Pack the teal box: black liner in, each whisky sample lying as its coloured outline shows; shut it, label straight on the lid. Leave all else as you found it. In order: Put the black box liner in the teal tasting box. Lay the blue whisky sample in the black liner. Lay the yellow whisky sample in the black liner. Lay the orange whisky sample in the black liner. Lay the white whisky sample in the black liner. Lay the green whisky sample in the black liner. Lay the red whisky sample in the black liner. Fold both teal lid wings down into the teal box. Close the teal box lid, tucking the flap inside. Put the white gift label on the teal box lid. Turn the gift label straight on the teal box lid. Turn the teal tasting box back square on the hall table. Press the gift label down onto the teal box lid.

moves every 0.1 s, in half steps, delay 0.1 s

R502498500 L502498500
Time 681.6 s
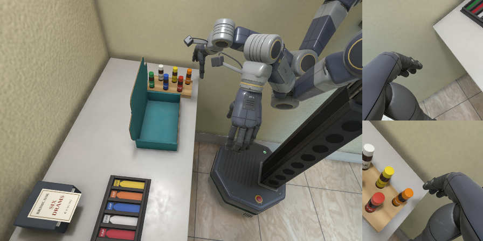C553 R527628421499600498480502598096t515488623i521606624m504606625r487607622l472604602e610596393 L544615331497600504514497599096t515512623i521394624m504394625r487393622l472396602e603617374

Le498502494
Le496508482
R504500502
L504500502
hold
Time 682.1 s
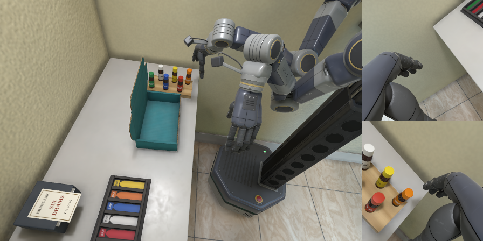C553 R527628421499600498480502598096t515488623i521606624m504606625r487607622l472604602e610596393 L544615331498600504513497599096t515512623i521394624m504394625r487393622l472396602e603618372

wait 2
R502498502
R504498504 B500501501
R508498508 B501502502
R510500512500502500500 B502504503
R512500516 B502505504
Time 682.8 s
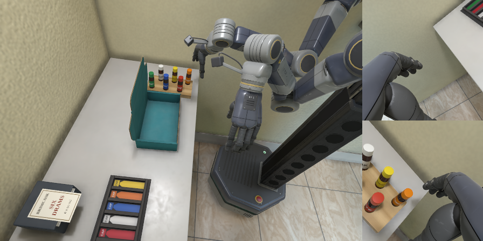C553 R528628421499600498480502598096t515488623i521606624m504606625r487607622l472604602e610597393 L544615330497600503513497599096t515512623i521394624m504394625r487393622l472396602e602618371

R512500518500502500500 B502506505
R516498520500502500500 B503507506
R520498526500504500500 B503508507
R520500528 B504509508
R522500530500504500500 B504510509
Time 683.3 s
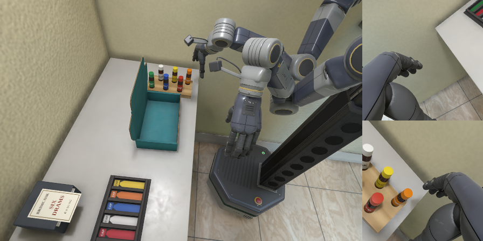C553 R528628422499600498480502598096t515488623i521606624m504606625r487607622l472604602e609600390 L543615325497600503511497599096t515512623i521394624m504394625r487393622l472396602e600618366

R524498534500504500500 B504511510
R526498536500504500500 B504512510
R530498538500504500500 B505513511
R530500538500504500500 B505514512
R528500540500506500500e512512506 B506514512
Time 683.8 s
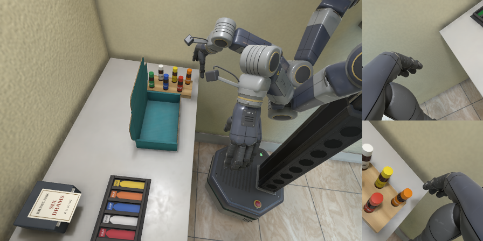C553 R528628421499600497480502598096t515488623i521606624m504606625r487607622l472604602e607604386 L540615315497600503507497600096t515512623i521394624m504394625r487393622l472396602e596618359

R530498544500506500500e510510506 B506514512
R532500546502504500500e512514510 B506515513
R532500546502506500500 B505515513
R534498546500506500500 B506515513
R534498546500506500500 B506516514
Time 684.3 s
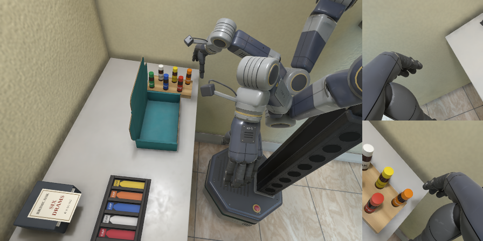C553 R528628422498600498481502598096t515488623i521606624m504606625r487607622l472604602e605608381 L538615304497600503502497600096t515512623i521394624m504394625r487393622l472396602e591618350

R534500548500506500500 B506516514
R532500546500506500500 B506516513
R532498544500504500500 B506515513
R532498546500504500500 B506515513
R532500544500506500500 B505515513
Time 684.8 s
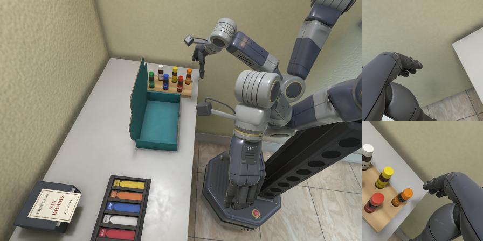C553 R527628421498600498480502598096t515488623i521606624m504606625r487607622l472604602e601612377 L536615291497600503497497600096t515512623i521394624m504394625r487393622l472396602e586618340

R532500544500506500500 B505514512
R530498540500504500500 B505513512
R528498538500504500500e504504508 B505513511
R526500538500506500500 B505513511
R524500534 B505512510
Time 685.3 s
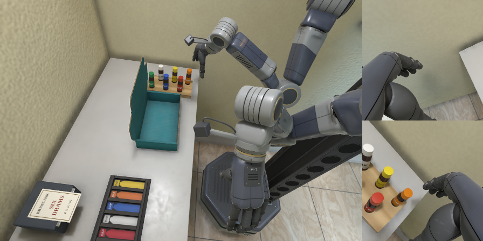C553 R528628421498600497480502598096t515488623i521606624m504606625r487607622l472604602e598615372 L535615280497600503492497600096t515512623i521394624m504394625r487393622l472396602e583618332

R522500532502504500500 B504511509
R522500530 B504510508
R520498528500504500500 B503508508
R518498524 B503507507
R516500520500502500500 B503507506
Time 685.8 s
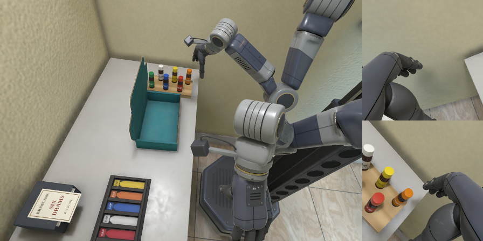C553 R527628421498600498480502598096t515488623i521606624m504606625r487607622l472604602e596617370 L535615272497600503489497599096t515512623i521394624m504394625r487393622l472396602e581618326

R512500516 B502506505
R510500512500502500500 B502504504
R510498510 B501503503
R506498508
R504500504
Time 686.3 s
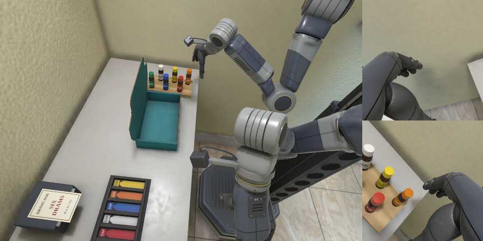C553 R527628421498600498480502598096t515488623i521606624m504606625r487607622l472604602e595617369 L534615268497600503487497599096t515512623i521394624m504394625r487393622l472396602e580618323

hold
hold
hold
hold
Lm500501500
Li498500500m500515500r500508501l500501501
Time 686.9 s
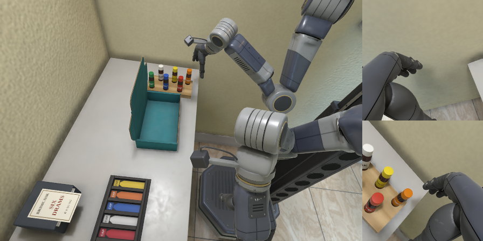C553 R528628421498600498480502598096t515488623i521606624m504606625r487607622l472604602e595617369 L535615269497600503487497599096t515512623i521394624m504394625r487393622l472396602e580618323

Li496500500m500547485r500538496l502520507
Li495500500m501554465r502563471l505552498
Lm502540454r502552451l507562471
Li498500500m502517465r502525452l505540452
Lr501504474l502512464
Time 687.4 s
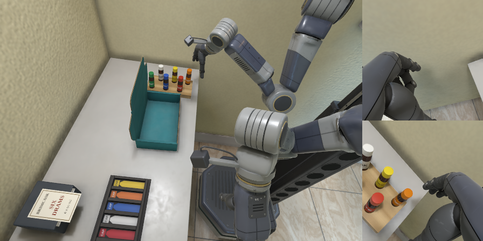C553 R528628421498600498480502598096t515488623i521606624m504606625r487607622l472604602e595617369 L535615269497600503487497599072t515512623i516396624m506455580r489460576l479462577e580618323

Ll500499483
hold
Lr500500498
L498500504502504498500l500500499
L490504508504512496500r500500499
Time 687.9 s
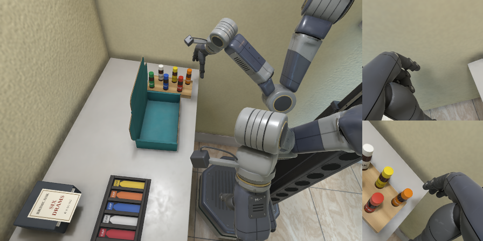C553 R528628421498600498480502598096t515488623i521606624m504606625r487607622l472604602e595617369 L534615269497600503489496599072t515512623i515394624m506457575r490460566l478461560e580618323

L480508512506520494500
L472510518508528492500e490500494
L466512524510536490500e486500490
L460516528510546486500e482498494
L452516534512554486500e478496496
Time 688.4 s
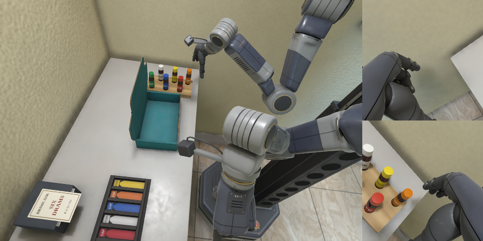C553 R528628421498600498480502598096t515488623i521606624m504606625r487607622l472604602e595617369 L526619275509599510518488598072t515512623i515394624m506457575r490460566l478461560e577617322

L448516538512560484500e474496492
L446516540512566484500e472496490
L444516542512572484500e470494488
L444514542512580486500e468494484
L444512542512584486500e466494480
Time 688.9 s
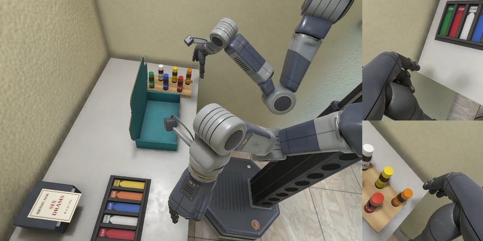C553 R528628421498600498480502598096t515488623i521606624m504606625r487607622l472604602e595617369 L511623285532594508570471565072t515512623i515394624m506457575r490460566l478461560e569616319

L444512540510588488500e464492476
L444512536510592490500e466492474
L448512532508594492500e466492470
L450512528508596494500e466492464
L452514522508596496500e466492460
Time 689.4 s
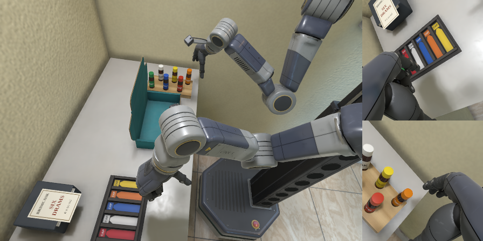C553 R528628421498600498480502598096t515488623i521606624m504606625r487607622l472604602e595617369 L496627294538591482590459486072t515512623i515394624m506457575r490460566l478461560e559613311

L456516516508594500500e468492458
L462516510510592502500e472492456
L466518504510588502500e474490452
L468520498512584504500e476488450
L474522494512580506500e480488450
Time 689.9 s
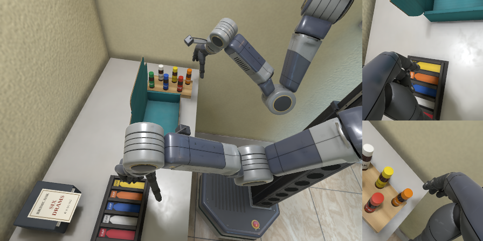C553 R528628421498600498480502598096t515488623i521606624m504606625r487607622l472604602e595617369 L484632295515593466547463420072t515512623i515394624m506457575r490460566l478461560e551611299

L478522490514576508500e484488450
L484522486516570508500e488490450
L488522484518562510500e490490450
L492522482518554510500e494490452
L496520480518548512500e496488454
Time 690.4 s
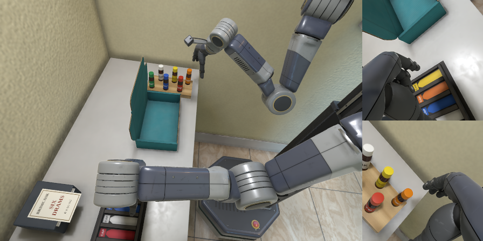C553 R528628421498600498480502598096t515488623i521606624m504606625r487607622l472604602e595617369 L478638292490597477496477403072t515512623i515394624m506457575r490460566l478461560e549608288

L498520478516542512500e498490458
L500518478516536510500e500490462
L502514480516530510500e500490466
L504512482514524510500e502492470
L504510484512520508500e502492476
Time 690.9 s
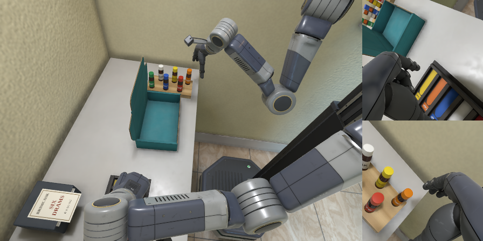C553 R528628421498600498480502598096t515488623i521606624m504606625r487607622l472604602e595617369 L477644287475597500462490408072t515512623i515394624m506457575r490460566l478461560e549606275

L504506488510516508500e500494482
L504504490506510506500e502496486
L504502494504506504500e500496490
L502500498
hold
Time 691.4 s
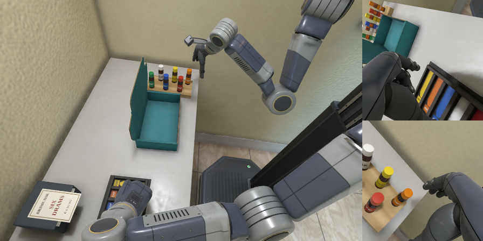C553 R528628421498600498480502598096t515488623i521606624m504606625r487607622l472604602e595617369 L477645284471595508454493411072t515512623i515394624m506457575r490460566l478461560e550605272

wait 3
L504496502
hold
L504498502
hold
hold
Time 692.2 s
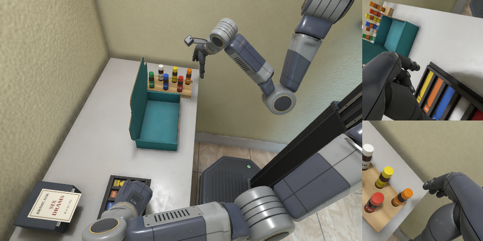C553 R528628421498600498480502598096t515488623i521606624m504606625r487607622l472604602e595617369 L478645285471595508454493411072t515512623i515394624m506457575r490460566l478461560e550605272

L500498502500498500500t500496501i500504501
L498500502500496500500t500488501i500511501
L496502500500494500500i500512501
L496502500502494500500t500487500i500513500
L494502500502492500500t500488500i500513500
L492502500502488500500t500487500i500513500
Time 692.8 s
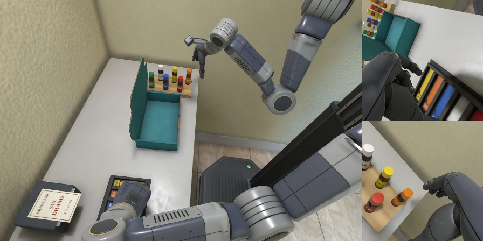C553 R528628421498600498480502598096t515488623i521606624m504606625r487607622l472604602e595617369 L476646284471595507458494410051t515499624i515409625m506457575r490460566l478461560e550605272

L492504500502488500500t500487500i500513500
L492506500502488500500t500488500i500512500
L490506500502486500500t500490500i500505500
L488508500502486500500t500497500i500504500
L488508498502484500500t500498500
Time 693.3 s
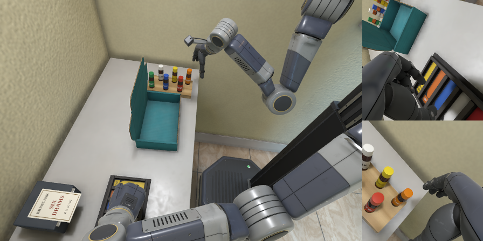C553 R528628421498600498480502598096t515488623i521606624m504606625r487607622l472604602e595617369 L473647284470595506469496405023t515480624i515428625m506457574r490460566l478461560e550605272

L488508498502484502500i500503500
L488512500502486502500t501488498i501512498m500500498r500500498l501499498
L490514500502486500500t500497500i500503500m500499500r500499500l501500499
L490516500502486500500t499501500i499497500r500500501
L490518500502488500500t499505501i499494501m500500501r500500501l500500501
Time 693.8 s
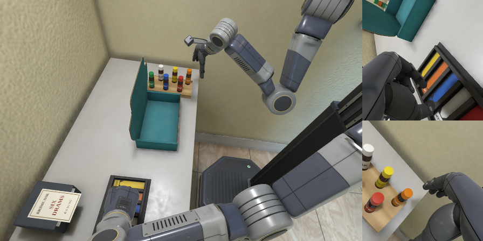C553 R528628421498600498480502598096t515488623i521606624m504606625r487607622l472604602e595617369 L469651283470595504484499401013t516473624i516435625m506456574r490460565l479461559e550605273

L492518500502488500500
L494516500500490500500
L498516500500494500500
L500514500
L500512500
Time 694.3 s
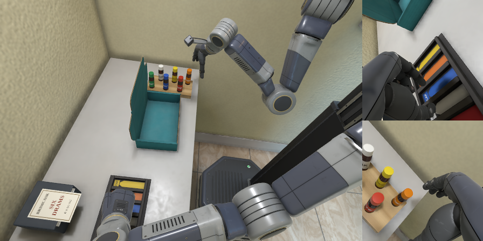C553 R528628421498600498480502598096t515488623i521606624m504606625r487607622l472604602e595617369 L467657283470595502492500400019t515477625i515430625m506457574r490460566l479461560e550606274

L502510500
L502506502
hold
hold
hold
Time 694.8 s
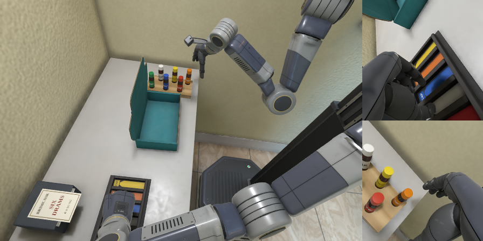C553 R528628421498600498480502598096t515488623i521606624m504606625r487607622l472604602e595617369 L467659283470595502492500400019t515477625i515430625m506457574r490460566l479461560e549605274

L502510502500498502500t500494500i500505500
L502522504
L502524504t500494500i500505500
L500520502t500495500i500505500
L502512502t500495500i500505500
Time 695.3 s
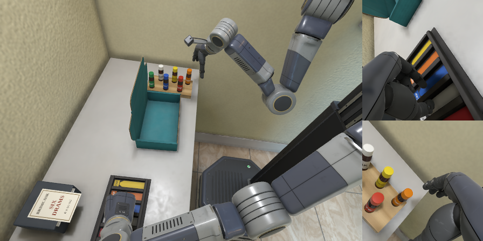C553 R528628421498600498480502598096t515488623i521606624m504606625r487607622l472604602e595617369 L466664283469595502493500400009t515470625i515436626m506457574r490460566l479461560e549606275

Lt500495500i500505500
Lt500495500i500506500
Lt500495500i501506500
Lt500500499i501507500
hold
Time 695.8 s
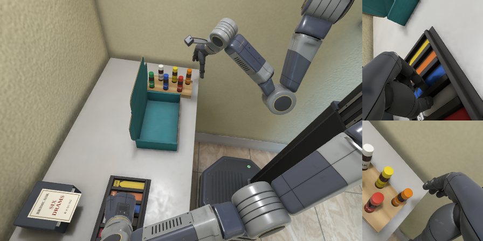C553 R528628421498600498480502598096t515488623i521606624m504606625r487607622l472604602e595617369 L467664283469595502493500400001t515466625i516442627m506457574r490460566l479461560e549606275

L502500500t501491497i502508497m500500499r500500499l500500499
L502498500t501483495i502511495m500500497r500500497l500500497
L502486500t502477493i503515493l501500497
L502472502t502480493i503517493m500500497r500500497
L510456510t502482494m500500497r500500497l501499498
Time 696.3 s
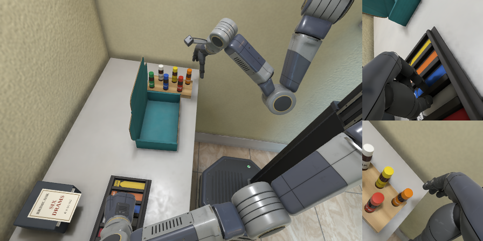C553 R528628421499600498480502598096t515488623i521606624m504606625r487607622l472604602e595617369 L466662283469595502493500400000t515463624i518443626m506457571r490460563l479461557e550606275

L522446522t502489497i501514495m500500497l501500498
L544450540t502493498i499509496m500500497r500500497l500500498
L562462558t502492497i499510496m500500497r500500497l500500498
L570472569t503489497i501511496m500500497l500500498
L571476573t502486496i502513496m500500497r500499498l500499498
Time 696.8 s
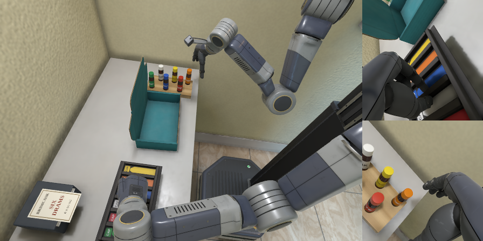C553 R528628421498600498480502598096t515488623i521606624m504606625r487607622l472604602e595617369 L479651295469595502493500400000t515465624i516443626m507456566r490460559l479460553e562615280

L569478577502500500500t502485495i502514495m500500497r500499498l500499498
L563480578t502484494i503516493m500499498
L553482586500498500500t502482494i503518493r499499499l500499499
L543486592m500499499
L531490598t503482494r500499499
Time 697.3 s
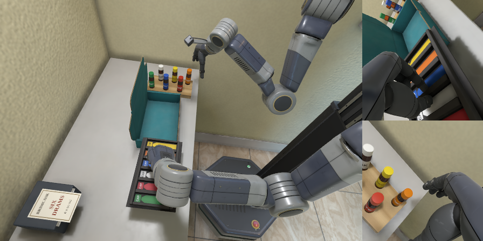C553 R528628421498600498480502598096t515488623i521606624m504606625r487607622l472604602e595617369 L494646318468595501494500400000t515463624i516443626m507455563r490459557l478459551e576622288

L519494600t503483494r500498499
L507498602t503486495i503516494
L499500602t502487496i502514495
L495500602502498500500t502489496i502512495
L495500602t502487496i503514495
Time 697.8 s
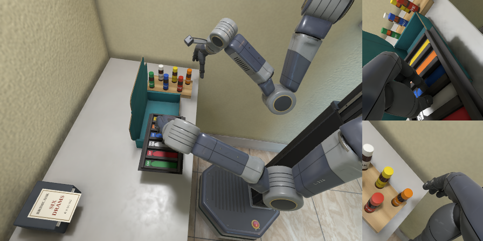C553 R528628421498600498480502598096t515488623i521606624m504606625r487607622l472604602e595617369 L496645346469595501495500400000t515464625i516443626m507455563r490457556l478458551e573621292

L495500602t502485495i503516494
L495500598t502483494i503517493
L495500584t502482494i502518493
L496500566
L498500546500498502500
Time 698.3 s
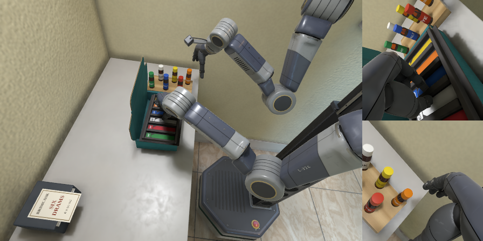C553 R528628421498600498480502598096t515488623i521606624m504606625r487607622l472604602e595617369 L494646370469595501495500400000t515463624i516443626m507455563r490457556l478458551e564618298

L500500530t503485495i503516494
L502498514t503487496i503514495
Lt502493498i502509497
Li501509497
hold
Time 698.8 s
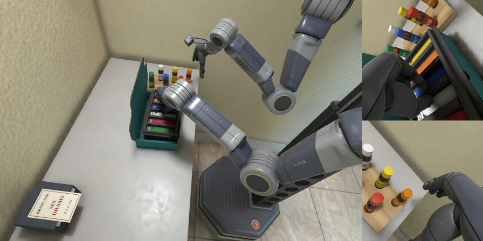C553 R528628421498600498480502598096t515488623i521606624m504606625r487607622l472604602e595617369 L494646374469595501496500400000t516464625i517443626m507455563r490457556l478458551e562617300

Lm500500501
hold
L500500498
hold
hold
L502498498
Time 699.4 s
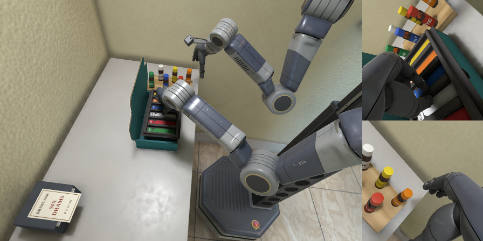C553 R528628421498600498480502598096t515488623i521606624m504606625r487607622l472604602e595617369 L494646374469595501496500400000t516464625i516443626m507455564r490457556l478458551e562617300

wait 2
L492506500
L484512502
L488520502500500498500
L494528500
L500534500
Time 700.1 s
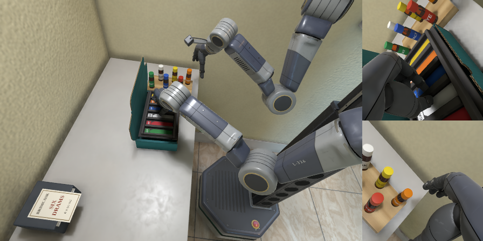C553 R528628421498600498480502598096t515488623i521606624m504606625r487607622l472604602e595617369 L491650374469595501496500400000t516464625i516443626m507455564r490457556l478458551e561616300

L504536500
L504540500
L502540500
L502534500
L502524500
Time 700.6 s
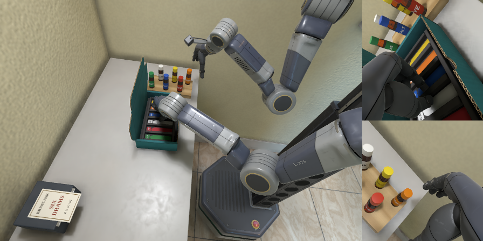C553 R528628421498600498480502598096t515488623i521606624m504606625r487607622l472604602e595617369 L491661374470595501496500400000t516464625i516443626m507455564r490457556l478458551e562617300

L502512498
hold
hold
L502498500
hold
Ri499500500m500493500r500499500
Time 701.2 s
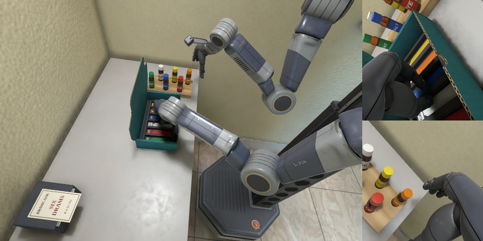C553 R528628421498600498480502598096t515488623i521606624m504606625r487607622l472604602e595617369 L491663374469595501496500400000t516464625i516443626m507455564r490457556l478458551e563617300

Ri497500500m500467494r500480501l501492504
Ri495500500m501445473r501448487l503463506
Ri495500500m502450457r502438457l507439486
Rm502474461r502460447l506448460
Rm501492479l504475456
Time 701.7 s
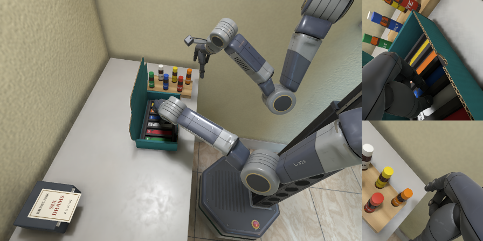C553 R528628421498600498480502598072t515488623i515605624m506545585r489541582l478542589e595617369 L491663374469595501496500400000t516464625i516443626m507455564r490457556l478458551e563617300

Rr501499488l501496474
Rm500499495r500500498
Rm500500496r500500498
Rr500501497l500500498
Rr500500498
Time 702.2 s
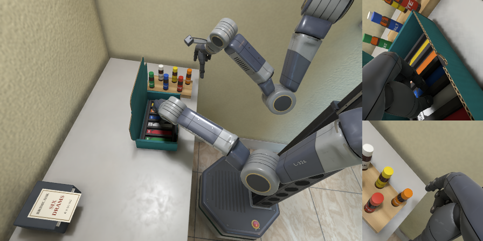C553 R528628421498600498480502598071t515488623i515605624m506543575r490541567l479538562e595617369 L491663374469595501496500400000t516464625i516443626m507455564r490457556l478458551e563617300

R500498500r500500498l500500498
R496496502500498502500
R492492504502494502500e492502508
R486488506502492504500l500501499e490504514
R480486508502490506500e486504516
R476482510504486506500e484504518
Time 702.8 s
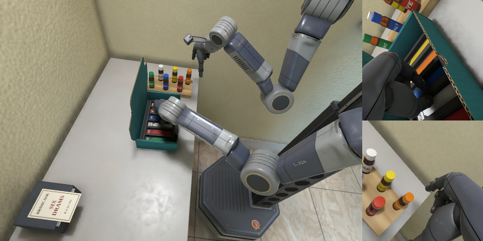C553 R525626422496600499476501597071t515488623i515605624m506543574r490540566l478539560e593618372 L491663374469595501496500400000t516464625i516443626m507455564r490457556l478458551e563617300

R472480510504484506500e484506522
R470478512506480506500e484506528
R470476514508478506500e484508532
R470476514508478506500e486508534
R470476514510476504500e488506536
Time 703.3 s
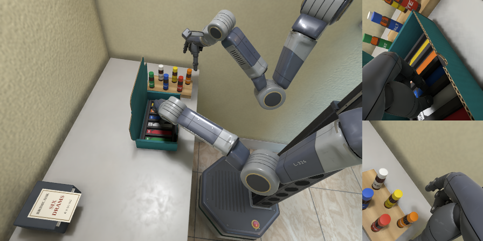C553 R516620426491600503459494591071t515488623i515605624m506543574r490540566l478539560e589620379 L491663374469595501496500400000t516464625i516443626m507455564r490457556l478458551e563617300

R472478512512474504500e490506540
R472482512512472502500e494508542
R476486512512470500500e496508542
R480490508514470500500e502506542
R482494506514470498500e506506542
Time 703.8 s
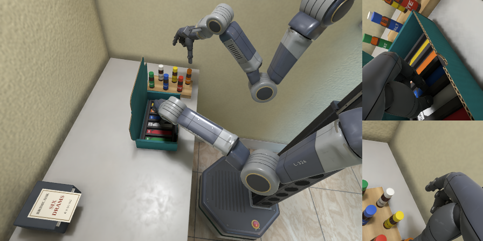C553 R508616430489599511437484576071t515488623i515605624m506543574r490540566l478539560e587622390 L491663374469595501496500400000t516464625i516443626m507455564r490457556l478458551e563617300

R486498504512468496500e508504540
R490504500512468494500e512504538
R494510496512470494500e514506534
R496516494510470492500e516504532
R498518492508470492500e518502528
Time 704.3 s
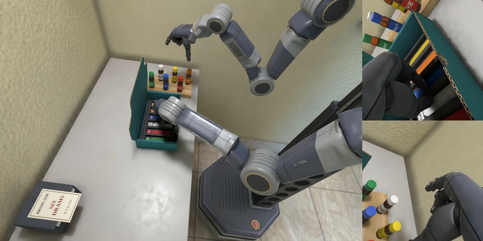C553 R504617430489597520417480552071t515488623i515605624m506543574r490540566l478539560e591623400 L491663374469595501496500400000t516464625i516443626m507455564r490457556l478458551e563617300

R502522490506472492500e520502524
R504524488506474492500e520504520
R506524486504476492500e520502516
R506522482502478494500e520502514
R506522482502478494500e518502512
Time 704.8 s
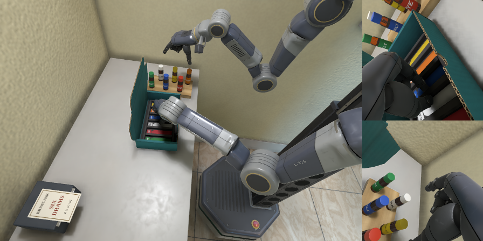C553 R504624427492597523405485528071t515488623i515605624m506543574r490540566l478539560e596624406 L491663374469595501496500400000t516464625i516443626m507455564r490457556l478458551e563617300

R508522484502480494500e516502508
R508518484500484496500e514500506
R506514484498488496500e512500504
R506512486498490498500e508500504
R506508490500490498500e508502504
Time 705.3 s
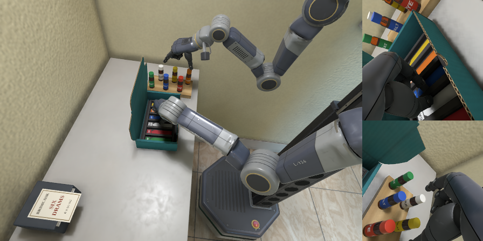C553 R506629423493597522401490513071t515488623i515605624m506543574r490540566l478539560e600624407 L491663374469595501496500400000t516464625i516443626m507455564r490457556l478458551e563617300

R504504492
R502502494500496500500
hold
hold
hold
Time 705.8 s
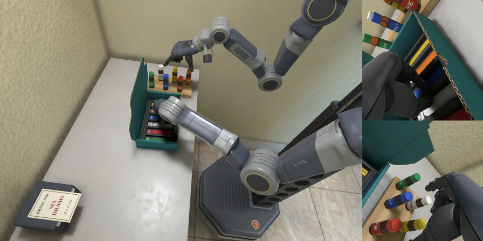C553 R506630422492597522401490508071t515488623i515605624m506543574r490540566l478539560e601624407 L491663374469595501496500400000t516464625i516443626m507455564r490457556l478458551e563617300

hold
hold
R504496498
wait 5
R500500500500496500500t500506502i500488502 Lt500495498i500506498
R498500500502490500500t500512502i500483502 L502496500t500499500i500501500
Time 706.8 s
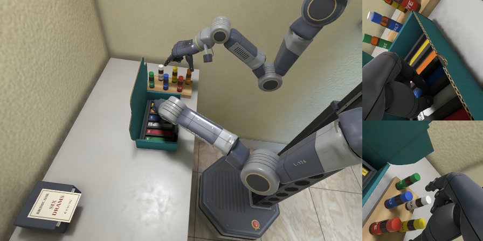C553 R506630422492597521401491508071t515488623i515605624m506543574r490540566l478539560e601624407 L491663374469595501496500400000t516464625i516443626m507455564r490457556l478458551e563617300

R494500500504484498500t500511501i500485501 L502480500t500501500i500499500
R490500498504478498500t500511500i500489500 L504460498t500502500i500497500
R488500498506474500500t500509500i500489500 L508432496t500503500i500496500
R486502498506472500500t500510500i500489500 L512414494500496500500t500504500i499495500m500501502r500501501l500501501
R486500500506470498500t500510500i500489500 L510420476504484500500t500502500i499497500m500502504r500501502l500502504
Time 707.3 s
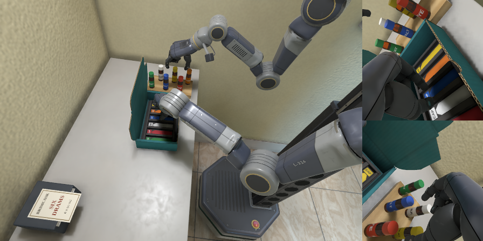C553 R503631422489596524401492485039t515507625i515579626m506543574r490540566l478539560e599624409 L492650374469595501497500400007t515468625i516438626m507455564r490457556l478459551e562617300

R486500500506470498500t500509500i500495500 L504438458508472500500m500500503r500502506l500501503
R486502498506470498500t500509500i500496500 L496462450512466500500i500500499m500500507r500501504l501501505
R486502498506470498500t500504500 L492480448512464502500
R484502500506470500500t500506499i501489498m500500499r500500499l501500499 L490490448512464502500m499500505r500502503l501501504
R486504500506470500500t500502500i500499500m500501500r500500501l501500500 L490492448512464500500r500502503l500500502
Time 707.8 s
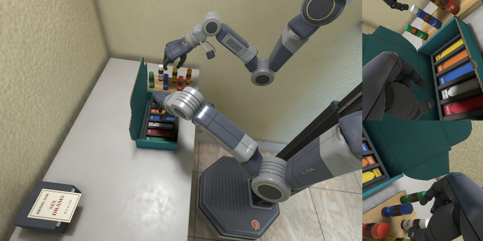C553 R498632422483595526410495457023t515518625i515570625m506543574r490540565l479539559e594622414 L491640361468595501528511404007t515469625i515437625m507456573r490460562l479461558e572621296

R486504500506470498500t500508499i500494499m500500499r500499500 L490492448512464500500m500500502r500501503l500500502
R486506500506472498500t500502500i499505501m500500501r500500501 L490492448512464500500i500501500m500500501
R488510500504474498500 L490492448512464500500r500499501
R490514500504478500500 L490492448512464502500r500499501
R494518498504484500500i500501500 L490492448510464502500
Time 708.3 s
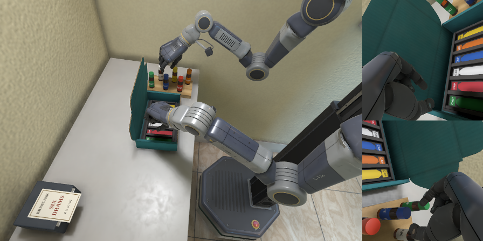C553 R494634422478594525423499436020t515522624i515572626m506543575r490540566l479539560e590620419 L488638347467594501558521421007t515469625i516438625m506456574r490460565l478461560e583624295

R498520498502492500500t500499500 L490492448510462500500
R500512500 L490490450512462500500
L492492450512464502500
R502498500500500500500 L492492448512464502500
L490492448512464500500
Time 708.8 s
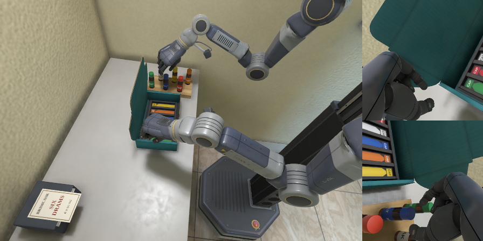C553 R493637422477594525426500433021t515521624i515572626m506543575r490540566l479539560e591620419 L485636334466594500579528446007t515469625i516438625m506456574r490460566l479461560e589624294

L490492448512464500500
L490490448512464502500
L490490448510464502500
L490492450510464500500
L492492452512466500500
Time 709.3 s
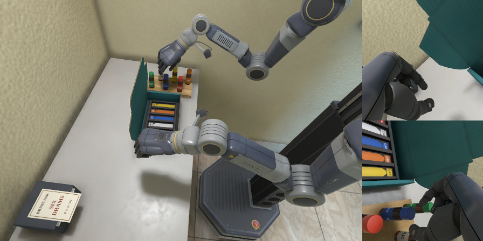C553 R493637422477594525426500433021t515521624i515572626m506543575r490540566l479539560e591620419 L482634318466594499593533483007t515469625i516438625m506456574r490460566l479461560e592625294

L492492456510468500500
L494494466508476500500
L496496478504484500500
L500498488502492500500
hold
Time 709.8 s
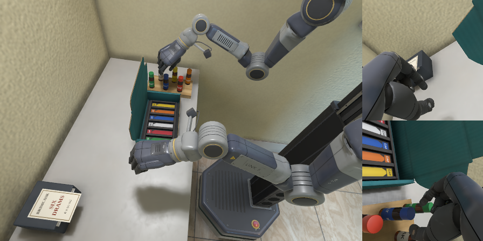C553 R493637422477594525426500433021t515521624i515572626m506543575r490540566l479539560e591620419 L480633311466594499594534503007t515469625i516438625m506456574r490460566l479461560e592625295

hold
R502512498
R500526496
R502530498
R502526498
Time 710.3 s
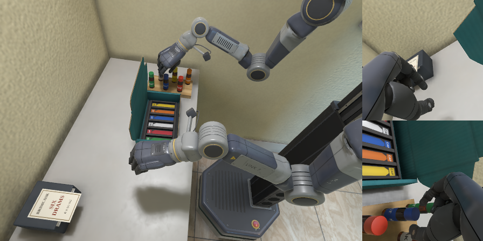C553 R493642422477594525426500433021t515521624i515572626m506543575r490540566l479539560e592621417 L480633311466594499594534504007t515469625i516438625m506456574r490460566l479461560e592625295

R502514500
hold
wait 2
Rt500505500i500494500
hold
Rt500505500i500494500
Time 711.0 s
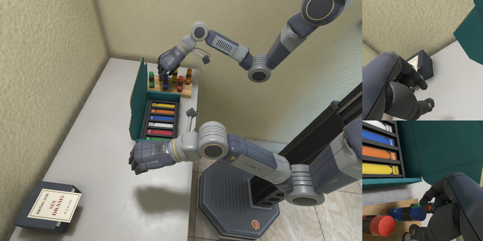C553 R493644422477594525426500433020t515522624i515571626m506543575r490540566l479539560e593621417 L480633311466594499594534504007t515469625i516438625m506456574r490460566l479461560e592625295

Rt500504500i500494500
Rt500504500i500494500
Rt500504500i501493500
Rt500501500i500496499
Rt500506498i501493497m500500498r500500499l500500499
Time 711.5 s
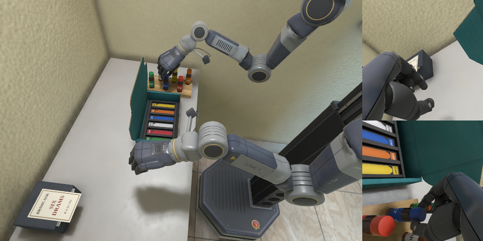C553 R493644422477594525426500433010t515528625i516562626m506543575r490540566l479539560e593621417 L480633311466594499594534504007t515469625i516438625m506456574r490460566l479461560e592625295

Rt501511497i502490496m500500497r500500497l500500497
Rt501513496i502489496m500500497
R502490498m500500497r500500497l501500497
R502472498t501512497m500500497r500500497e494494514
R502450496500498500500i501489497m500500497r500500497l501500498e484490524
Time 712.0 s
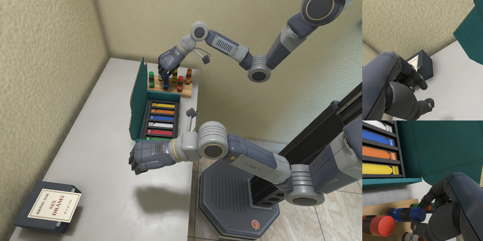C553 R493642422477594525426500433008t515529624i516561625m506544571r490540563l479539556e592621418 L480633311466594499594534504007t515469625i516438625m506456574r490460566l479461560e592624295

R502430490500494500500m500500497r500500497l500500498
R504432474498486498500
R506448452496476494500m500500497r500501497l500500498
R506468434496468492500
R507480430496464492500m500500497r500501498l500501498
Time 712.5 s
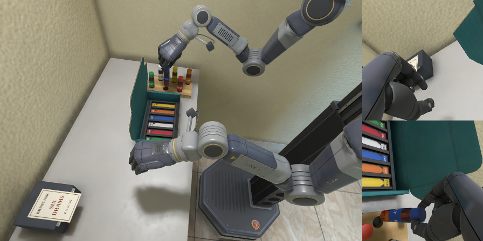C553 R494627414477595521436501423009t515529624i515561626m506544566r490540558l479540553e584617424 L480633311466594499594534504007t515469625i516438625m506456574r490460566l479461560e592624295

R507486430496462492500
R507488430496462494500m500501498r499501499
R507488430496464494500
R507488430496464492500m500501499r500501499l500501499
R504490432496464492500
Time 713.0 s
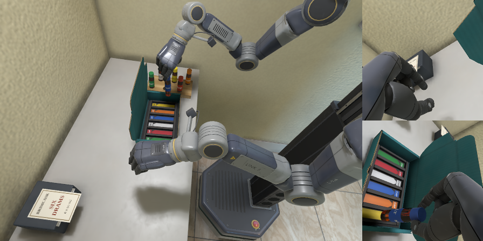C553 R495624396478597511463502407009t515529624i515561626m506545564r490541557l478541552e577614425 L480633311466594499594534504007t515469625i516438625m506456574r490460566l479461560e592624295

R504496432496464492500
R504514440496470494500r500501499
R504540454498478496500
R504552472498486498500
R504546490
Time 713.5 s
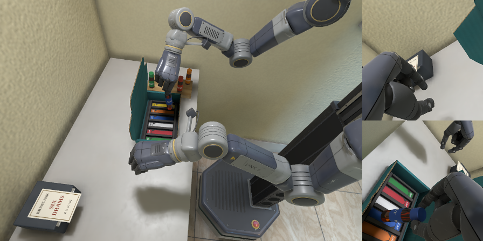C553 R496629378483598502494501400009t515529624i515561626m506545563r490543556l478542551e569611423 L480633311466594499594534504007t515469625i516438625m506456574r490460566l479461560e592625295

R504530500
hold
hold
hold
R498504500500500494500
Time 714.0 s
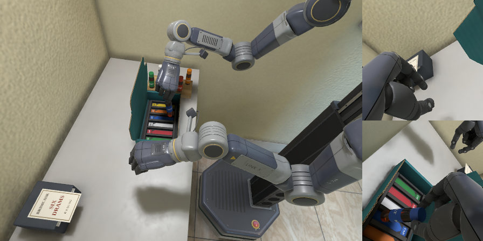C553 R496635378482598501495500400009t515529624i515561626m506545563r490543556l478542551e571612422 L480633311466594499594534504007t515469625i516438625m506456574r490460566l479461560e592624295

R494510500498500488500
R490514498498500482500
R488520498498500480500
R490526500500500486500
R494526500500500498500
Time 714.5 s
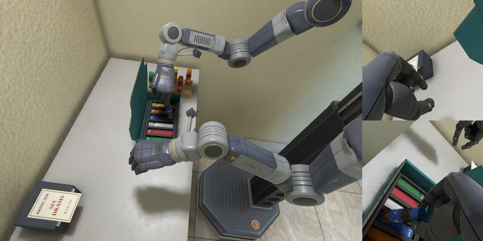C553 R494639378496600500495500400009t515529624i515561626m506545563r490543556l478542551e565608422 L480633311466594499594534504007t515469625i516438625m506456574r490460566l479461560e592624295

R494518500500500514500
R490510500502500524500
R484508502502500532500
R480512502502500536500e532518502
R476518502502500536500
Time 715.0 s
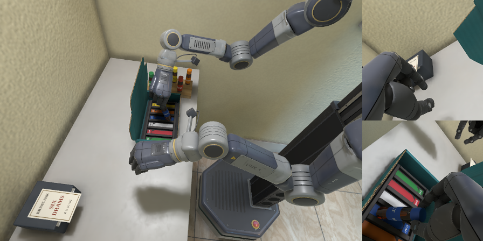C553 R490643378482598500495500400009t515529624i515561626m506545563r490543556l478542551e569611421 L480632311466594499594534504007t515469625i516438625m506456574r490460566l479461560e592624295

R472524502502500534500
R472534502502500528500
R474540502502500522500
R484546500502500514500
R496550500
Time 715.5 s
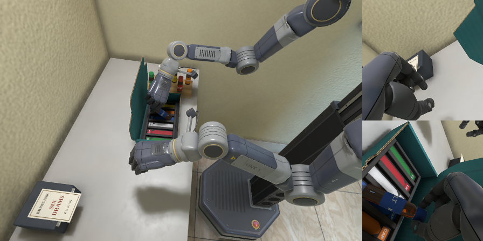C553 R481651379454589502495500400009t515529624i515561626m506545563r490543556l478542551e577616419 L480633311466594499594534504007t515469625i516438625m506456574r490460566l479461560e592624295

R502544500
R504534498
R504518498
hold
hold
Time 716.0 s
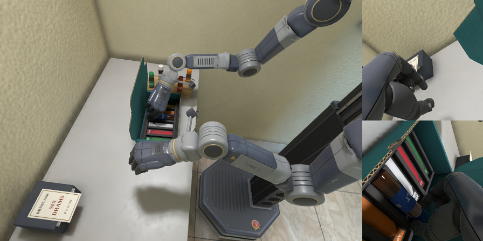C553 R481661378453588502495500400009t515529624i515561626m506545563r490543556l478542551e578617418 L480633311466594499594534504007t515469625i516438625m506456574r490460566l479461560e592624295

Rt501509498i501492498
Rt500503499i500497499
Rt500499500i500501500
Rt500498500i500502500
Rt500497500i500503500
Rt500497500i500503500
hold
Rt500501500i499503500m500498503r500500503l500499504
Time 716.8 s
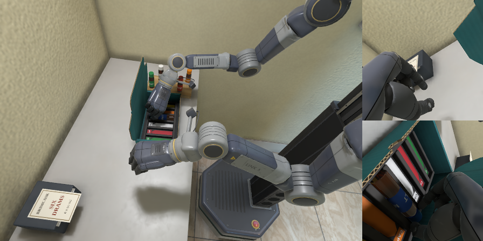C553 R481661378453588502495500400015t515525624i515566626m506545563r490543556l478542551e578617418 L480633311466594499594534504007t515469625i516438625m506456574r490460566l479461560e592624295

R502496500t500501500m500499503r500499503l500499503
R504480500i500502500m500499507r500498507l501498506
R510460502m500500505r500499503l500499503
R524438506500502500500m500500503r500500502l500500503
R536424516498504498500m500500502r500500502l500500502
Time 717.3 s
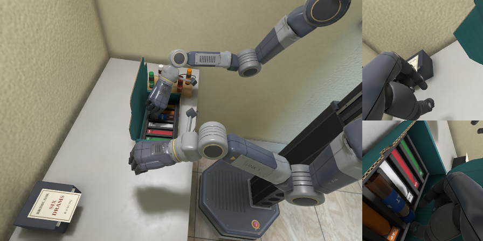C553 R483653379453588503495500400015t515526624i515569626m507544570r490541562l478540557e580617418 L480633311466594499594534504007t515469625i516438625m506456574r490460566l479461560e592624295

R540434548498514496500m500500502r499500503
R537452582498522494500m500500502r500500502
R533466598498526492500m500500502r500500502l501500501
R529472602498526492500m500500502
R529476604498526492500m500500502
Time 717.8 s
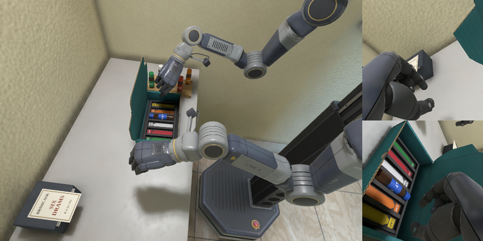C553 R493640400459591509476499403015t515526624i515569626m507543573r490541565l479539559e588619420 L480633311466594499594534504007t515469625i516438625m506456574r490460566l479461560e592624295

R531476604498528492500r500499501
R531476600498528492500
R529476598498526492500
R527482594498524492500e504492528
R523490584498522492500
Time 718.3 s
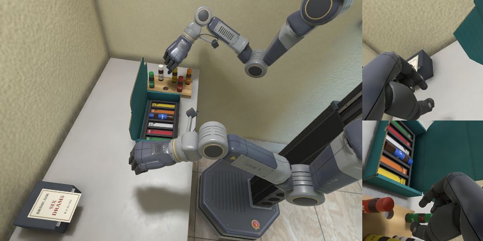C553 R501634428468594516452499412015t515526624i515569626m507543574r490540566l479539559e591619424 L480633311466594499594534504007t515469625i516438625m506456574r490460566l479461560e592624295

R518508554500516494500
R508522522
R504518504
hold
hold
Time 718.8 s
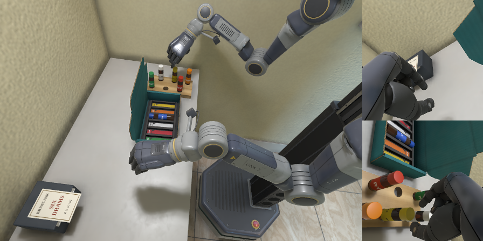C553 R503637436472594518446500416015t515526624i515569626m507543574r490540566l479539559e592619424 L480633311466594499594534504007t515469625i516438625m506456574r490460566l479461560e592625295

hold
R502512498t500496500i500504499
R502526498
R502530496500502500500i500503500
R502524498
R504514498
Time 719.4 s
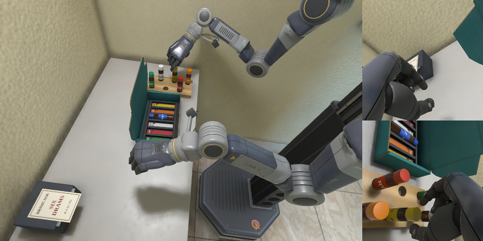C553 R503642436472594518446500416021t515522624i515572625m507543574r490540566l479539559e594620422 L480633311466594499594534504007t515469625i516438625m506456574r490460566l479461560e592625295

hold
hold
hold
Rt501505500i500495500
hold
Rt500505500i500495500
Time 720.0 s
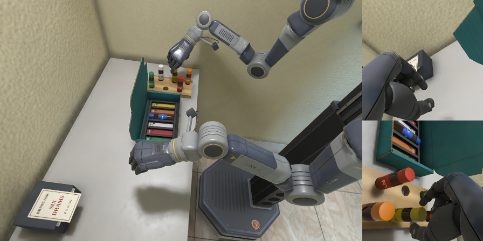C553 R503644436472594518445500416016t515525624i515569626m507543574r490540566l479539559e594620422 L480633311466594499594534504007t515469625i516438625m506456574r490460566l479461560e592625295

Rt500504500i500495500
Ri500495500
Rt500503500i500494500
Rt500504500i500496500
Rt500503500i500496499
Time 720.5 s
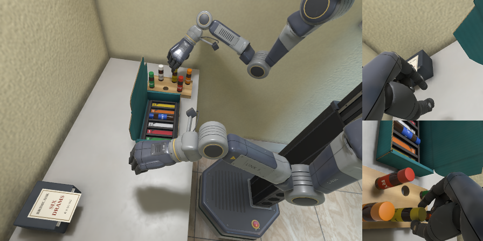C553 R503644436472594518446500416010t515529625i515564626m507543574r490540566l479539559e594620422 L480633311466594499594534504007t515469625i516438625m506456574r490460566l479461560e592625295

Rt500507498i501492497m500500498r500500498l500500499
Rt501511497i502488496m500500497r500500497l500500497
R500490500i502490497m500500497r500500497
R500472500t501513497i502489497m500500497r500500497l501500497
R502450498m500500497r500500497
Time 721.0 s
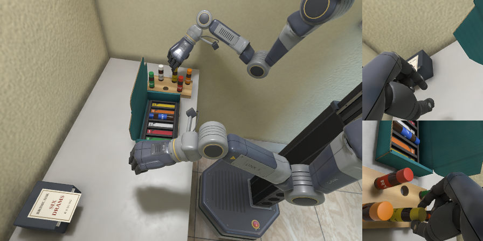C553 R503641436472594518446500416008t515529624i516562625m507544571r490540562l479539556e593620423 L480633311466594499594534504007t515469625i516438625m506456574r490460566l479461560e592625295

R502432498m500500497r500500497l501501498
R502420500t501511497m500500497r500500497l500500498
R502414498
R500420486500494498500m500500497r500501497l500500498
R496430464498486496500
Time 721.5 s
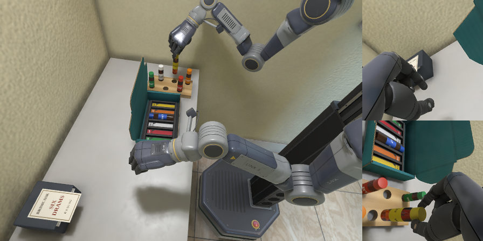C553 R503620435472594518447500415008t515530624i516563626m507544566r491540558l479540553e586615430 L480633311466594499594534504007t515469625i516438625m506456574r490460566l479461560e592625295

R490454442496478494500m500500497
R487486422496470490500m500501498r499501499l500501499
R487510410496466488500
R487518408496464490500
R487524410496464490500r500502499l500501499
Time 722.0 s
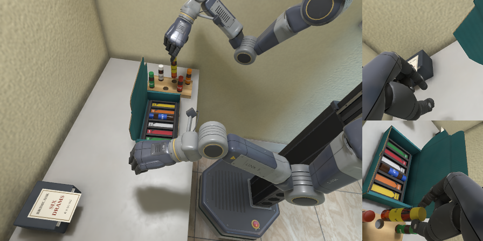C553 R500617414478597508472501404008t515530624i516563626m507545563r490541557l478541551e576611431 L480633311466594499594534504007t515469625i516438625m506456574r490460566l479461560e592625295

R487528410496466490500e464486492
R489540424496472492500
R492558450498482494500
R498562474498490498500
R500548492
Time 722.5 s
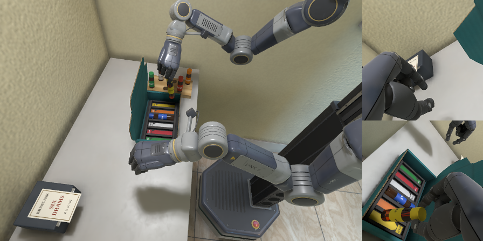C553 R497630397484599501495500400008t515530624i516563626m507545563r490543556l478542551e572610428 L480633311466594499594534504007t515469625i516438625m506456574r490460566l479461560e592625295

R502530500
R502512500500500500500
hold
hold
hold
R500502500500500496500
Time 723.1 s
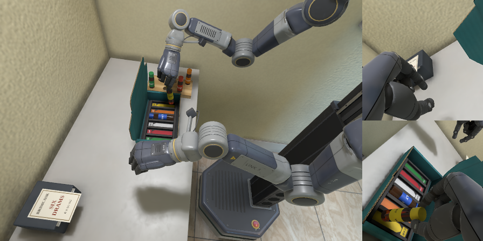C553 R497635396484599501495500400008t515530624i516563626m507545563r490543556l478542551e573611427 L480633311466594499594534504007t515469625i516438625m506456574r490460566l479461560e592625295

R496510502500500488500
R494518502500500482500
R492522500500500482500
R494526500500500488500
R496526498500502498500
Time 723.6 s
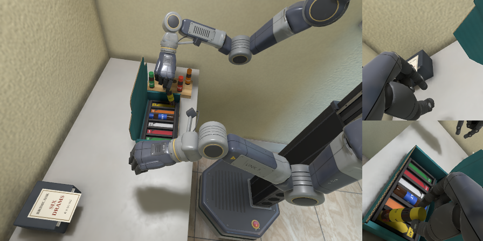C553 R496638397495600501495500400008t515530624i516563626m507545563r490543556l478542551e568608427 L480633311466594499594534504007t515469625i516438625m506456574r490460566l479461560e592625295

R492518500502502514500
R488510500504502524500
R486508498506504530500
R482510498508506534500
R478516498510506534500
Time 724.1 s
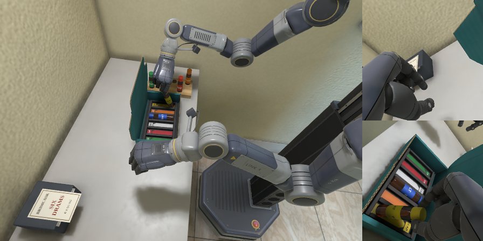C553 R491643397479598504492502400008t515530624i516563626m507545563r490543556l478542551e574613425 L480633311466594499594534504007t515469625i516438625m506456574r490460566l479461560e592625295

R474522498512504534500
R472530496516504530500
R472536496520502522500t502511497
R482544496518498512500
R492548496514494504500
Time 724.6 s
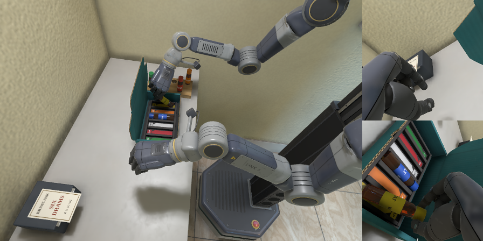C553 R483650396457589516487512402008t515530624i516563626m507545563r490543556l478542551e579616421 L480633311466594499594534504007t515469625i516438625m506456574r490460566l479461560e592625295

R500542498510494502500
R506532500504494502500
R508518500t502510497i501491497
R504504500500498500500t502506498i500494498
Rt502505499i500496499m500500501r500499502l501499502
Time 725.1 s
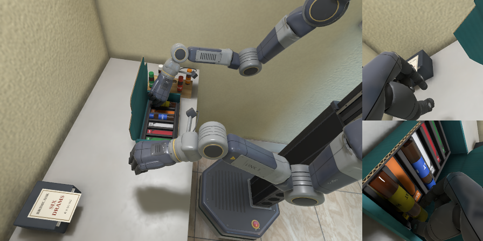C553 R482660396454586521492519402008t515530624i516562625m507545563r490543556l478542551e580617420 L480633311466594499594534504007t515469625i516438625m506456574r490460566l479461560e592625295

Rm500500502
Rt501505499i500497499
Rt500502500i500498500m500500499r500501499l500501499
Rt500499500i500501500l500500499
Rt500498500i500502500l500500499
Rt500497500i500503500r500500499l500500499
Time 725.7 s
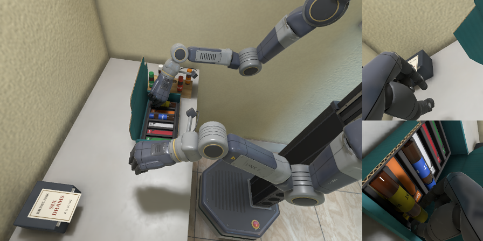C553 R483660396454586521492519402011t515528625i515564626m507545563r490543557l478541551e580617420 L480633311466594499594534504007t515469625i516438625m506456574r490460566l479461560e592625295

hold
hold
Rt500498500
hold
Rt501497499
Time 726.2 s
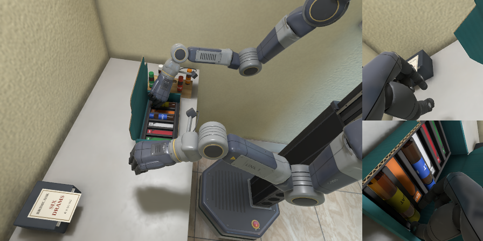C553 R483660396454586521492519402014t515526624i515566626m507544563r490543556l478541551e580617420 L480633311466594499594534504007t515469625i516438625m506456574r490460566l479461560e592625295

R502496500
R504484496
R506466492
R520444490t500501501i500501500m500499504r500499502l500499503
R536430496498504500500t499502501m500499507r500498506
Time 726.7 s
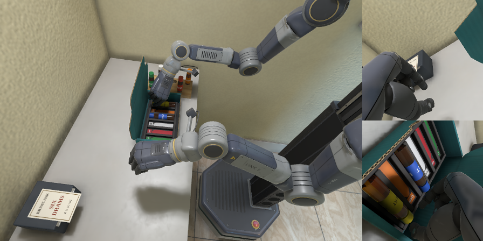C553 R483654395454586521492519402017t516524624i515566626m507544563r490543556l478541551e580617420 L480633311466594499594534504007t515469625i516438625m506456574r490460566l479461560e592625295

R550434520494512498500m499499507r500500505l501498506e530508504
R560446546490520494500m499500503r500499503l501499504
R564462566488524494500m500500502r500500502l500500502
R563472576488528494500m500500502r500500502l500500502
R561474578488528492500r500500502
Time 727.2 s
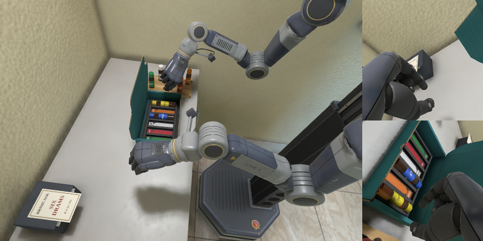C553 R500639408461590521475511404014t515526625i515568626m506543571r490541562l478540557e592621419 L480633311466594499594534504007t515469625i516438625m506456574r490460566l479461560e592624295

R561476578486528492500m500500502r500500502
R561476578486528494500m500500502r500500502l500500502
R561478576488528494500
R557484570488526494500m500501502r500499501l501500501
R550494562490522494500r500499501
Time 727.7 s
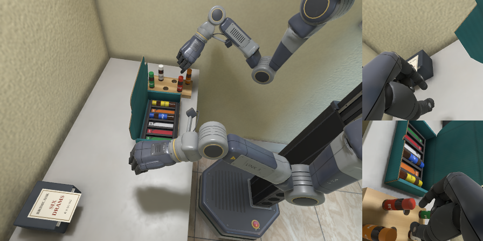C553 R516634429471594518451501413014t515526625i515568626m506543574r490541565l478539560e599622415 L480633311466594499594534504007t515469625i516438625m506456574r490460566l479461560e592624295

R530510540494514496500
R512522516498506498500
R504518502
hold
hold
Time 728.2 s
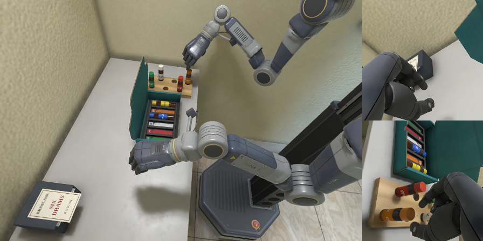C553 R520637434474595517446500416015t515526625i515568626m507544575r490540566l479539560e601623414 L480633311466594499594534504007t515469625i516438625m506456574r490460566l479461560e592624295

hold
R500512498t500496500i500505500
R500526498
R500530498
R502526498500502500500
R502514498
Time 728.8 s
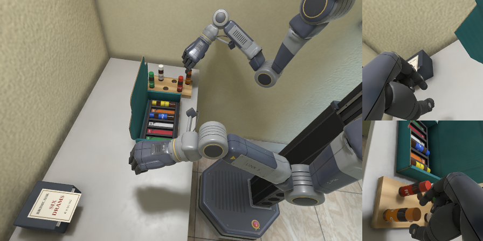C553 R520642434474595517446500416021t515522625i515572626m507544575r490540566l479539560e602624411 L480633311466594499594534504007t515469625i516438625m506456574r490460566l479461560e592624295

R502504500
hold
hold
Rt500506500i500494500
Rt500507500
Ri500493500
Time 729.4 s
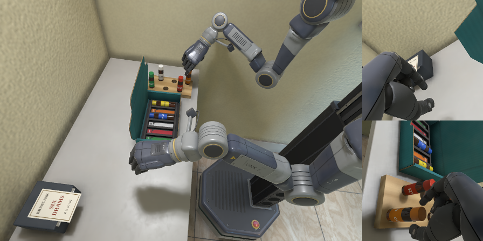C553 R520644434474595517445500417017t515524625i515570626m507544575r490540566l479539560e603624411 L480633311466594499594534504007t515469625i516438625m506456574r490460566l479461560e592624295

Rt500505500i500493500
Rt500505500i500493500
Rt500502500
Rt501504499i501494498m500500499
Rt501509497i502490496m500500497r500500498l500500498
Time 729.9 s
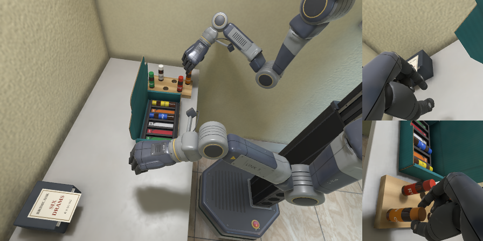C553 R520643434474595517445500417009t515529625i515563627m507544575r490540566l479539560e603624411 L480633311466594499594534504007t515469625i516438625m506456574r490460566l479461560e592624295

R502496498t501513496i502488496r500500497
R502480498m500500497l501500497
R502460498m500500497r500500497
R502438500m500500497r500500497l501500497
R504422496500498500500t501511497m500500497
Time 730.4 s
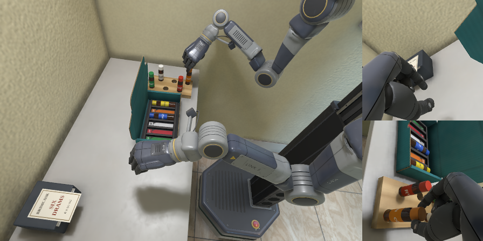C553 R520638434474595517445500416008t515530624i516562626m507544570r491540562l480539556e601623414 L480633311466594499594534504007t515469625i516438625m506456574r490460566l479461560e592624295

R508420476498492496500m500500497r499500497l500500498
R514430452498486494500m500500497l500500498e480488538
R519456424498476492500m500500497r500501497l500500498
R513482404496470490500
R487496398496468490500m500500497l500501498
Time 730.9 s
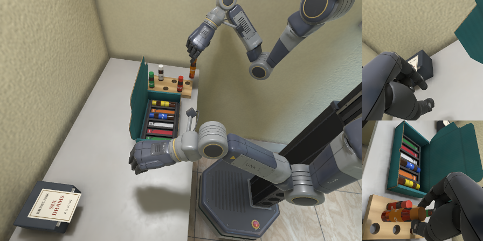C553 R523621421477596513457501410008t515530624i516562626m507544565r490540558l479539553e595621421 L480633311466594499594534504007t515469625i516438625m506456574r490460566l479461560e592624295

R459500406496468490500
R437500416496472492500m500501498r499501499
R423500423496476492500
R419502429496476494500r499501499l500501500
R420508437496478496500
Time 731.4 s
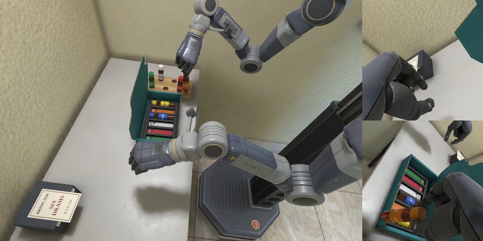C553 R509622397484599504483502401009t515530624i515562626m507545563r490541556l479541551e577613426 L480633311466594499594534504007t515469625i516438625m506456574r490460566l479461560e592624295

R440534454496484496500
R464556470498490498500r500501499
R484556486
R496542498
R502520502
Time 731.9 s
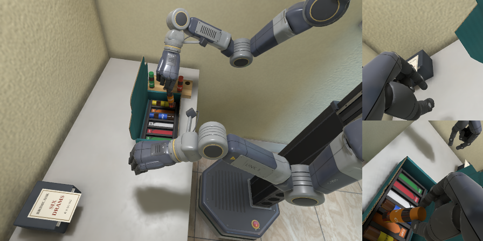C553 R497633387487599501494500400009t515530624i515562626m507545563r490542556l478541551e571611424 L480633311466594499594534504007t515469625i516438625m506456574r490460566l479461560e592624295

hold
hold
hold
R498506498500500494500
R494512498498500488500
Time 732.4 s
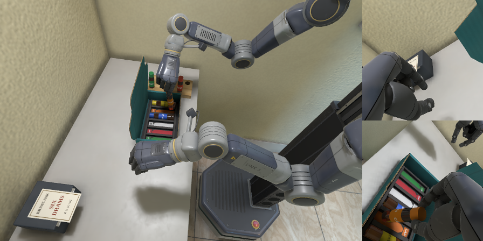C553 R497634388487599501494500400009t515530624i515562626m507545563r490543556l478541551e571611424 L480633311466594499594534504007t515469625i516438625m506456574r490460566l479461560e592624295

R490520500498500484500
R488524500498500482500
R492528500
R496524500500500502500
R494516500502500516500
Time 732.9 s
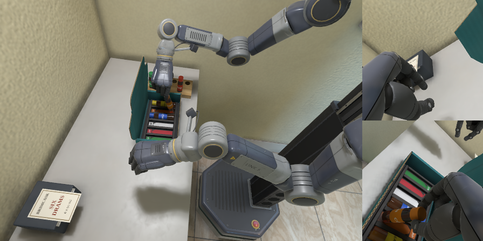C553 R494641388499600500494500400009t515530624i515562626m507545563r490543556l478541551e566608424 L480633311466594499594534504007t515469625i516438625m506456574r490460566l479461560e592624295

R490508500502500528500
R486508502502500534500
R482512502502500536500
R476518502504500536500
R472524502504502534500
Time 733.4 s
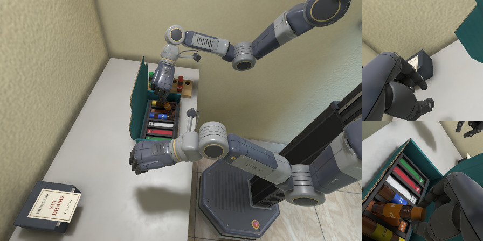C553 R489644388472596501494499400009t515530624i515562626m507545563r490543556l478541551e575614422 L480633311466594499594534504007t515469625i516438625m506456574r490460566l479461560e592624295

R472532502502500530500
R474538502502500522500
R484546502502500512500
R496550500500500506500
R502544500
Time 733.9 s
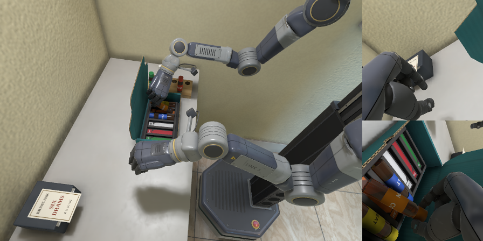C553 R482655388454589503494500400008t515530624i516562626m507545563r490543556l478541551e579617419 L480633311466594499594534504007t515469625i516438625m506456574r490460566l479461560e592624295

R504534500
R504518498
hold
R502500500t501508498i501492498
Rt501505499i500495499m500500501r500500501
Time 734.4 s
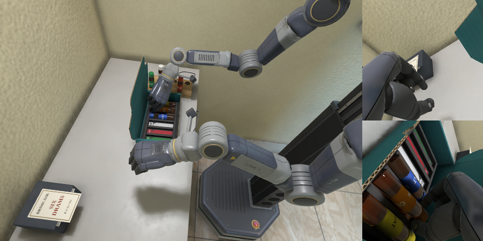C553 R482661388453588503494500400008t515530624i516562626m507545562r490543556l478541551e580618418 L480633311466594499594534504007t515469625i516438625m506456574r490460566l479461560e592624295

Rt501504499i500496499l500500501
Rt500501500i500498500
Rt500499500i500501500m500500499r500500499l500500499
Rt500499500i500502500l500500499
Rt500498500i500503500
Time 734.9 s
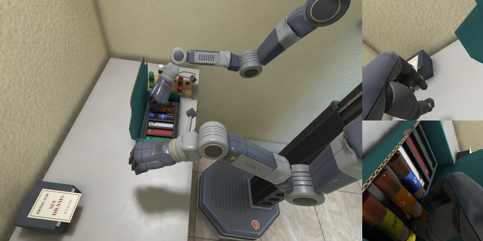C553 R482661388453588503494500400010t515528625i515563626m507545563r490542557l478541552e580618418 L480633311466594499594534504007t515469625i516438625m506456574r490460566l479461560e592624295

Rt500497500i500504500
Ri500504500
hold
Ri500503500
hold
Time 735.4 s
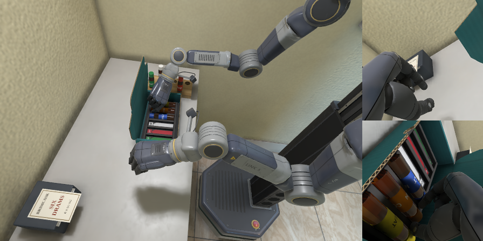C553 R482661388453588503494500400015t514526624i515567626m507545562r490542556l478541551e580618418 L480633311466594499594534504007t515469625i516438625m506456574r490460566l479461560e592624295

R502496500
R504484500t501498500
R506466500e500496510
R518444500t500501500m500499504r500499502l501499502e506500512
R528430508500502500500i500499500m500499506r500498506l501497503
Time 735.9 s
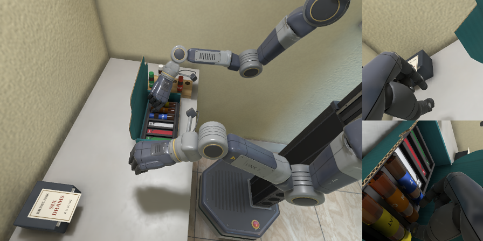C553 R483656388453588503494500400017t515524624i515569626m507545562r490542556l478541551e581618419 L480633311466594499594534504007t515469625i516438625m506456574r490460566l479461560e592624295

R526434534498512496500m499500507r500499505l500499504
R516444564498522494500m499500506l500499503
R505458584498526494500m500500502r500500502l501500502
R499468592498528494500m500500502r500500502l501500502
R497472594498528494500m500500502r500500502
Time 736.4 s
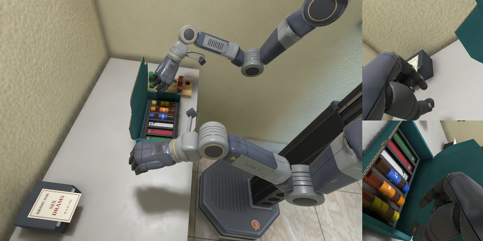C553 R487641404457590509478499403015t515526624i515568626m506544570r490541562l478539556e584617423 L480633311466594499594534504007t515469625i516438625m506456574r490460566l479461560e592625295

R497474594498528494500r500500502l500500502
R499474592498528492500m500500502r500500502
R499476590498528494500m500500502r500500502l500500502
R499482584500526494500r500500502
R499494572500524494500
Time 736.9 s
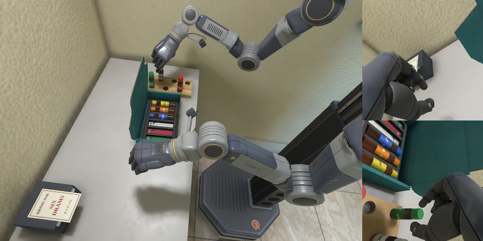C553 R487635430466593517453499412015t515526624i515568626m506544573r490541565l478539559e581614429 L480633311466594499594534504007t515469625i516438625m506456574r490460566l479461560e592625295

R500508544500514498500
R500520516500506500500
R502514500
R502504496
hold
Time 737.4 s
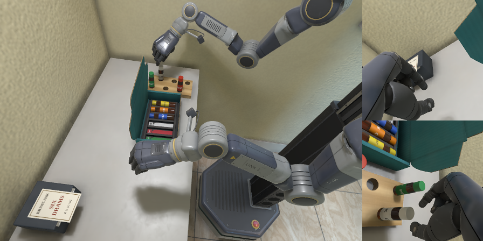C553 R486637438470593520445500417015t515526624i515568626m506544574r490541566l478539559e582614429 L480633311466594499594534504007t515469625i516438625m506456574r490460566l479461560e592625295

hold
R502512498t500496500i499504500
R502526498500498500500
R502530498i500503500
R502524498
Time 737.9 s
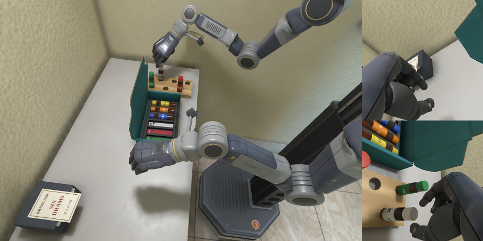C553 R486640438470593520445500416019t515523625i515571626m506544574r490541566l478539559e582614429 L480633311466594499594534504007t515469625i516438625m506456574r490460566l479461560e592625295

R502512498
R504504500
hold
hold
Rt501505500i500495500
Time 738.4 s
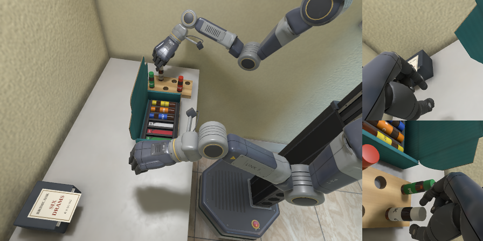C553 R486644438470593519445500416021t515522624i515572626m506544574r490541566l478539559e583615428 L480633311466594499594534504007t515469625i516438625m506456574r490460566l479461560e592625295

Rt501506500i500494500
Rt500506500i500494500
Rt500505500i500494500
Rt500504500i500494500
Rt500504500i500493500
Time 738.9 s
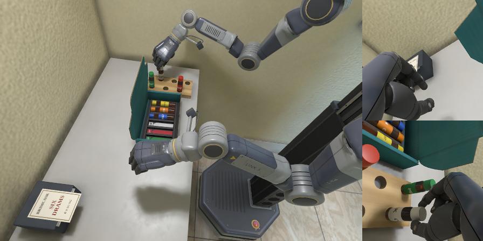C553 R486644438470593519445500416010t515529625i515564626m506544574r490541566l478539559e583615428 L480633311466594499594534504007t515469625i516438625m506456574r490460566l479461560e592625295

Rt500503499i500495499
Rt500508498i501492497m500500498r500500498l501500499
Rt501513496i502489495m500500497r500500497l501500497
Ri502489496m500500497
R502494498t501514496i502488496m500500497r500500497l501500497
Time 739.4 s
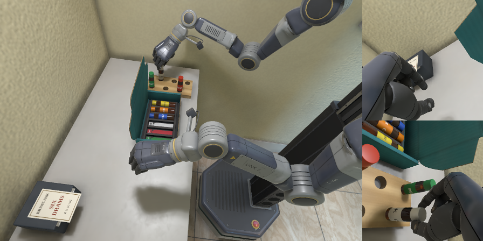C553 R486644438470593519445500416008t515530624i515562625m506544571r490541563l479539557e583615428 L480633311466594499594534504007t515469625i516438625m506456574r490460566l479461560e592625295

R502482498t501513497m500500497r500500497
R500464498t501512497m500500497l500500498
R502442494i502488497m500500497r500500497l500500498
R504430484500498498500
R508440456500490496500m500500497r500501497l500501498
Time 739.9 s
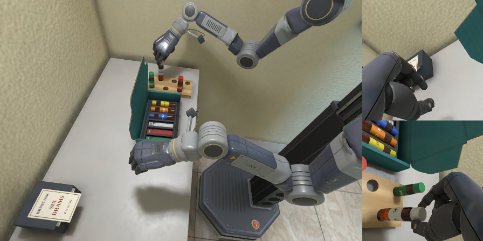C553 R487633436470593519446500416008t515530624i516562626m507544567r490540559l479539554e580613430 L480633311466594499594534504007t515469625i516438625m506456574r490460566l479461560e592625295

R511456428498484494500e486490506
R513474408498480494500t501513496m500500497r500501498
R515484400498478494500l500501499
R517488398498478492500
R517490400496478492500t501512497m500501499r499501499l500501499
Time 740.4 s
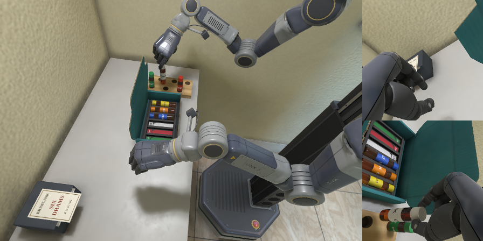C553 R490625412473595513462502408008t515530624i516563626m507544564r490542557l478541552e577612428 L480633311466594499594534504007t515469625i516438625m506456574r490460566l479461560e592624295

R515490400496478492500
R515488400496478494500
R515488400498478494500
R515490400498478494500
R515494402496478494500
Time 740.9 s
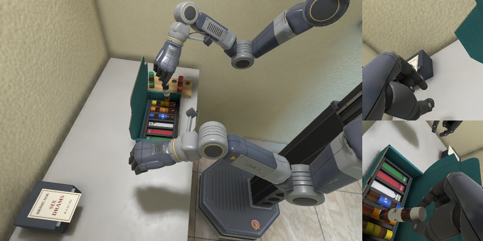C553 R494623384477597506482501402009t515530624i516563626m507545563r490542556l478542551e570611423 L480633311466594499594534504007t515469625i516438625m506456574r490460566l479461560e592624295

R515504408496480492500
R510530434498486494500
R506552464498492498500
R506552486498496500500
R504538496
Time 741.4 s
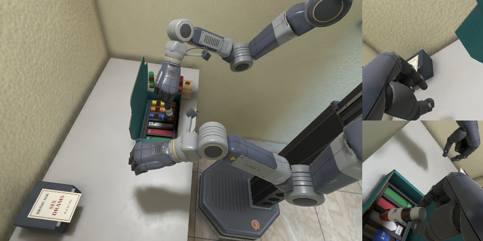C553 R496631369481598501494500400009t515530624i516563626m507545563r490542556l478542551e568611419 L480633310466594499594534504007t515469625i516438625m506456574r490460566l479461560e592624295

R502518500
R502506502
hold
hold
hold
hold
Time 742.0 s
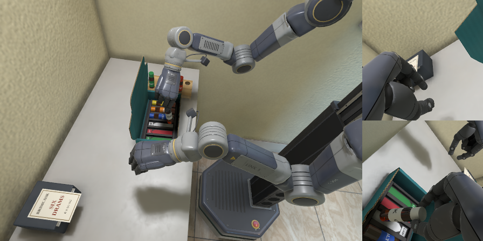C553 R496635369481598501494500400009t515530624i516563626m507545563r490542556l478542551e570613418 L480633311466594499594534504007t515469625i516438625m506456574r490460566l479461560e592624295

R498504500500500494500
R494512498500500488500
R490522498500502482500
R488528498498502482500
R490526500498500494500t502512496r500501499
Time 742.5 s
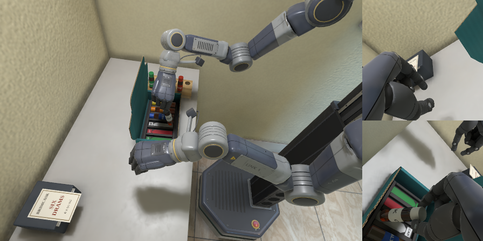C553 R494639369493600501493500400009t515530624i516563626m507545563r490542556l478542551e565610417 L480633311466594499594534504007t515469625i516438625m506456574r490460566l479461560e592624295

R492522500500500510500
R488518502502500524500
R480512502504500532500
R476516504504500536500e530516502
R472522504502500536500
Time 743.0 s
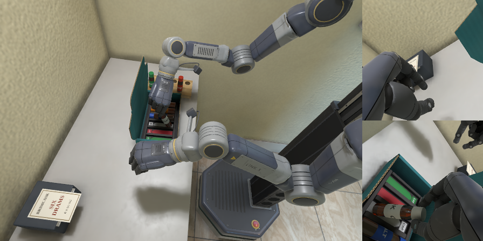C553 R488644369472596502493500400008t516530624i516563626m507545563r490543556l478542551e571613417 L480632311466594499594534504007t515469625i516438625m506456574r490460566l479461560e592624295

R468530504502500534500
R470538504502500528500
R482546504502500516500
R492552502
R500548500500500504500
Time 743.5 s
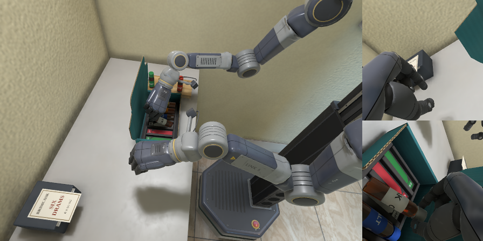C553 R481655370454589503493500400008t516530624i516563626m507545563r490543556l478542551e576616415 L480633311466594499594534504007t515469625i516438625m506456574r490460566l479461560e592624295

R504536500
R504518500
hold
R502500498
hold
hold
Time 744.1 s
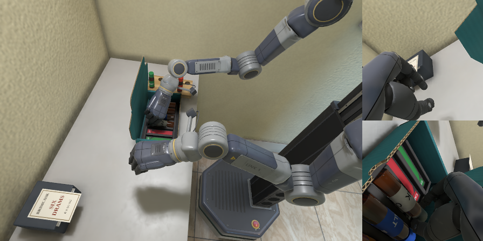C553 R481661370453588503493500400008t516530624i516563626m507545563r490543556l478542551e578617415 L480633311466594499594534504007t515469625i516438625m506456574r490460566l479461560e592624295

hold
R502498500500500500500t501511498
Rt500505499i500495499
Rt500499500i500501500
Rt500499500i500502500
Rt500497500i500503500
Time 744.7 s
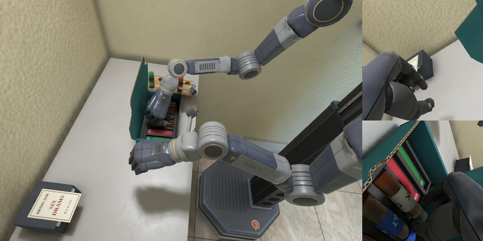C553 R481661370453588503494500400011t515529624i516564626m507545563r490543556l478542551e577617415 L480633311466594499594534504007t515469625i516438625m506456574r490460566l479461560e592624295

Rt500497500i500503500
hold
Rt500499500i500503500m500499504r500498502l500498502
hold
R504486500r500499502l500500502
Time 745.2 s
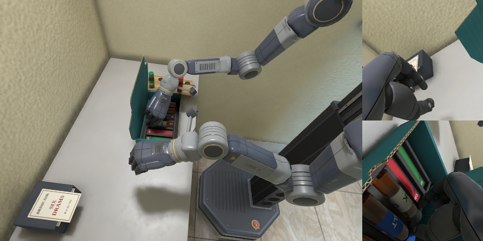C553 R481660370453588503493500400015t515526624i516568626m507545564r490542556l478541551e578617415 L480633311466594499594534504007t515469625i516438625m506456574r490460566l479461560e592624295

R508468500r500500501l501500501
R516444504i500499500m500500503r500500502l501500503
R528422508500496500500m500499505r500498503
R522414532500490502500m500499505r500499506l500500503
R506420562500484504500l500500503
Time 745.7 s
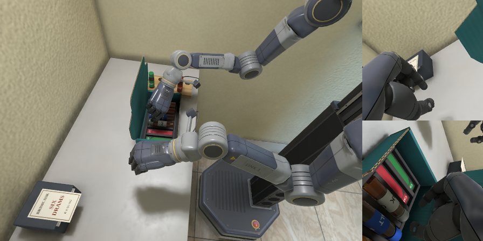C553 R485647371452588502496500400015t515526624i516568626m507543570r490540561l478540555e579617417 L480633311466594499594534504007t515469625i516438625m506456574r490460566l479461560e592624295

R493428584500478504500m500500502l500500502
R487438594498474504500m500500502r500500502l500500502
R483450600498472504500
R481462604500472504500i499500499
R481480608500472506500
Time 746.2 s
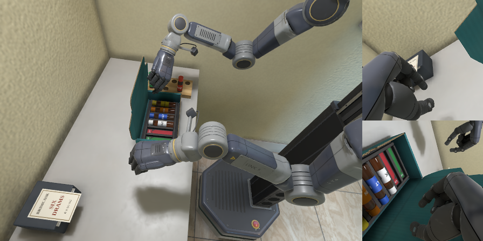C553 R482630395449586490518499402014t515526624i516568626m507543574r490540566l478540559e570608429 L480633311466594499594534504007t515469625i516438625m506456574r490460566l479461560e592624295

R483500608498470506500l501499501
R483516602500472504500
R483526592500474504500
R490532562500482504500
R498534528
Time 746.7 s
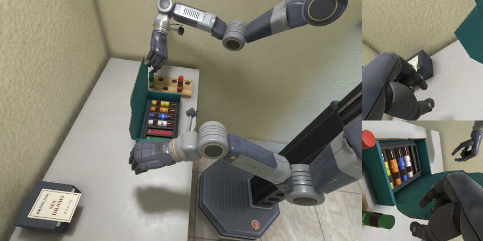C553 R477632422450583476543499410014t515526624i515568625m507543574r490540566l479539560e560594438 L480633311466594499594534504007t515469625i516438625m506456574r490460566l479461560e592624295

R502526506
R504510498502500500500
hold
hold
R502512500500496500500t500498500i500502500
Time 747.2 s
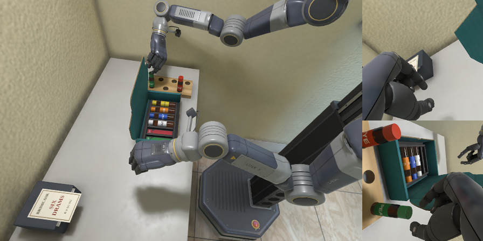C553 R477637424450583475544500410014t515526624i515568625m507543574r490540566l479539560e559594437 L480633311466594499594534504007t515469625i516438625m506456574r490460566l479461560e592624295

R502526500500494500500t500496500i500504500
R502528500500494500500t500496500
R502526498
R502514498
hold
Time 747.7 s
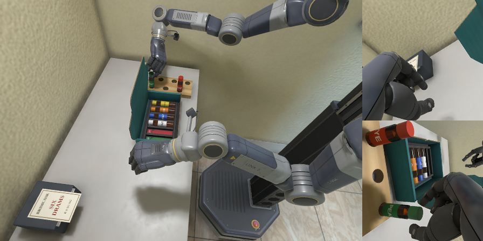C553 R476644424451583473548500412020t515522624i515572625m507543574r490540566l479539560e557593436 L480633311466594499594534504007t515469625i516438625m506456574r490460566l479461560e592624295

hold
Rt500505500i500497500
Rt500506500i500496500
Ri500496500
Rt500505500i500496500
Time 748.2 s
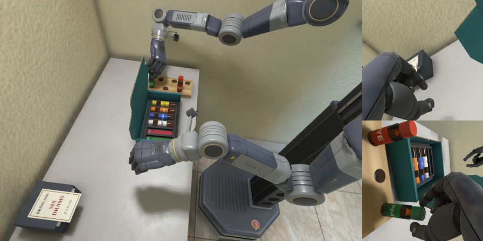C553 R477644424451583473548500412014t515527624i515569625m507543574r490540566l479539560e557593436 L480633311466594499594534504007t515469625i516438625m506456574r490460566l479461560e592624295

Rt500504500i500496500
Rt500504500i500496500
Rt500504500i500496500
Rt500501500i500499500
Rt500505498i501495498m500500499r500501499l500500499
Rt501509497i502490497m500500497r500500497l500500497
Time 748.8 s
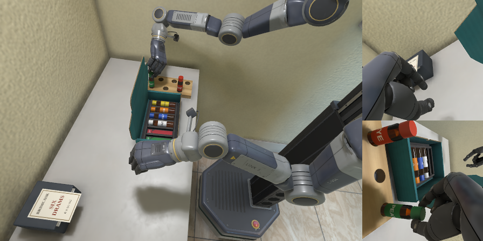C553 R477643424451583473548500412009t515530625i515565626m507543574r490540566l479539560e557593436 L480633311466594499594534504007t515469625i516438625m506456574r490460566l479461560e592624295

R502496498t501511497i502489497l501500497
R502482498m500500497r500500497
R502462498m500500497r500500497l501501498e504494512
R504440498m500500497l501501498
R506424494i501490497m500500497r500500497l500500498
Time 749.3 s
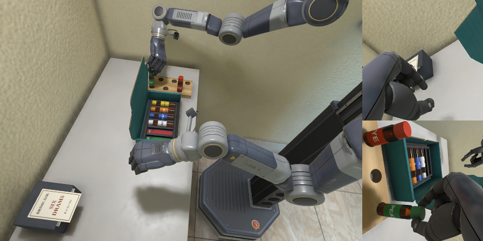C553 R476638424451583473548500412007t515531624i516564625m507543569r490540561l479540556e558592438 L480633311466594499594534504007t515469625i516438625m506456574r490460566l479461560e592625295

R518420478500504500500m500500497l500500498
R532430458500508498500m500500497r500501497l500500498
R548454436502514496500
R559478420502516494500m500501498r500501498l500501498
R563492410500518494500
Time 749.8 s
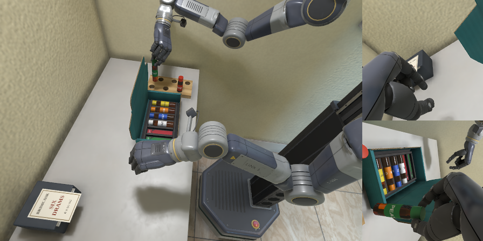C553 R485622414451584478541500409007t515531624i516564625m507543565r490541558l479540553e568603436 L480633311466594499594534504007t515469625i516438625m506456574r490460566l479461560e592625295

R559496406500518494500
R553498402500520494500m500501498r499501499l500501499
R543498398500520494500
R529498394500522494500e518522466
R515500392500524492500r500502499
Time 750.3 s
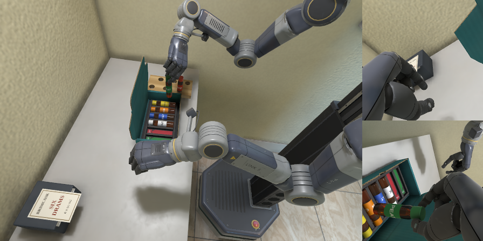C553 R498621388452587488523499403008t515531624i516564625m507545562r490542556l478542551e578614425 L480633311466594499594534504007t515469625i516438625m506456574r490460566l479461560e592625295

R501500390500524492500
R491500390502522492500
R483502394502522494500
R483510402500522494500
R487534428500518496500
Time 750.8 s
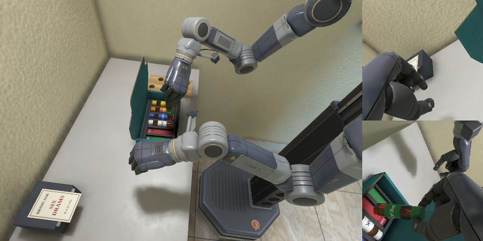C553 R497622359458591500501500400008t515531624i516564625m507545562r490543555l478542551e571614416 L480633311466594499594534504007t515469625i516438625m506456574r490460566l479461560e592624295

R492556456500510498500
R498556482
R502540496
R502522502
hold
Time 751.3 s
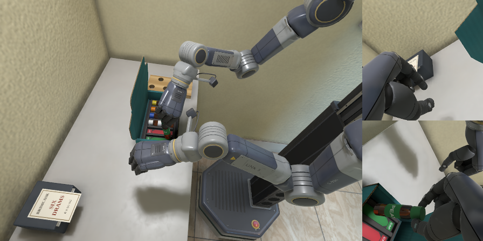C553 R495634350460591503494500400008t515531624i516564625m507545562r490543555l478542551e574616413 L480633311466594499594534504007t515469625i516438625m506456574r490460566l479461560e592624295

hold
hold
R500502502500500494500
R496508502500500488500
R492514502498500484500
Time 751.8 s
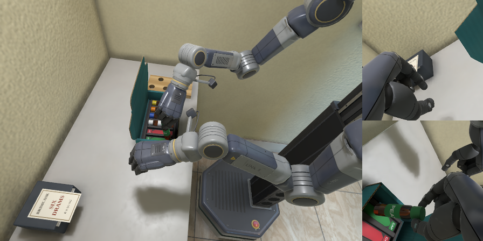C553 R495635351462593503494500400008t515531624i516564625m507545562r490543555l478542551e572615413 L480633311466594499594534504007t515469625i516438625m506456574r490460566l479461560e592624295

R490518504498500482500
R490526504498498486500
R488528504498496492500
R476524506496494502500
R464518508492492510500
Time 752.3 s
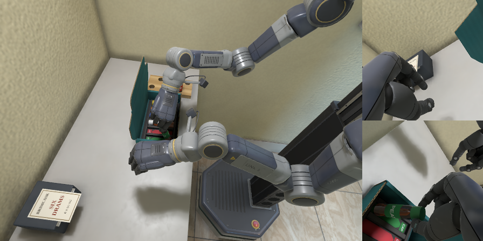C553 R491642351473596500496499400008t515531624i516564625m507545562r490543555l478542551e567612413 L480633311466594499594534504007t515469625i516438625m506456574r490460566l479461560e592624295

R464518508490492518500
R470522508488492526500
R474530510482494526500
R476538510480498522500
R484544508480504514500
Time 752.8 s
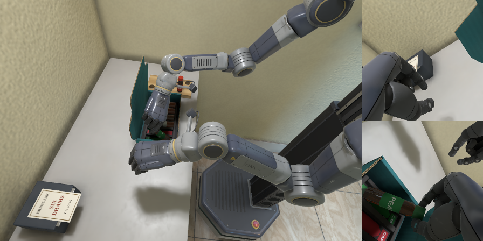C553 R482648353458590488504488401008t516531624i516564625m507545562r490543555l478542551e570614413 L480633311466594499594534504007t515469625i516438625m506456574r490460566l479461560e592624295

R492548506484508506500
R502544502490508500500
R506532500496508500500
R506516498
R504504500
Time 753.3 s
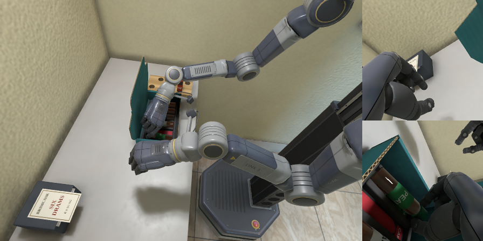C553 R480660354452586480498476403008t516531624i516564625m507545562r490543555l478542551e575617411 L480633311466594499594534504007t515469625i516438625m506456574r490460566l479461560e592624295

hold
hold
hold
hold
Rt501508498i501493498
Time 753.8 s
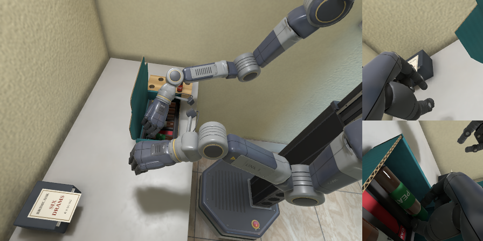C553 R480660354452586480498476403008t516531624i516564625m507545562r490543555l478542551e575617411 L480633311466594499594534504007t515469625i516438625m506456574r490460566l479461560e592624295

Rt500503499i500498499
Rt500499500i500501500
Rt500498500i500502500
Rt500498500i500502500
hold
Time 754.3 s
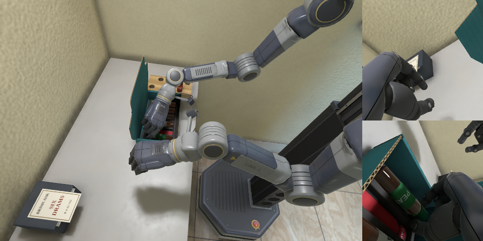C553 R480660354452586480498477403011t516529624i515566625m507545562r490543555l478542551e575617411 L480633311466594499594534504007t515469625i516438625m506456574r490460566l479461560e592624295

R502496500t500497500m500500501r500499501l500500501
R504482504m500499505r500498504l500499504
R510464508m500498507l501497504
R522440514500502500500t500499500m499498508r500499506l500499504
R536426524500502498500m499500506r500499504l500500502
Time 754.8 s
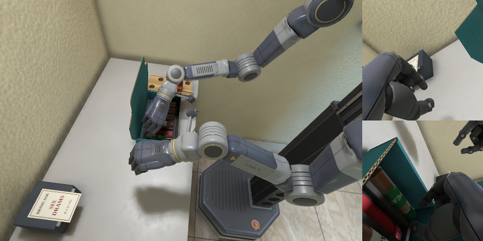C553 R481654355452585480498476403014t516526624i515567625m507543568r490541559l478540554e578618412 L480633311466594499594534504007t515469625i516438625m506456574r490460566l479461560e592624295

R544436550504506496500m500501505r500500502l500500502
R543454576508510492500t499500500m500500502r500500502
R541468590508510490500m500500502r500500502l501500502
R539476596508510490500r500500502e528506514
R539480598510512490500r500500502l501500502e524504514
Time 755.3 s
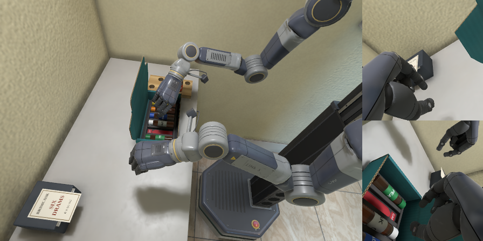C553 R492641373455589488490482402014t515526624i515568625m506543574r490541564l478540557e588621414 L480633311466594499594534504007t515469625i516438625m506456574r490460566l479461560e592625295

R539480598510512490500
R539478596510512488500
R539480596510512488500
R537480596510512490500
R537482596510512490500
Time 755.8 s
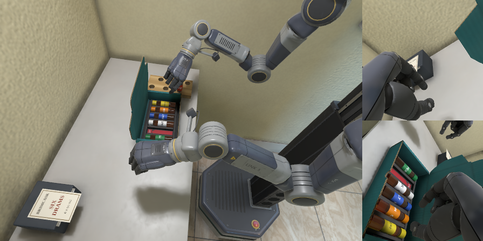C553 R503635400463593501477492403014t515526624i515568625m506543574r490541566l479539559e592621417 L480633311466594499594534504007t515469625i516438625m506456574r490460566l479461560e592625295

R535488590510512490500
R531496578508510492500
R522512550504506494500
R510524520
R504518504
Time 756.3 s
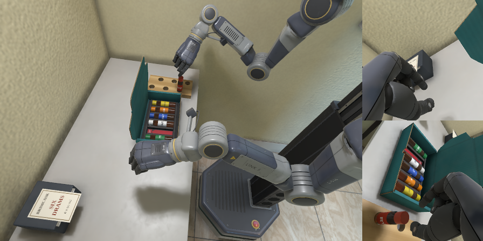C553 R510634419469595509469499405014t515526624i515568625m506543574r490541566l479539559e593621419 L480633311466594499594534504007t515469625i516438625m506456574r490460566l479461560e592625295

R502504500502500500500
hold
hold
R500512498t500495500i500505500
R498526498
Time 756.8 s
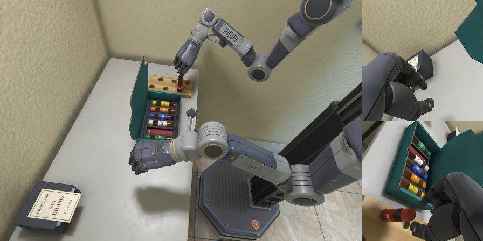C553 R510637420470595510469500405014t515526624i515568625m506543574r490541566l479539559e594621418 L480633311466594499594534504007t515469625i516438625m506456574r490460566l479461560e592625295

R498530498
R500526498
R502516498
hold
hold
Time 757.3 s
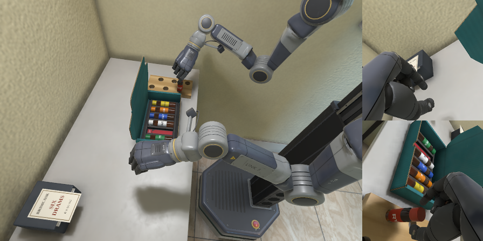C553 R510644420470595510469500405021t515521624i515573625m506543574r490541566l479539559e596622416 L480633311466594499594534504007t515469625i516438625m506456574r490460566l479461560e592625295

hold
Rt500506500i499497500
hold
Ri500497500
Rt500504500i500496500
Rt500504500
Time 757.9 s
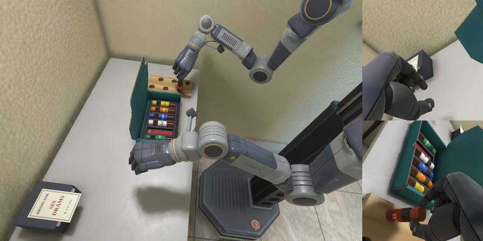C553 R510644420470595510469500405014t515527624i515569625m506543574r490541566l479539559e596622416 L480633311466594499594534504007t515469625i516438625m506456574r490460566l479461560e592625295

Ri500496500
Rt500504500i500496500
Rt500504500i500496500
Rt500499500i500501500
Rt501503499i501496499m500500499
Rt501508498i501492498m500500497r500500497l500500498
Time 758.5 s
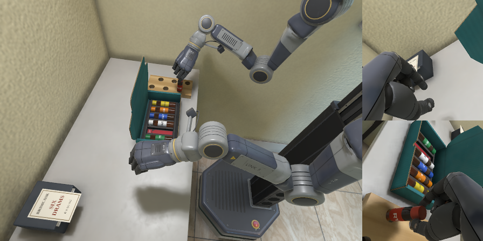C553 R510644420470595510469500405009t515530625i515566625m506543574r490541566l479539559e596622416 L480633311466594499594534504007t515469625i516438625m506456574r490460566l479461560e592625295

Rt501511497i501489497
R502490500m500500497r500500497l501500497
R502474500t501511497m500500497r500500497
R502454498i502490498m500500497l501501498
R502436498m500500497r500500497l500500498
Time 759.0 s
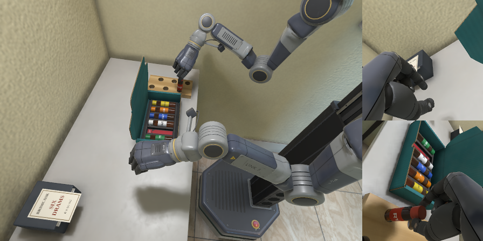C553 R510640420470595510469500405007t515532624i515564625m506543570r490541562l479540556e594621418 L480633311466594499594534504007t515469625i516438625m506456574r490460566l479461560e592625295

R498426490500500498500m500500497l500500498
R494424474498498498500i501490497m500500497r500501497l500500498
R488438450498494496500e464482528
R483462426498490494500m500500497r500501498l500501498
R479482410500488492500
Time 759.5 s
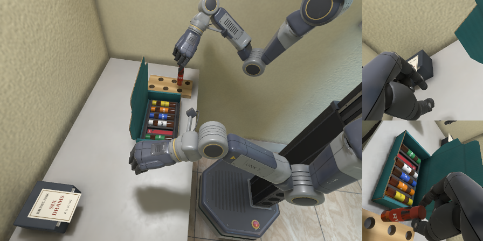C553 R508623414471595509471500404007t515532624i515564625m507544566r490541558l479540553e587618424 L480633311466594499594534504007t515469625i516438625m506456574r490460566l479461560e592625295

R477494402498488492500m500501498r499501498
R477498400498488492500
R479500400498488492500
R477498402498488494500
R477498402498488494500
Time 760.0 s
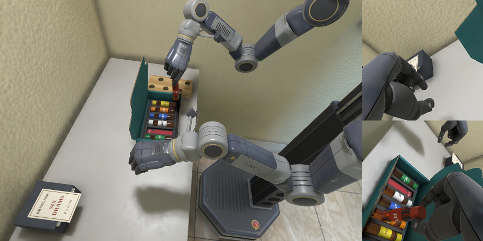C553 R502621385479598505483501401007t515532624i515564625m507544563r490542556l478541551e572613422 L480633311466594499594534504007t515469625i516438625m506456574r490460566l479461560e592625295

R477502404496488494500
R479508406496488494500
R483526424498490494500
R490550452
R496556478498498500500
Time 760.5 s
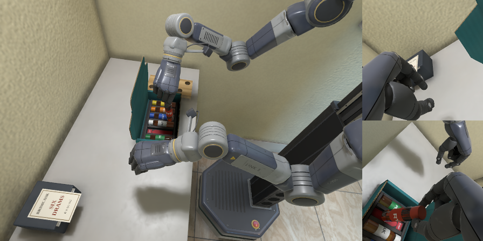C553 R496626361486599502493501400007t515532624i515564625m507544563r490542556l478541551e563609415 L480633310466594499594534504007t515469625i516438625m506456574r490460566l479461560e592625295

R502544494
R502526502
R502512502
hold
R502498500
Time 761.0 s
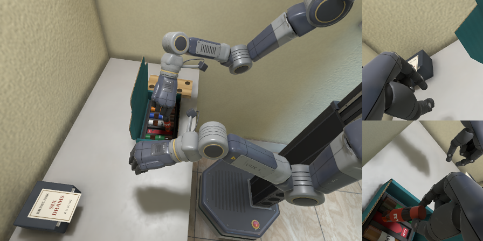C553 R495635359486599501494500400007t515532624i515564625m507544563r490542556l478541551e566611414 L480633311466594499594534504007t515469625i516438625m506456574r490460566l479461560e592625295

hold
hold
hold
R502498502
hold
hold
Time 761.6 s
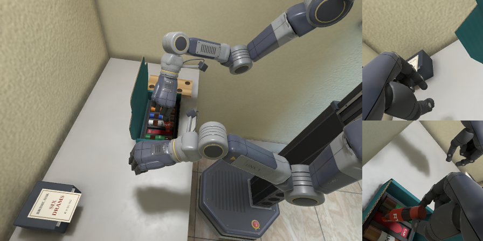C553 R495634360485599501494500400007t515532624i515564625m507544563r490542556l478541551e566611414 L480633311466594499594534504007t515469625i516438625m506456574r490460566l479461560e592625295

hold
R500504500500498494500
R496510502500498488500
R492516502500498482500
R492522502500498478500
R494526502
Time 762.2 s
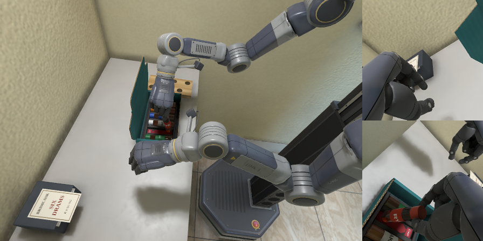C553 R494638360496600501496500400007t515532624i515564625m507544563r490542556l478541551e560608413 L480633311466594499594534504007t515469625i516438625m506456574r490460566l479461560e592625295

R496526502500500500500
R494520502500500514500
R490510502502500526500
R486506500502500534500
R482510502502500538500
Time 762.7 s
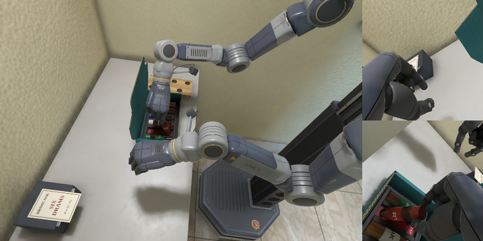C553 R491643360487599501496501400007t515532624i515564625m507544563r490542556l478541551e565611413 L480633311466594499594534504007t515469625i516438625m506456574r490460566l479461560e592625295

R478516504502500538500e534520506
R474524504502500536500
R470532504502500530500
R474540502502500522500
R484546502500500514500
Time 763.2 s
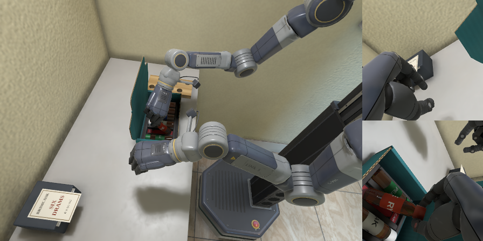C553 R482649361457590502496500400007t515532624i515564625m507544563r490542556l478541551e573615414 L480633311466594499594534504007t515469625i516438625m506456574r490460566l479461560e592625295

R494550502500500506500
R500544500
R504536500
R506520500t499507498i501493498m500501500r500501500l500501500
Rt499504499i500496499m500500501
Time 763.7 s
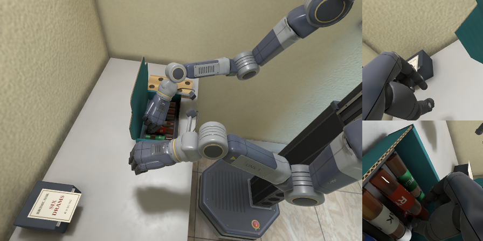C553 R481661361453588503495500400007t515532624i515564625m507544563r490542556l478541551e575617412 L480633311466594499594534504007t515469625i516438625m506456574r490460566l479461560e592625295

Rm500500502r500500502l500500501
Ri501496499m500499503r500499502l501499502
Rt500503499i501497499m500500502
Rt500501500i500499500m500500499r500500499l500500499
Rt500499500i500501500
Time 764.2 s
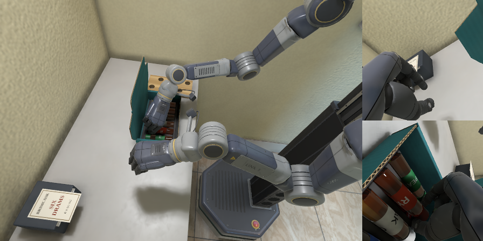C553 R481661361453588502495500400008t514531624i515565625m507544566r490542558l478541553e575617412 L480633311466594499594534504007t515469625i516438625m506456574r490460566l479461560e592625295

Rt500498500i500502500
Rt500497500i500503500r500501499l500501500
Rt500497500i500503500
Rt501496500i500501500m500500502r500500502l500500501
Rm500499505r500498503l500500502
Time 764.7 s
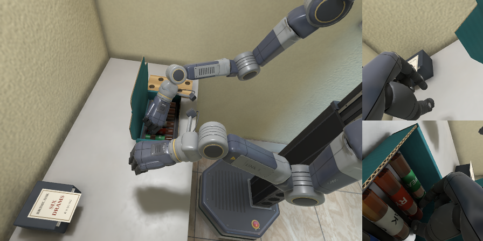C553 R481661361453588502495500400013t514528624i515569625m507544564r490543556l478542552e575617412 L480633311466594499594534504007t515469625i516438625m506456574r490460566l479461560e592625295

R502496500t501497500m500499505r500498503
R504482500r500499503
R506464500t500497500l500500501
R518440500500502500500t500499500m500500502r500500502l501498503
R528420502498504500500r500499503
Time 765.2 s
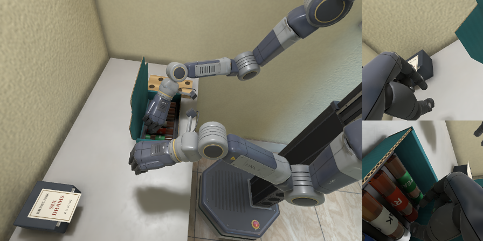C553 R481657361453588502495500400016t515525624i515569625m507543569r490541561l477542554e575617413 L480633311466594499594534504007t515469625i516438625m506456574r490460566l479461560e592625295

R522408506492514500500m500500502r500499503l501499502
R508404512488526500500m500500502r500500502l500500502
R498408514486530500500m500500502r500500502
R492414516484532500500m500500502r500500502l500500502
R490418516482534500500m499500502
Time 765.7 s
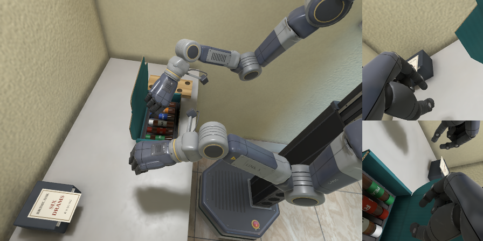C553 R485630364454588503476491403016t515524624i515569625m507543572r490540565l478540558e577617413 L480633311466594499594534504007t515469625i516438625m506456574r490460566l479461560e592625295

R492420516484534500500m499501502
R492422516484532500500l501499501
R492426516484532500500
R492434516484532500500
R490442516484534500500
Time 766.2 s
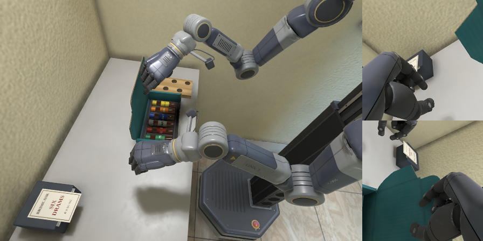C553 R482611368455589503450478416017t515524624i515569625m506544574r490540566l479539559e573616413 L480633311466594499594534504007t515469625i516438625m506456574r490460566l479461560e592625295

R490450516484534500500
R492458516484532502500
R492466516484532502500
R492472516484534500500
R492482518484534500500
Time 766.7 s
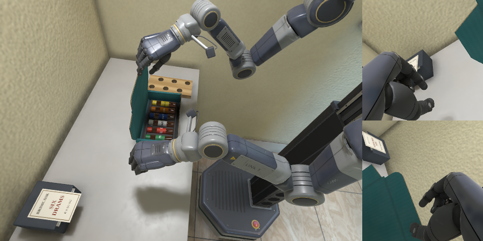C553 R479598373456590503425465443017t515524624i515569625m506544574r490540566l479539560e569614410 L480633311466594499594534504007t515469625i516438625m506456574r490460566l479461560e592625295

R492490516484532500500
R492498516484532500500
R492502516484532500500
R492504516484534502500
R492504516484534502500
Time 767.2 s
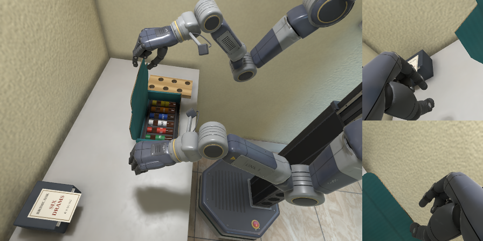C553 R476597377457590503412459475017t515524624i515569625m506544574r490540566l479539560e570615407 L480633311466594499594534504007t515469625i516438625m506456574r490460566l479461560e592625295

R494504516486530500500
R494504514488526500500
R496504510490522500500
R498502506494514500500
R500500504498506500500
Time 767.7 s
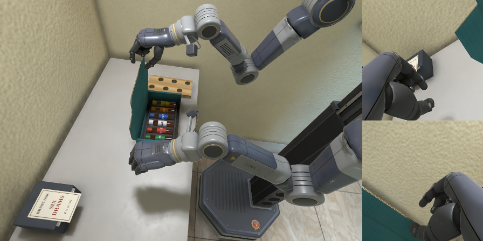C553 R473598381458591502409458503017t515524624i515569625m506544574r490540566l479539560e571616404 L480633311466594499594534504007t515469625i516438625m506456574r490460566l479461560e592625295

hold
hold
hold
R500498498 L500498498 B499499500
R496498496 L496498496 B498498500
R494500494 L492498494 B496497500
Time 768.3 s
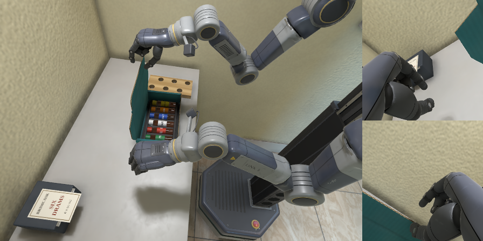C553 R473598381458591503409458504017t515524624i515569625m506544574r490540566l479539560e570615404 L480633310466594499594534504007t515469625i516438625m506456574r490460566l479461560e592625295

R490500494 L490498494 B494495500
R486498492 L486498492 B492494500
R484496490 L484498490 B491493500
R482498488 L482498488 B490492500
R480498486 L478500486 B490491500
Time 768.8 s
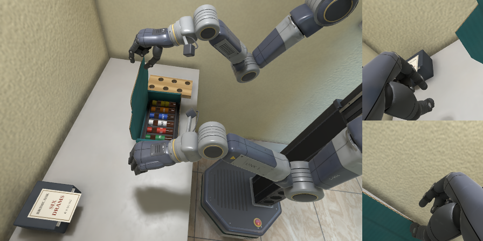C553 R473598381458591503409458504017t515524624i515569625m506544574r490540566l479539560e572613406 L480633311466594499594534504007t515469625i516438625m506456574r490460566l479461560e593624298

R478498484 L476500484 B489491500
R476500484 L476498484 B488491500
R476498484e480486500 L478498484 B488490500
R478498484e480484500 L478496484 B488490500
R478498486e480486496 L476498484 B488490500
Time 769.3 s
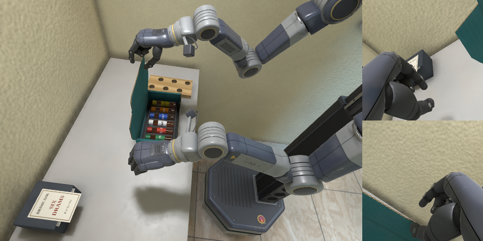C553 R473598381458591503409458504017t515524624i515569625m506544574r490540566l479539560e573610410 L480633311466594499594534504007t515469625i516438625m506456574r490460566l479461560e594623302

R478500484 L476498484 B489491500
R480498486 L480500486 B490492500
R482498488 L482498488 B491492500
R484498488 L484500488 B492493500
R488498490 L488498490 B493494501
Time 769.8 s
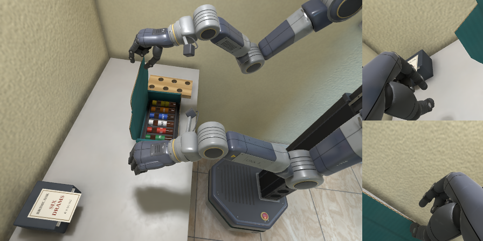C553 R473598381458591503409458504017t515524624i515569625m506544574r490540566l479539560e575606412 L480633311466594499594534504007t515469625i516438625m506456574r490460566l479461560e594622306

R490498494 L492498494 B494496500
R494500496 L494498494 B496497500
hold
R500498498
hold
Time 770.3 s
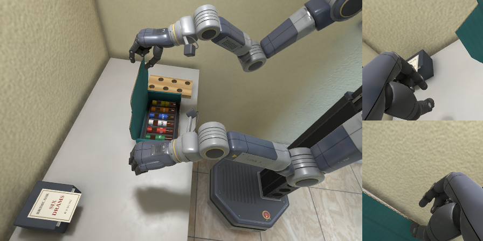C553 R473598381458591503409458504017t515524624i515569625m506544574r490540566l479539560e575605412 L480633310466594499594534504007t515469625i516438625m506456574r490460566l479461560e594622307

hold
hold
hold
hold
hold
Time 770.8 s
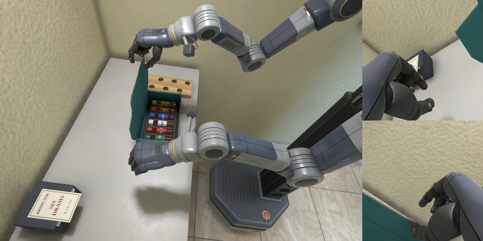C553 R473598381458591503409458504017t515524624i515569625m506544574r490540566l479539560e575605412 L480633310466594499594534504007t515469625i516438625m506456574r490460566l479461560e595622307

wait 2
L502496500
Re492504500 Le492510500
R502496500e490510498 Le490516500
Re488510498 Le488518500
R502496500e488510498 Le488518500
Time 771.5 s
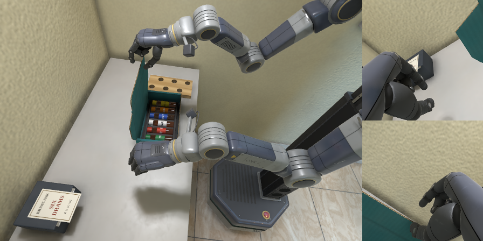C553 R473598381458591503409458504017t515524624i515569625m506544574r490540566l479539560e574607412 L480633310466594499594534504007t515469625i516438625m506456574r490460566l479461560e593625306

Re488514498 Le486522500
Re484514498 Le484524498
Re484516498 L502496502e482526498
Re482516498 Le480530500
Re480518496 Le478530500
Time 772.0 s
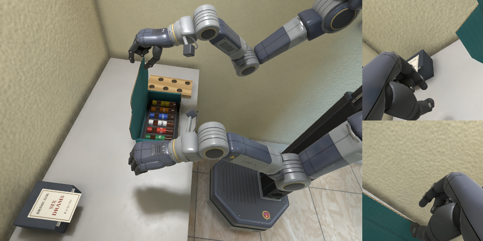C553 R473598381458591503409458504017t515524624i515569625m506544574r490540566l479539560e570612412 L480633310466594499594534504007t515469625i516438625m506456574r490460566l479461560e589632306

Re480518496 Le476530500
Re480516496 Le476530500
R502496502e480516496 Le474530498
Re480516496 Le474530498
Re482516496 Le472528500
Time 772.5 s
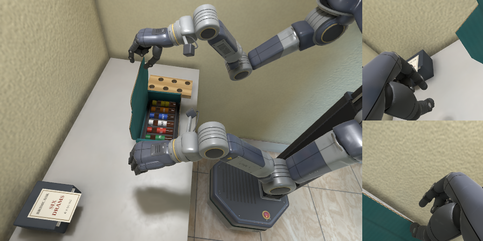C553 R473598381458591503409458504017t515524624i515569625m506544574r490540566l479539560e565617410 L480632310466594499594534504007t515469625i516438625m506456574r490460566l479461560e583641306

Re482514496 Le472528500
Re482514496 Le472526500
Re484514496 Le472526500
Re484512496 Le472524500
Re484512496 Le472524498
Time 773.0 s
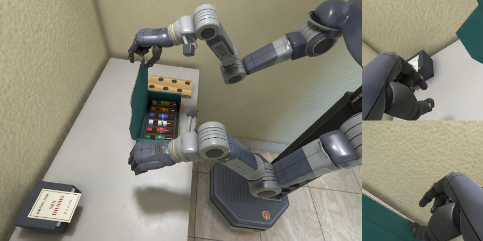C553 R473598381458591503409458504017t515524624i515569625m506544574r490540566l479539560e560621409 L480632310466594499594534504007t515469625i516438625m506456574r490460566l479461560e576648306

R504498500e484512496 Le472524498
R504500500e486512496 L502498500e472522500
Re486510496 Le472520500
Re488508496 Le474518500
Re490506496 Le480514500
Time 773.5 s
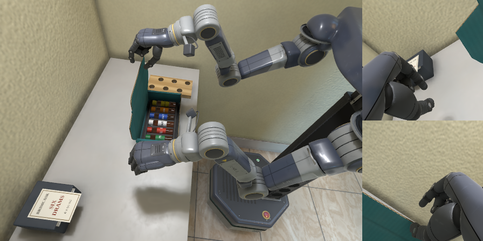C553 R473598381458591503409458504017t515524624i515569625m506544574r490540566l479539560e557624408 L480633310466594499594534504007t515469625i516438625m506456574r490460566l479461560e569654305

Re494506496 Le484510500
Re496506498 L502500500e488508500
R502500502 Le492508500
R502500502
hold
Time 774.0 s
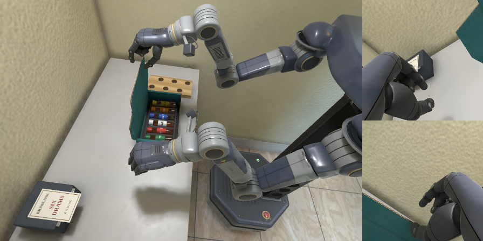C553 R473598381458591503409458504017t515524624i515569625m506544574r490540566l479539560e555625407 L480633310466594499594534504007t515469625i516438625m506456574r490460566l479461560e566656305

hold
hold
R500512502t500505500i500496500
R500522504
R500532506498500502500i500496500
R500534504t500504500i500496500
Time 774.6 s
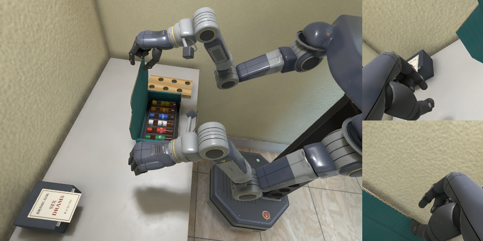C553 R473601381458591503409458504011t515528624i516566625m506544574r490540566l479539560e557628408 L480633310466594499594534504007t515469625i516438625m506456574r490460566l479461560e566656305

R502530502t500504500i500496500
R502522500i500495500
R502512500t500504500i500495500
Rt500504500i500495500
Rt500504500i501495500
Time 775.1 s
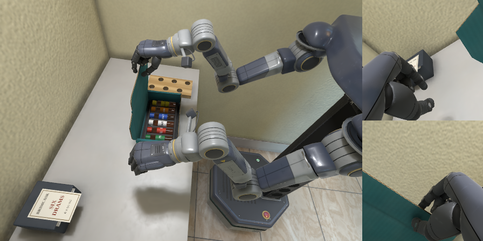C553 R472607382457590502410457504002t515534624i516559626m506544574r490540566l479539560e559632409 L480633310466594499594534504007t515469625i516438625m506456574r490460566l479461560e566656305

Rt500504500i501495500
Rt500504500i501495500
Rt500504500i500495500
R506500500500500506500t500503499i500496498
R510502500500500512500t501508497i502490496m501500498r500501498l500500498
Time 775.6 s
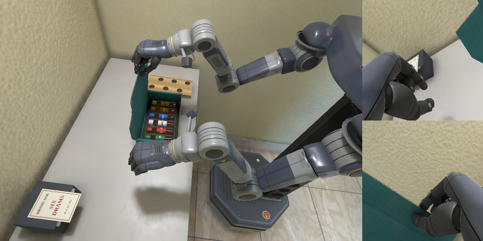C553 R472607381457590502410457504000t515537625i516555627m506544575r490540566l479539560e559633409 L480633310466594499594534504007t515469625i516438625m506456574r490460566l479461560e566656305

R516506502502500520500t502516494i503485494m501500497r500500497
R520508500502500528500t502519493i503487494m500500497r500500497l501500497
R522510500502500534500t501518493i501489494m500500497r500500497
R522512500502500536500m500500497r500500497l501501498
R522512500502500538500t501517494m500500497r500500497l500500498
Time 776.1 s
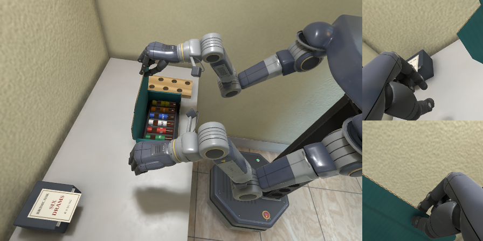C553 R476608381437577503423437504000t515537624i517551625m506544570r490540562l479539556e568647412 L480633310466594499594534504007t515469625i516438625m506456574r490460566l479461560e566656305

R524510500502500538500
R524510500502502538500i503486494m500500497r500500497l500500498
R522510502502502538500
R520512502502500538500t502512496i503484494m500500497r500501498l500501498
R518514502502500538500e560544506
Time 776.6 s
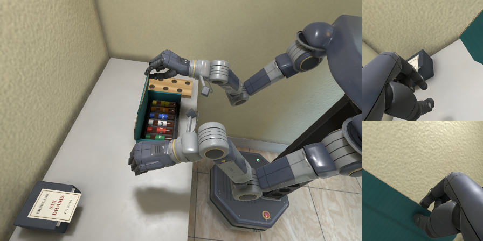C553 R481609381414552505449414503000t516540623i518555626m506544566r490540558l479540553e584661414 L480633310466594499594534504007t515469625i516438625m506456574r490460566l479461560e566656305

R516514502504500540500m500500497r500501498l500501498
R512516502504500540500
R510520502502500536500e544522502
R510522500502500532500t501511496m500501499r499502499l500501500e530512516 L502500502
R506522500502500526500
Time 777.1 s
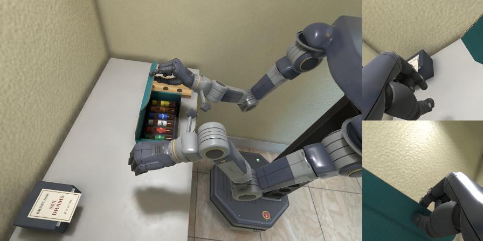C553 R485611381402520506480402502000t516541623i518557626m506544563r490541556l478541551e597669415 L480633310466594499594534504007t515469625i516438625m506456574r490460566l479461560e566656305

R502524500502498520500
R500528500502498512500
R496532500
R492532500500500496500
R488532500500500492500t501507498i501483493
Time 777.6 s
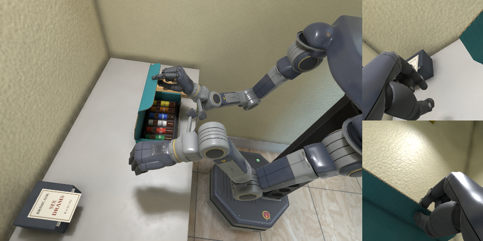C553 R486616381400507505493400501000t516543622i518555626m506545562r490543556l478542551e599669418 L480633310466594499594534504007t515469625i516438625m506456574r490460566l479461560e566656306

R486530500500500490500
R486526502500500490500
R490518502t502508497
R494514502500500496500
hold
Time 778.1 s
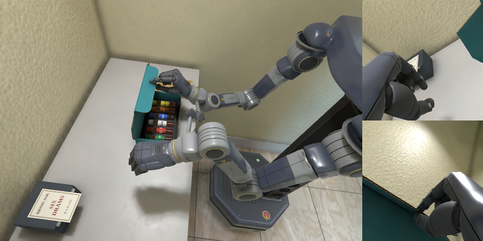C553 R483619381401512505488401501000t515541623i516555626m506545562r490543556l478542551e598669418 L480633310466594499594534504007t515469625i516438625m506456574r490460566l479461560e566656305

R498510502
Ri503482493
R500500500500500500500
hold
hold
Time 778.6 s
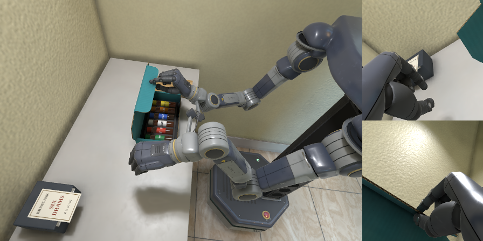C553 R483619381401511505489401501000t515540624i516554626m506545562r490543556l478542551e598669418 L480633310466594499594534504007t515469625i516438625m506456574r490460566l479461560e566656305

hold
Rt502509497i503486495 Lt500502499i500497500
Rt501504499i501494498 Lt500506499i500493500
Rt500499500i500501500 Lt500506500
R500506500t500498500i499501500 Li499496500
Rt500496500i500501499
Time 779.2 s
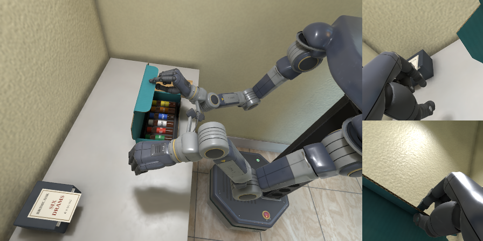C553 R483619381401512505488401501000t515540624i516559627m506545562r490543556l478542551e598669418 L480633310466594499594534504016t515475624i516431625m506456574r490460566l479461560e566656305

Rt500495500i500500499
Rt500489500i499507498m500499504r500500503l501498502
Rt500489501i499509498r500499504l500499503
Rt500491501i500507498m500499508r500498507l501498506
Ri500503498m500500505
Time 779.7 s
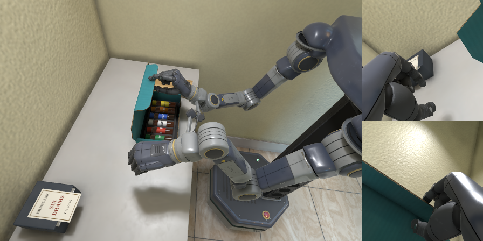C553 R483619381401512505488401501016t515527624i515573625m506544567r490541560l478540555e599669418 L480633310466594499594534504017t515476625i515431625m506456574r490460566l479461560e566656305

Ri500499499m500500506r500501503l500500503
R504494502500500494500t500499500i500497499m500500504r500500502l500500502 L502496504502500500500
R510488502500500490500i500495500r500500502 L500494506504498498500
R522478502498502486500i500494500r500499502 L498492508504498496500
R534468504498502480500l501500501 L498494508504498496500
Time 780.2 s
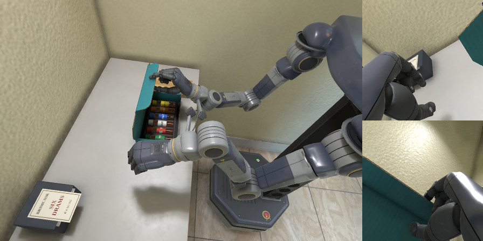C553 R485617381402519505481402501017t515525624i515571624m506543574r490541565l478539559e600670415 L479632311467595501594532505017t515476625i515431625m506456574r490460566l479461560e564655306

R536458506496500474500i500496500 L498492510508498496500
R530452510494500472500i500497501 L496488514510498496500
R516450516490498470500i500499501 L494488516510498496500
R498454528486498468500i500501501 L494488516510496494500
R486460536484498468500i500501500 L492488518512496492500
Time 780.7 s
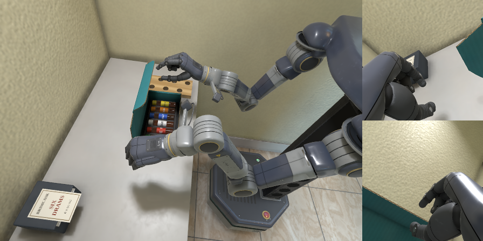C553 R490606385411545502456411509015t515525624i515568625m507543574r490541566l479539559e590665414 L478629315472596508596527510017t515476625i515431625m506456574r490460566l479461560e561652308

R484472540482500466500 L492486520514496492500
R484484542480500466500 L492484520514496492500
R482492542480500468500 L492484518514496492500
R482496544482500468500 L492484520514496492500
R482500544482500466500 L492484522514496492500
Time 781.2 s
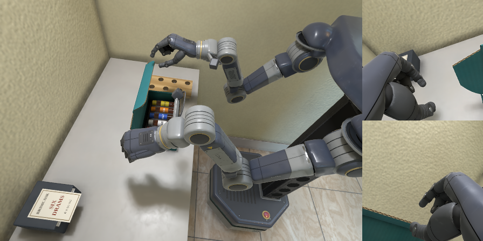C553 R486603396429570492430432522016t515525624i515569625m507544574r490541566l479539559e573653416 L475626321479596520597518517017t515476625i515431625m506456574r490460566l479461560e555645311

R482502544480500468500 L492484520514496492500
R482504544480500468500 L492484518514496494500
R480506544482500468500 L492486520514496494500
R480508544482500468500 L494486520512496492500
R482514544482502468500 L494486516512496492500
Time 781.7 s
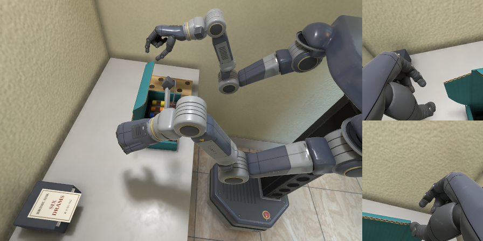C553 R481605406451585479414458531016t515525624i515569625m507544574r490541566l479539559e565643419 L473622326484594531597509522017t515476625i515431625m506456574r490460566l479461560e552641313

R482518544480502468500 L494488516512496494500
R482528542480500468500 L496490514510496496500
R482542540482500470500 L498492510506498496500
R484550534486500474500 L498492508504498496500
R490544524490500482500 L498494506506498498500
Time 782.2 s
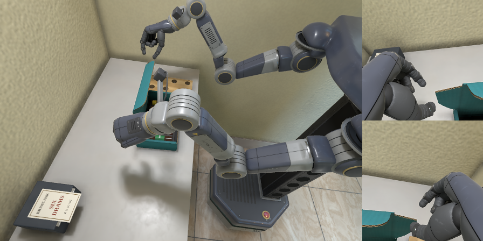C553 R476615418480591462407494535016t515525624i515569625m507544574r490541566l479539559e559632423 L471620330488591539597501526017t515476625i515431625m506456574r490460566l479461560e549635316

R496530516494500490500 L500496504
L502496502502500500500
L502498500
R502498500
hold
hold
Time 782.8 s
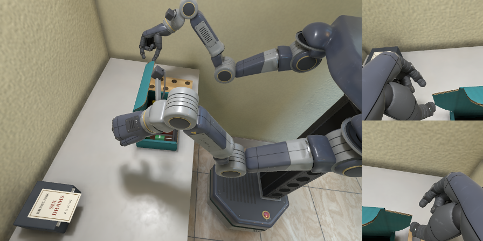C553 R475619420484590460406500535016t515525624i515569625m507544574r490541566l479539559e559632424 L471619331489590541597500526017t515476625i515431625m506456574r490460566l479461560e549635316

R502506492t500503500i500498500 L502506506t500495500i500502500
R500514484t500505500i500495500 L502512514t500493500i500504500
R498520476502500498500t500505500 L502520520498502498500t500493500i500504500
R500522474t500505500i500495500 L500524524t500495500i500504500
R500520478t500504500i500495500 L500520522500502500500t500495500i500504500
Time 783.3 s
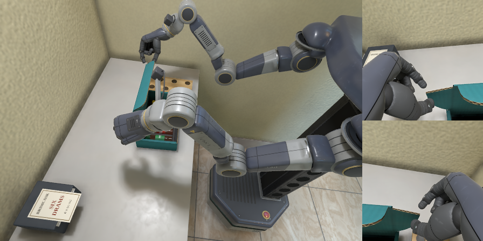C553 R475623416485591461406500535009t515530624i515565625m507544574r490541566l479539559e560634423 L470623334490591540597500525008t515469625i515435625m506456574r490460566l479461560e550637317

R500514484t500504500i501495500 L502514516t500495500i500504500
R502506492t500505500i501495500 L504506508t500495500i501505500
Rt500505500i501495500 Lt500495500i501505500
Rt499505500i500495500 L502498500t500495500i501505500
R502498500t499505500i500495500 Lt500495500i500505500
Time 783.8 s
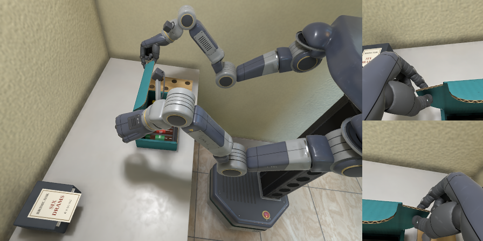C553 R474626413485591461406500535000t515538625i516556626m506544574r490541566l479539559e561636421 L470626337490591541597500525000t515461625i516442625m506456574r490460566l479461560e551639319

Rt500505500i501495500 Li500505500
R502498498500502500500t501503499i501496499 Lt500498499i500503500
R504500498500506500500t501508496i501491496m500500499r500500499l500500499 L502500500500494500500t500492497i501506497m500500499l500500499
R504500498498512500500t502514494i502486493m500500497r500500497l500500497 L504500500502488498500t501486495i502512495m500500497r500500497l501500497
R506500500494522498500t502517493i502487494 L506500500506478498500t502482493i503514494
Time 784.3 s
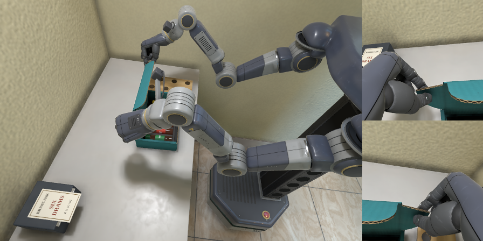C553 R475626414484591461408501540000t514539624i517552626m507544573r490541564l479539558e561636420 L470626338489591541596499529000t514459625i516445625m506456573r490460565l479461558e552639319

R508500500492530498500t503519494i503486494m500500497r500500497l501500497 L508500498508470498500m500500497r500500497l501499497
R508500500490534500500m500500497r500500497 L508500498508466498500i503515494m500500497r500500497l501500498
R508500500490536500500t503517494m500500497l501501498 L508502498510464498500t502485494i501515494m500500497l500500498
R508502498490538500500t503515494i501482492m500500497r500500497l500500498 L510502498510462500500m500500497r500500497l500500498
R510502498492538502500 L510502498510462500500
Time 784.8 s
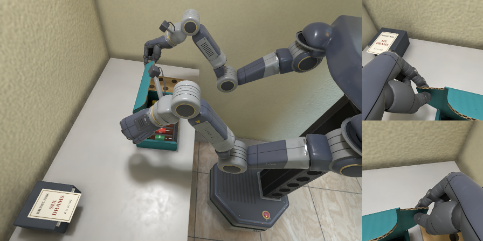C553 R476626413471587460426506567000t514542624i518554626m507544568r490540560l479540554e562639416 L472626338476587543582494557000t513458624i516445625m506456568r490460560l479460554e554641324

R512502498492536502500i501483493m500500497r500501497l500500498 L512502498510462500500t505484494m500500497r500499497l500499498
R512504498490536502500 L514504500510462500500
R514504496490536502500t507517494i503485494m500500497r500501498l500501498 L514504500510464500500m500500497l500499498
R514504496490536502500 L514504502508464500500t507484494r499499499
R514504494492532502500e504506490 L514504504508470502500
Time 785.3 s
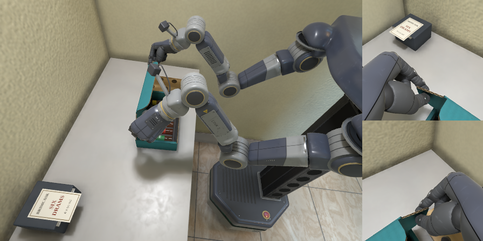C553 R478626413457583464449511586000t512541624i518553626m507544564r490541557l478540552e564641412 L474626338462583541560489579000t512458624i516446625m506456565r490459557l478459552e556643328

R514504490492524504500t508516494i501484493m500501499r499501499l500501499 L516504506508476504500m500499498r500499499l500499499
R518504484494514508500 L520504512506484506500
R522504474496508512500 L526506520506492508500t509484494r500499499
R520504464496504512500t508513495i498482492r500501499 L526506530506498510500
R516504458494500512500 L524506536508500512500t509487496
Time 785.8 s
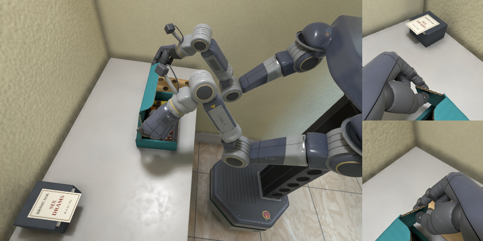C553 R483627410445577468466514593000t514546622i522556627m507545563r490542556l478542551e568647408 L479627340449577538545487588000t513455623i516443626m506455562r490458556l478458551e562648331

R514506458496498516500t507508497r500501500 L520508536508502514500
R516510466498498520500 L520512528506502518500
R528518474498496526500i497478490 L530520516506502524500t501486494r500499500
R540526480496496532500 L542530510508502530500
R544536484496498536500t505512495i499479491 L548536508508502534500
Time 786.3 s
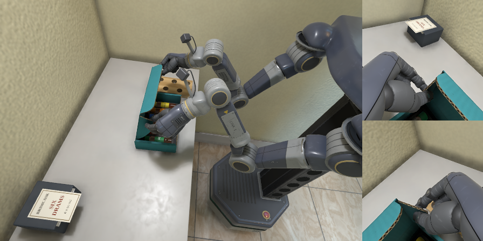C553 R489630405429562466464509593000t516541624i517554626m507545563r490543556l478542551e581659407 L486630344433562541546491589000t518457624i516443626m506455562r490457556l478458551e575660329

R542542490498498536500t507516494i502483493 L544540508508504538500
R540546492498498536500 L540544508510504538500
R536550494496498536500 L538548508510504536500
R532552496496498536500 L534550506510504534500t500486494
R528554502496498532500 L530550506510506532500
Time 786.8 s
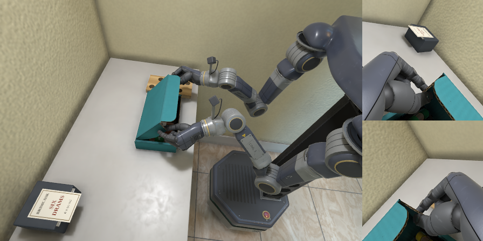C553 R499639404412532465463499593000t516539625i516553626m507545563r490543556l478542551e613673411 L496639343416532544546501589000t517458624i516444626m506455562r490457556l478458551e603673314

R520544502496496522500 L520542506508506524500
R512532502496496514500 L512530506504504514500
R506520502 L506516508502504506500
R504512502
R502508502500498498500
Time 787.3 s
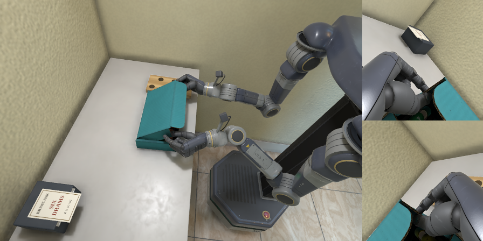C553 R502644404409518464462496593000t516539625i516553626m507545563r490543556l478542551e625675413 L499645343413518546547504588000t516459624i516445625m506455562r490457556l478458551e614675308

hold
hold
L502498502500500500500
hold
L500500502
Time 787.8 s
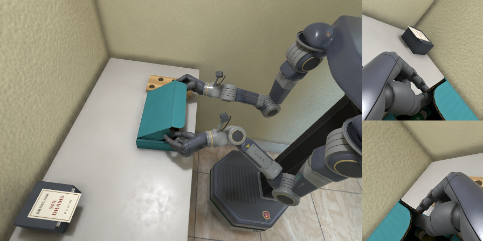C553 R502644404409518464462496593000t516539625i517553626m507545563r490543556l478542551e625675413 L499645343413518546547504588000t516460624i516445625m506455562r490457556l478458551e614675308

hold
Lt501486495i502513495
Lt501494498i501505498
Lt500501500i500499500
Lt500502500i500498500
Lt500503500i499497500
Lt500503500i499496500
Lt500511500i499488500m500501504r500502503l500501503
Lt500518500i499480500r500503504
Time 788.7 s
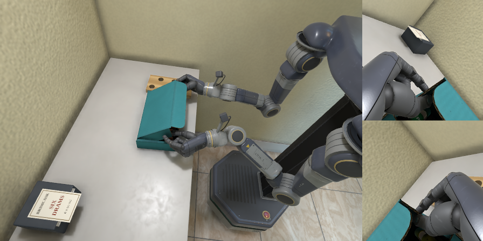C553 R502645404409518464462496593000t516539625i517553626m507545563r490543556l478542551e625675413 L499645343413519546547504588004t515466625i516439625m506455563r490457557l478458551e614675308

Lt500517500i500484500m500501508r500502507l501502506
Li500492500m500500506l500501503
Lm500500506r500500504l500500503
Lm500500504l500500502
L504500500r500500502
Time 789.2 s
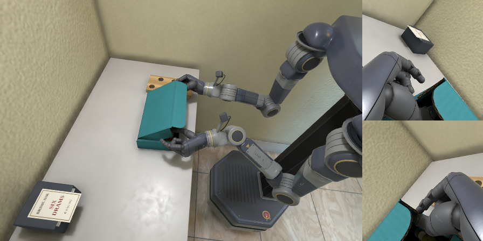C553 R502645404409518464462496593000t516539625i517553626m507545563r490543556l478542551e625675413 L499645343413519546548504588027t515483625i515424625m506457573r490460564l478460557e614675308

L516502500500502498500
L532504500l501500501
L540502484498504494500
L538496460496508488500l500501501
L518486446496512480500l500501501
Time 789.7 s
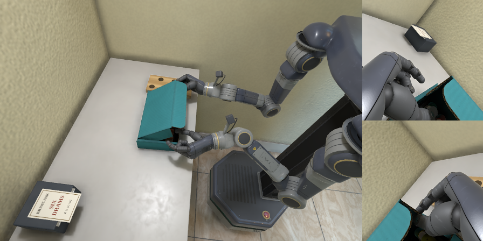C553 R502645404409518464462496593000t516539625i517553626m507545563r490543556l478542551e625675413 L505646340415522548550503587028t515483625i515424625m506457574r490460566l479460559e619674305

L492476446494518474500
L472468464492522472500
L460466488492522470500
Rt505519493i502484494 L456468504492522468500
L454468508492522470500
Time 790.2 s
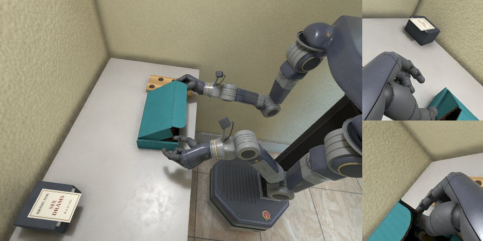C553 R502645404409518464462496593000t516539625i517553626m507545563r490543556l478542551e625675413 L499639331436547561565491576028t515483625i515424625m506457574r490460566l479461560e600673314

L456468514492522470500
L456468520490522468500
L458468528490522468500
L460470536492520470500
L464474546492520470500
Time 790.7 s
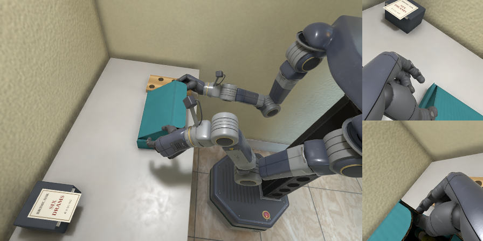C553 R502644404409518464462496593000t515539625i516553626m507545563r490543556l478542551e625675413 L488631338466566567574475562028t515483625i515424625m506457574r490460566l479461560e568657320

L464478552492520470500
L464488556492520470500
L466498556492520470500
L466512556492520470500
L464526558494520470500
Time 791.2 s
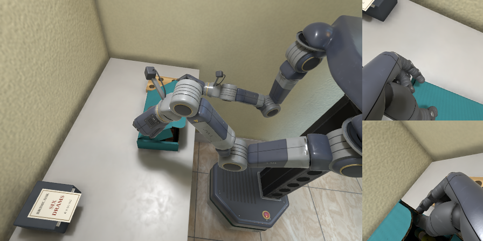C553 R502644404409518464462496593000t515539625i516553626m507545563r490543556l478542551e625675413 L479630352501576565575457550028t515483625i515424625m506457574r490460566l479461560e552637325

L464538558494520472500
L466546554492520472500
L474552550492518474500
L480554544494514478500
L494550530496510486500
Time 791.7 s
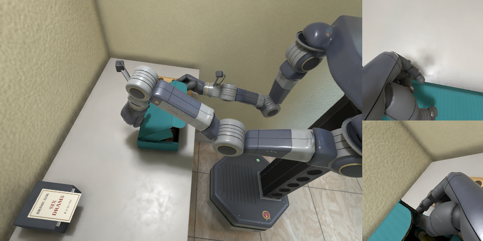C553 R502644404409518464462496593000t515539625i516553626m507545563r490543556l478542551e625675413 L472641365530576558570441540028t515483625i515424625m506457574r490460566l479461560e546621329

L510540514498504494500
L514526502
L508512498
hold
hold
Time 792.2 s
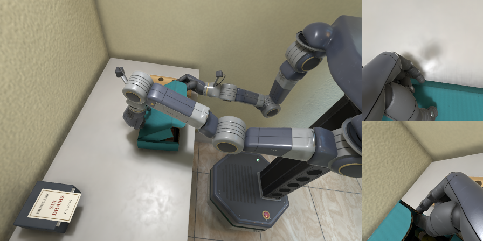C553 R502644404409518464462496593000t515539625i516553626m507545563r490543556l478542551e626675413 L474648368536575556569438539028t515483625i515424625m506457574r490460566l479461560e546620330

L502498500
R502500500500500500500
hold
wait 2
R502498500500500500500
hold
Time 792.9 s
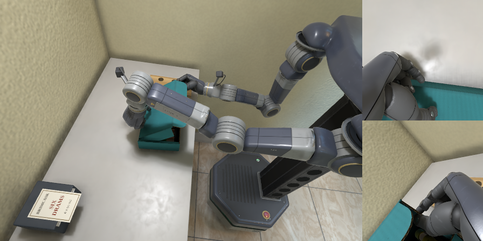C553 R502644404408517464463496593000t515539625i516553626m507545563r490543556l478542551e626675413 L474648368536575556569439539028t515483625i515424625m506457574r490460566l479461560e546620330

hold
hold
Rt504513496i502489496 L506504500502498504500
R504502498t501504499i500497499 L512510498502496508500
R518506498500496494500t500499500i500501500
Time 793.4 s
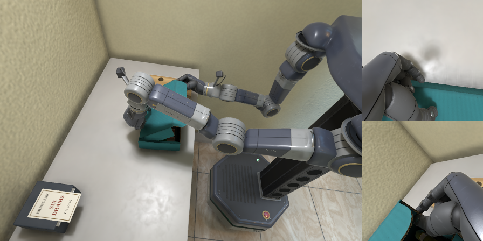C553 R502644405408517465464496593000t515538625i517554626m507545563r490543556l478542551e626675413 L474650368533575557570440539028t515483625i515424625m506457574r490460566l479461560e547624330

R536512498502494494500t500498500i499502500 L504502498500500504500
R552508498506494498500t500497500i499502500 L504500500500500502500
R564500498512492500500t500496499i500504499m500500501
R564492494522488502500t500490499i499512498m500500502r500500503l500499501
R560490490530484504500i499510499m500499507r500498506l501498505 Lt499500500
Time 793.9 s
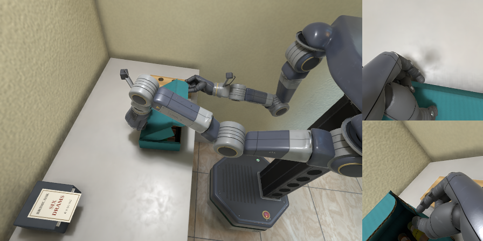C553 R515645404411522460457487589004t515533624i516560625m507545564r490543557l478541551e641673415 L475650368531576557570441540027t516482625i515424625m506457574r490460566l479461560e548626330

R556490472532482504500t500494500m500499504r500499504l501499504
R550490452532482502500m500499507r500498505l501499506
R537488430530482502500i500499500m500500505r500499504 Lt498501499
R523488418530482504500m500500505r500498503l500499504
R513490426530482504500r500500502l500500502 L502500500500500502500t498502500
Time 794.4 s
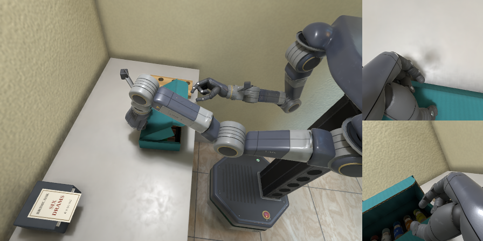C553 R527643389417533454444461573013t515527624i515567625m507543573r490540564l479539558e651670419 L475650368531576557570441540027t516482624i515424625m506457574r490460566l479461560e548626330

R508490438532482504500r500500502
R504490450532482504500t500501500 L502500498500500502500
R502490458530482502500 Lt498501500
R502490462530480502500 L504500500
R502488464532480504500 L504500500500500502500
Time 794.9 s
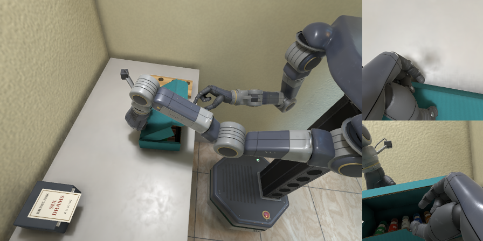C553 R528641375425544452435441548012t515527624i515566625m507543574r490540566l478539560e645672420 L475650368530576557571442540028t516483624i515424625m506457574r490460566l479461560e548627330

R500488468532482504500 Lt497501500
R500488470532482504500
R498490472534482502500
R498490476534482502500 L504500500500500502500
R496488482532482504500
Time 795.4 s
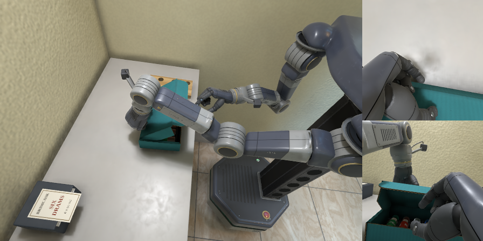C553 R528639368431557455431429516012t515528624i515566625m507543574r490540566l478539560e637673418 L475650368529576558572443540028t516483624i515424625m506457574r490460566l479461560e548627330

R494490492532482504500
R488492512530484502500 L504502500500502502500
R486492528528484502500 Lt496501500
R488492532522488502500 L504502500500500502500
R492494526514492502500
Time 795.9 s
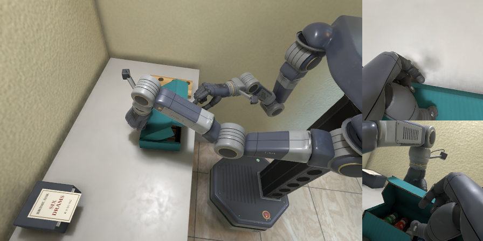C553 R524637372436566461433427487012t515528624i515566625m507543574r490540566l478539560e629674413 L474650368529576558572443539028t516483624i515424625m506457574r490460566l479461560e549628330

R496496514506496502500
hold
Lt495500500
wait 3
R502500498 Lt495500500
R502502498
hold
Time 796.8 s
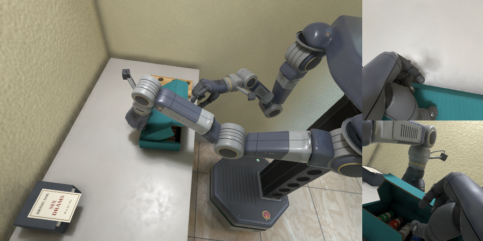C553 R524636373436567462434427484012t515528624i515566625m507543574r490540566l478539560e628674413 L475650368528576558572443539028t516483625i515424625m506457574r490460566l479461560e549628330

hold
hold
R482488502 L504502500498502502500t494500500
R466482502500502500500 L506502500498504502500
R476500502
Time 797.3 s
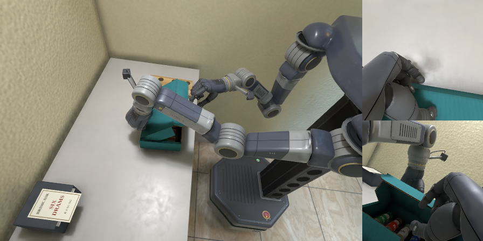C553 R520635374436566462434427484010t515528624i516563624m507543574r490540566l478539560e623674411 L475649368528577557573444539027t515483625i515424625m506457574r490460566l479461560e549628330

R492526502i499504501 L508506502
R498544502i499506502 L512508504500500502500t494500499
R498552502i499506502 L516508504500502504500
R494554502 L516508504500502508500
R490554500i499505501 L514508504498502512500t493503500
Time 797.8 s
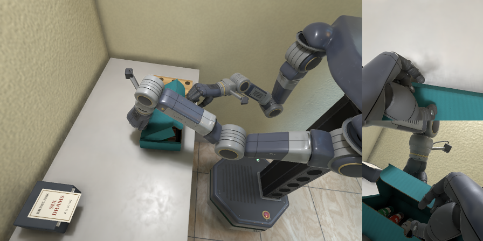C553 R518645374436566462434427485011t515528624i515565626m507543574r490540566l478539560e630674413 L476649368526577558575446538024t516479624i515424625m506457574r490460566l479461560e550632330

R486544500 L514508502498500516500t493505500
R484534502 L512508502500500520500t493506500
R490528502 L512512502502502526500
R498526500i499505500 L514514502502502530500t493507500
R504524500 L516516502500502532500t492507500
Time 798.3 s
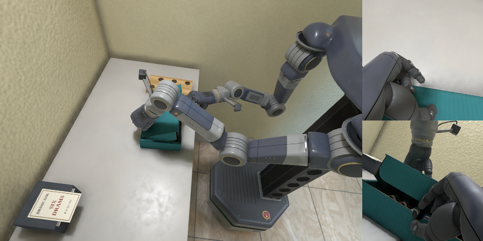C553 R516654374436567462433427485011t515528624i515565625m507543574r490540566l478539560e633674414 L477650368509580559584463538025t516480624i515424625m506457574r490460566l479461560e557643329

R504522500 L516518504500502530500
R502512502i498507501 L512518504498502518500t491507500
Lt490508500
hold
Ri498508501 Lt489509500
R500498502
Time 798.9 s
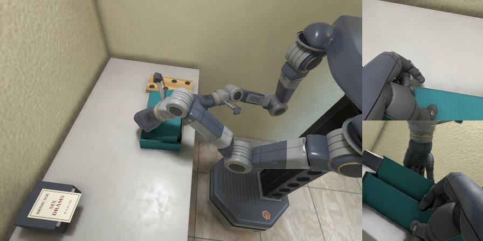C553 R517658374436567462433427484011t515528624i515564625m507543574r490540566l478539560e635674415 L478650368497581559589475538026t517481624i515424625m506457574r490460566l479461560e562650327

R510494500i498509502
R518484500502500500500 Lt488509500
R516462496506498492500 Lt488509500
R506440494512498484500 Lt488510500
R494426494518496480500
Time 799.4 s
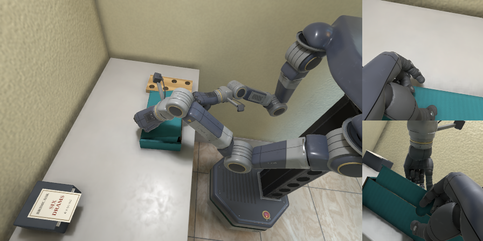C553 R519650373440572465429432480014t515528624i514571627m507543574r490540566l478539560e630674413 L478651368497581559589475538026t515482624i515424625m506457574r490460566l479461560e562650327

R482424496522494476500i500501499
R468432496524494474500i500499499
R458448496526494476500i501495499e350452449
R446470498526492478500i501495500 Lt492501499
R440492498522492482500 Lt492500499
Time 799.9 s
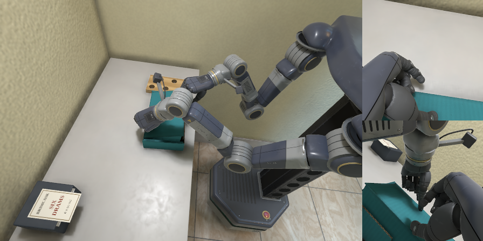C553 R510636373460589481419455463013t515527624i515568626m507543574r490540566l478539560e592666401 L478651368498581559589475538034t513489625i515424625m506457574r490460566l479461560e563650327

R458516500514496488500i500498500 L506510504498500502500t492498499
R484532500508498494500 Lt493497500
R498538500 Lt494496500
R502538500 Lt494495499
R502538500 Lt495495499
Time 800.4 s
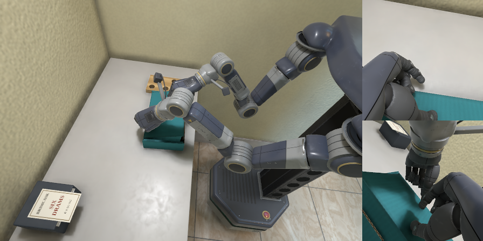C553 R504644373466593487417463458012t515528624i515567626m507543574r490540566l478539560e590665401 L478651368498581559589475538032t512487625i515424625m506457574r490460566l479461560e563651327

R502538500t500499500 Lt496494499
R504534500
R504530500 Lt500495500
Lt502497500
R502510500t500497501 Lt505500500
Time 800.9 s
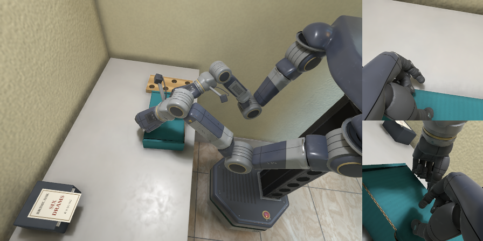C553 R505650373465593487417463458010t515530623i515567626m507543574r490540566l478539560e596668403 L479652368498581558589475538026t509481624i515424625m506457574r490460566l479461560e563651327

Rt500495502 Lt505502500
hold
R500506498t500494502 L500496500t502502500i500499500
R500494498t500493501 L500482500
R500476498500498500500t500492501 L500464496
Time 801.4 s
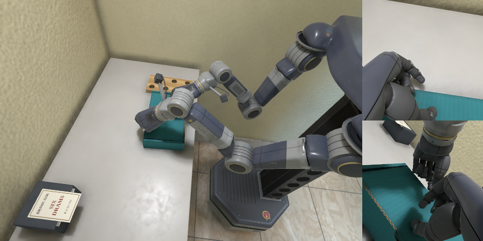C553 R505650373466593487417463458011t515529625i515567626m507543574r490540566l478539560e595667403 L478651368497581558589476538028t515483624i515423625m506457574r490460566l479461560e563650327

R498454500500492504500 L494448478498504506500
R498444502500484506500t500501500 L486444456494506514500
R496462502498474508500t500503500 L477464428490508522500
R492484502498466508500t500504499 L467488408488512530500
R488496506500464508500 L461500400488514532500
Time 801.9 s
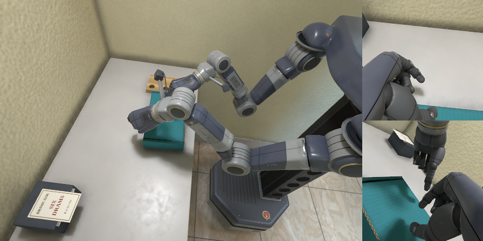C553 R503641373464591479428459443014t515526625i515567626m507543574r490540566l478539560e587663404 L472641353488584553594492533029t515483624i515423625m506457574r490460566l479461560e560649321

R488500510500462510500 L461502400488512532500
R486504522498462510500 L463500400486512532500
R482502534498464510500 L465500400486512532500
R478500546500464510500 L463502400488512532500
R476500556500462510500 L463502400488512532500
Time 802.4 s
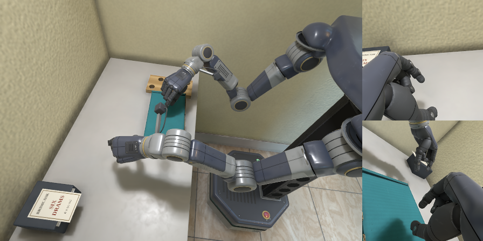C553 R498641379466588467456454423012t515527624i515567626m507543574r490540566l478539560e580659410 L461642325469584545595524520029t515483624i515423625m506457574r490460566l479461560e563654309

R471500570498462510500 L463502400486512532500
R469502578498462508500 L463502400486514532500
R469502578500464508500 L463500400486514534500
R471500572500468508500 L463500400486512534500
R480500556500476508500 L465502404488512532500
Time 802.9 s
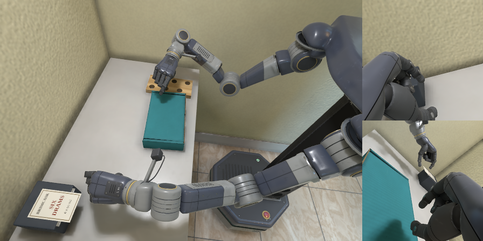C553 R489641399472585454489450414012t515527624i515567626m507543574r490540566l478539560e566644423 L449642297450577540584553504029t515483624i515423625m506457574r490460566l479461560e562652296

R490500536500486504500 L469502412488510528500
R496500516500494502500 L478498434490508522500
L488498460494506514500
L494498482496502508500
L500498496
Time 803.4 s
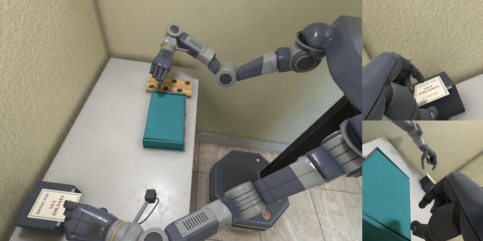C553 R487641403473584452496450414012t515527624i515567626m507543574r490540566l478539560e564639427 L443643281440570538574567494029t515483624i515423625m506457574r490460566l479461560e559646289

hold
hold
hold
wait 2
L502498504
hold
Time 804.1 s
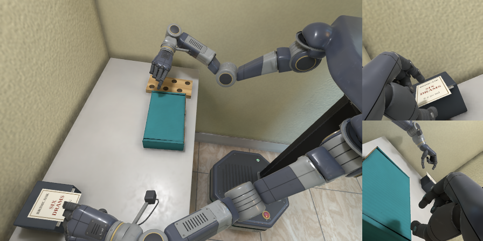C553 R487641403473584453496450414012t515527624i515567626m507543574r490540566l478539560e564640427 L443642281439570538574567494029t515483624i515423625m506457574r490460566l479461560e559646289

hold
hold
L496508502t500495500i500504500
L488518504500502500500
L480522506t500495500i500504500
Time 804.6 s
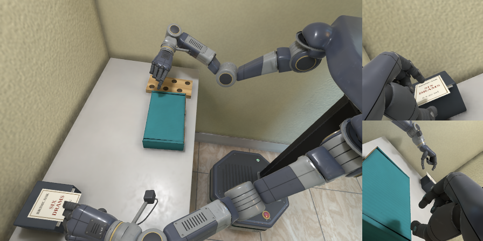C553 R487641403473584453496450414012t515527624i515567626m507543574r490540566l478539560e564640427 L441645282440570538574567493024t515480624i515426625m506457574r490460566l479461560e558646290

L476520506t500496500i500504500
L474512506t500496500i500504500
L478502504t500496500i500504500
L490496502t500496500i500504500
Lt500496500i500504500
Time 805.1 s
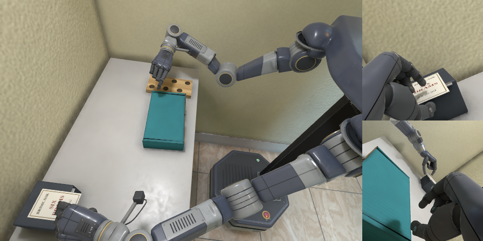C553 R487641403473584453496450414012t515527624i515567626m507543574r490540566l478539560e564640427 L435648283440570538574567493016t515474624i515431625m506457574r490460566l479461560e554640289

Lt500496500i500504500
Lt500496500i500504500
L502498502t500496500i500504500
Lt500496500i500504500
Lt500496500i500504500
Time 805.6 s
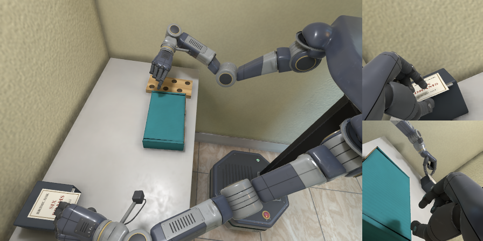C553 R487641403473584453496450414012t515527624i515567626m507543574r490540566l478539560e564640427 L435648283440570538574567493007t515468624i516437625m506457574r490460566l479461560e554640289

Lt499496500i500505500
Lt499496500i500505500
Lt500496500i501505500
Lt500495500i500505500
Lt500495500i500505500
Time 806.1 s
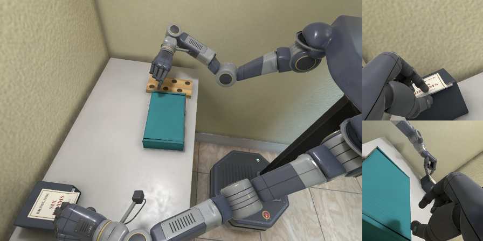C553 R487641403473584453496450414012t515527624i515567626m507543574r490540566l478539560e564640427 L435648283440570538574567493000t515462625i516444626m506457574r490460566l479461560e554640289

L502488502t500495500i500502500
L498480502t500497499i501504499
L494470502t501492497i502510496m500500498r500500499l500500498
L492462502t502488495i503514494m500500497r500500497l501500497
R504498502 L492452502t501490496i502511496m500500497
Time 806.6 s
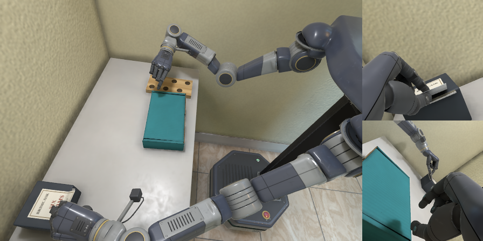C553 R487642403473584453496450414012t515527624i515567626m507543574r490540566l478539560e564640427 L433642283440570538574567493000t515459624i517447625m506456572r490460564l479461558e552637289

L490444502t500495498i500506498m500500497r500500497l501499497
L490426504m500500497r500500497
L498414510m500500497l500500498
L522428534502498502500t501495498m500500497r500500497l500500498
L546456562502496502500i501505498m500500497
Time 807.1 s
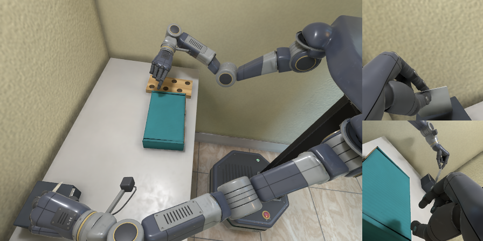C553 R487641403473584453496450414012t515527624i515567626m507543574r490540566l478539560e564640427 L432623286439570538574567494000t515459624i516447625m506456568r490460560l479460554e550632288

L559482580502494502500i501506498m500500497r500499498l500499498
L565494584504494504500t502493498i501507497r500499498
L567502586504494502500t502491497i502509496m500499498
L565504586504494502500t502490497i502510496m500499498r499499498l500499499
L565504586504494502500t502488496i502512496l500499499
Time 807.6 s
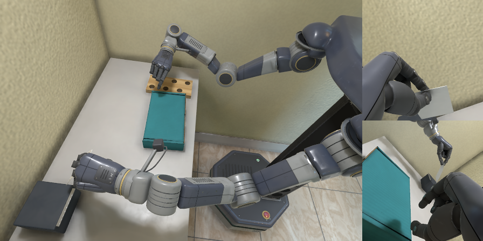C553 R487642404474584453496450414012t515527624i515567626m507543574r490540566l478539560e564640427 L449621309435567536572569501000t515458623i517448625m506455564r490459557l479459552e561652300

L565504584504494502500t502487495i502513495
L565502584502496502500i502514494r500498499
L565502584502496502500t502487495i502514494
L565502584504494502500
L565502582504494502500
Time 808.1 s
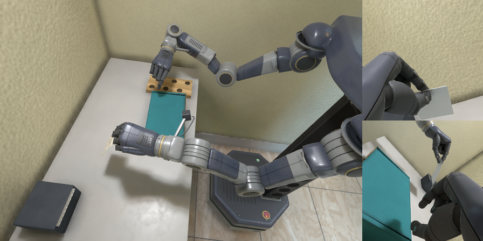C553 R487642404473584453496450414012t515527624i515567626m507543574r490540566l478539560e564640427 L466622332432565534570571507000t515458624i517448625m506455563r490457556l478458551e575663312

L565502582502494502500
L563504582502494502500
L563504582504494502500
L563502582504494504500
L563502582502494504500
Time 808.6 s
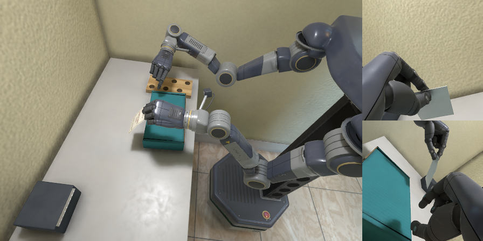C553 R487642404473584453496450414012t515527624i515567626m507543574r490540566l478539560e564639427 L484623355428562532568572513000t515458624i517448625m506455563r490457556l478458551e587668321

L563502580502494502500t503489496i502511496
L559506574502494502500t503490496i502510496
L550510562502496502500t503489496i502512495
L532518540502496500500t502490497i501510496
L516522518t502492497i501508497
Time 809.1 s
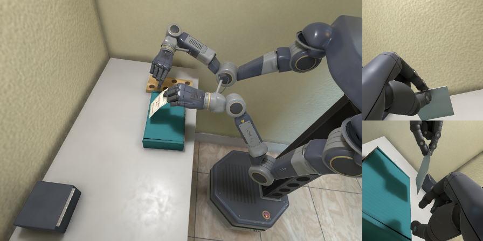C553 R487642404473584452496450414012t515527624i515567626m507543574r490540566l478539560e564639427 L497626373425560530566573518000t515458624i517448625m506455563r490457556l478458551e595670325

L506516504500500500500t502495498i501505498
L502504500r500501500
Lm500500501r500501501
hold
hold
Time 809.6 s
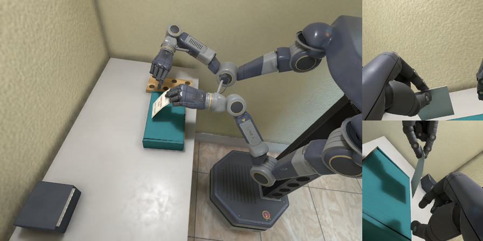C553 R487642404473584452496450414012t515527624i515567626m507543574r490540566l478539560e564639427 L498628374425560530566573518000t515459623i517448625m506455564r490458557l478458551e596670324

hold
L502498496
L502498494
hold
hold
hold
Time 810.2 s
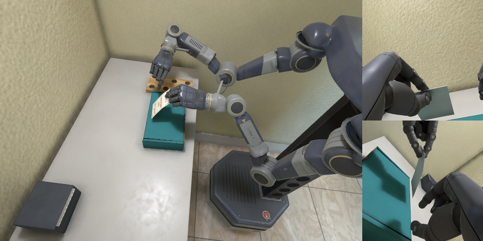C553 R487642404473584453496450414012t515527624i515567626m507543574r490540566l478539560e564639427 L498628374425560530566573518000t515459623i517448625m506455564r490458557l478459551e596670324

L498506498502504498500
L496514498504510496500
L500524498504510496500
L506530498504506496500
L516530498
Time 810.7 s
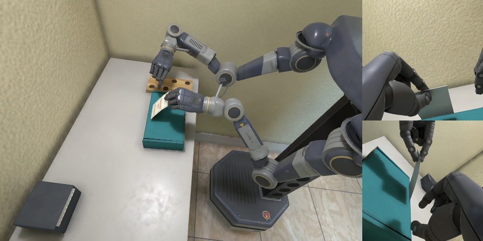C553 R487642404473584453496450414012t515527624i515567626m507543574r490540566l478539560e564639427 L497632374429561535569571516000t515459623i517448625m506455564r490458557l478459551e597671322

L524528498
L528528498
R502498496 L528530498
R500500480502498500500 L524532498
R500502462 L520532498
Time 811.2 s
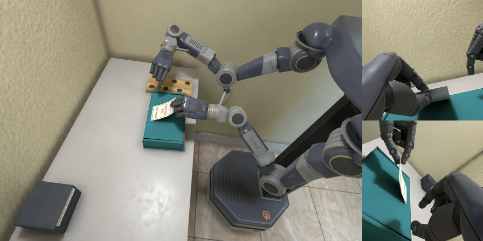C553 R487642402474584453496450413012t515527624i515567626m507543574r490540566l478539560e564639426 L504641374429561536569570516000t515459623i517448625m506455564r490458557l478459551e606674315

R500502436 L516532498
R499504414 L512528498
R499506400500498500500 L508514498
R499510400
R499520416
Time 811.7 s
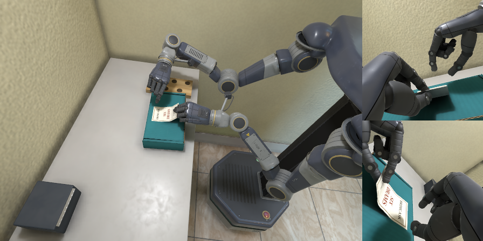C553 R487644379475584453497451413012t515527624i515567626m507543574r490540566l478539560e565643415 L507647373429561536569570516000t515459624i517448625m506455564r490458557l478459551e610674312

R500526440
R502528468
R502524490
R502516500 L502500500
hold
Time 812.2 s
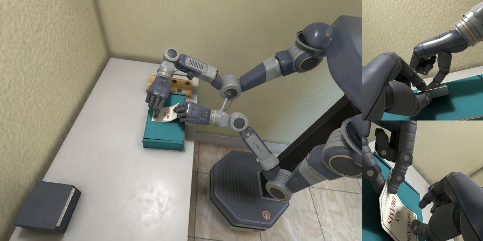C553 R486649371474584453497450413009t514530623i515567626m507543574r490540566l478539560e567646412 L507647373429561536569570516000t515459623i517448625m506455564r490458557l478459551e610674312

Rt501496502 L500500500
Rt501495502
Rt501494502
Rt501493502
Rt502492502
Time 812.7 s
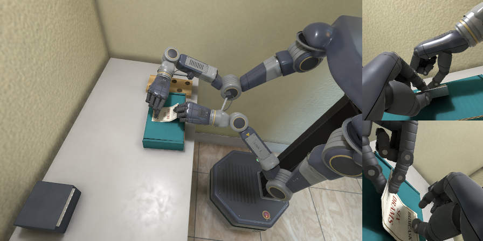C553 R486649371474584453497450413008t514531624i515567626m507543574r490540566l478539560e567646412 L506647373429561536569570516000t515459623i517448625m506455564r490458557l478459551e610674312

Rt502491502 L500500500
hold
Rt502490501
Rt502489501 L502500500
hold
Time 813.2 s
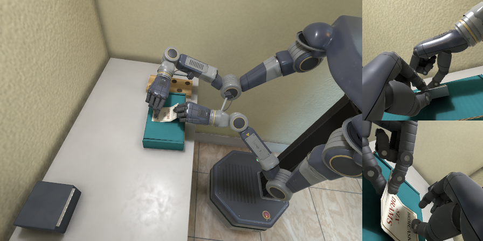C553 R486649371474584453497450413010t515530624i515567626m507543574r490540566l478539560e567646412 L506647373429561536569570516000t515459623i517448625m506455564r490458557l478459551e610674312

Rt502489502 Lt501497499i500503499
Rt502489502 Lt500499500i500501500
Rt502488502 Lt500502500i500498500
Lt500503500i500497500
Rt502488502 Lt500504500i499496500
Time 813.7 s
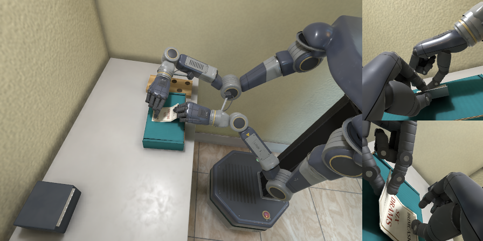C553 R486649371474584453498450413010t515529624i515567626m507543574r490540566l478539560e567646412 L506647373430561536569570516000t515460624i517446625m506455564r490458557l478459551e610674312

Rt502487502 Lt500509500i499491500m500500502r500500502l500501501
Lt501511500i499492500m500502504r500503503l500501504
Lt501511500i499494500m500500503r500502506l500501503
Rt502486503 Lt501508501i499497500m500502505r500500504l501502503
Lt502506501m500502504r500500503l501501504
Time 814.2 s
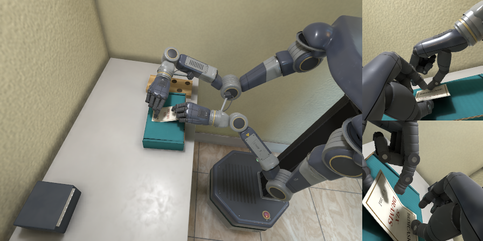C553 R486649371474584453498450413011t515529624i515567626m507543574r490540566l478539560e567646412 L506647373429561536569570516011t514473624i515437625m507456568r490460562l478460555e610674312

Rt502486502 L510496500m500501504r500500502l501501504
L520492498t502502500r500500502l500500503
Rt502485502 L526484488500502496500t502501500m500499502r500500502
Rt500485502 L520476470496504492500t501499500r500500502
Rt500485502 L494482450490504484500t500496500m500499502
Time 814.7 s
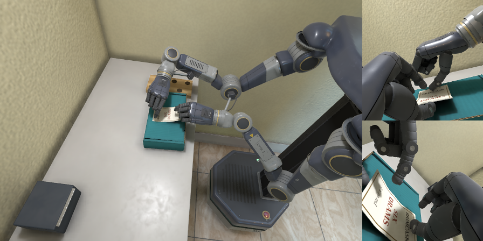C553 R487649371474584453498450413011t516528625i515567626m507543574r490540566l478539560e567646412 L510644370432564536571569514014t516475624i515436625m507457573r490460565l478461559e612674311

Rt500485501 L468490440486508474500t499496500
L456496436484510470500t499497500
Rt499485501 L454498434484512470500
L460506444486510474500
Rt498484502 L472520460490508480500
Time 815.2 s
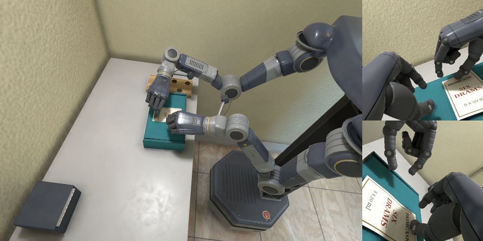C553 R486649371474584453497450413012t517528624i515567626m507543574r490540566l478539560e567646412 L501644353453583531587549500010t515471624i515436625m507457574r490460566l479461559e597672317

L484530476494504488500
L494530490
L500522498498500498500
Rt497484501 L500510502
hold
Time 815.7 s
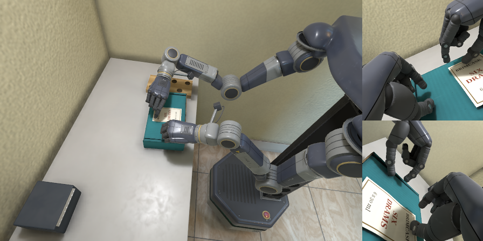C553 R487649371474584453498450413012t515527624i515567626m507543574r490540566l478539560e567646412 L499650349459586529590544497008t515469624i515436625m507457574r490460566l479461559e597672317

hold
hold
R512512504 Lt499502501
R528512502 L500504502t499503501
R542510502
R552510500500500498500t504486502
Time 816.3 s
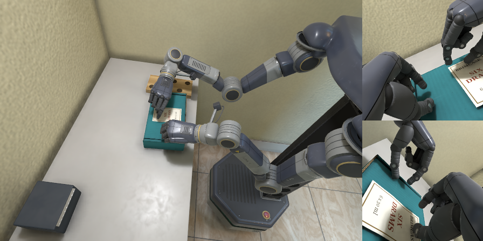C553 R491649371473584453498450413016t508524624i515567626m507543574r490540566l478539560e570650411 L499650349459586529590544497008t515469624i515436625m507457574r490460566l479461559e596672317

R556510498t507488502 Lt499504501
R556510498t509491502
R556510498500500496500t513493502 Lt499504501
R554512496t514496502 Lt499504501
R550512494t516497502
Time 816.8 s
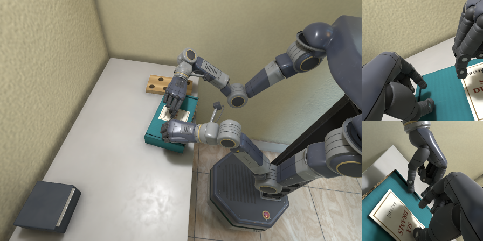C553 R505648371472584453497451413018t508521625i515567626m507543574r490540566l478539560e579659411 L499650350459586529590544497009t515470624i515436625m507457574r490460566l479461559e596672317

R544508496t516498501 L500504502
R530494496t516498501e512508490 L498494502t499504501
R518474500t514498500 L498478500
R510454518t509499500 L500456492
R506442540t495504499 L502436482t500498499
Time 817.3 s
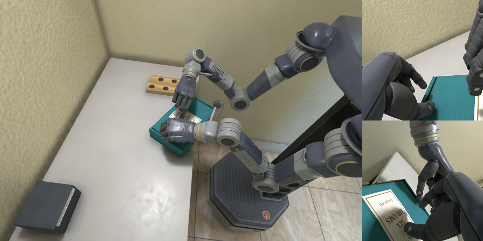C553 R511643372474584453496451413018t525521626i515567626m507543574r490540566l478539560e581659410 L498645349459586529590544497012t514474625i515436625m507457574r490460566l479461559e593671318

R502442562t491505499 L502430466t501497499
R497450578t491505499e466470542 L500430452
R495454584e474470566 L498438450
R497456584e479468580 L500446456
R497460578e487468580 L500460466
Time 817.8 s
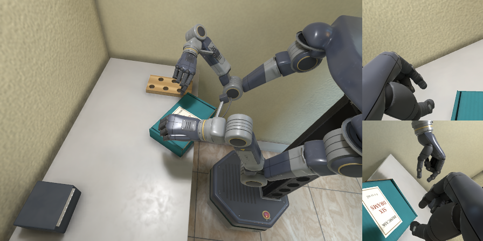C553 R510629392474584453496450413013t515527625i515567626m507543574r490540566l478539560e573651423 L498628338459586529590544497010t515471624i515436625m507457574r490460566l479461559e578664320

R500464566e491470570 L502474478
R500474548e498476556 L502488490
R500482530e502484540
R500492514e502490522
hold
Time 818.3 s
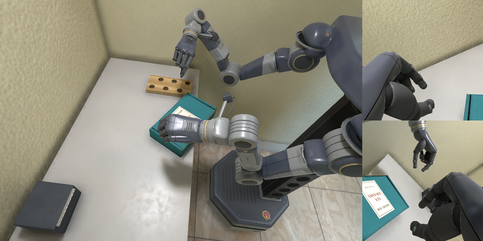C553 R510623404474584453496450413013t515527625i515567626m507543574r490540566l478539560e572646437 L498625335459586529590544497010t515471624i515436625m507457574r490460566l479461559e574662320

R502500498
hold
R504500498500502500500
R514508498498506502500e518518504 L498508500502506500500
R526518496494510502500e538536508 L494520502502512500500
R544532494488514504500e560560494 L490532506502518500500
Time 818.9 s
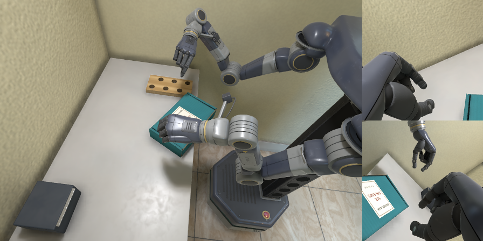C553 R511625404472584453494449414013t515527625i515567626m507543574r490540566l478539560e576650438 L497626335460586531590544494010t515471624i515436625m507457574r490460566l479461559e576663319

R562544492484520504500 L486542510504522500500
R572550491482524504500 L482550510506526500500
R576554489482526504500 L480554510504528500500
R576558489480528504500 L482556510504528500500
R570560489482524504500 L486558512504526500500
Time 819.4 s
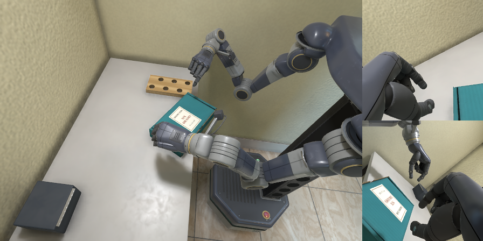C553 R528638402458574448479436426013t515527625i515567626m507543574r490540566l478539560e605671425 L493639338469585542586544475010t515471624i515436625m507457574r490460566l479461559e580666315

R550560490488518504500 L490556510504520500500
R528558490492510502500 L494552510502512500500
R510548492496504500500 L498544508502506500500
R502534494 L502532506
R500518498 L504518502
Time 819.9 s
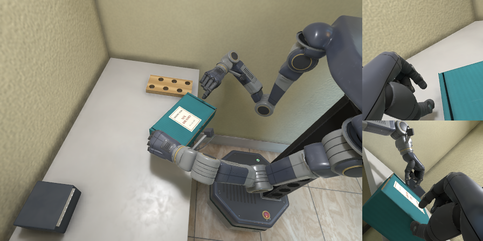C553 R537652400450568447472429435013t515527625i515567626m507543574r490540566l478539560e624675414 L491653341476584548582544465010t515471624i515436625m507457574r490460566l479461559e585668314

hold
hold
hold
R496498492 L506498508498500500500
R490498486 L512496516
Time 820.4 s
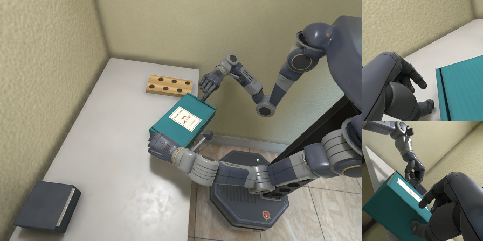C553 R537653399450569447472429435013t515527625i515567626m507543574r490540566l478539560e624675414 L491655342476584548582544464010t515471624i515436625m507457574r490460566l479461559e586669314

R490500486 L512498516
R490500490 L510498510
R486498496 L504498504500496500500
R478498502 L498500498500494500500
R462500508t500502500 L494500494500490500500
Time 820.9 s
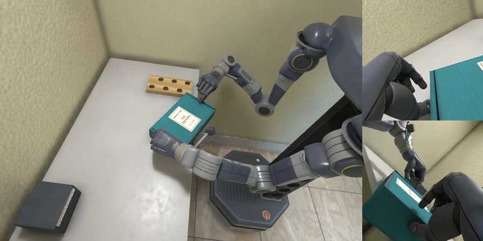C553 R532653397450569447472430435015t515525625i515567626m507543574r490540566l478539560e621674415 L492654344474585547583544466009t513470624i515436625m507457574r490460566l479461559e587669315

R450500510 L492500490500484500500t503500500
R436500512t500503500 L490500488500480500500t504501500
R426500513t500504499 L488500486500476500500
R420500511 L488500488500476500500t505501501
R420500509 L490498490502476500500
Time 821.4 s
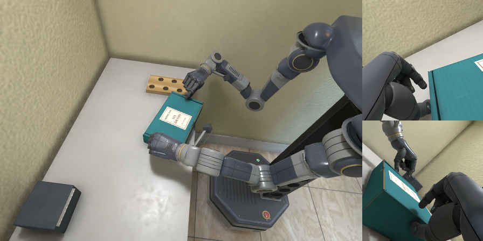C553 R517653401451569447472430435014t514526625i515567626m507543574r490540566l478539560e610673421 L489654340467585541588544481009t513471624i515436625m507457574r490460566l479461559e589670315

R420500507t501504499 L490498492502476500500t505501501
R422498505t501505499 L490500494500476500500t506501500
R430498503500502500500 L494500496500478500500t506500500
R444498500 L496500498500482500500
R460498498t502505500 L496498500500488500500
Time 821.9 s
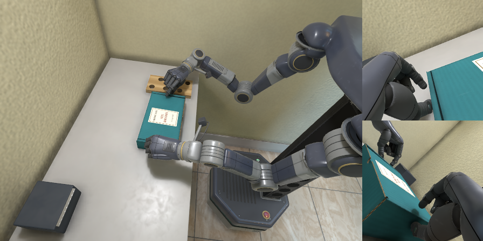C553 R495654403451569447471430435014t513526624i515567626m507543574r490540566l478539560e592665427 L486654337458585533590544501009t514471624i515436625m507457574r490460566l479461559e592670317

R474498498t502506500 L498498502502492500500
R488498496t503506500 Lt505500500
Rt503506499 L502498504500498502500
hold
Rt504506499 Lt506500501
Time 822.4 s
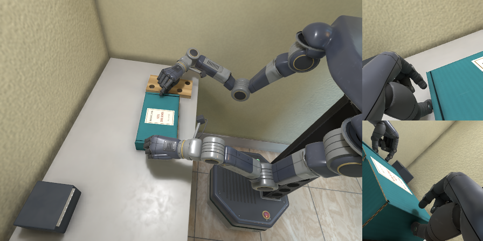C553 R491653403450569448471430435013t513526625i515567626m507543574r490540566l478539560e589663428 L485654337457585531590544504010t514471624i515436625m507457574r490460566l479461559e592671317

R502500496 L502498502
R502500504 L502498494
R504496510t504507499 L504500486
R504480512 L526498482500504504500
R502462506t502504499 L554496482498510508500
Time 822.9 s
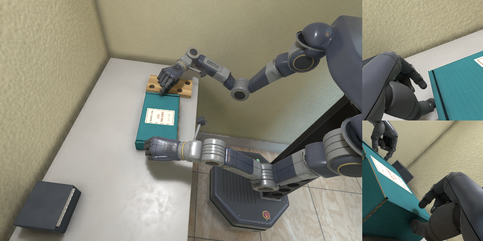C553 R491653405450569447471430435010t516530624i515567626m507543574r490540566l478539560e589663428 L486654335456584532589545504010t519471625i515436625m507457574r490460566l479461559e592671317

R496450482504496500500t500500499 L584494485496514512500t497500499
R488450454508492498500t498496500 L602494487494516516500t495500499
R481468428514490496500t498495501 L608496493494520518500
R475490412516488494500 L604500507494522518500
R473500406516486494500 L576510541492524520500
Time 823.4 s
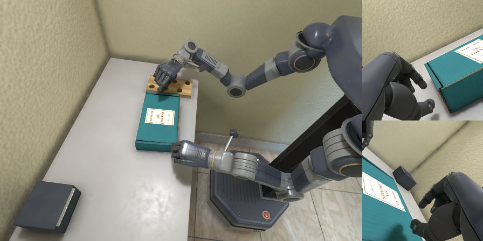C553 R487643391456575450474437427012t516528624i515567626m507543574r490540566l478539560e580657428 L513653333449579535580558486010t515471624i515436625m507457574r490460566l479461559e621674308

R475500406516486494500 L543518576492526522500
R475500408518486496500e454460484 L519524598492526522500
R477502416516486496500 L505526602492524520500
R484514440510490496500 L499524594494520518500
R492524466506496498500 L495518580496516516500
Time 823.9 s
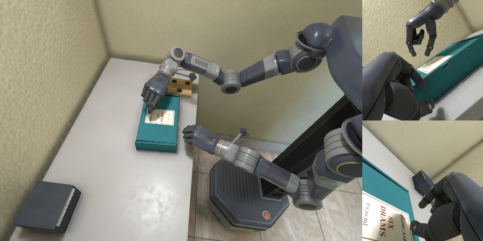C553 R481645369466584457482449416012t516527625i515567626m507543574r490540566l478539560e568647423 L518659357443571541563570465010t515471624i515436625m507457574r490460566l479461559e628673303

R500526486 L490510550498510510500
R504520496 L484502522
R516512500 L488498506500502500500
R528508500t500498500
R538506498 L500500498
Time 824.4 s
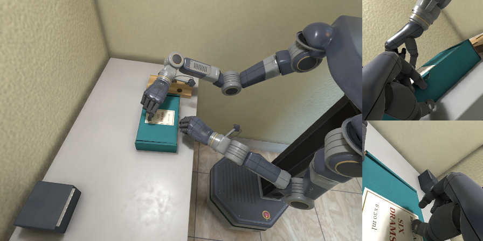C553 R482649367466584458482450415009t513531624i515567626m507543574r490540566l478539560e570649422 L515660365442570543558572461010t515471624i515436625m507457574r490460566l479461559e624674304

R546506498t502495501
R548504498t502494501
R548504498t503493502
R548506498t503493502
R548506498t504493502
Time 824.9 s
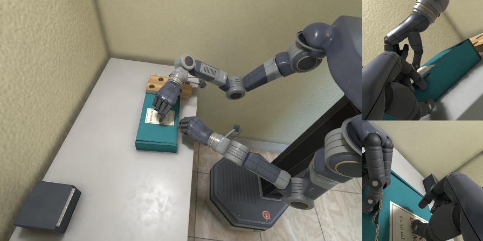C553 R495650366466584458482450415009t513530624i515567626m507543574r490540566l478539560e579657423 L515660364442570543558572461010t515471624i515436625m507457574r490460566l479461559e624674304

R546506500t504492502
R540504500t505492502
R526490498t505491502
R512470502t505492501 L504498500
R504450520t503494500 L514494496
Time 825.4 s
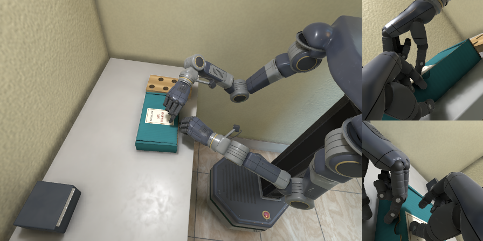C553 R503647366466584458482450415017t518523626i515567626m507543574r490540566l478539560e583660423 L515660364442570543558572461010t515471624i515436625m507457574r490460566l479461559e624674304

R504442542t498503499 L522486488
R502444562t497505499 L518470470
R497450578t497505499 L508456450
R497454584 L498444436
R497458584 L493440430
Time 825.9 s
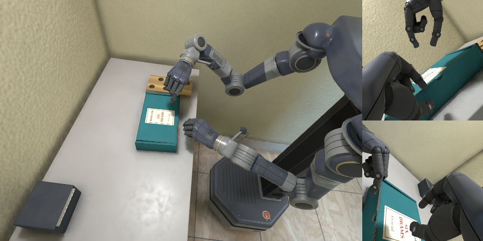C553 R502633384466584458482450415013t515526624i515567626m507543574r490540566l478539560e577654430 L518651354442569543558572461010t515471624i515436625m507457574r490460566l479461559e625674305

R497460576t500501500 L493438426
R498464566 L493438428
R500474548 L492444434
R500482530 L494452442
R502490514 L496464456
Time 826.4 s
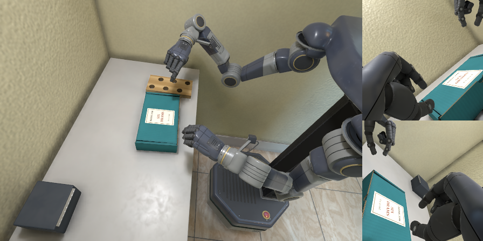C553 R501625400467584458482450415013t515527624i515567626m507543574r490540566l478539560e573647437 L515636336442569543558572461010t515471624i515436625m507457574r490460566l479461559e611675311

L498476470
L500488486
hold
hold
hold
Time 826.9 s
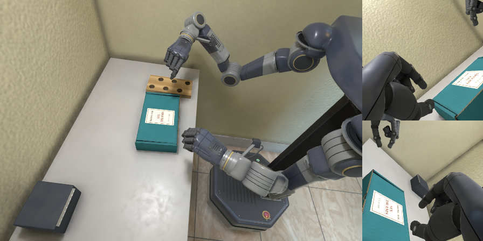C553 R501624400467584458482450415013t515527624i515567626m507543574r490540566l478539560e573647437 L515633332442570543558572461010t515471624i515436625m507457574r490460566l479461559e606674311

hold
hold
hold
hold
hold
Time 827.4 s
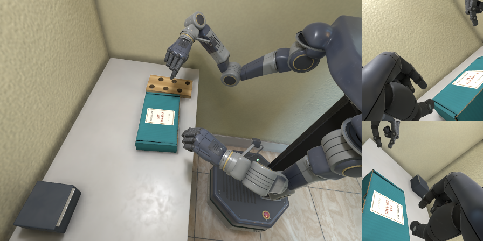C553 R501624400467584458482450415013t515527624i515567626m507543574r490540566l478539560e573647437 L515633332442570543558572461010t515471624i515436625m507457574r490460566l479461559e606674311

hold
hold
hold
hold
hold
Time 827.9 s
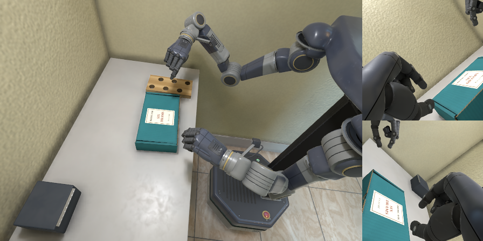C553 R501624400467584458482450415013t515527624i515567626m507543574r490540566l478539560e573647437 L515633332442570543558572461010t515471624i515436625m507457574r490460566l479461559e606674311

done
